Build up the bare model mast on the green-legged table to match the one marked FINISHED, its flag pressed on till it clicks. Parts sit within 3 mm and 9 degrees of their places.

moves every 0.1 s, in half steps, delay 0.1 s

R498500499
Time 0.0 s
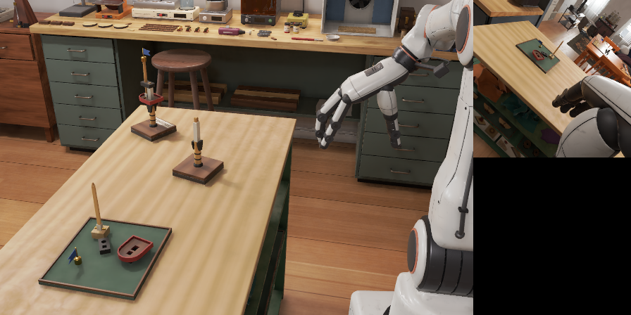C529 R569636509500600499400500505136t521485675i530648677m506649678r482650673l460647646e585546414

B498496500
B492485500
B485470500
R504500505 B480458501
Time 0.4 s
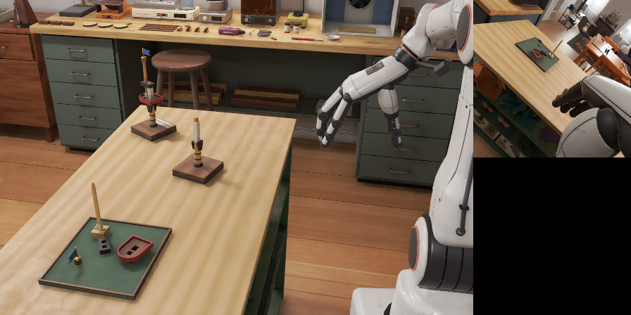C529 R571636512500600500400500505136t521485675i530648677m506649678r482650673l460647646e586546417

B477453501
B477453501
B480460500
B485470500
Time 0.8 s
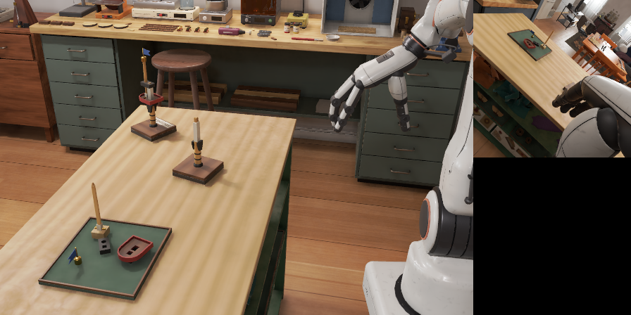C529 R583636532500600499400500505136t521485675i530648677m506649678r482650673l460647646e597546436

B492484500
hold
hold
hold
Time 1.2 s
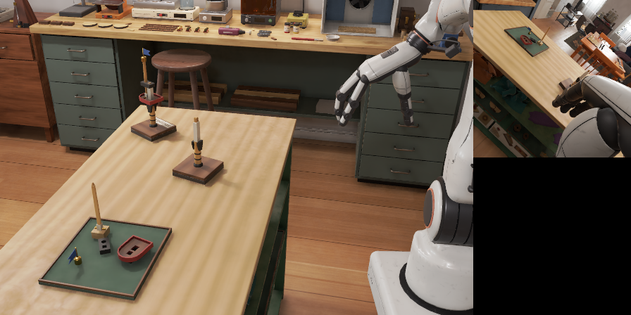C529 R586636538500600499400500505136t521485675i530648677m506649678r482650673l460647646e601546444

hold
hold
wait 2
Ri499500500m500497500
Ri497500500m500473498r500485502l500497502
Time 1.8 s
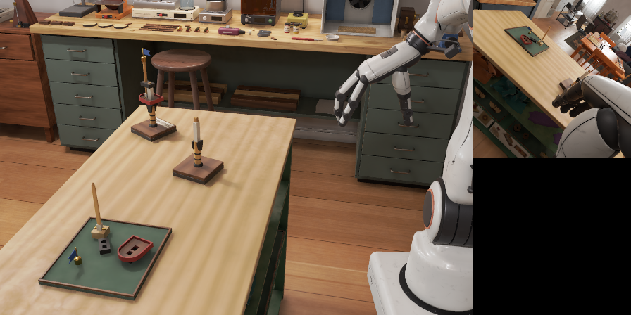C529 R586636538500600499400500505136t521485675i530648677m506649678r482650673l460647646e601546444

Ri494500500m501438479r501441491l502469509
Ri493500499m502423446r502416458l509424494
Rm503444439r503429424l510413454
Rm502476456r501467433l506445433
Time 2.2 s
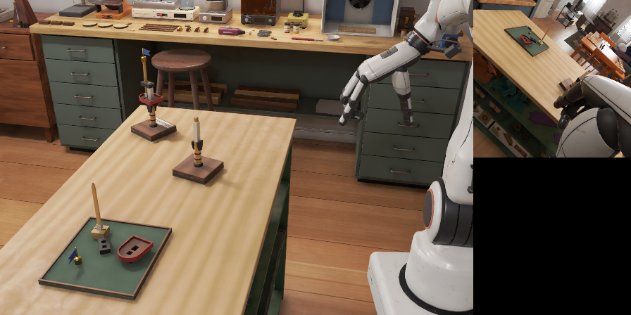C529 R586636538500600499400500505110t521484675i524647677m507585655r483589661l464610655e601546444

Rm501495483r501493470l502484452
Rm500498491r501500497l500502479
Ri500501500m500500494r501501497l501502493
R491502496500498500500t500506501i500496500m500500495l501501495
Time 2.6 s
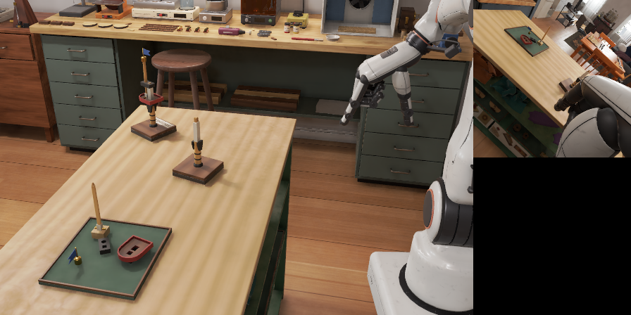C529 R586636538500600499400500505097t521484675i522643678m509562610r485556599l469554590e601546444

R480506491500496500500t500511501i500490500
R456512482500492500500t500513501i500488500r500500498
R433518474500486500500t500513500i500489499
R410522465500480500500t499513500i499488500
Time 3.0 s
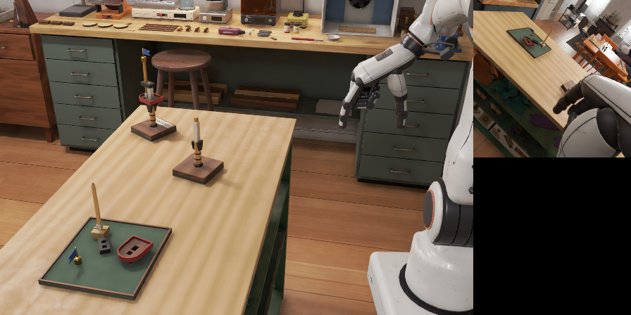C529 R579638535500600499400500500078t522497677i522632678m509562606r486557594l470555585e601546442

R396526460502478501500t499513500i499489500
R389530457502476501500t500511500i500494500
R390530456501476503500t500505500i500497500
R386530453501476503500t500499500
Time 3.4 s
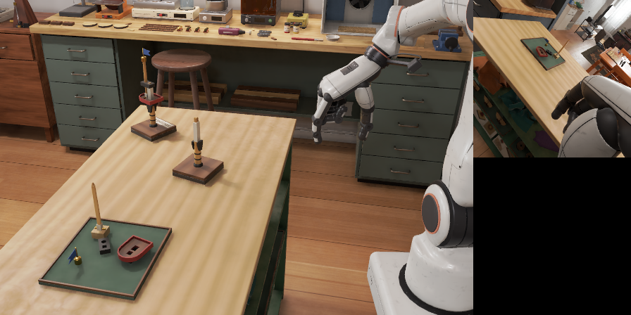C529 R560644528502600499401501485059t521511677i521620678m509562606r486557594l470555585e600546441

R388528455501476503500t500505500i500493500m500500499r500500498l500500499
R385530455499476504500t500502500i500499500m501500500r500500499l500501500
R389530457501476506500t500506500i500495500m500500499l500500499
R387530456501476506500t500499500i500503500m500500501r500500501l500500501
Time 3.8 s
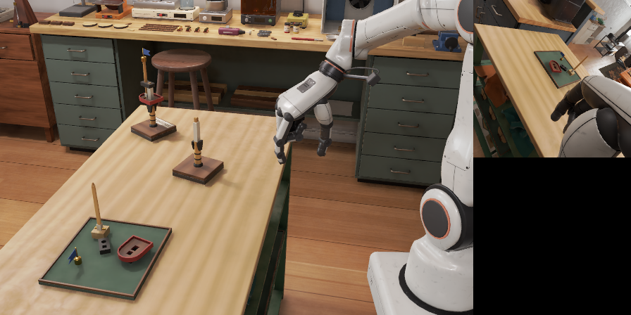C529 R535650518503600499406502467053t521515677i521616678m509562605r486557593l470555584e597546445

R388530455501478506500i500503500
R390530456499478504500
R389528457499476504500
R387530456501476506500
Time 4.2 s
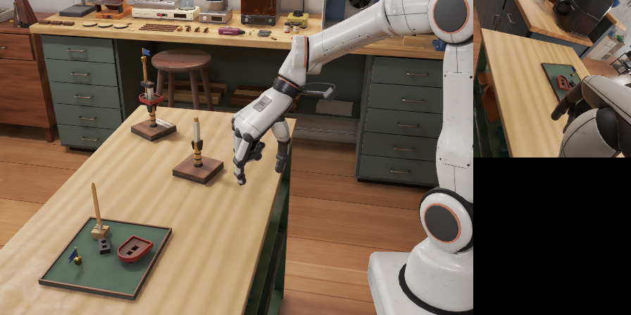C529 R511658508503600499413502450055t521514677i521619678m509562606r486557594l469555585e589548454

R385530455501476506500
R390530456499476504500
R387530456498476506500
R387530456498478506500
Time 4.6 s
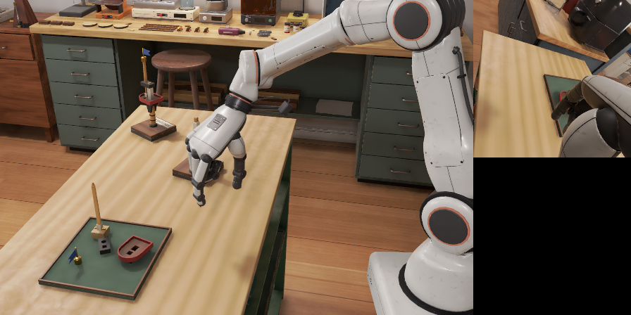C529 R483665497503600500426502433055t521514677i521619678m509562606r486557594l469555585e570555463

R391528457501478506500
R390530456501476506500
R389530457499476504500
R398528461499478504500
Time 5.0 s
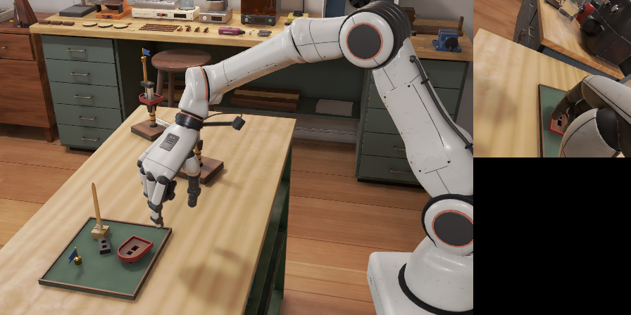C529 R462671489502600500437501422055t521514677i521619678m509562606r486557594l469555585e556563467

R410524465499482504500
R433518474499486504500
R454512483499490504500
R476504493
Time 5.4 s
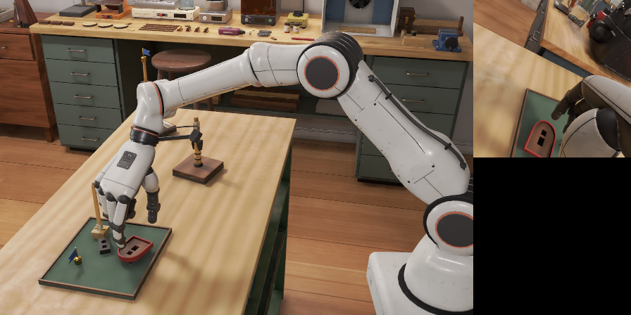C529 R442677481502600500449501414055t521514677i521619678m509562606r486557594l469555585e540577468

hold
R500498500501500503500
R503498499
hold
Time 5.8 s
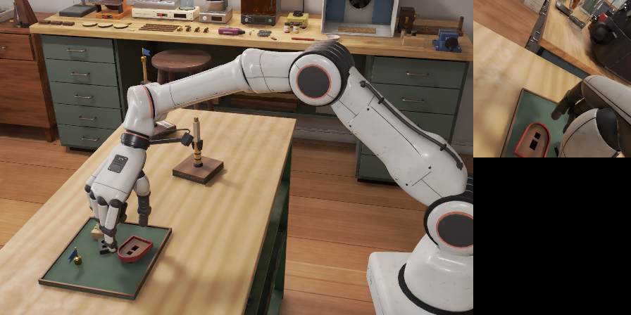C529 R439678480501600500451500413055t521514677i521619678m509562606r486557594l469555585e538580468

R505502496
R510508492
R510514492
R505516496
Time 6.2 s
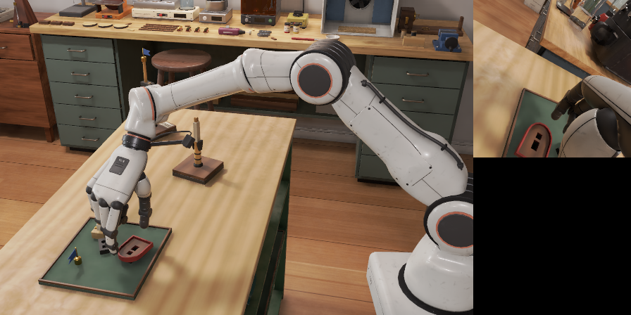C529 R439679479500600500451500413055t521514677i521619678m509562606r486557594l469555585e538579468

R503524499499500502500
R501530498
R503528499
R503522499
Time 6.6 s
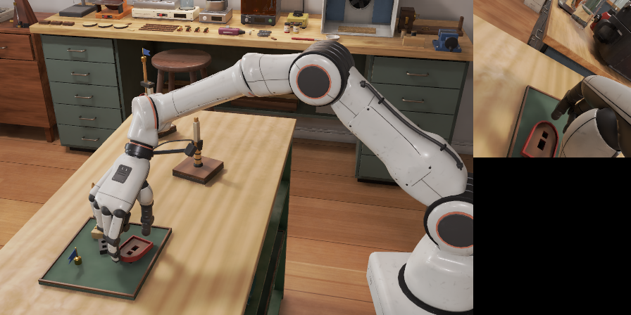C529 R440684479500600499451499413055t521514677i521619678m509562606r486557594l469555585e537580469

R503512499
hold
hold
hold
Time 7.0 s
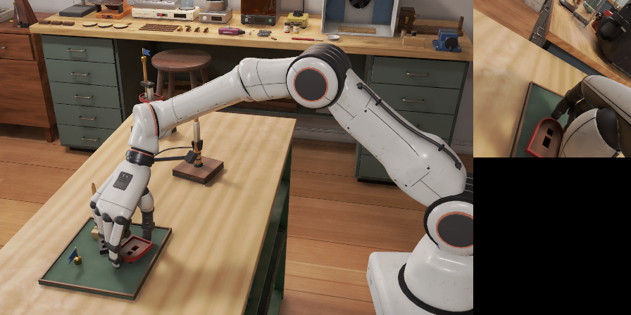C529 R440688479500600499451499413055t521514677i521619678m509562606r486557594l469555585e536581469

hold
hold
R503496499
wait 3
Rt500504500i500497500
Rt500506500i500495500
R501500498i500495500
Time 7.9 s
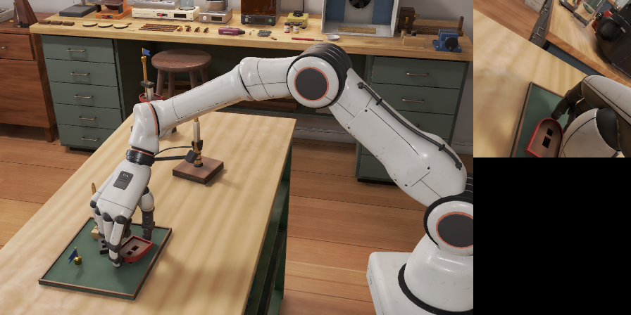C529 R440687479500600499451499413054t521514677i521619678m509562606r486557594l469555585e537581469

Rt500504500i500495500
Rt500504500i500495500
Rt500499500i500499500
Rt501505500i501495500m500500498r500500499l501500499
Rt501511499i501490499m500499495r500500496l501501496
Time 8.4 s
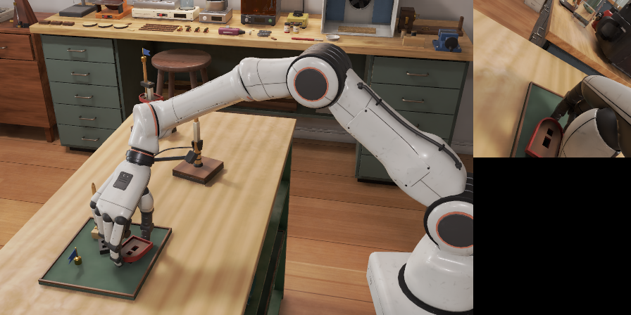C529 R440688479500600499451499413047t521519677i521613678m509562606r486557594l469555585e537581469

R500496500t501516498i501485498
R500488500m500500495r500500496l501501496
R503476499t500516498i501484498m500500495r500500496l501501496
R504460498r500500496
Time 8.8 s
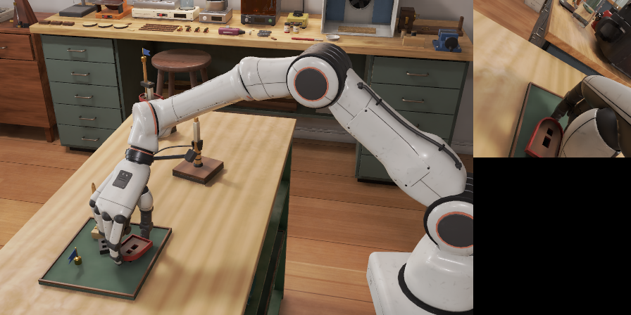C529 R440686479500600499451499413044t522521676i521612678m509561600r486557589l470557580e537581469

R503454499m500500496r500501496l500501497
R501460498m500500496r500501496l500501497
R501474498
Rt502516498m500500496r500501496l500501497
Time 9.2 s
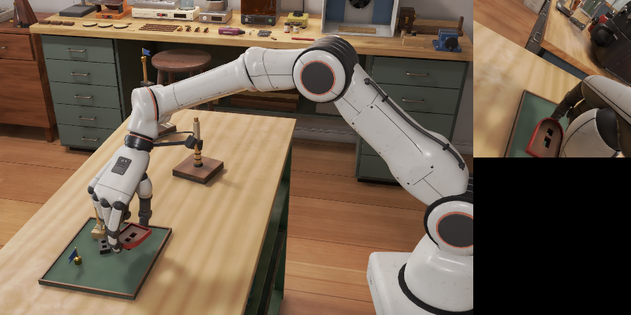C529 R440678479499600500451499413044t521521676i521611678m509561594r486558584l470558576e539578468

hold
R503498499m500501497r499501497l500501497
hold
R503496502500502500500t501516498m500502498r499502499
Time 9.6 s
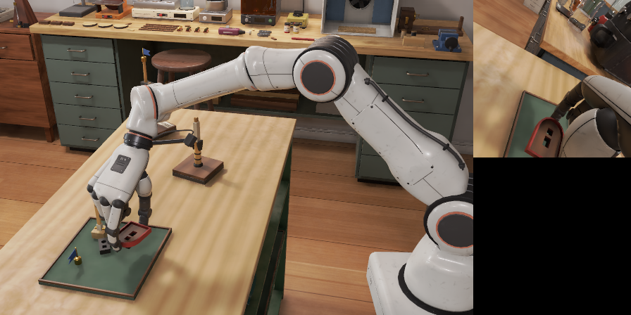C529 R440677479500600499451499413044t521521676i521611678m509562591r486558580l469559573e539578468

R504494508500508500500
R509488518500518500500
R514480536502534501500r500502499
R520472552502548501500
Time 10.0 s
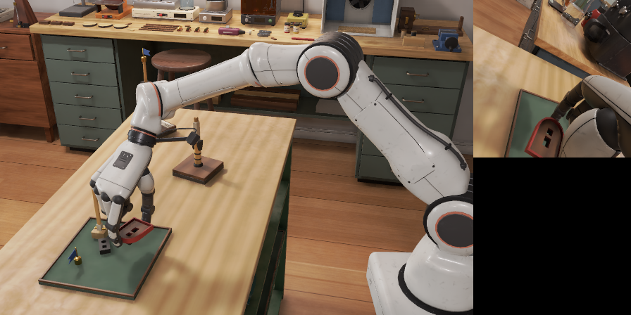C529 R441676482500600500442500418045t521521676i521612678m509564589r485560580l469559572e541576468

R526466564501558503500
R528462573501564503500
R527460574502568501500
R527460574502570501500
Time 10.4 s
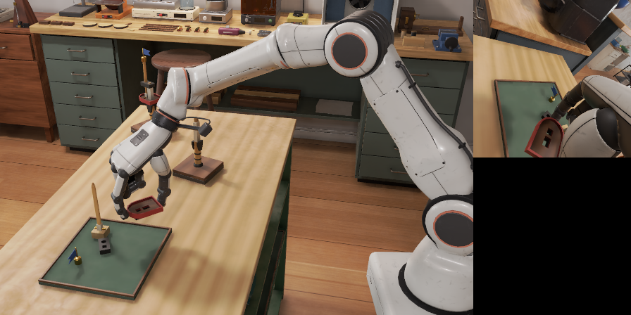C529 R446669496499600500412499452045t521521676i521611678m509564589r486561579l469559572e552566467

R529460574503568499500
R529460574503568499500
R526462569504564501500
R522466564504558501500
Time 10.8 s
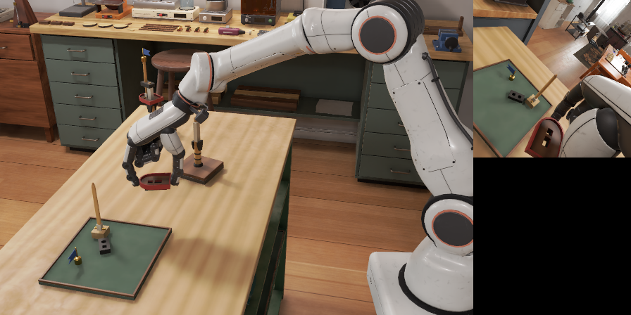C529 R452660514500600499400500507045t521521676i521612678m509564589r486561579l469559572e564557462

R521468561503554499500
R520470555503552499500
R520470555504550498500
R520470552504550498500
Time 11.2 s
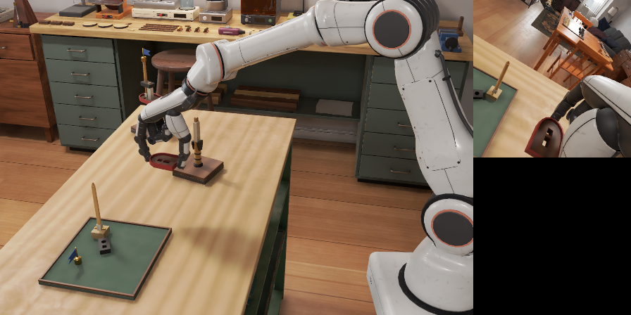C529 R456654527500600499411500546045t521521676i521611678m509564589r486561579l469559572e568555460

R520470552504550498500
R520468555504552498500
R522466566504560498500
R525462573504566498500
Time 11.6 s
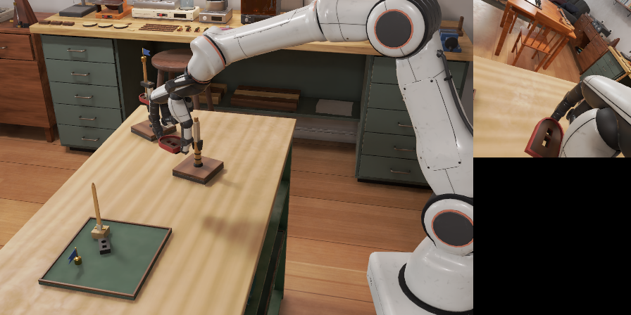C529 R460649538500600499433500574045t521521676i521611678m509564589r486561579l469559572e568555460

R527462574503568495500
R527464574503568495500
R527468577503570495500
R527476577502570497500
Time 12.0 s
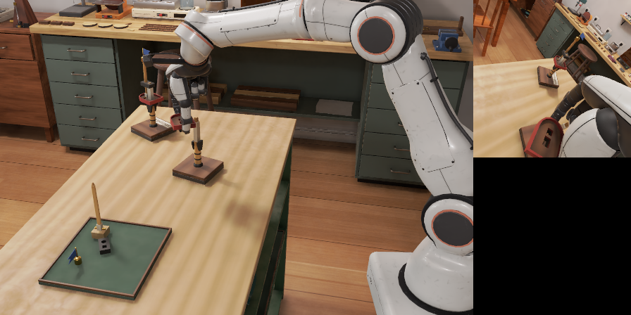C529 R465641555500600499478501598045t521521676i521611678m509564589r486561579l469559572e562559464

R527490577502570497500t500516498
R527506574501566496500
R524516567501560496500
R520520552501548496500
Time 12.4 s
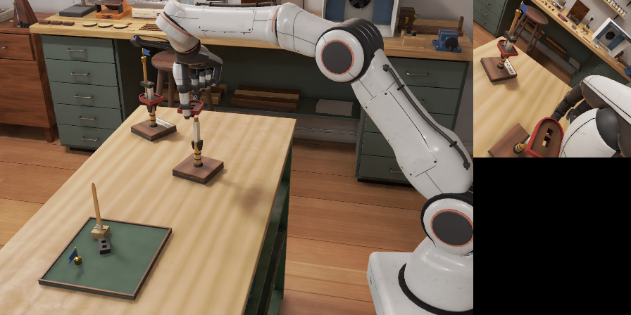C529 R471640571501600499529501596045t521521676i521612678m509564589r486561579l469559572e550571475

R513516533501532496500
R509510518499518497500
R505502506501508498500
hold
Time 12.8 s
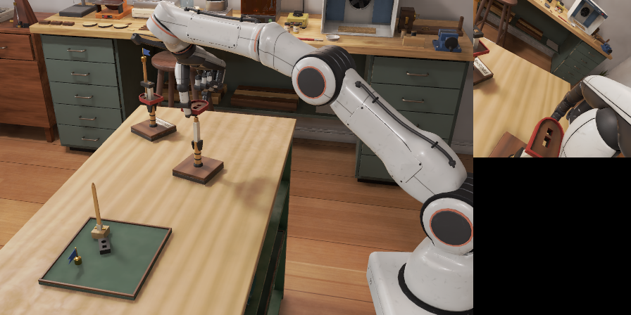C529 R473643578502600498549501587045t521521676i521612678m509564589r486561579l469559572e541586484

hold
hold
hold
hold
R503498495
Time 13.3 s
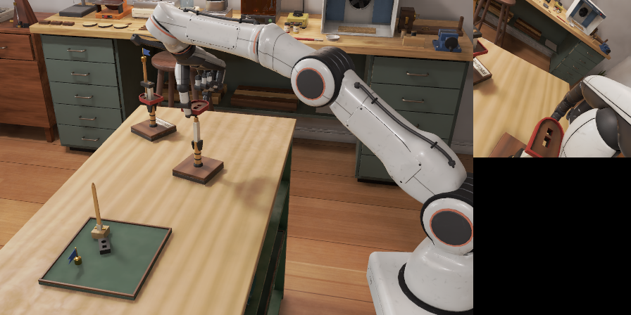C529 R473643578502600499549500587045t521521676i521612678m509564589r486561579l469559572e541587484

hold
hold
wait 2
R502502497
R502504494
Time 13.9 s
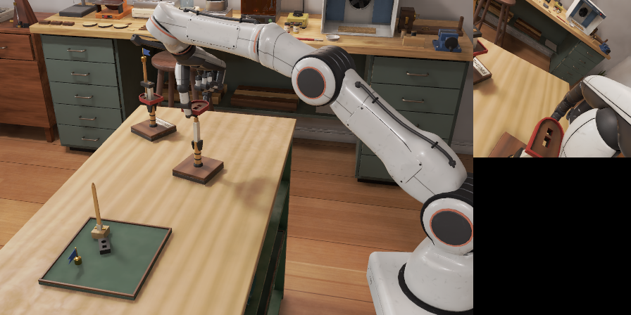C529 R473643578502600499549500587045t521521676i521612678m509564589r486561579l469559572e541587484

R501504491
R500504493
R501506496
R501508498
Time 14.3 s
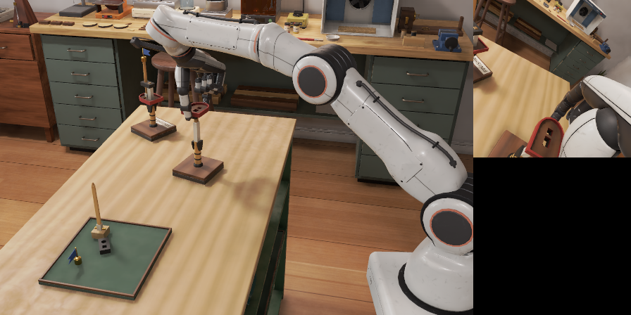C529 R473645577502600499549500587045t521521676i521612678m509564589r486561579l469559572e541586483

R504508498
R504508498
R501506498
R501506498
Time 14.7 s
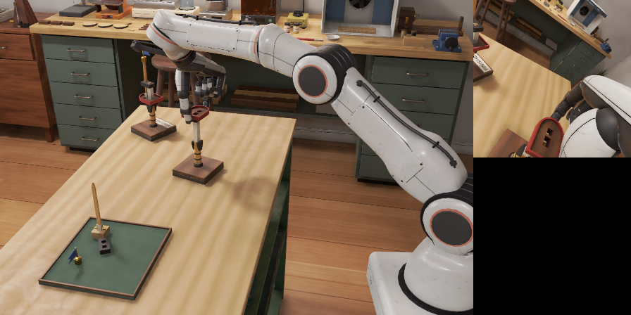C529 R473647577502600499549500587045t521521676i521612678m509564589r486561579l469559572e542585483

R502508497
R502506497
R501506498
R501506498
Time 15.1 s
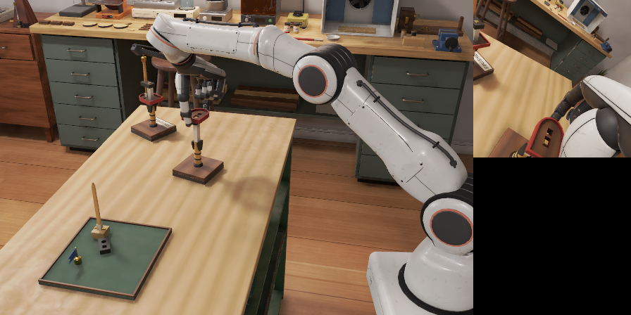C529 R473649577502600499549500587045t521521676i521611678m509564589r486561579l469559572e542585483

R504506498
R504502498
hold
R501498498
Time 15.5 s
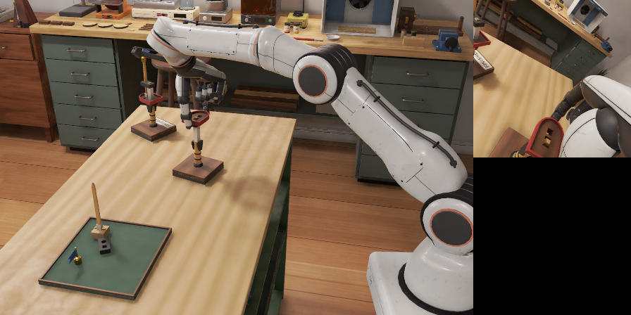C529 R473651577502600499549500587045t520521676i521611678m509564589r486561579l469559572e542585483

hold
hold
R502506497
R502516497499500502500
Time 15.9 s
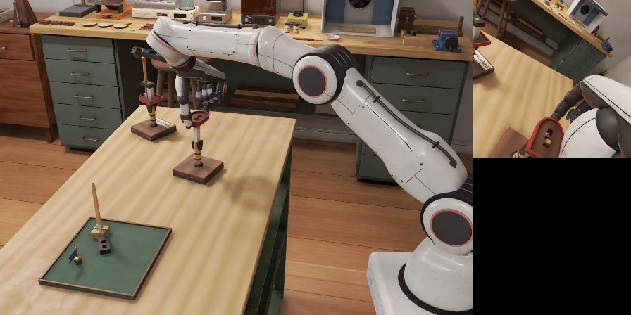C529 R473651577502600499549500587045t520521676i521611678m509564589r486561579l469559572e542586483

R499532497
R501542498
R501544498
R499536497
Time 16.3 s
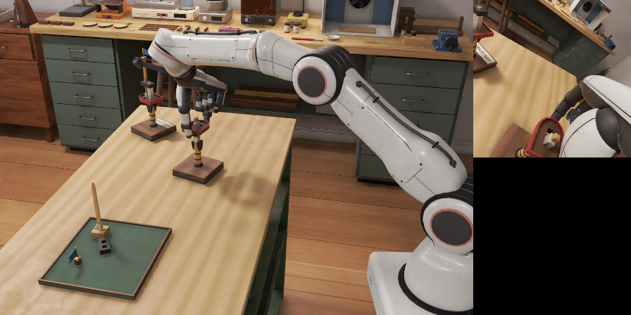C529 R473659577502600498549501587045t520521676i521612678m509564589r486561579l469559572e541586483

R499522497t503516498
R501510498
hold
hold
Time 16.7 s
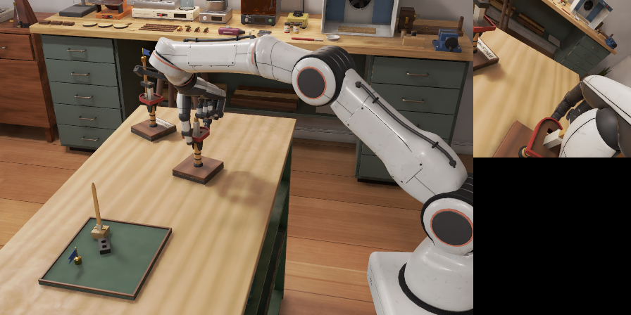C529 R473663577502600498549501587045t520521676i521612678m509564588r486561579l469559572e541587483

R499502497
hold
R501498498
R501498498500500500500
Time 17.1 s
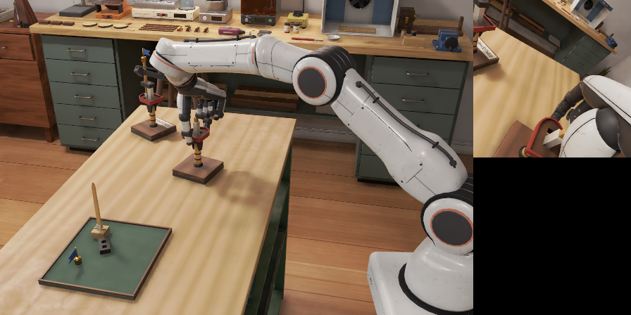C529 R473663577501600498549501587045t521521676i521612678m509564588r486561579l469559572e541586483

hold
R501498498
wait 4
Rt502515499i502485499
Rt501507500i501493500
Rt500499500i499500500
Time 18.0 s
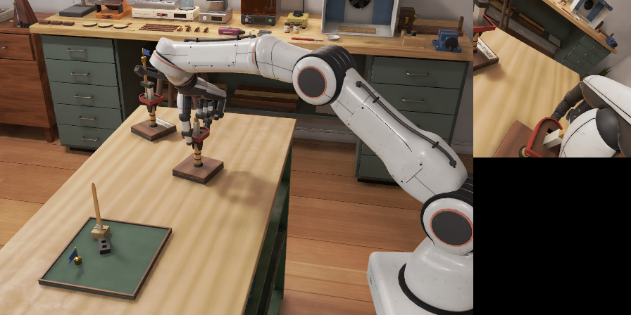C529 R473663577501600498549501587045t521521676i521612678m509564588r486561579l469559572e541586483

Ri500501500
Rt500498500i500501500
Rt500498500i500502500
Rt500497500i500503500
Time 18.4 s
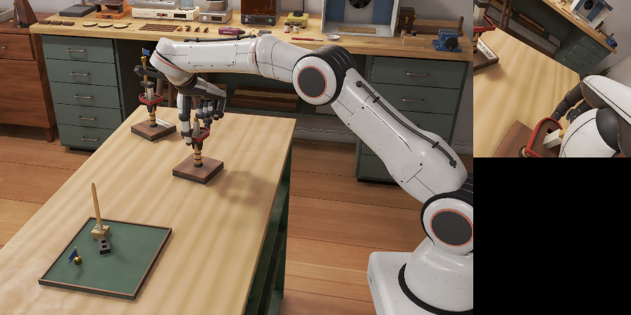C529 R473663577501600498549501587048t520519677i521614678m509564588r486561579l469559572e541586483

Rt500496500i500505500m500499503r500500504l500499502
Rt501497500i501503500m500498513r500499506l501497508
Rm500498512r500495507l501498505
Rm500500518r500497508l501498508
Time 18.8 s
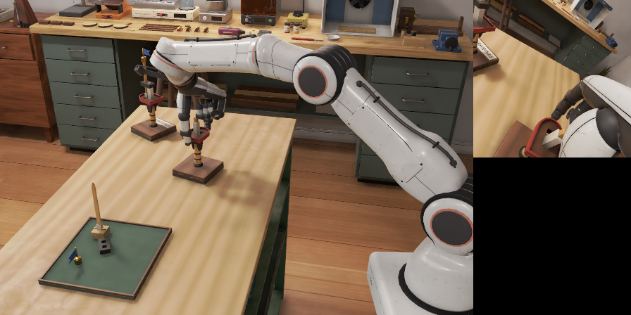C529 R473663577501600498549501587053t521515677i521618678m509561598r486559585l469557578e542586483

R501494498m500502514r500500505l501499506
R499484497m500502512r500501505
R499464497r500500503
R502442497m500499496l500500501
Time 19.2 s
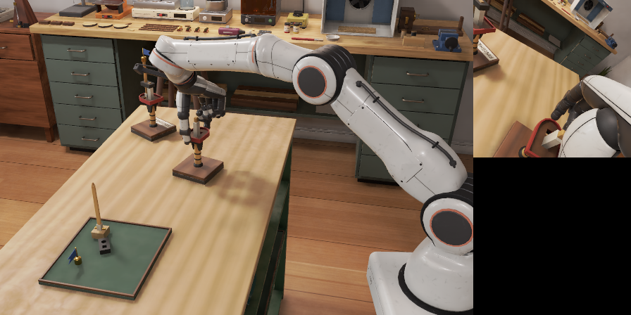C529 R472662577501600498549501587054t521515677i522618678m509563612r486558592l470556584e541586483

R496422488500494500500m500499493r500499502
R487416474501482498500
R473420455503468499500
R458430434503454499500
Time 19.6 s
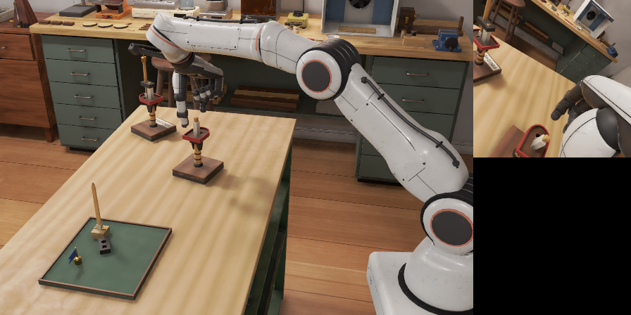C529 R470645574502600499540500591054t521515677i522618678m509562606r486557594l469556584e543582481

R447452418503444499500
R437474408502436501500
R436494403501434503500
R436510403502434504500
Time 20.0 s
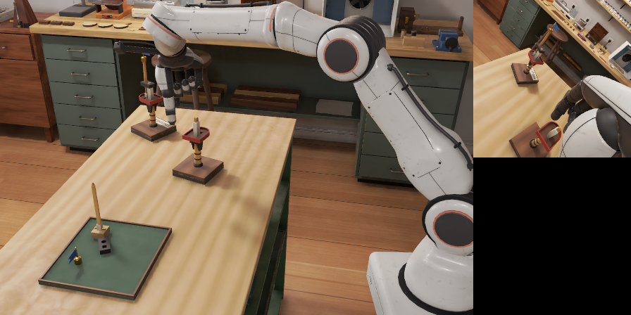C529 R458637556503600501497499600054t521515677i522618678m509562606r486557594l469556584e550569469

R432520398502432504500
R433524400501434506500
R433524400499434504500
R436524403499434504500
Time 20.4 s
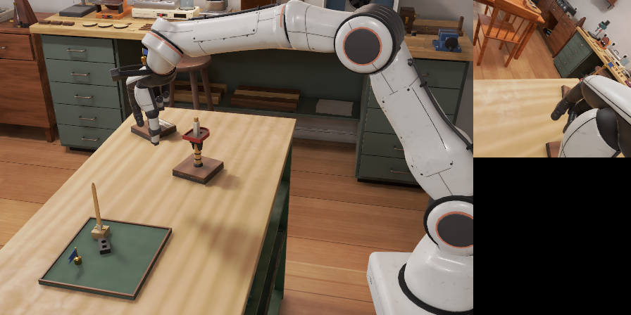C529 R442642534501600504449497586054t521515677i522618678m509562606r486557594l469556584e555562461

R433524403498434506500
R435524407498436506500
R439524412498440506500
R446522419498444506500
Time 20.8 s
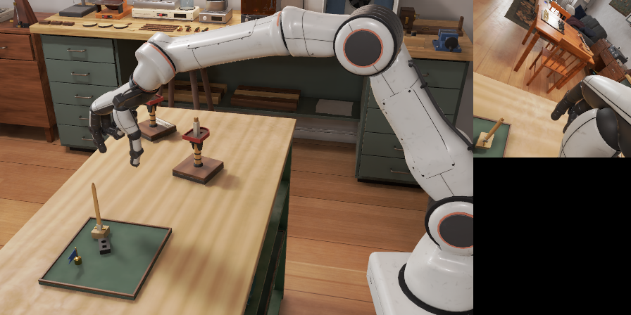C529 R428647513498600504414496550054t521515677i522618678m509562606r486557594l470556584e554562458

R457514439497456505500
R469510457495470504500
R484506477495486504500
R497504491497494505500
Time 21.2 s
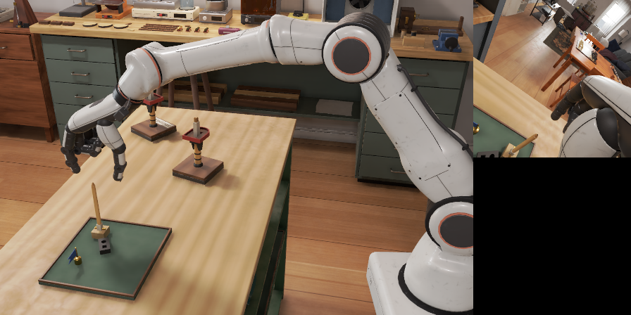C529 R419650501496600503403495524054t521515677i522618678m509562606r486557594l470556584e549565458

hold
hold
hold
hold
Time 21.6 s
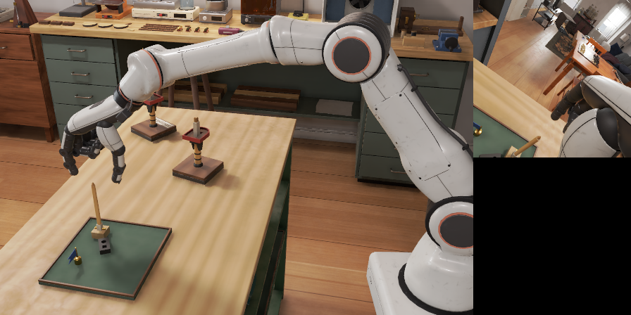C529 R419651500494600502403494522054t521515677i522618678m509562606r486557594l470556584e549565459

hold
R502498501
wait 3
R496504492498502499500t500506500i500494500
R491510484t500511500i500489500
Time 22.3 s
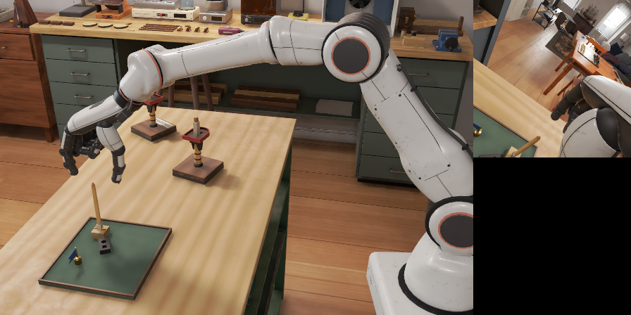C529 R419651501494600501403494522054t521515677i522618678m509562606r486557594l470556584e549565459

R495518487501502498500t500512500i500488500
R501520496t500511500i500488500
R502530501t500509500i500488500
R502540501t500509500i500489500
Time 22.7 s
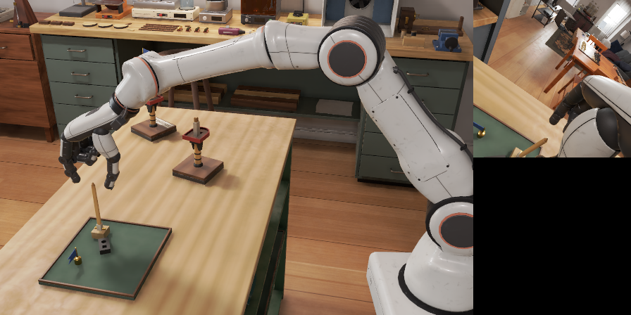C529 R417655499495600502403495524035t522527677i522605678m509562606r486557594l470556584e547566458

R503544499t500509500i500495500
R503538499t500503500i500496500
R503528499t500503500
R503518499t500505499i500492499m500500498r500500499
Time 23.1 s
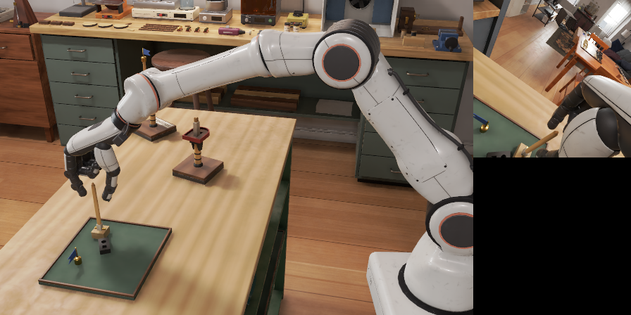C529 R417665499495600501403495524021t522537677i522596678m509562606r486557594l470556584e545569459

R503506499t500501500i499499500m500500499r499500500
Rt500501500r499500500
Rm500500501r500500501
hold
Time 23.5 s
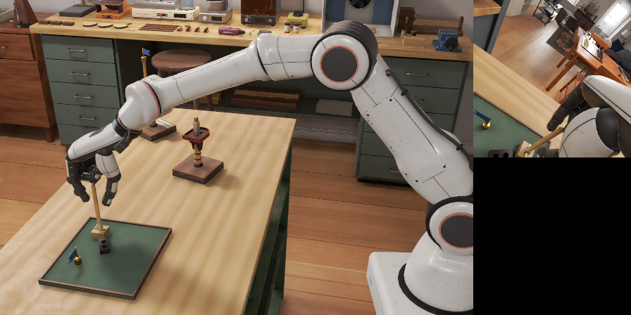C529 R417666499495600501403495524017t522539677i522593678m509562605r485557594l469556584e545569459

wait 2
Rt500505500i500494500
R500498500
Rt500505500i501493500
R501498498t500504500i501493500
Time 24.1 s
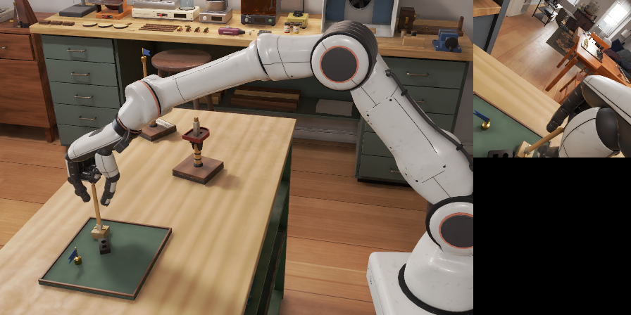C529 R417666499495600501403495524010t522544677i522588678m509562605r486557594l469556584e545569459

Rt500504500i501494500
Rt499504500i500493500
Rt499504500i500494500
Rt500504500i501493500
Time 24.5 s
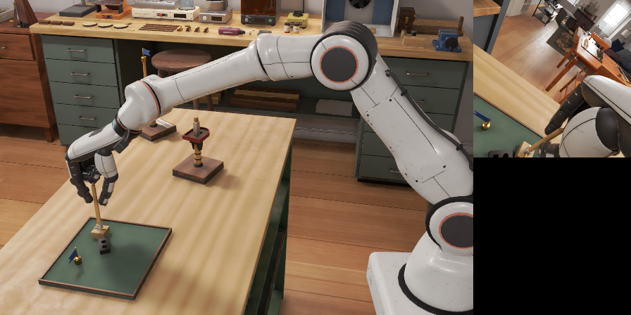C529 R417666499495600501403495524002t521548677i523581679m509562605r486557594l469556584e545569459

Rt500505500i501493499
Rt500502500i500497499
R503492499t501505498i501493497m500500499r500500499
R503484499t501511496i502488496m500499495r500500496l501500496
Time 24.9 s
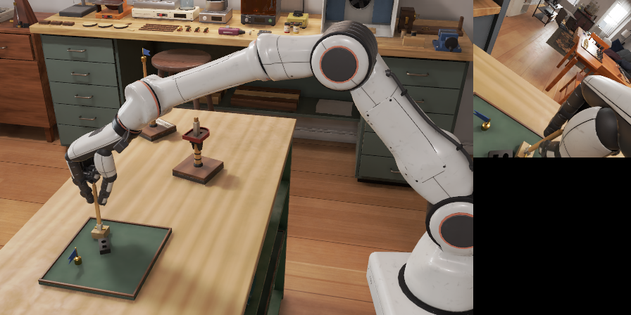C529 R417666499495600501403495524000t521550677i523577679m509562605r486557594l469556584e545569459

R502468501t502516495i503484495l501501496
R503454499m500500495r500500496
R503452499m500500495r500500496l501501496
R501462498i502485494r500500496
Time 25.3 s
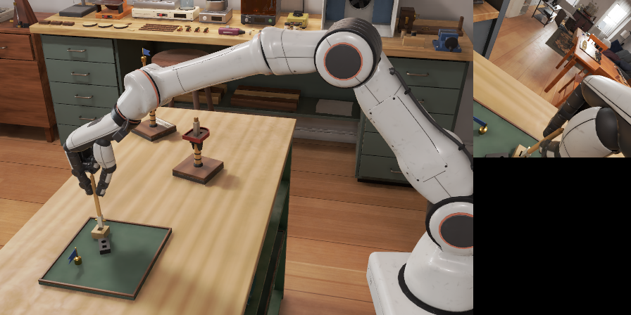C529 R417659499495600502403495524000t521551676i524576679m509562600r486557590l470557580e546567459

R501478498m500500496r500501496l501501497
Rm500500496r500501496l500501497
R503496499
Rm500500496r500501496l500501497
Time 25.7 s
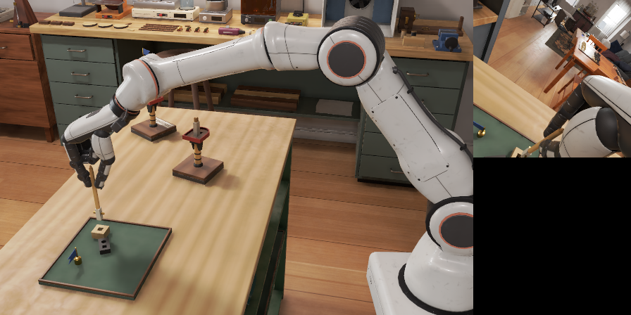C529 R417655499495600502403495524000t521551676i523576678m509562594r486558585l470558576e547566458

hold
R505496506m500501497r499501497l500501497
R511490515
R526478533500504500500m500502498r499502498
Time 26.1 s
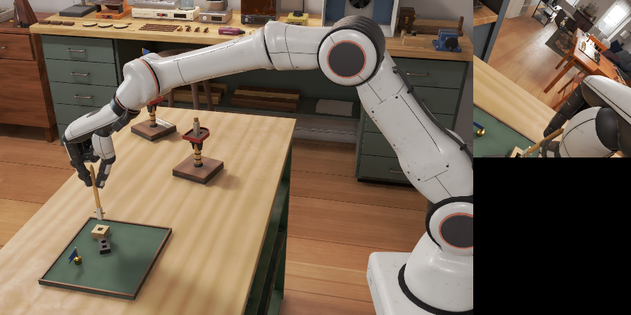C529 R418655500495600502403495524000t521551676i523575678m509562591r486559581l469559573e547566458

R540466554499506502500
R552456572499506502500
R562450584500508500500
R567446590500508500500
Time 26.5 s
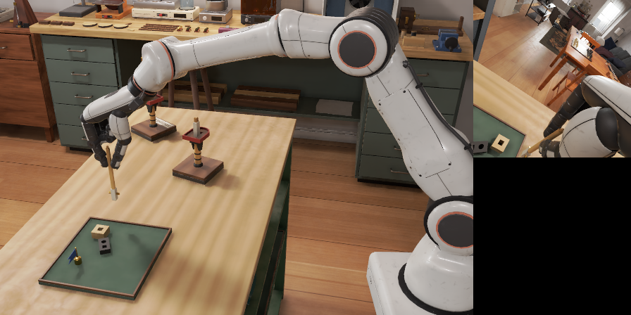C529 R427647512494600501404494528000t521551676i523575678m509564589r486560580l469559572e553563461

R568444592498508499500
R567444592499508497500
R566446591501508498500
R565446589500508500500
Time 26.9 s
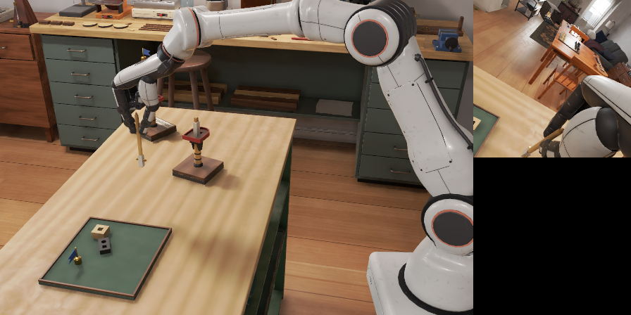C529 R441635533494600501406494534000t521551676i523575678m509564589r486560580l469559572e560560465

R567444592500508500500
R567444592501508498500
R569446591501508498500
R569446591501508498500
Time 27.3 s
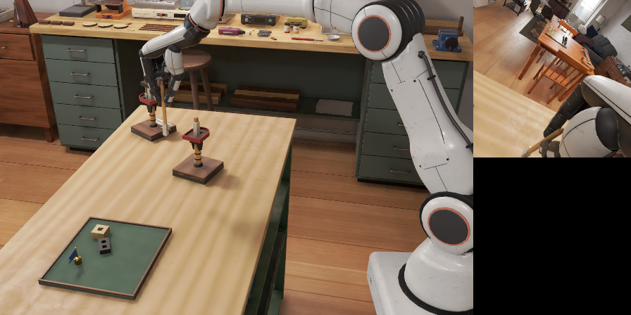C529 R455624553494600502408494539000t521551676i523575678m509564589r486560580l469559572e565560471

R567444590500510500500
R564454587500510500500
R556476575500508500500
R544508557501506498500
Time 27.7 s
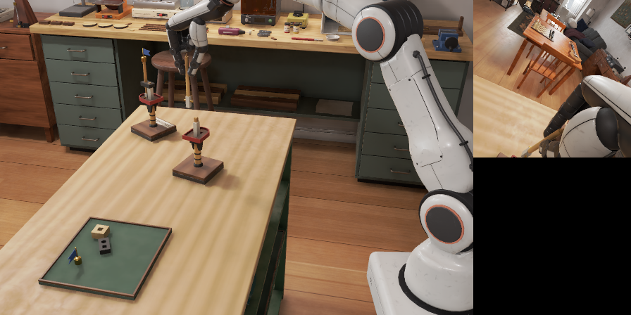C529 R470614575494600501412494546000t521551676i523575678m509564589r486560580l469559572e568565481

R528546536503504499500
R515574517503504499500
R507586505
R499576497
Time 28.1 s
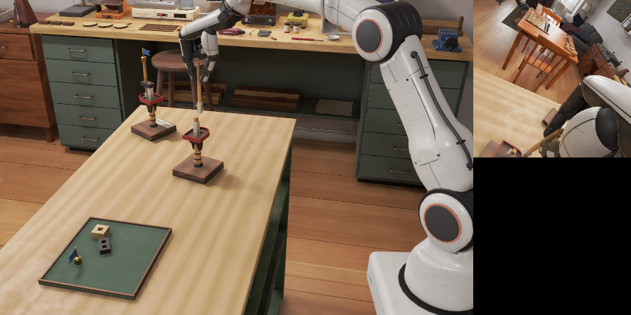C529 R474625581494600502413494548000t521551676i523575678m509564589r486560580l469559572e568565483

R501554496
R501526496
R502508497
R502500497500502500500
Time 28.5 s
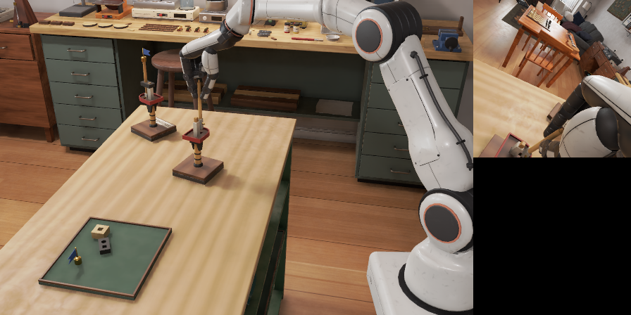C529 R474636581494600502413494549000t521551676i523575678m509564589r486560580l469559572e568565483

hold
hold
R501498496502498501500
R499500494
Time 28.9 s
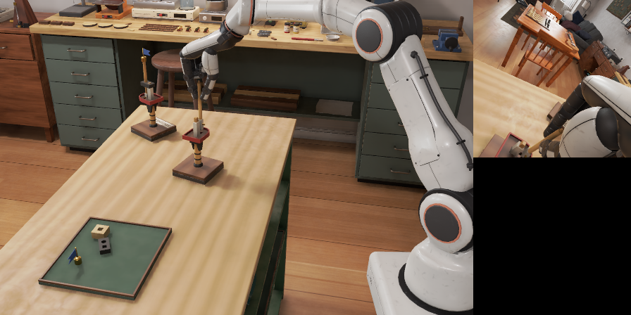C529 R474636581494600502413494549000t521551676i523575678m509564589r486560580l469559572e568565483

R498502492503498499500
R498504492
R500504493
R501504496502500501500
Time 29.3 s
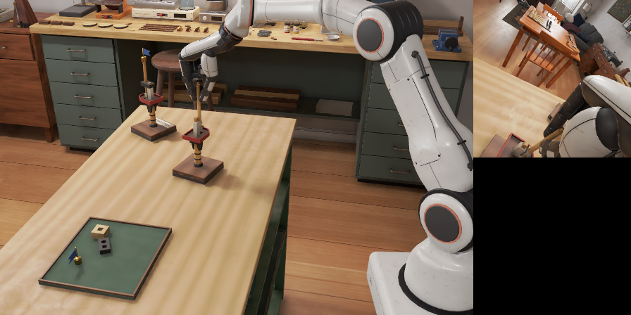C529 R473637580494600504412493548000t521551676i523575678m509564589r486560580l469559572e569565482

R502502497
R502502497
R503504499
R501508498
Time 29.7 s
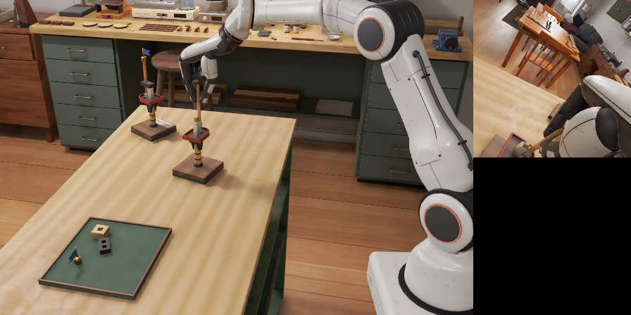C529 R473638579494600504412492548000t521551676i523575678m509564589r486560580l469559572e569564482

R502508497
R502508497
R501508498
R501508498
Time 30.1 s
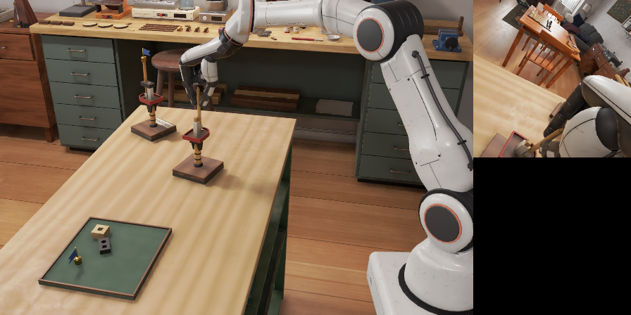C529 R473640580494600504412493548000t521551676i523575678m509564589r486560580l469559572e569565482

R502506497
R502502497
R501500498
R501500498
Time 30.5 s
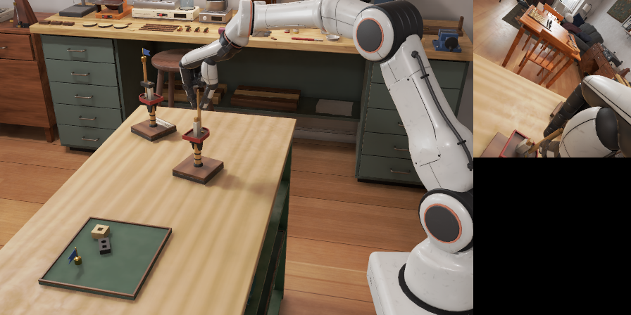C529 R473642580494600504412492548000t521551676i523575678m509564589r486560580l469559572e568565482

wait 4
R502496497
hold
R501496496t503516495i503486495r500501499
R501496496
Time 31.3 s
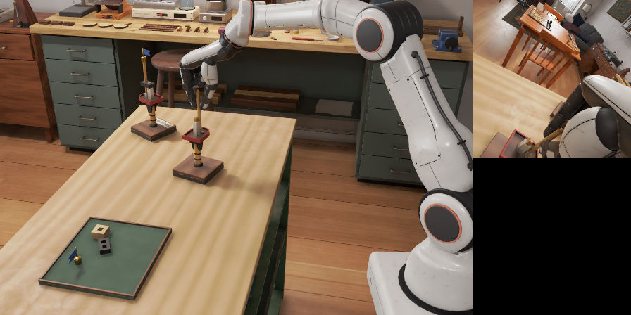C529 R473642580494600504412492548000t521551676i523575678m509564589r486560580l469559572e568565482

hold
hold
Rt502512496i501489496
Rt500504499i500496499
Rt500499500i500501500
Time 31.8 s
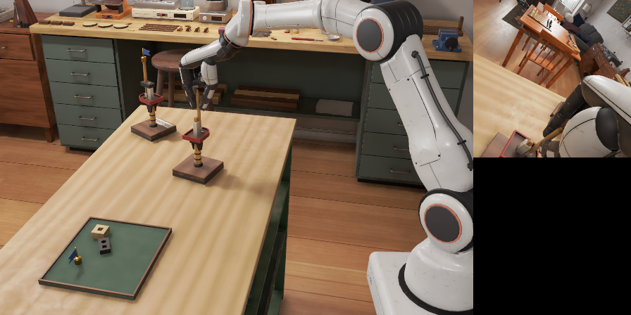C529 R473642579494600504412492548000t522551676i524576679m509564589r486561579l469559572e568565482

Rt500498500i500501500
Rt500498500i500501500
Rt500498500i500502500
Rt500495500i499507499m500499502r500499502l500499502
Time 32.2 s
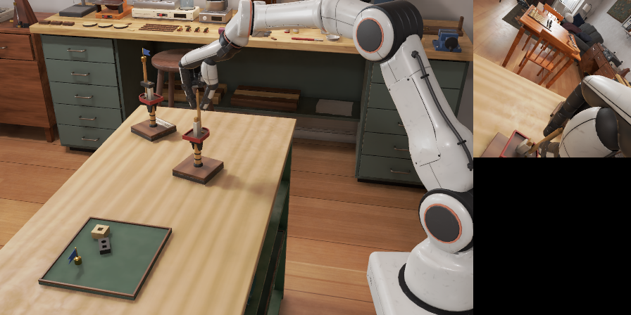C529 R473642579494600504412492548001t521549677i524578679m509564589r486561579l469559572e568565482

Rt500490500i497517501m500501505r500496504
Rt500488500i498517500m500500507r500497509l500499506
Rt500493500i498511500m500496508r500499506l502496506
Rt500498500m500498509r500500504l501498508
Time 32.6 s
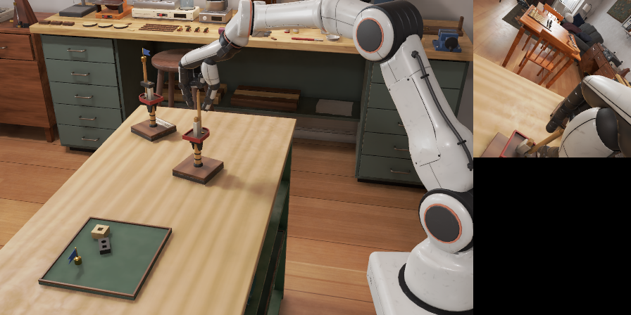C529 R473642579494600504412492548017t521539677i522592679m509564594r486557584l469558575e568565482

Rt500501500r500500503
R502496497m500502505r500500503l500501504
R502488497m500500503r500500503l501500503
R502478497r500500503
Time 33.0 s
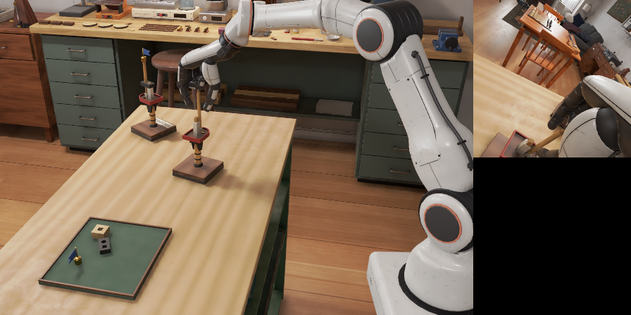C529 R473642579494600504412492548020t521537677i521596679m509562603r486557590l469556583e568565482

R501462498m499500502r500500503
R501450498
R502442497
R502444497r500500501
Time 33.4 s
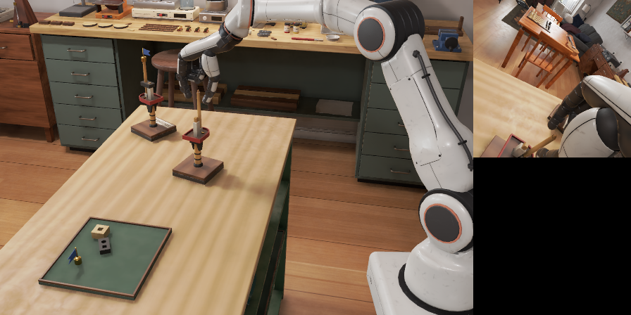C529 R473635579494600504413492548020t521538677i521596679m509562605r486557593l470556585e569564481

R502456497
R502472497
hold
R501494498
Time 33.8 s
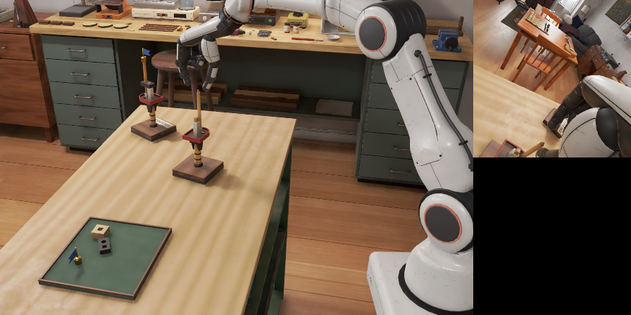C529 R473626579494600504413492548020t521538677i521596679m508562605r486557594l470556585e569564481

hold
hold
hold
Rt500494501i500507501m500500505
Rt499479503i502520503m499502527
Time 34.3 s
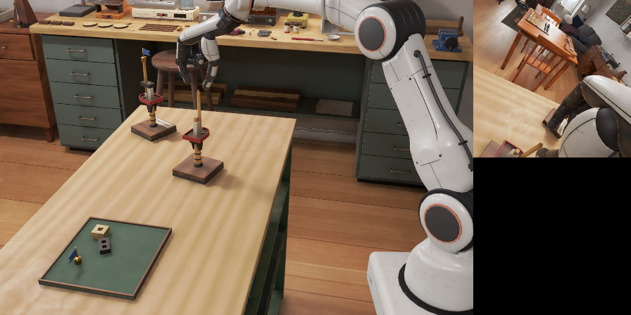C529 R473626579494600504412493548021t521537677i522598679m508562607r486557594l470556585e569564481

Rt500465502i507537502m498531559
Rt500455498i507539498m497577564
Rt501467496i508526496m499574541
Rt500481496i506516496m502548512
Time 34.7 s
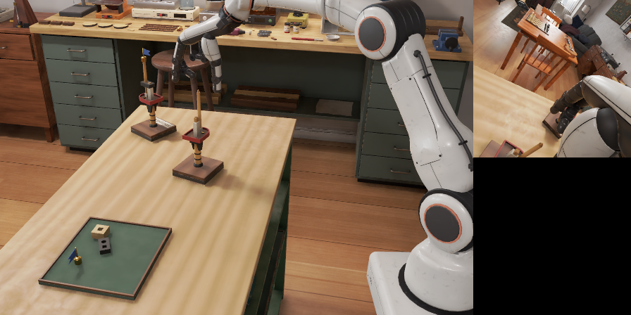C529 R473626579494600504412493548107t521496678i528638680m506612675r486557594l470556585e569564481

Rm503523500
hold
Rt500499500i501501500
hold
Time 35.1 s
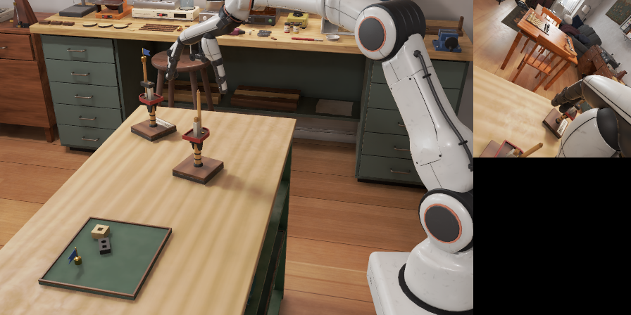C529 R473626579494600504412492548136t521485675i533649677m509649678r486557594l470556585e569564481

hold
R501498496t500505501i500499500m500499500
R496502488500496500500t500511502i500494501m500494500
R491508474500494500500t500513501i500489501m500488500
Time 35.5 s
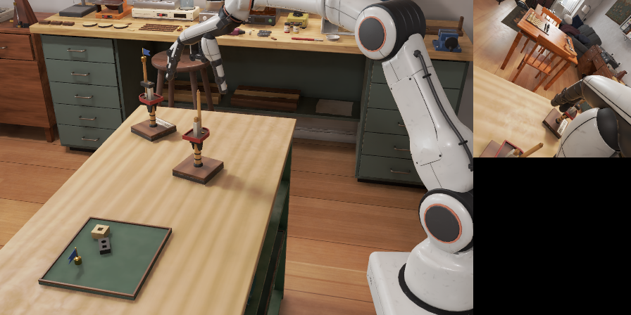C529 R473626579494600504412492547136t521487676i534648677m509649678r486557594l470556585e569564481

R479520456498490499500t500513500i500486500m500488500
R467530436498484499500t500510500i500488500m500488500
R456540419498480499500t500511500i500489500m500488500
R451542408499478497500t500514500i500487500m500488500
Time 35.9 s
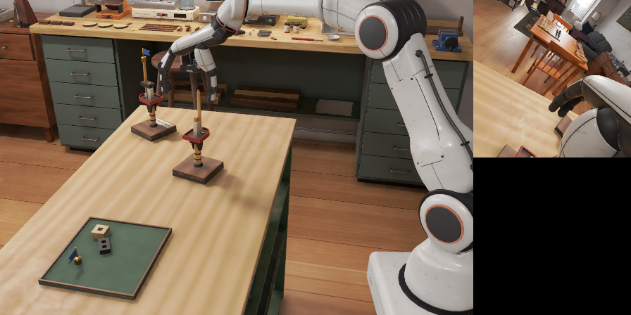C529 R466633566494600503407494537105t521504677i533630678m508631678r486557594l470556585e568562477

R449542404499478497500t500513500i500488500m500488500
R449544404498476499500t500511500i500488500m500488500
R448548403498476499500t500509500i500488500m500488500
R448548406498476499500t500509500i500488500m500488500
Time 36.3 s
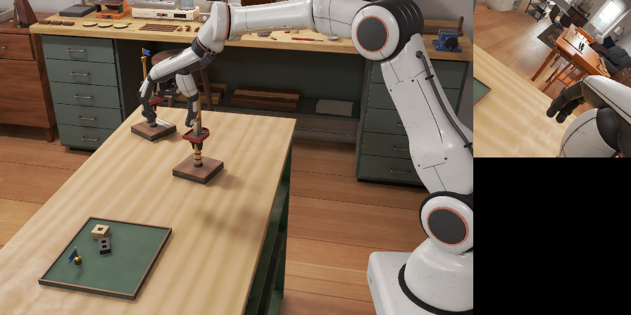C529 R456641548496600502403495522077t521518677i533616678m508618678r486557594l470556585e565561473

R448546403498476499500t500509500i500488500m501488500
R450544407498478499500t500509500i500488500m500488500
R448546403498476499500t500509500i500488500m500488500
R449546404498476499500t500510500i500494500m500488500
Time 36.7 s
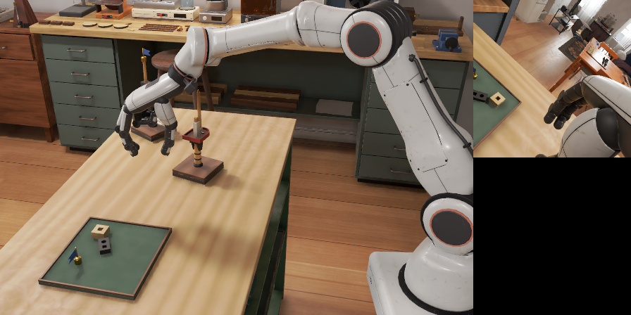C529 R444652527498600501400498504051t521529677i533600678m509602678r486557594l470556585e560562469

R449548404497476501500t500510500i500495500m500495500
R450550407497476501500t500504500i500496500m500496500
R450552410498478499500t500504500m500498500
R452554411498478499500t500503499m500497499r500500499
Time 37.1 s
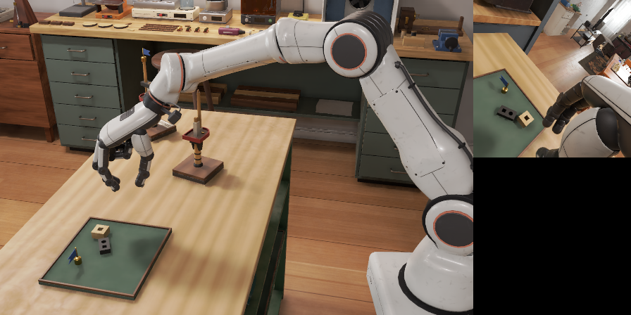C529 R433663506499600500401499486033t521538677i533593678m509594678r486557594l470556585e552566467

R460550424498480499500t501511497i499495498m500494498r500500496l500500497
R465544437500482500500t500501500i500501500m500499500r499500500l500499500
R476530457499488502500i500501500m500501501r500500501l500500501
R486518474499494502500
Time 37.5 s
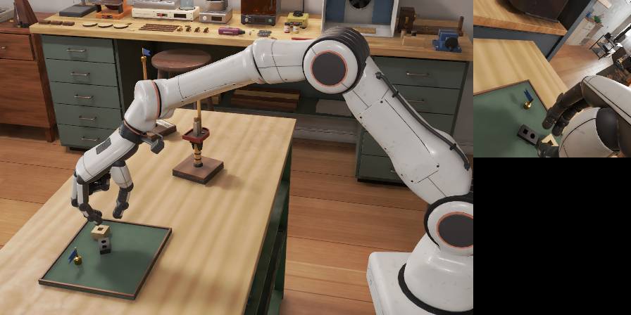C529 R424674490501600500404501471025t522544676i533591677m509590677r486557592l470555584e543573465

R495506489
hold
R502498501499500502500
hold
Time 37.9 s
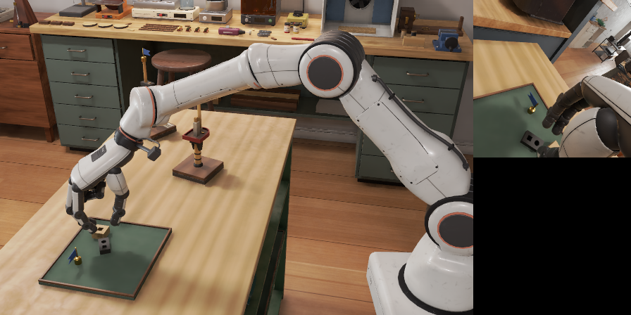C529 R423676488501600500405501470029t521541677i533592678m509592678r486557594l470556585e541574464

hold
hold
R503498499
hold
R503498502
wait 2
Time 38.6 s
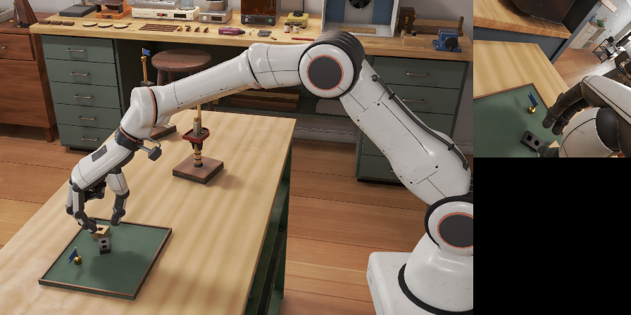C529 R423676488501600500405500470029t521541677i533592678m509592678r486557594l470556585e541574464

hold
R496506488
R492514480
R494522484
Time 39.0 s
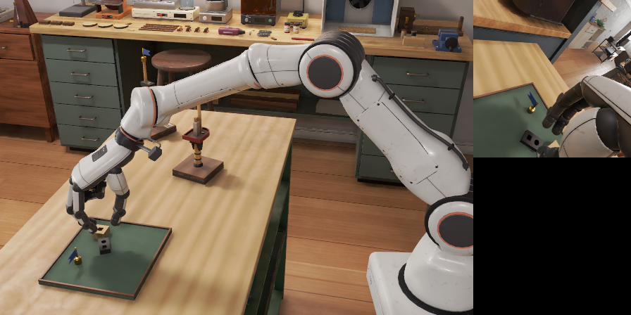C529 R423677488500600500405500470029t521541677i533592678m509592678r486557594l470556585e541574464

R501526496
R503536499
R502544501
R502538501
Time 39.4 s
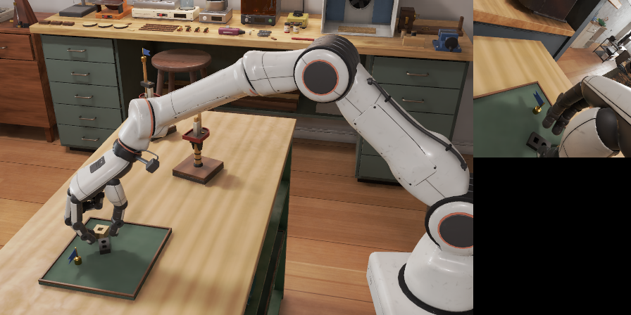C529 R422683486501600500405501470029t521541677i533592678m509592678r486557594l470556585e538576464

R502522501
R503510499
hold
hold
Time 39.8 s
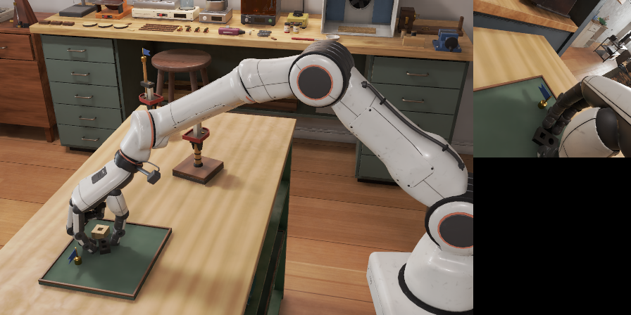C529 R422689486501600500405500470029t521541677i533592678m509592678r486557594l470556585e537579465

Rt500505500i500496500m500495500
R501502498
Ri500496500m500495500
Rt500506500i500496500m500495500
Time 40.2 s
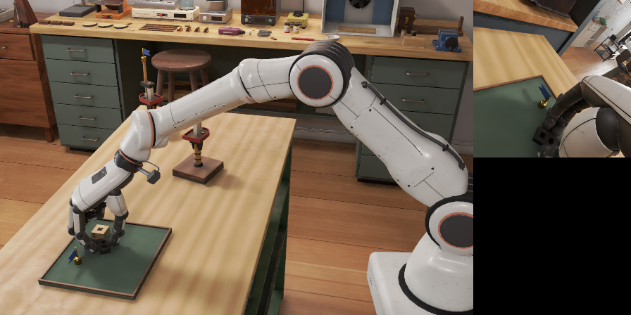C529 R422689486501600500405501470023t521543677i533588678m509587678r486557594l470556585e537579465

Ri500496500m500495500
Rt500501499i500499500m500500499
R502500497t500506498m500498499l500500499
R504490498t501511497i500498499m500496498r500500496l501500496
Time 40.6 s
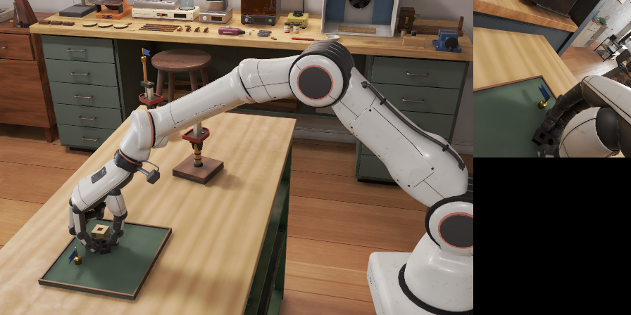C529 R422689486501600500405501470022t521543677i533586678m509586678r486557594l470556585e537579465

R503476499t501514497i499496499m500494498
R502458501t501512497i499495498r500500496l501501496
R501458498i499494498m499493497r500500496l501501496
R501466498r500500496
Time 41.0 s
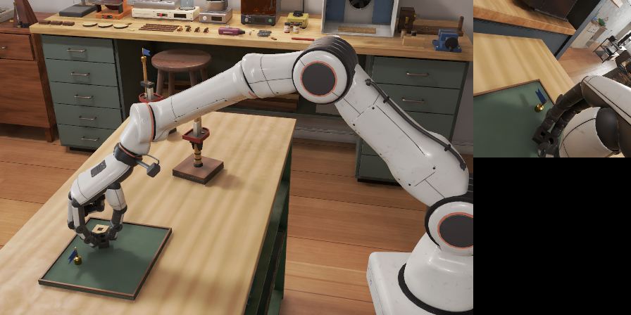C529 R422682486500600500405500470019t522546677i533587678m509586678r486557588l470556580e539576464

R503480499r500501496l501501497
Rr500501496l500501497
hold
Rr499501496l500501497
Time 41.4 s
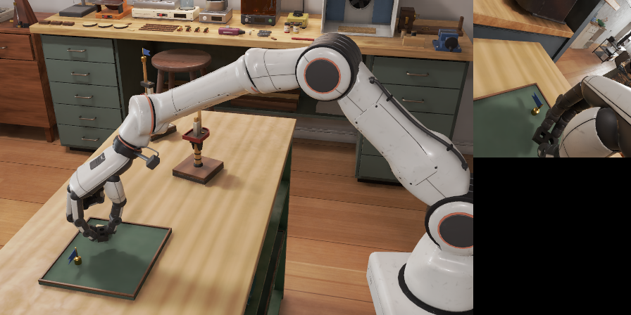C529 R422680486500600500405500470019t522546677i533587678m508586678r486558584l470558576e540575464

hold
R504494505500502500500r499501497l500501497
R510488514500504500500
R520478531500508500500r500502499l500501499
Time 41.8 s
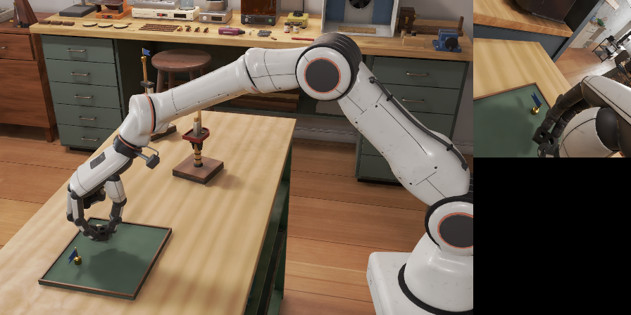C529 R423679487501600500404500471019t522546677i533587678m508586678r486559580l469559573e540575464

R533468551500512500500
R542456570500516500500
R549448584501520498500r499502499
R551444588501522498500
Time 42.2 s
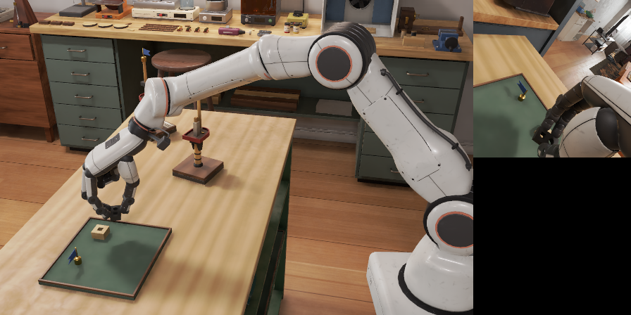C529 R429672499500600500402500481019t522546677i533587678m508586678r486560580l469560573e545571466

R556442592499522497500
R556440592499522497500
R553442592501522498500
R554444591501522498500
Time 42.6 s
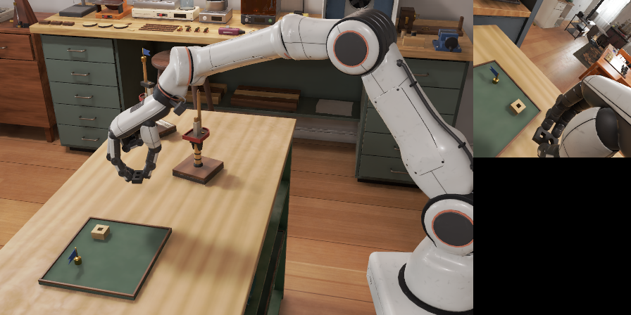C529 R441659520501600499400501498019t522546677i533587678m508585678r485561579l469560572e554566469

R555442593501522498500
R554440591501522498500
R553442590501522498500
R553442589501522498500
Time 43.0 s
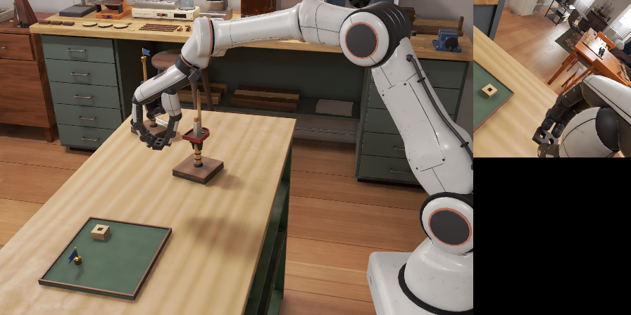C529 R452647540501600499401501515019t522546677i533587678m508585678r485561579l469560572e560564473

R556442592501522498500
R556442592501522498500
R554442591501522498500
R550444586502520497500
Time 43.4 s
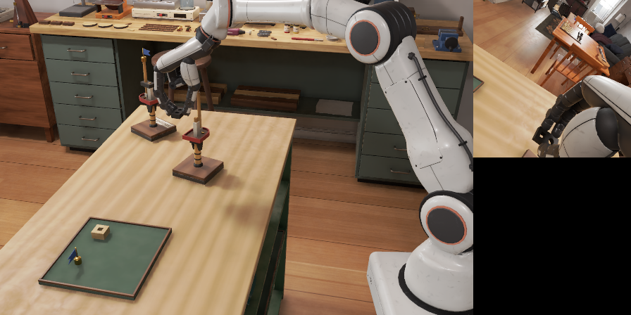C529 R463635561501600498405501531019t522546677i533587678m508585678r485561579l469560572e564564478

R544452574501518498500
R535462555501514498500
R526474537501510498500
R512486518
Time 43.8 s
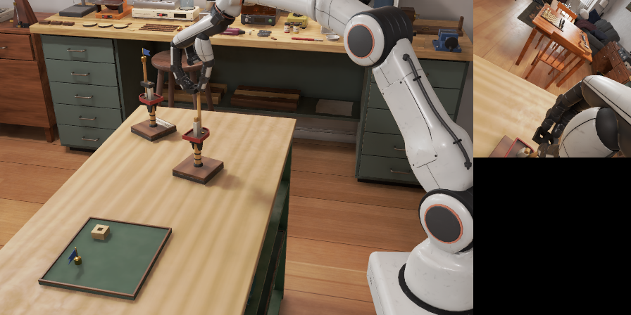C529 R472626576501600498410502543019t522546677i533587678m508585678r485561579l469560572e565568484

hold
R501496498
R502496497
hold
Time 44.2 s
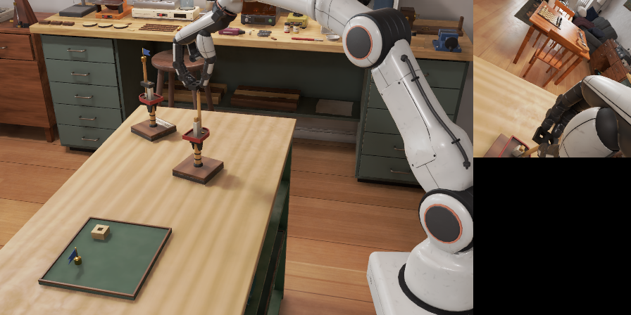C529 R473625578502600498410502544019t522546677i533587678m508585678r485561579l469560572e565569486

hold
hold
R501498496
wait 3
R502498497
R501502498
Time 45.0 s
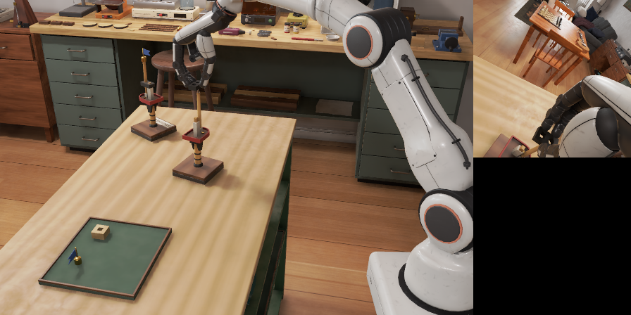C529 R473625577502600499410502544019t522546677i533587678m508585678r485561579l469560572e565569485

R503506499499500502500
R503508499
R504508498499500502500
R502508497
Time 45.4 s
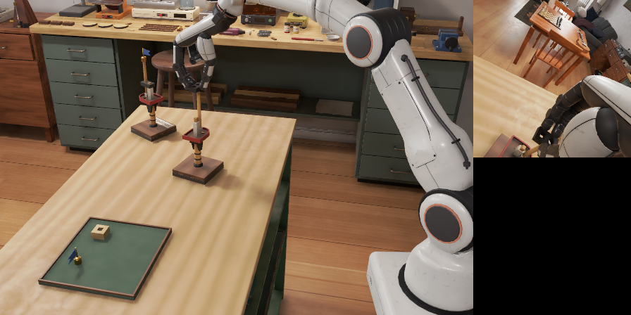C529 R473627578501600498410502544019t522546677i533587678m508585678r485561579l469560572e565569486

R502506497
R502504497
R502502497
R501502498
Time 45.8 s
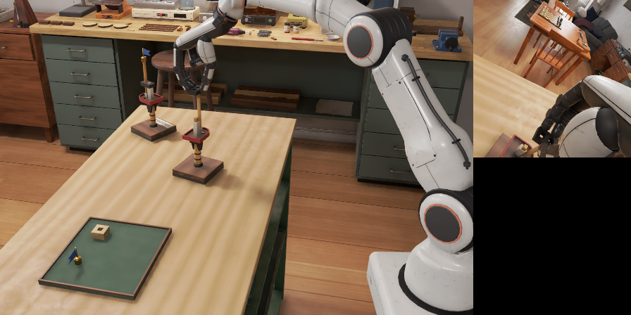C529 R473629578501600498410502544019t522546677i533587678m508585678r485561579l469560572e565569486

R501502498
R502502497
R502500497
R502500497t500511497i499494498m500494498
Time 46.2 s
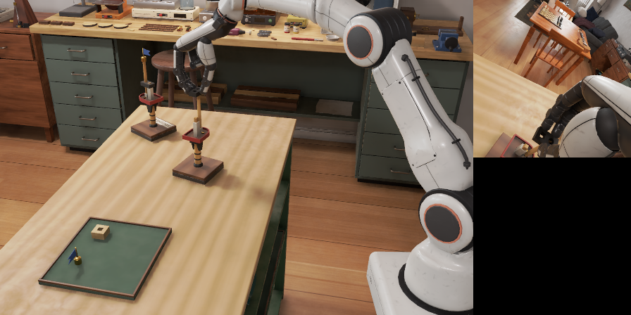C529 R473630578501600497410502544019t522546677i533587678m508585678r485561579l469560572e565569486

hold
R501500498
hold
hold
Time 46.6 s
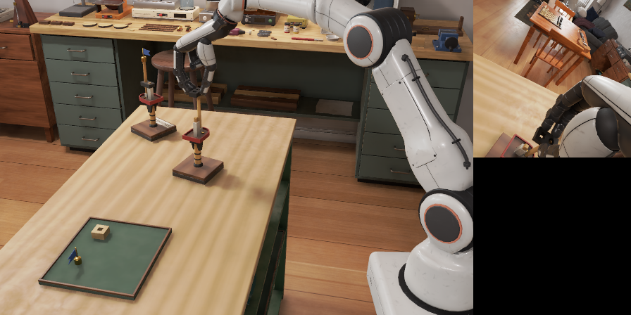C529 R473630578501600498410502544019t521545677i533586677m509586678r485561579l469560572e565569486

hold
R504504498
R504514498
R502528497
R502540497
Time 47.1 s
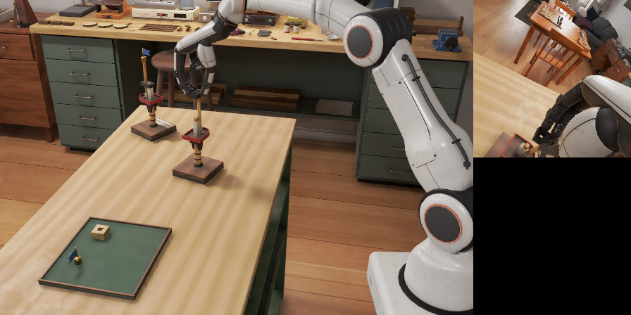C529 R473632578501600498410502544019t521545677i533586677m509586678r485561579l469560572e565569486

R502546497
R502544497
R502532497500498500500
R502518497
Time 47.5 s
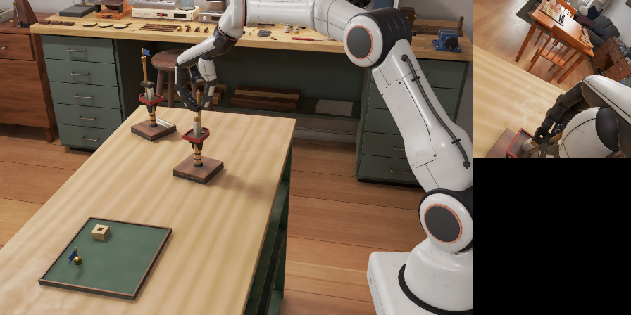C529 R473642578501600497410502544019t521545677i533586677m509585678r485561579l469560572e565569486

R503506499
hold
hold
hold
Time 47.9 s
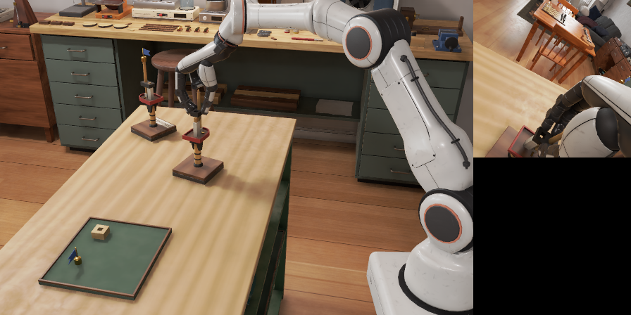C529 R473645578501600497410502543019t521545677i533586677m509585678r485561579l469560572e565569486

R501498496
R501502496500502500500
R499504497
R501504498
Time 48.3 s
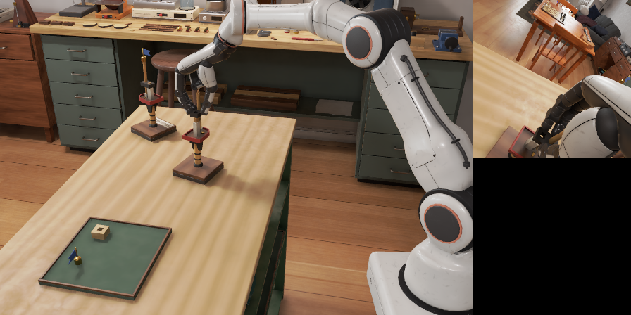C529 R473645577501600497410502544019t521545677i533586677m509585678r485561579l469560572e565569486

R502502497
R502502497
R501504498502500501500
R501508498
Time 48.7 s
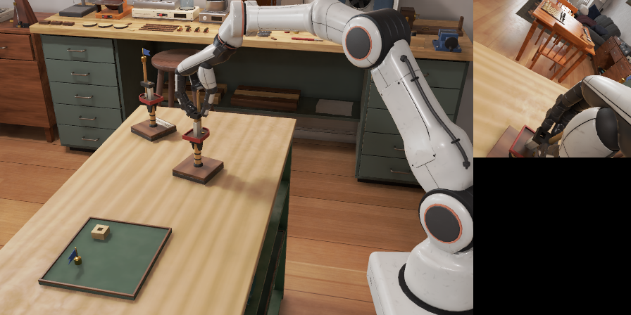C529 R473646577501600497410502544019t521545677i533586677m509585678r485561579l469560572e565569486

R502496497
hold
hold
R501498498
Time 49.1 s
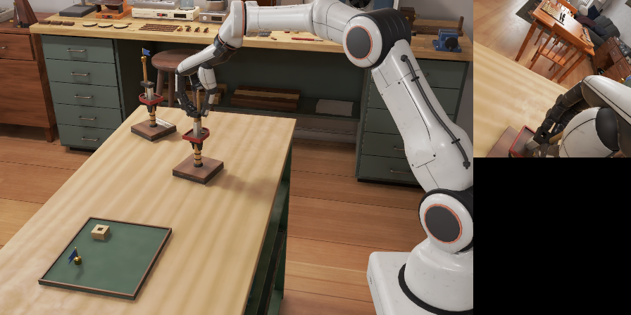C529 R473646577501600498410502544019t521545677i533586677m509585678r485561579l469560572e565569486

hold
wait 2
R502494497
R502492497
R503492495506502499500
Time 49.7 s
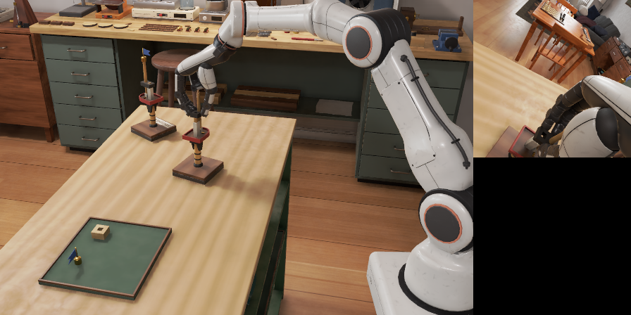C529 R473646578501600498410502544019t521545677i533586677m509585678r485561579l469560572e565569486

R502492494511502498500
R501494491512502496500
R503496492512502496500
R502498494508502498500
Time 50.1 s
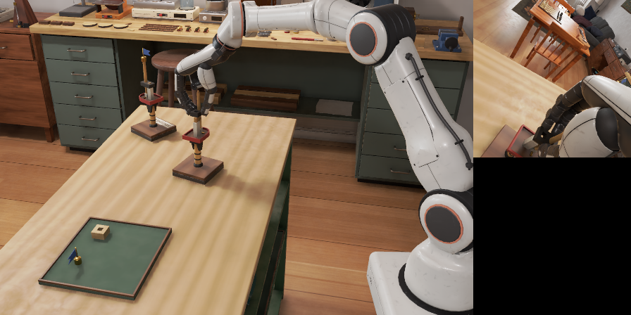C529 R473645577503600505411500545019t521545677i533586677m509585678r485561579l469560572e566567483

R502500497
R501502498
Rt502512497m500493497
R501500498
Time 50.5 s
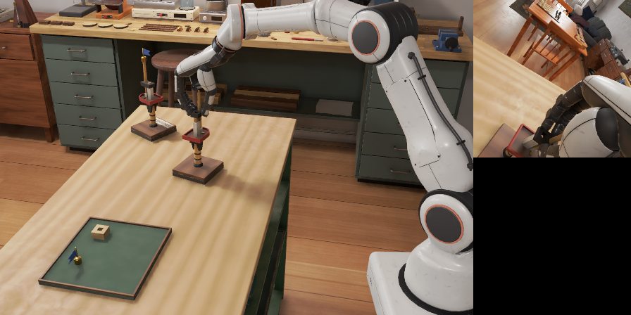C529 R473646577503600507411500546019t521545677i533586677m509585678r485561579l469560572e566565481

R502502497
R502504497
R502506497
R501508498
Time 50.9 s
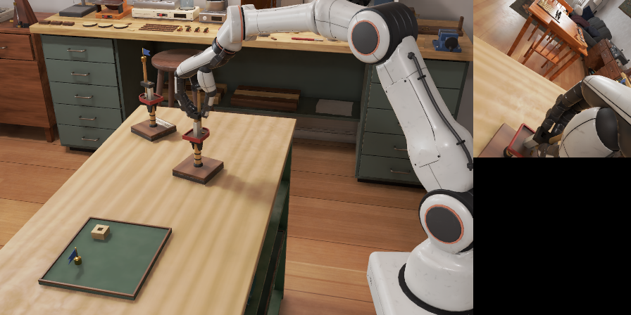C529 R473647577503600507411499546019t521545677i533586677m509585678r485561579l469560572e566565481

R501498498
hold
hold
R502496497
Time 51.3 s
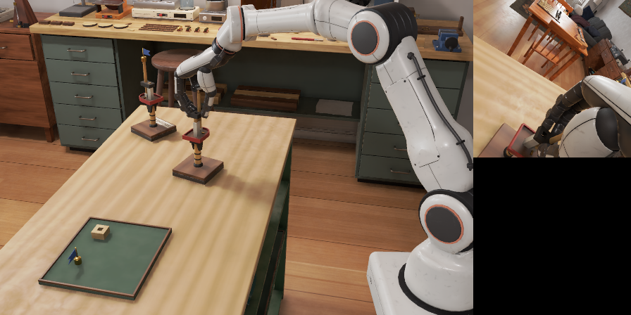C529 R473647577503600507411500546019t522545677i533586677m509585678r485561579l469560572e566566481

hold
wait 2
R501494498
R501492498503500499500
R502492497507498497500
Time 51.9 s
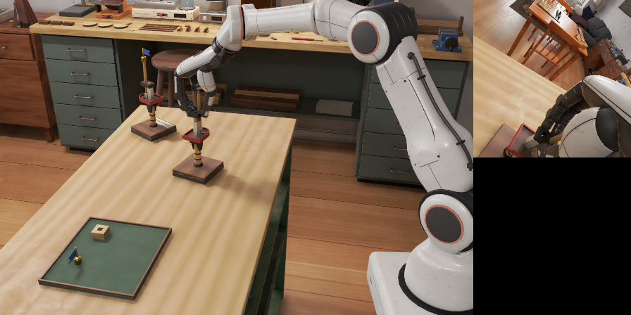C529 R473646577503600507411500546019t522545677i533586677m509585678r485561579l469560572e566565481

R502494497508498496500
R502498497
R501502498503500499500
R501504498
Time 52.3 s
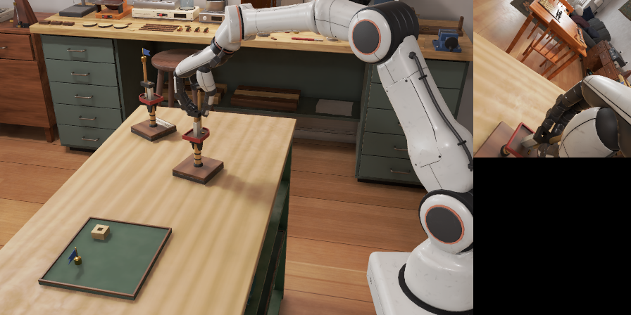C529 R473646577505599511411500545019t522545677i533586677m509585678r485561579l469560572e566565480

R501504498
R502506497
R502506497
R502506497
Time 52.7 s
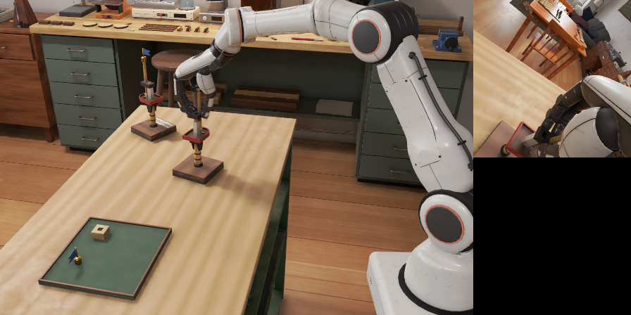C529 R473647577505599512411499545019t522545677i533586677m509585678r485561579l469560572e566565480

R502510497
R502496497
hold
hold
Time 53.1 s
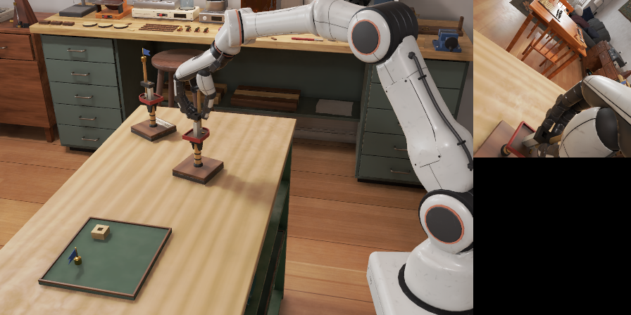C529 R473648577505599512411499545019t522545677i533586677m509585678r485561579l469560572e566565480

hold
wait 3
R502500497
R502502497
R501504496
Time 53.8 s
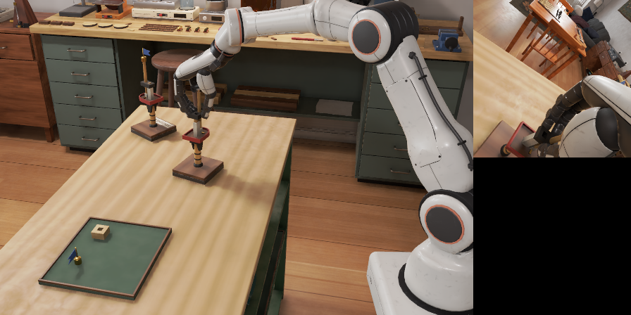C529 R473648577505599512411499545019t522545677i533586677m509585678r485561579l469560572e566565480

R501506496
R501508496498498499500
R502510494
R502508494
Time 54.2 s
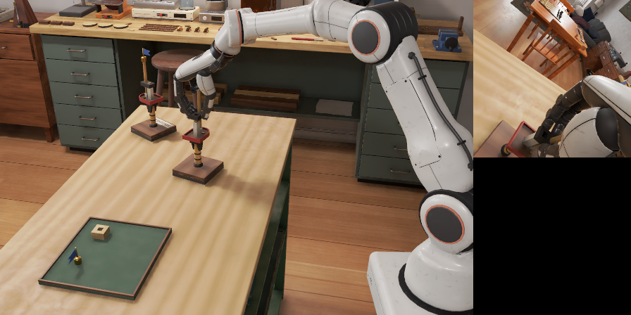C529 R473649577505599512410500544019t521545677i533586677m509585678r485561579l469560572e566565480

R502504494
hold
hold
R502500494
hold
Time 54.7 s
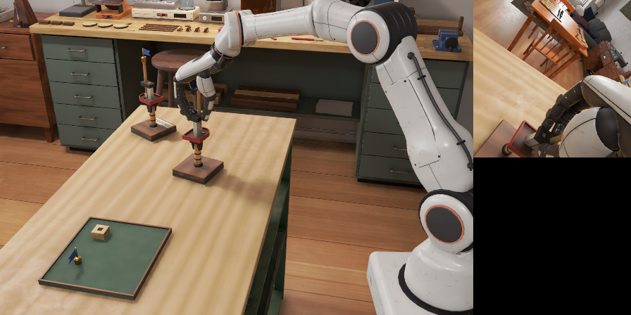C529 R473650577505599512410500544019t521545677i533586677m509585678r485561579l469560572e565565481

hold
R502500497
R501500498
R501502498
R501502498i500496499
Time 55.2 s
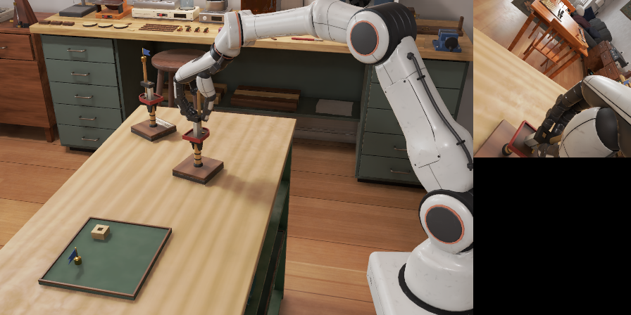C529 R473650577506599511410500544019t521545677i533586677m509585678r485561579l469560572e565565481

R501502498
R501502498
hold
hold
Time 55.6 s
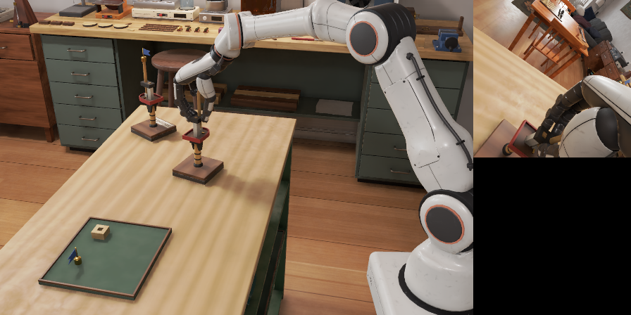C529 R473651578506599511410500544019t522545677i534586677m509585678r485561579l469560572e565566481

Rt501509498i499497499m500496498
Rt500502500i500499500m500499500
Rt500499500i500501500m500501500
Rt500499500i500502500m500501500
Rt500498500i500502500m500502500
Rt500498500i500503500m500503500
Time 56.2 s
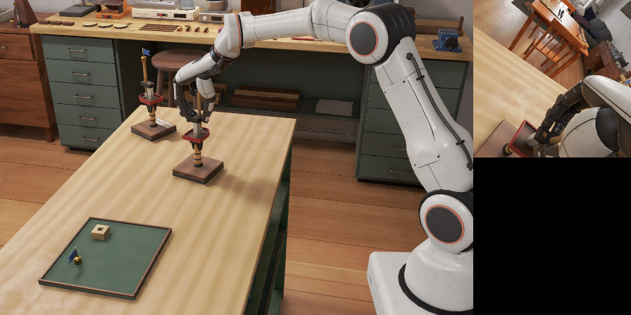C529 R473651578506599511410500544022t521543677i534588678m509586678r485561579l469560572e565566481

Rt500497500m500503500
Rt500498500i500501500m500504500r500499502l500499502
Ri500501501r500500505l501497507
Rt500501500r500499506l500498505
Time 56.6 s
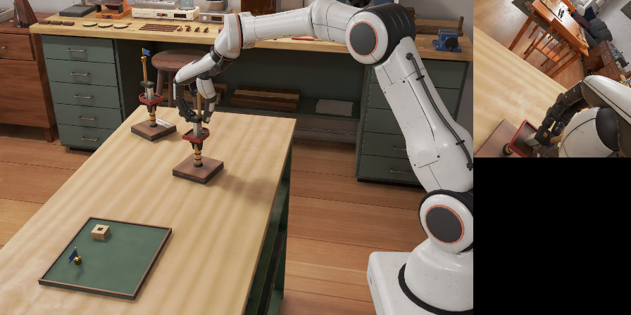C529 R473651578506599511410500544028t521540677i534590678m509590678r485561580l469559573e565566481

R502496497i500501500r501495507l501498507
R502486497r501496506l501499506
R502470497r500499506
R501446498r500501505
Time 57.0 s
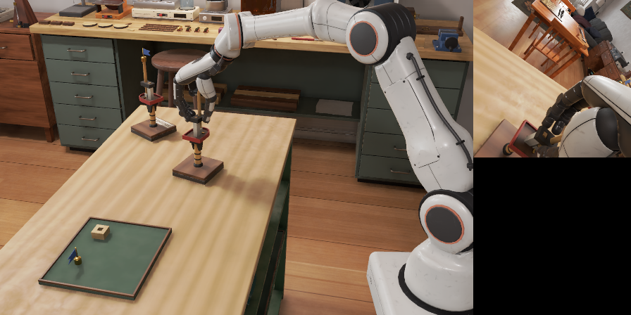C529 R473650577506599511410500544029t521541677i534591678m509592678r486556589l469556581e565566481

R501426496r500500503l501499502
R498414489r500500502
R490414476
R476430454497498501500
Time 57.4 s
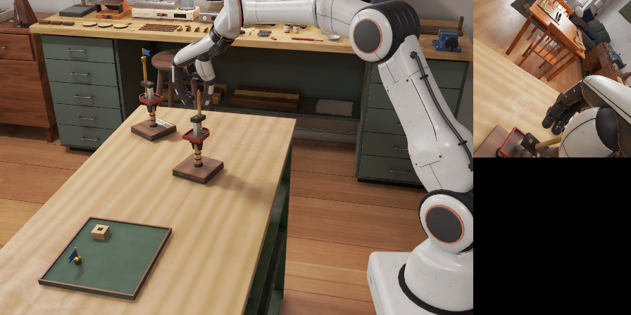C529 R472636577505599512410500544029t521541677i534591678m509592678r486557593l470555585e566564479

R463452431497496501500
R450476410497494501500
R442490397497494501500
R438498389496494502500
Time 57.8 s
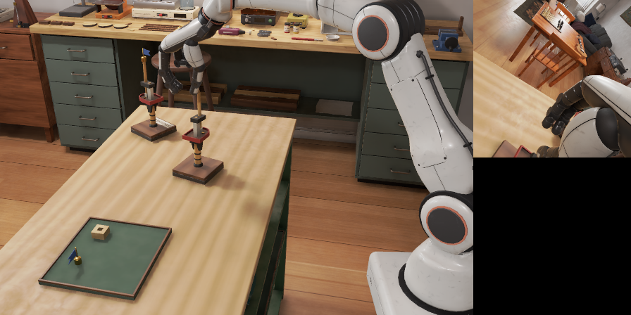C529 R463625560504599510409500541029t521541677i534591678m509592678r486557594l470555585e566560471

R439498390496494502500
R442506394496494502500
R442516397496494502500
R444534401494494501500
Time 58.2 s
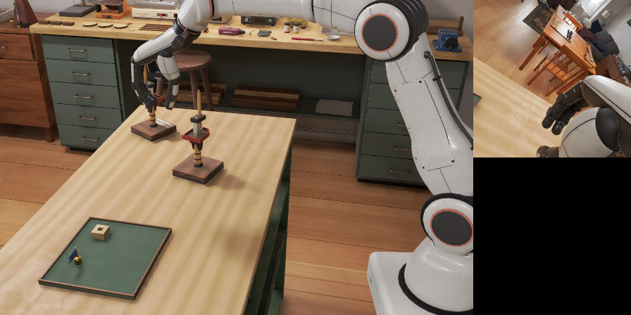C529 R451625540503600508407500538029t521541677i534591678m509592678r486557594l470555585e564558464

R447548408494494501500
R449564412496494502500
R449572412496492502500
R452574414496492502500
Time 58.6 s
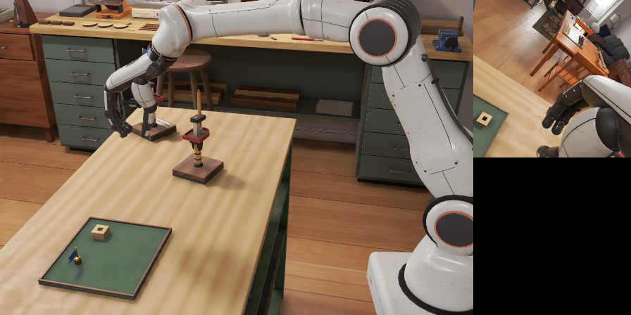C529 R437638516503600506406501533029t521541677i534591678m509592678r486557594l470555585e558559459

R452576414495494504500
R453574417495494504500
R451576416496494502500
R451574416496494502500
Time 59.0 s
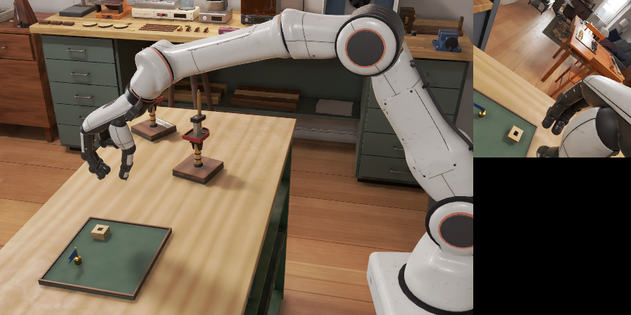C529 R427653499502600503404501529029t521541677i534591678m509592678r486557594l470555585e553562456

R453572417495494504500
R459564426
R465554437498496503500
R475538456
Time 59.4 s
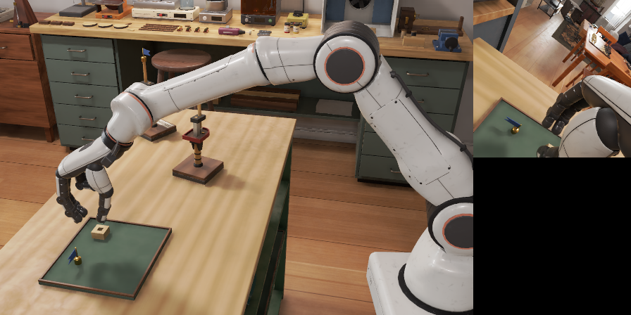C529 R417669481502600501403501525029t521541677i534591678m509592678r486557594l470555585e544568453

R484522474498498503500
R494508491
hold
R502498501
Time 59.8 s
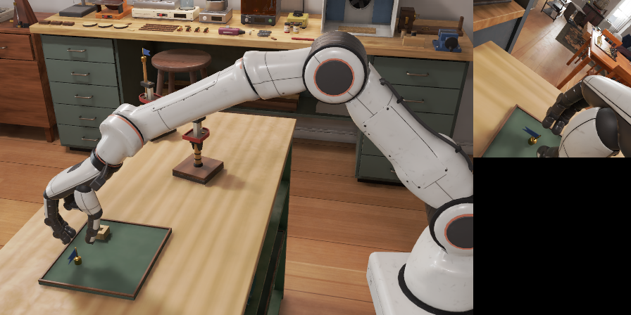C529 R413675474501600500403501523029t521541677i534591678m509592678r486557594l470555585e540571451

hold
R501500498
R495504494
R488510489
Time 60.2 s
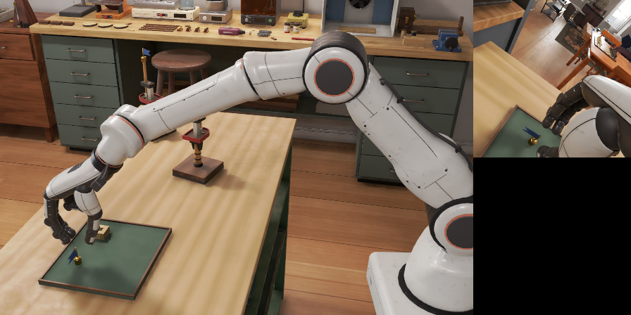C529 R413675474500600499403500523029t521541677i534591678m509592678r486557594l470555585e540571451

R491522492
R499532497
R502542501
R502546501502500501500
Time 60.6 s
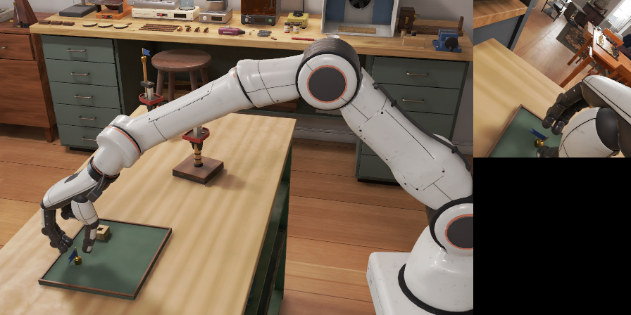C529 R411681473500600499403500523029t521541677i534591678m509592678r486557594l470555585e537574451

R503540499
R503524499
R503510499
hold
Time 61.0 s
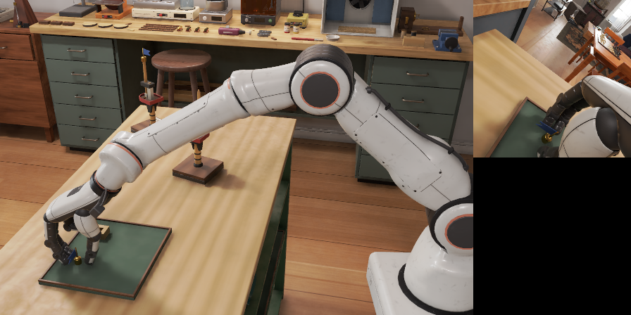C529 R411689473500600500403500523029t521541677i534591678m509592678r486557594l470555585e535576451

hold
R502500501t500500499
Rt500502499m500499500
Rt500506500i500496500m500494500
Rt500505500
Rt500504500i500495500m500494500
Rt500505500i500495500m500494500
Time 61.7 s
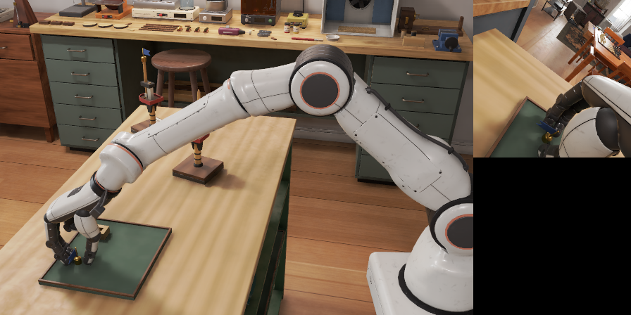C529 R411689473500600500403500523020t521545677i534588678m509586678r486557594l470555585e534577451

Rt500505500i500495500m500494500
Rt500505500i500495500m500494500
Rt500506500i500495500m500499500
Rt500506500i500495500
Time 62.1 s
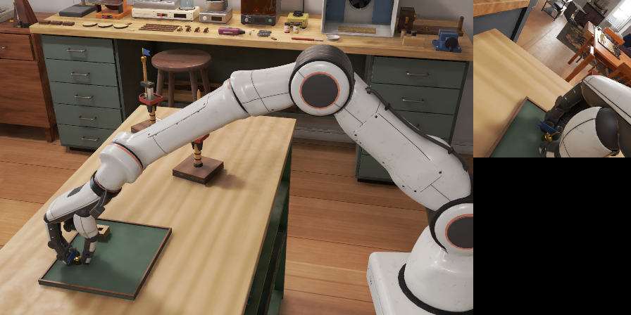C529 R411689473500600500403500523010t521550677i534582678m509581679r486557594l470555585e534577451

Rt500506500i500495500
Rt500503499i500499500m499497499
Rt501508497i499497498m499494497r500500498l500501498
Rt501513495i498495497m499492496r500500496l501500496
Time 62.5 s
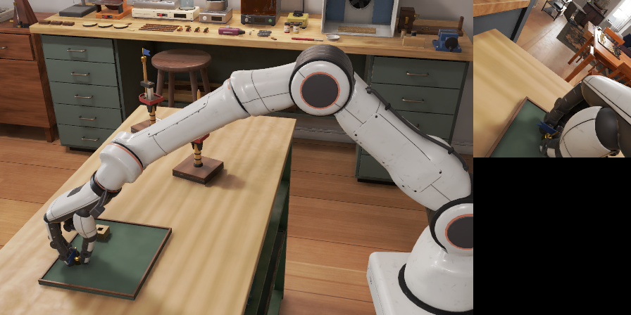C529 R411689473500600500403500523005t521553677i534579678m509580678r486557594l470555585e534577451

Rt502516494i498493497m500492496r500500496l501501496
Rt501515495m500493498r500500496l501501496
R503492499r500500496l501501496
R503482499r500500496
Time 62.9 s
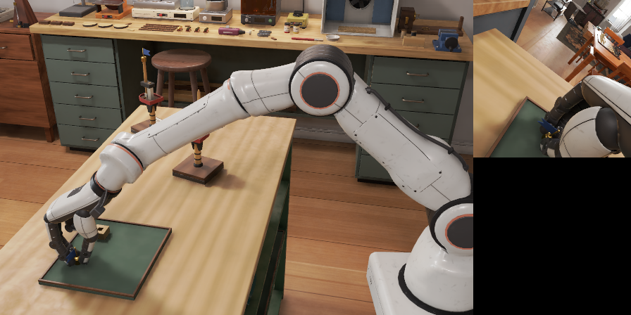C529 R411689473500600500403500523003t522555676i534579678m509579678r486557589l470556580e534577451

R501466498t501513496m499493497r500501496l500501497
R500452500r499501496l500501497
R502452501
R502462501r499501496l500501497
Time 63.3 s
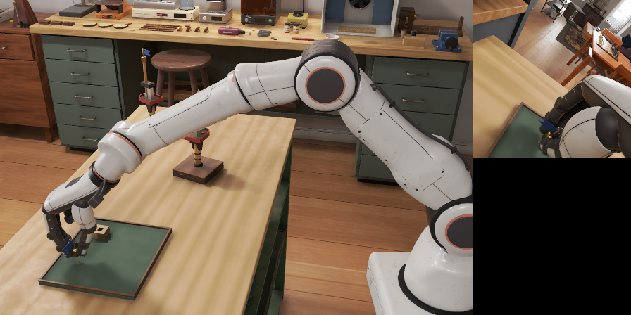C529 R411681473500600500403500523003t522555676i534579678m508579678r486558584l470558576e536574451

R503480499
R501490498
Rt500513496r500502498l500501498
hold
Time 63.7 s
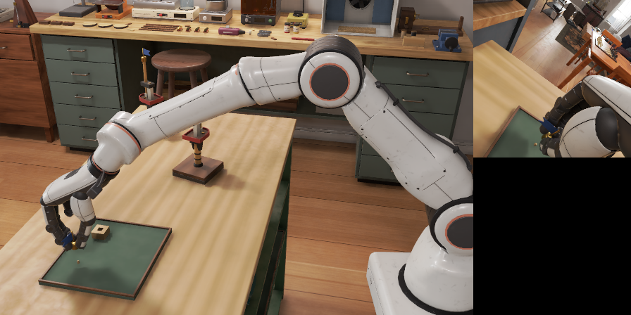C529 R411678473500600500403500523003t522555676i534579678m508579678r486558581l469559573e538573451

R502498501
hold
hold
R502498504
hold
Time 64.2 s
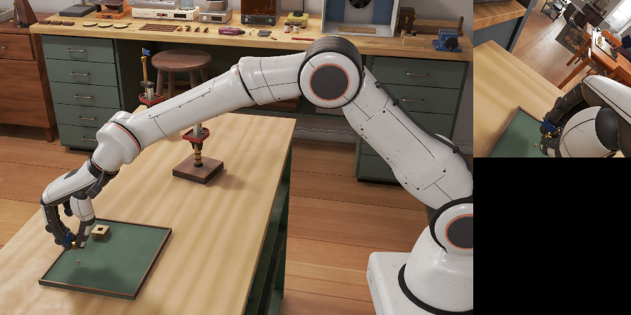C529 R411678473500600500403500523003t522555676i534579678m508579678r486560579l469559572e538573451

hold
R502496501
R509490508
R517482521
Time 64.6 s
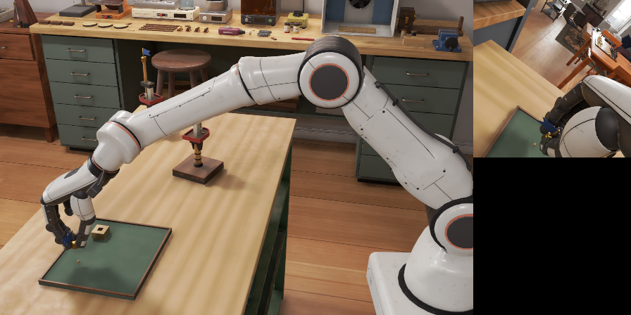C529 R411677474500600500403500523003t522555676i534579678m508579678r486560579l469559572e538572451

R528466541500502500500
R539454560502504501500
R548440574
R554436583502502501500
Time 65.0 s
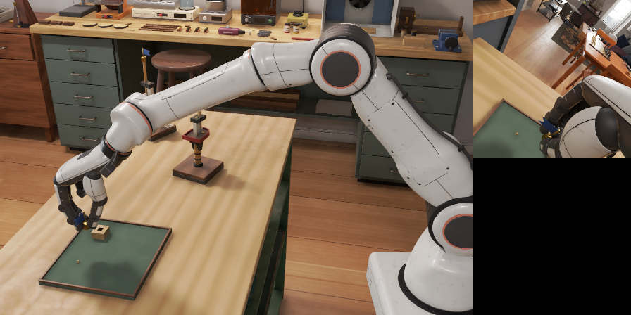C529 R417670484499600501403499525003t522555676i534579678m508579678r486560579l469559572e543569453

R557436590502504501500t499512496i498492498r499501500
R559442594502504501500
R559448594502504501500
R561454595502504501500
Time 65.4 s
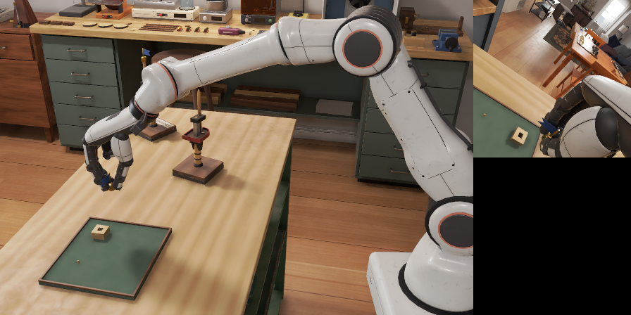C529 R431655507497600502404496528003t521555676i533578678m508579678r485560579l469559572e556561459

R562456596502504501500
R562456596502504501500
R561458598503504499500
R563458599503504499500
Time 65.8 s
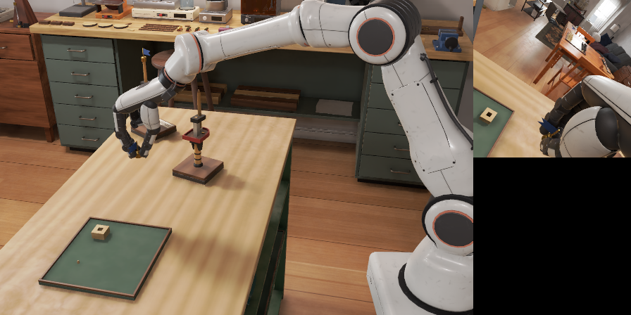C529 R444646528495600503405494530002t521555676i533578678m508579678r485560579l469559572e563559464

R564458597502504501500
R564458595503504502500
R564458595
R563458599502504501500
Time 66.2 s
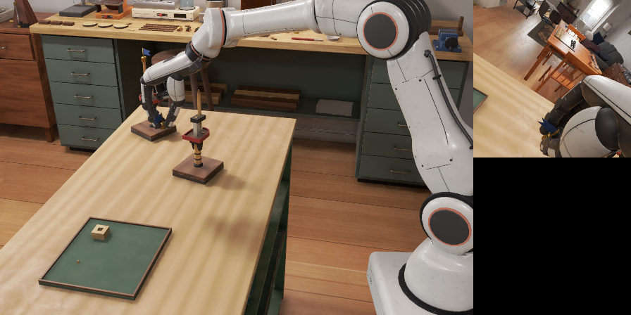C529 R455638547494600505406492532002t521555676i533578678m508579678r485561579l469559572e566558468

R562460596502504501500
R560460592503504502500
R556462585504504501500
R546468571503504499500
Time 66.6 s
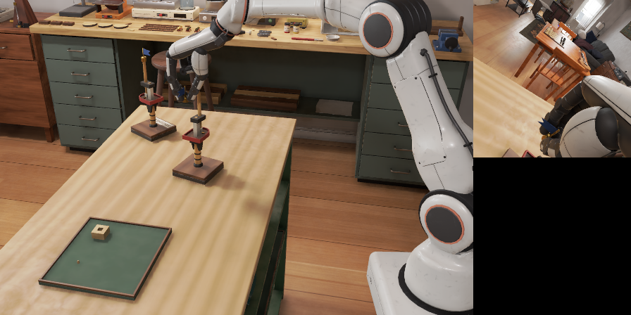C529 R468630569492599506407490535002t521555676i533578678m508579678r485561579l469559572e569561476

R535476551
R521484529502502501500
R509492511
hold
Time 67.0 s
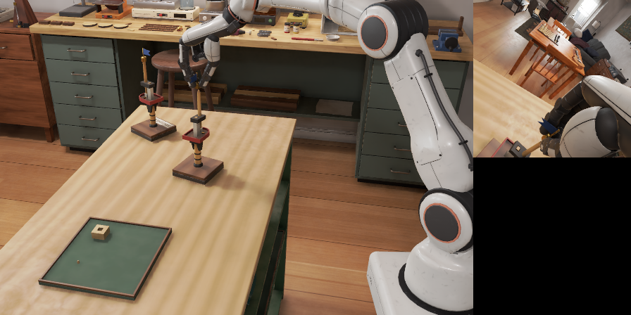C529 R474626579492599507407490536002t521555676i533578678m508579678r485561579l469559572e570564481

R502498497
hold
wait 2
R501496496
R502496494
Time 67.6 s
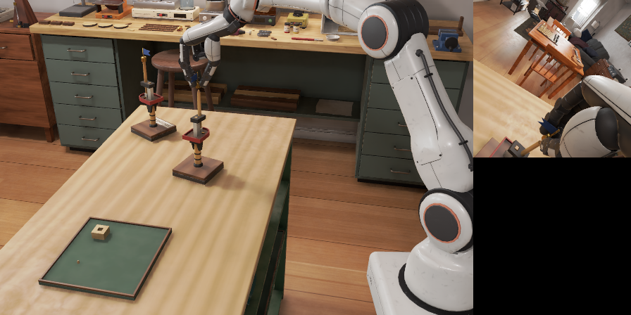C529 R475626579492599507407490536002t521555676i533578678m508579678r485561579l469559572e570563481

hold
hold
hold
R502500497500502500500t499512496i498492496
R502502497500504500500
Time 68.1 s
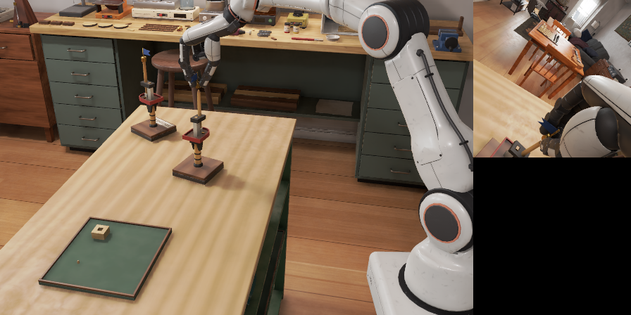C529 R475625579492599507407490536002t521555676i533578678m508579678r485561579l469559572e571563481

R502504497499506502500
R504504498501506503500
R504506498
R501504498500502500500
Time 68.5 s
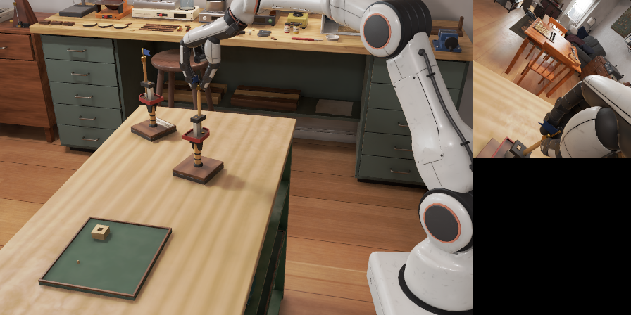C529 R475627579491599508409489540002t520554676i533578677m508579678r485561579l469559572e571562480

R499506497
R501506496
hold
R502500497
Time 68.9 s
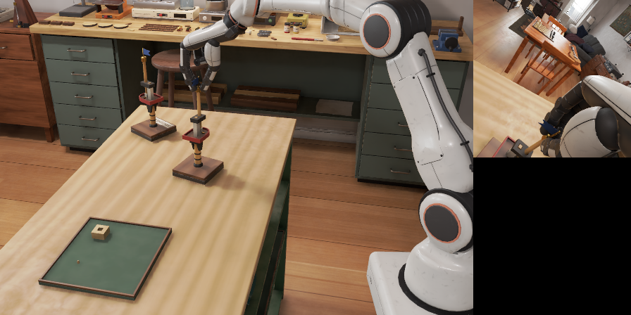C529 R475629579492599507409489541002t520554676i533577677m508579678r485561579l469559572e571562480

R502500497
R502502497
R501502498
R501502498
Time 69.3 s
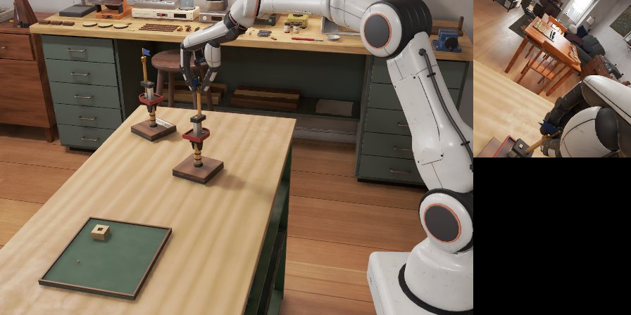C529 R475629578491599507409489541002t520554676i533577677m508579678r485561579l469559572e571562480

R501504498
hold
R501498498
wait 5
R498494496t501513496i499493498m501493496
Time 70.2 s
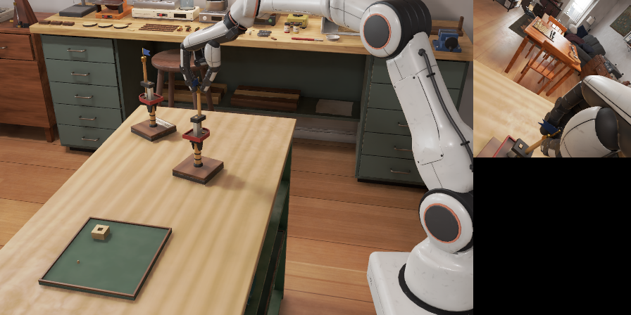C529 R475629579492599507409489541002t520554676i533577677m508579678r485561579l469559572e571562480

R498492496
hold
Rt501510497i498494498m499493497
R502498497
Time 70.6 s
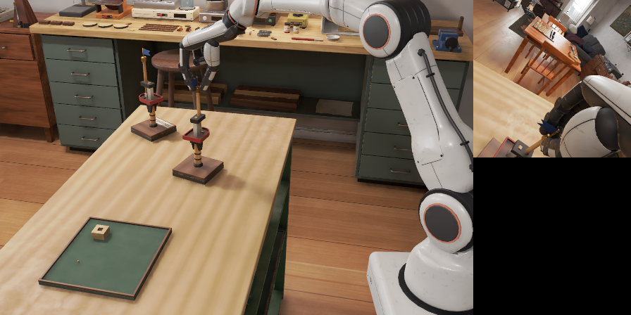C529 R474629579492599507409489541003t520554676i534577677m509579678r485561579l469559572e571562480

R502500497
hold
hold
hold
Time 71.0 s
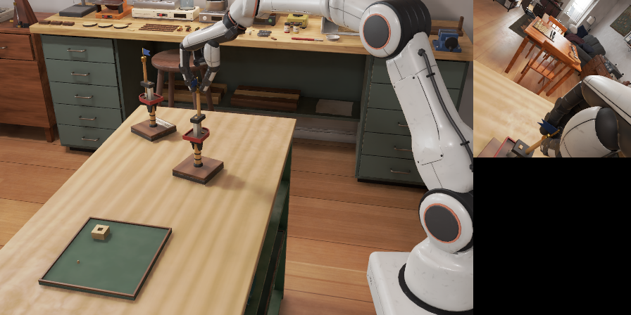C529 R474629578492599507409489541003t520554676i533578678m508579678r485561579l469559572e571562480

Rt501506499i499497499m500497499
Rt500501500i500499500m500499500
Rt500499500i500501500m500501500
Rt500498500i500502500m500502500
Rt500498499i500502499m500502499
Rt500497500i500503500m500503500
Rt501492500i500509500m500509500r500500504l501498505
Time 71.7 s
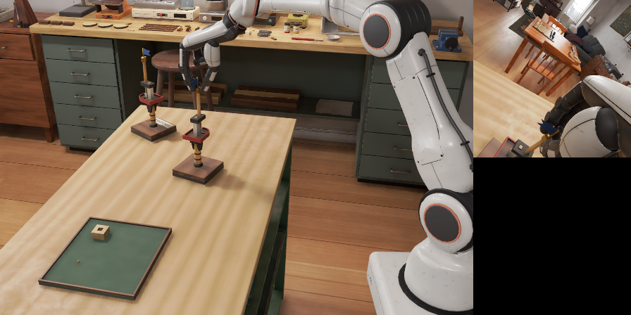C529 R474629578492599507409489541008t520552677i533580678m508581678r485561579l469559572e571562480

Rt501490500i500511500m500511500r500498505
Ri500509500m500508500r500497510l501497508
Rl500499505
Rr500500505l500500504
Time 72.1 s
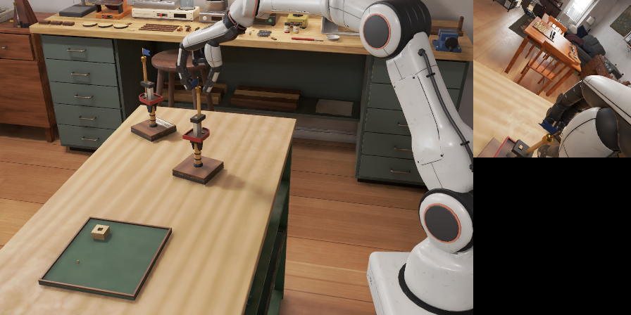C529 R474629578491599507409489541028t521542676i533591678m508592678r485558585l469557577e571562480

Rm501500500r500500503l501500502
R501492498r500500503l501500502
R501482498l501500502
R503464495r500499502l500500502
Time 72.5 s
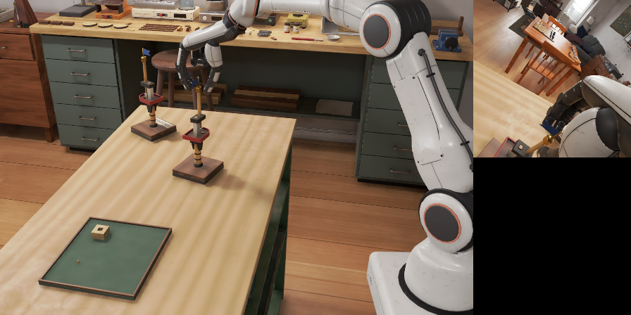C529 R474629579491599507409489541030t521541676i533592678m509592678r486558592l469556582e571562480

R507442490
R515424481r500500501l501499501
R527416468l501499501
R539418457
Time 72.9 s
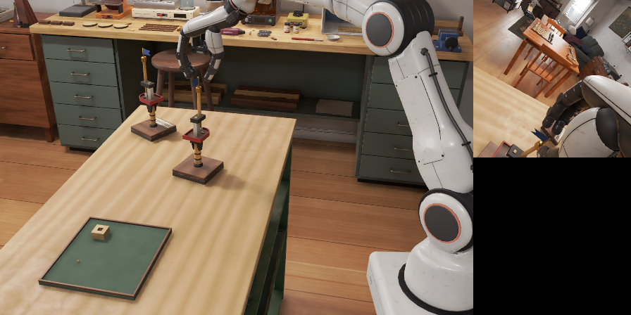C529 R476618577491599507409489540030t521541676i533592678m509592678r486557594l469556584e572561478

R547428450500500500500
R542448453
R530466467
R515482481
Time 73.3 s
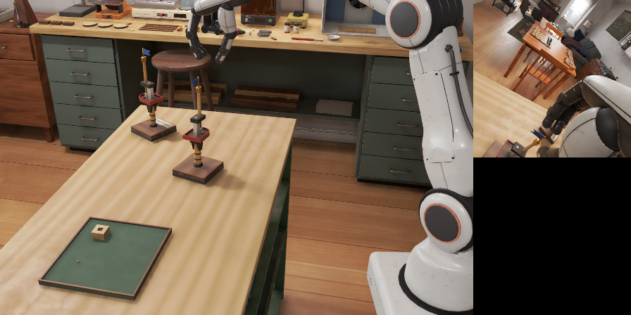C529 R484602568490599508409488541030t521541676i533592678m509592678r486557594l470555585e580554468

R506494492
R502498497
hold
hold
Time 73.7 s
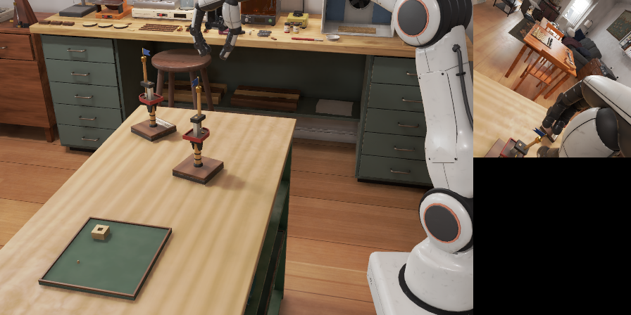C529 R486600565491599508409489541030t521541676i533592678m509592678r486557594l470555585e581553466

R497506505498500499500
R487518515497502498500
R474534531493502495500
R465546544493502493500
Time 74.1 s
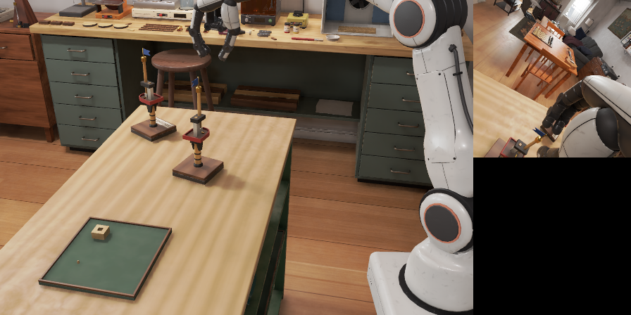C529 R485602567492599506409490541030t521541676i533592678m509592678r486557594l470555585e579554469

R463552550490504493500
R464550546490504493500
R473536535493502495500
R484522520497502498500
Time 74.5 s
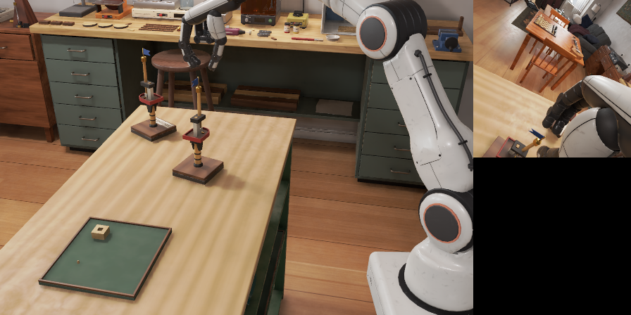C529 R477613577498600499410499544030t521541676i533592678m509592678r486557594l470555585e568566484

R495506507
R498498499
hold
hold
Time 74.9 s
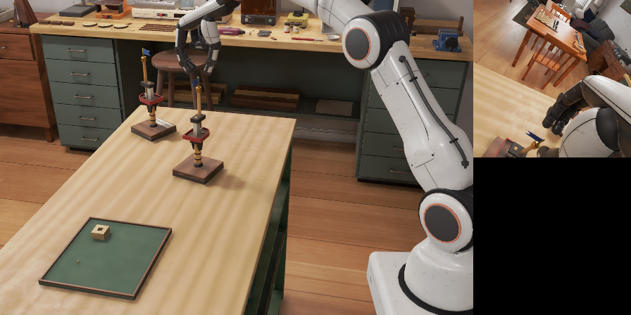C529 R475616580499600497410501544030t521541676i533592678m509592678r486557594l470555585e565570488

R503504499503502499500
R503512499504504501500
R502520497
R502526497
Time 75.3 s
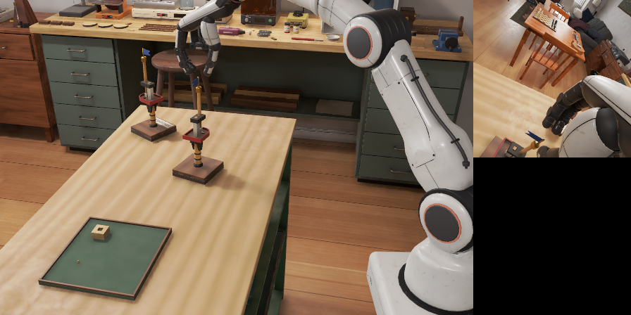C529 R475618580499600498411500546030t521541676i533592678m509592678r486557594l470555585e566569487

R501536498
R501546498
R501538498
R502524497
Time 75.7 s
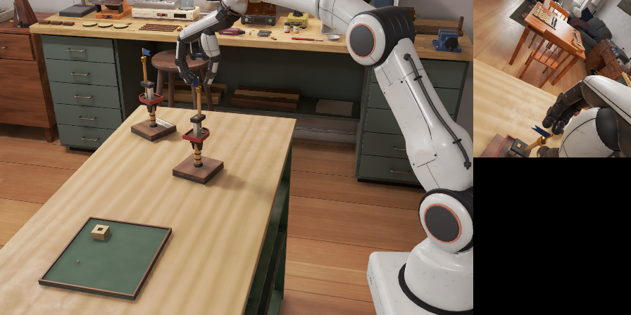C529 R475626580499600499411500546030t521541676i533592678m509592678r486557594l470555585e566568486

R504510498
hold
hold
hold
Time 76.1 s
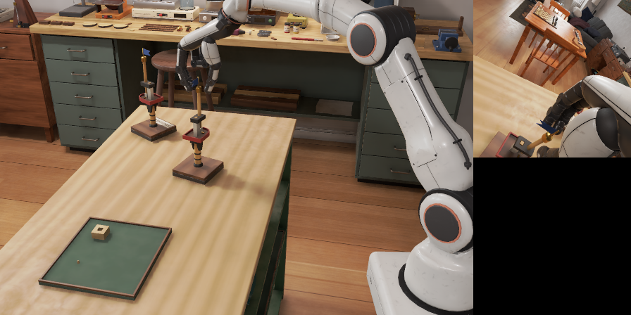C529 R475630580499600499411500546030t521541676i533592678m509592678r486557594l470555585e567568485

Rt500502500i500498500m500497500
Rt500504500i500496500m500495500
Rm500495500
Rt500504500i500496500m500495500
Rt500503500i500496500m500495500
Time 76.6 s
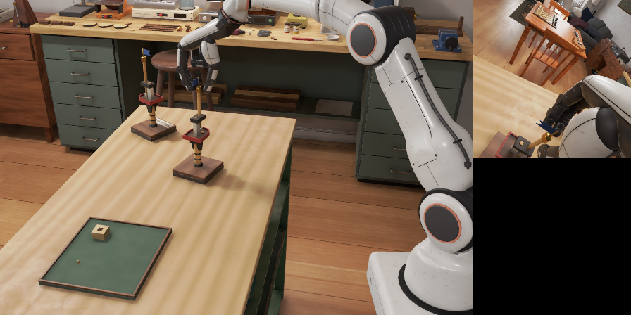C529 R475630580499600499411500546022t521545676i533588678m509587678r486557594l470555585e567568485

Rt500503500i500496500m500495500
Rt500503500i500496500m500495500
Rt500504500i500496500m500495500
Ri500496500m500495500
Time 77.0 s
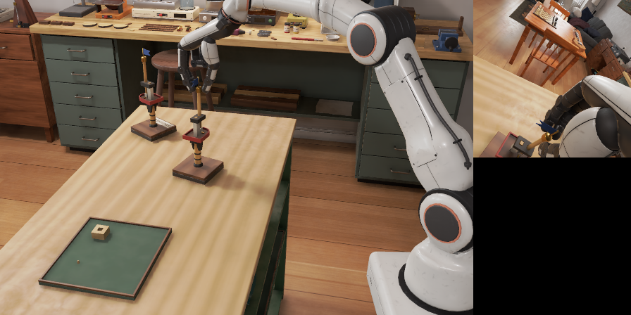C529 R475630580499600499411500546012t521548676i533583678m509581678r486557594l470555585e567568485

Rt500504500i500496500m500494500
Rt500499500i500495500m500494500
Rt500503499i500499500m499499499
Rt501509497i499498498m499498497r500500496l500501497
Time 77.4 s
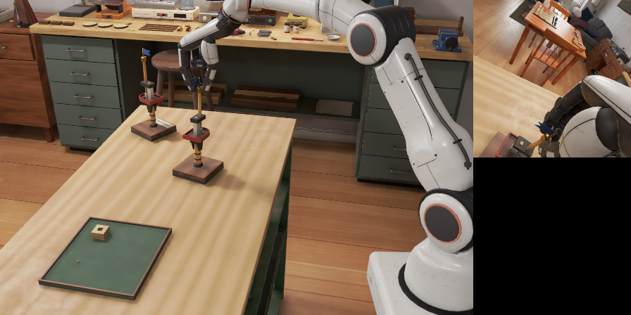C529 R475629580499600499411500546007t521549677i534579678m509575679r486557594l470555585e567568485

Rt501516495i499497498m499497497l501500496
Rt501513496i499495498r500500496l501501496
Rt501508498m500498499r500500496l501501496
Rt501506498r500500496
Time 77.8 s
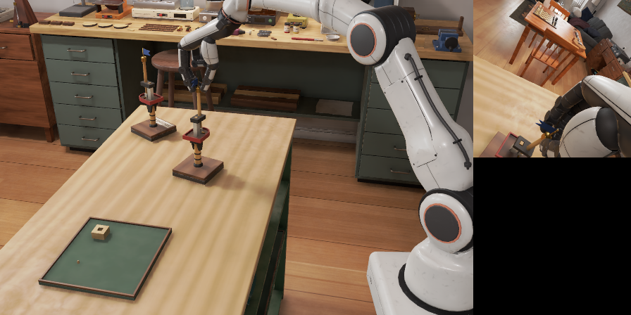C529 R475630580499600499411500546003t521553675i534582678m508575677r486557590l470556581e567568485

Rr500501496l501501497
Rt501507498m500498500r500501496l500501497
R501498496
R500494493500502500500r500501496l500501497
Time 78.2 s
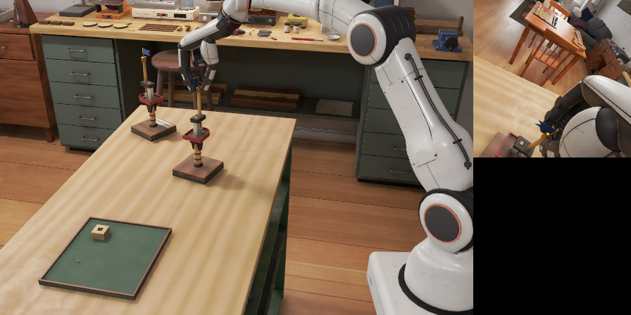C529 R475630580499600499411500546004t521553676i534581678m509575677r486558585l470558576e567568485

R500492493500504500500
R501492496500504500500t500508498i499493498r500501497l500501497
R502496497r500502498
R502500497
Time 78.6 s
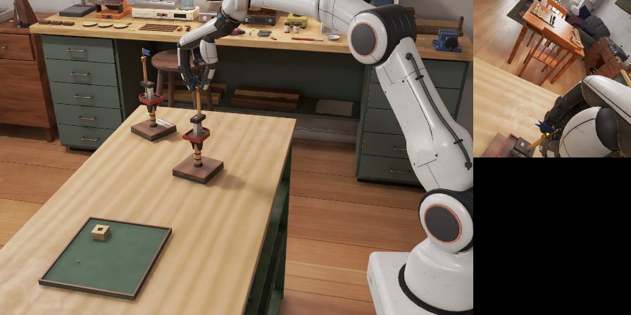C529 R474629579499600499412500548004t521552676i534580678m509575677r486559581l469559573e567567485

R502502497
Rt501509498r499502499
hold
hold
hold
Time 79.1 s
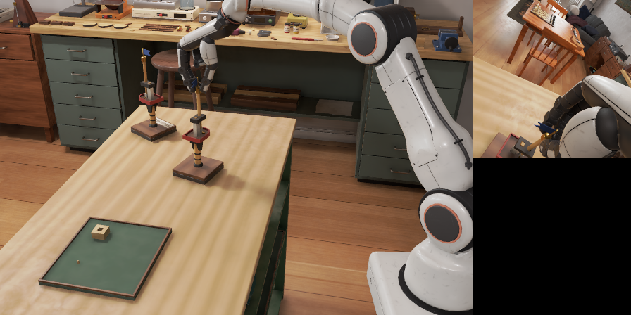C529 R474629579499600499412500548003t521553676i534580678m509575677r486561580l469559572e567567484

R501498498500510500500
R501498498500520500500
R502496497502516501500t502510497i498492497m500497499
Rt502511496
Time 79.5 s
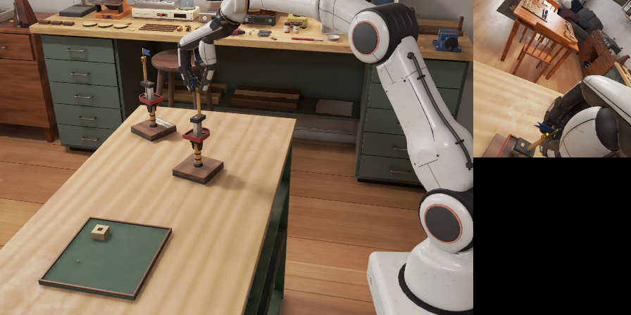C529 R474629579499600499417500556003t521553676i534580678m509575677r486561580l469559572e567566483

Rt502510497r500500499
Rt502509497m500498499
hold
Rt501507498i498494498
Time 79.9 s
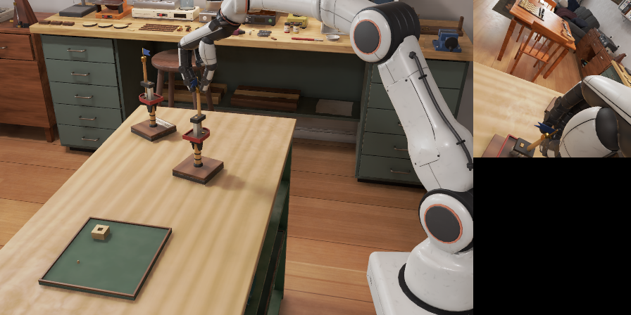C529 R474629579499600499418499557003t521553676i534580678m509575677r486561579l469559572e567565482

Rt500503500i499498500m500499500
Rt500499500i500501500m500501500
Ri500501500m500502500
Rt500498500i500502500m500502500
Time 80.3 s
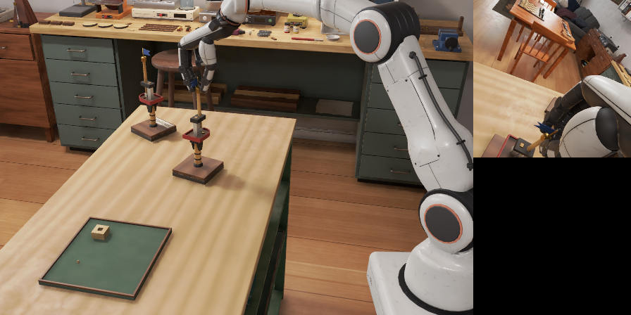C529 R474629579499600499417499557005t521551677i534581678m509575678r486561579l469559572e567565482

Rt500498500i500502500m500503500
Rt500494500i500506500m500508500r500499502l500499502
Rt501490500i500511500m500516500
Rt501492500i500508500m500513500r500497508l501497507
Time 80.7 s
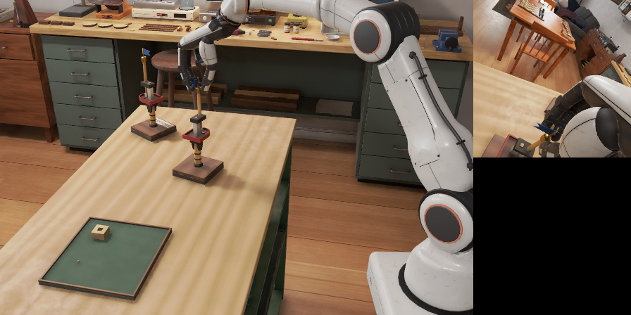C529 R474629579499600499417499557015t521547676i534586678m509581677r486560580l469559573e567565482

Rr500498506l501498505
Rl502497505
Rr500498505l501498504
hold
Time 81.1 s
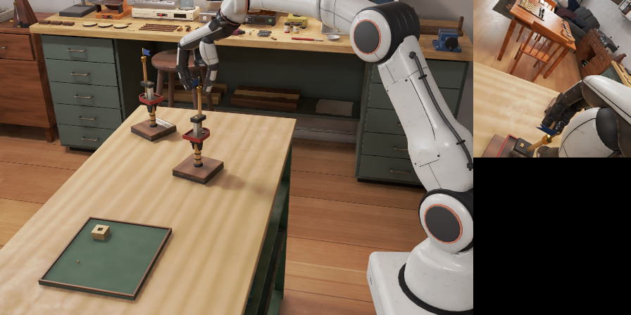C529 R474629579499600499417499556029t521541676i534592678m509592677r486558588l470555580e567565482

Rr500499504
Rr500500503l501501502
hold
Rr500501502l500501502
Rt500503500i499497500m500498500
R504500498501496498500t500505500i499494500m500496500
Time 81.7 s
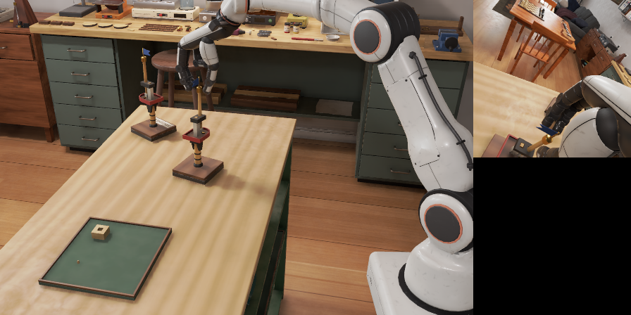C529 R474629579499600499417499556030t521541676i534592678m509592677r486557593l470555584e567565482

R506502499502492497500
Rt500504500i500494500m500496500
Rt500504500i500494500m500496500
Ri500494500m500496500
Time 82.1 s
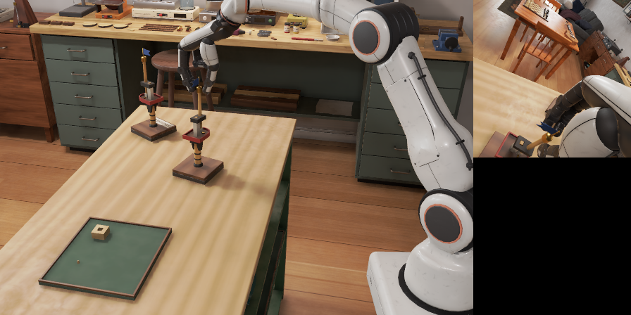C529 R475630580500600500415500553018t522546676i533585678m509587678r486557594l470555584e567566483

Rt500504500i500494499m500496500
Rt500504500i500494499m500496500
Rt500504500i500495500m500496500
Rt500499500i500501500m500496500
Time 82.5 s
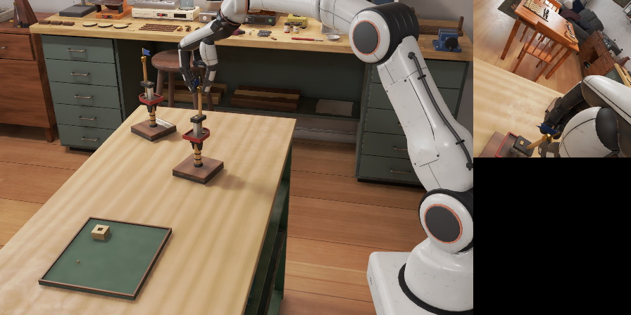C529 R475630580500600500416500554010t522550677i534579678m509583678r486557594l470555584e567566483

Ri500501500m500496500
Rt500504499i500497499m500500499
Rt501511498i499493499m500499499r500500497l501501498
Rt501512497r500500496l501501496
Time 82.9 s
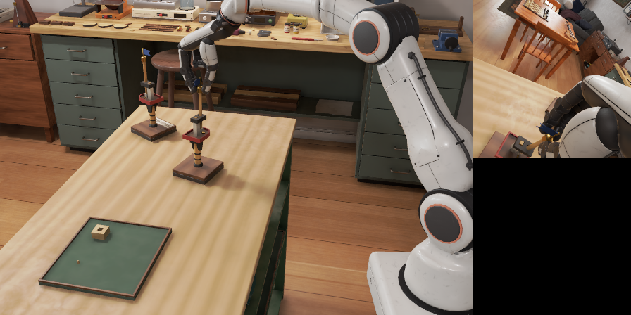C529 R475630580500600500416500554008t521549677i534578678m509579678r486557594l470555584e567566483

Rt501508498i499495499m500497499r500500496
R502496497t501508497i499495498m500496498r500500496l501501496
R502494497t501509497i498494497m500495497r500500496l501501497
Rm500495498r500500496l501501497
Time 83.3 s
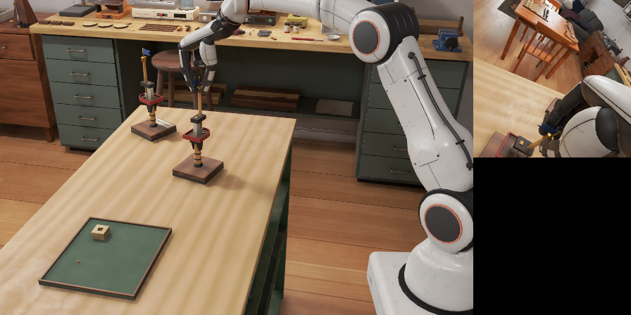C529 R475630580500600500416500554005t521552676i534577679m509581678r486557589l470556580e567566483

Rt501510497i498494498r500501496l500501497
Rr500501496l500500497
Rr500501496l500501497
hold
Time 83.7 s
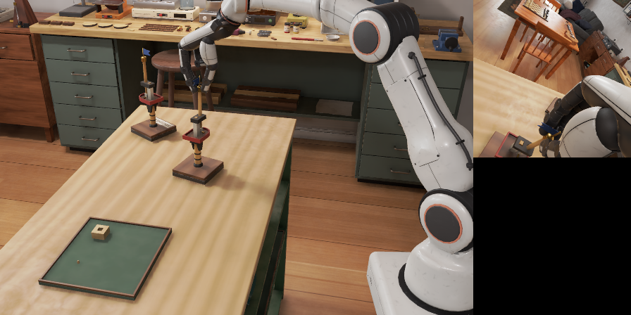C529 R475630580500600500416500554004t521552676i534576678m509580677r486558584l470558576e567566483

Rr499501497l500501498
hold
R499496494504500498500
R495494489506500495500t502510497r500502499l500501499
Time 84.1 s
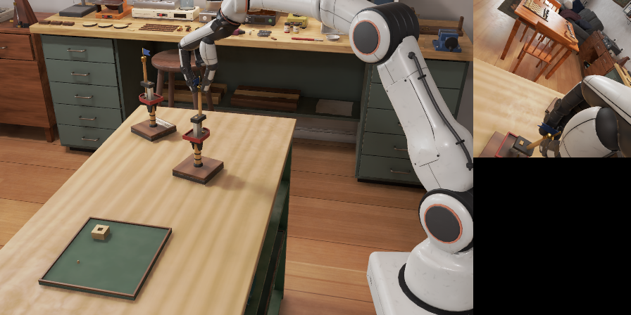C529 R475630580500600500416500554004t521552676i534576678m509580677r486559581l469559573e567566483

R492494487507502493500t502511497m500495498
R495496489509502494500r500502499
R499498494506500495500t502512496i498493497m500494497
R501500496t501511497m500495498
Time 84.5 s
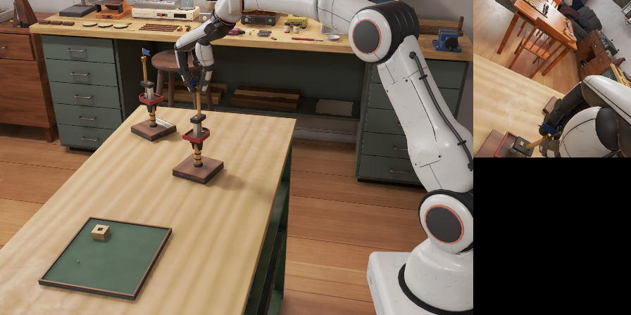C529 R474629578505600506416501554004t521552676i534576678m509580677r486561580l469560572e566565480

Rt501510497i499494498
R502502497
hold
hold
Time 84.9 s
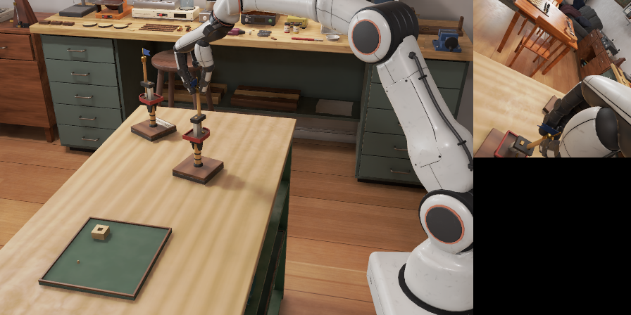C529 R474630578506600506416502554004t521552676i534576678m509580677r486561580l469560572e566565480

hold
R503496499499500502500
R503496502498498503500
hold
hold
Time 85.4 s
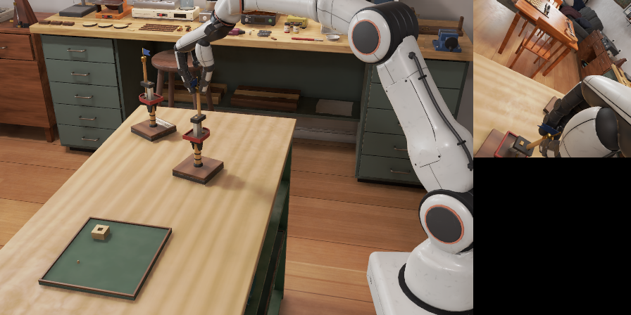C529 R474630579505600505415501553004t521552676i534576678m509580677r486561580l469560572e566565481

Rt502510497
hold
hold
hold
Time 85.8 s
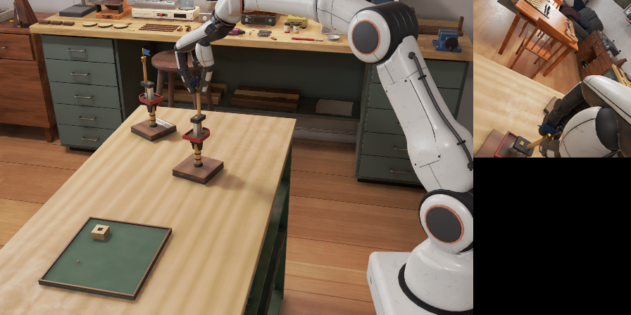C529 R474630579505600505415501553004t522552676i534576678m509580677r486561580l469560572e566565481

Rt501508498i498495498m499496498
Rt500503499i499498499m500499499
Rt500499500i500501500m500501500
Rt500499500i500501500m501502500
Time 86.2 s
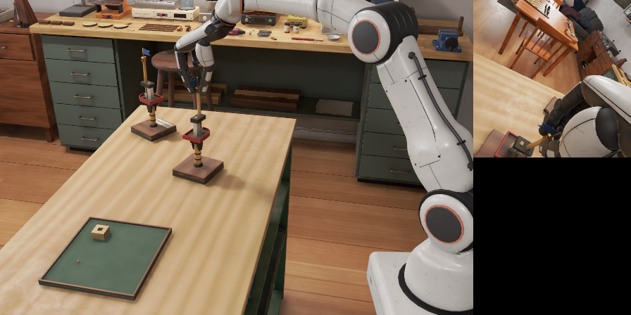C529 R474630579505600505415501553005t521552676i534576678m509580677r486561580l469560572e566565481

Rt500498500i500502500m500502500
Rt500498500i500502500m500502500
Rt500494500i500508500m500506500r500499502l500499502
Rt500490500i500515500m500511500r500496505l500500504
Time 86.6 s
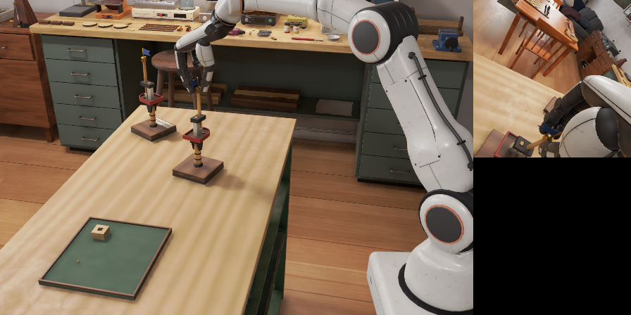C529 R474630579505600505415501553010t521549677i534579678m509583677r486561580l469560572e566565481

Rt500493500i500512500m500508500r500497509l500498505
R502498497r500500506l501497508
Rr500500504l501498505
Ri499500500r500500503l500500504
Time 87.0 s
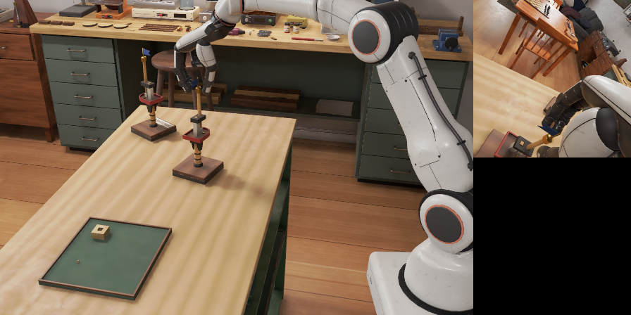C529 R474630579505600505415501553029t521541677i534592678m509592677r486558588l469557580e566565481

Rl501500502
Rr500500503l501500502
Rr500500503
Rr500500503l500499502
hold
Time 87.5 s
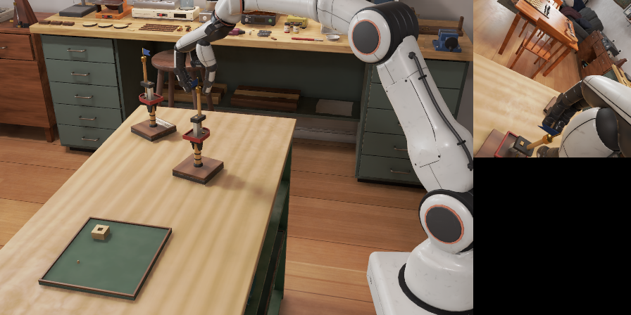C529 R474630579505600505415501553030t521541677i533592678m509592677r486557592l470557583e566565481

R502496497
R502488497
R502478497l501500500
R502462497
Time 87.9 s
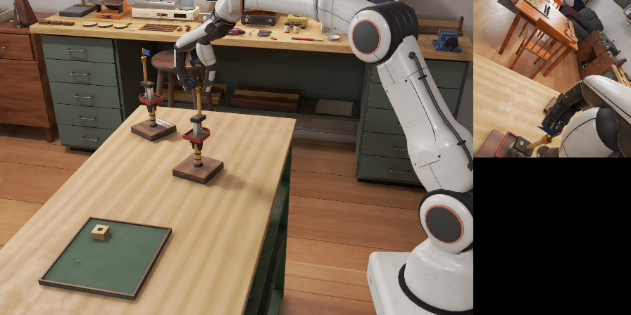C529 R474628578505600505415501553030t521541677i533592678m509592677r486557594l469556585e566565481

R506448495
R514434483
R525426471
R539428457
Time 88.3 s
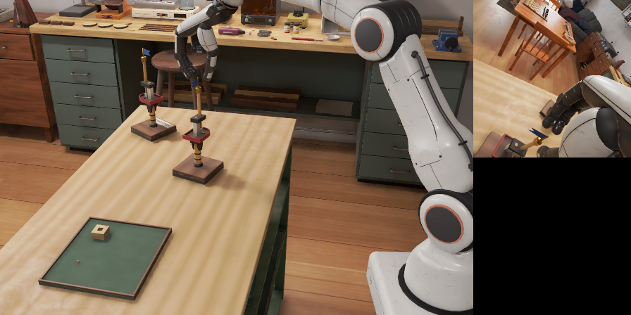C529 R476615575504600505415501553029t521541677i533592678m509592677r486557594l470556585e568562478

R549436446
R550446445498500499500
R544458450
R532472464
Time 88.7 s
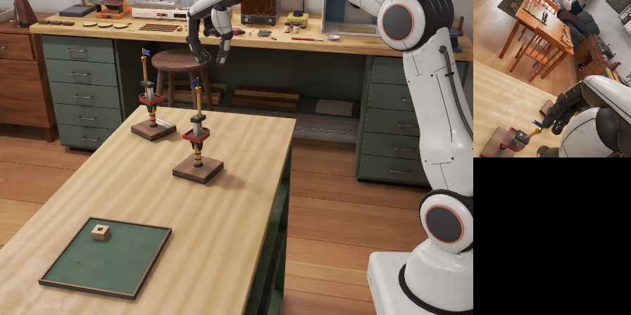C529 R485604566504600506416500553029t521541677i533592678m509592677r486557594l470556585e575556469

R520482478
R510492490
hold
hold
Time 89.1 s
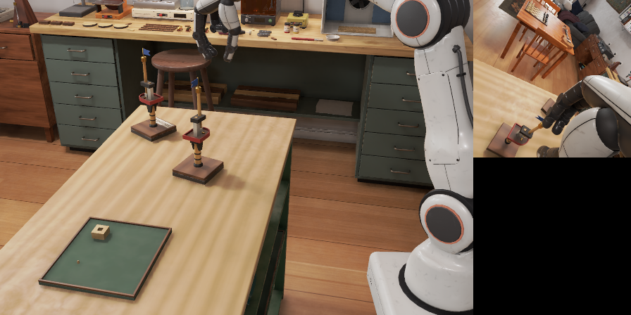C529 R489601562504600505415501553029t521541677i533592678m509592677r486557594l470556585e579553464

hold
R502498497
hold
hold
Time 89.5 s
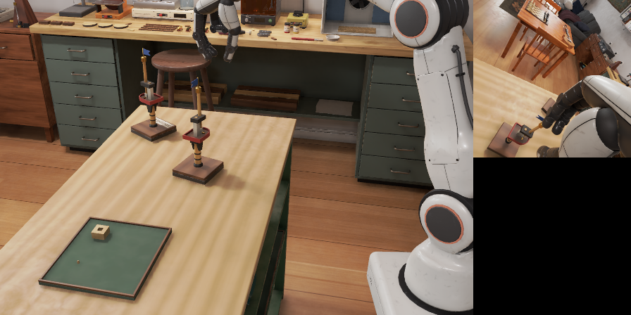C529 R489601562505600505415501553029t521541677i533592678m509592677r486557594l470556585e579553464

hold
hold
hold
hold
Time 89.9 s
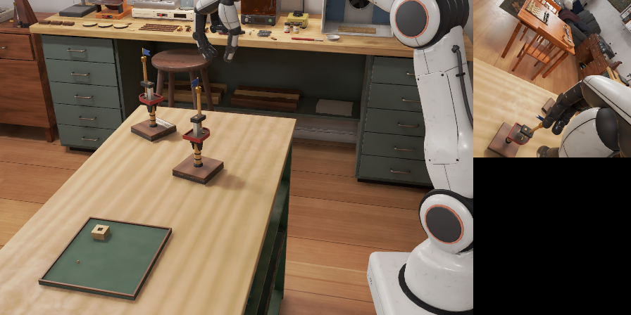C529 R489601562505600505415501553029t521541677i533592678m509592677r486557594l470556585e579553464

done
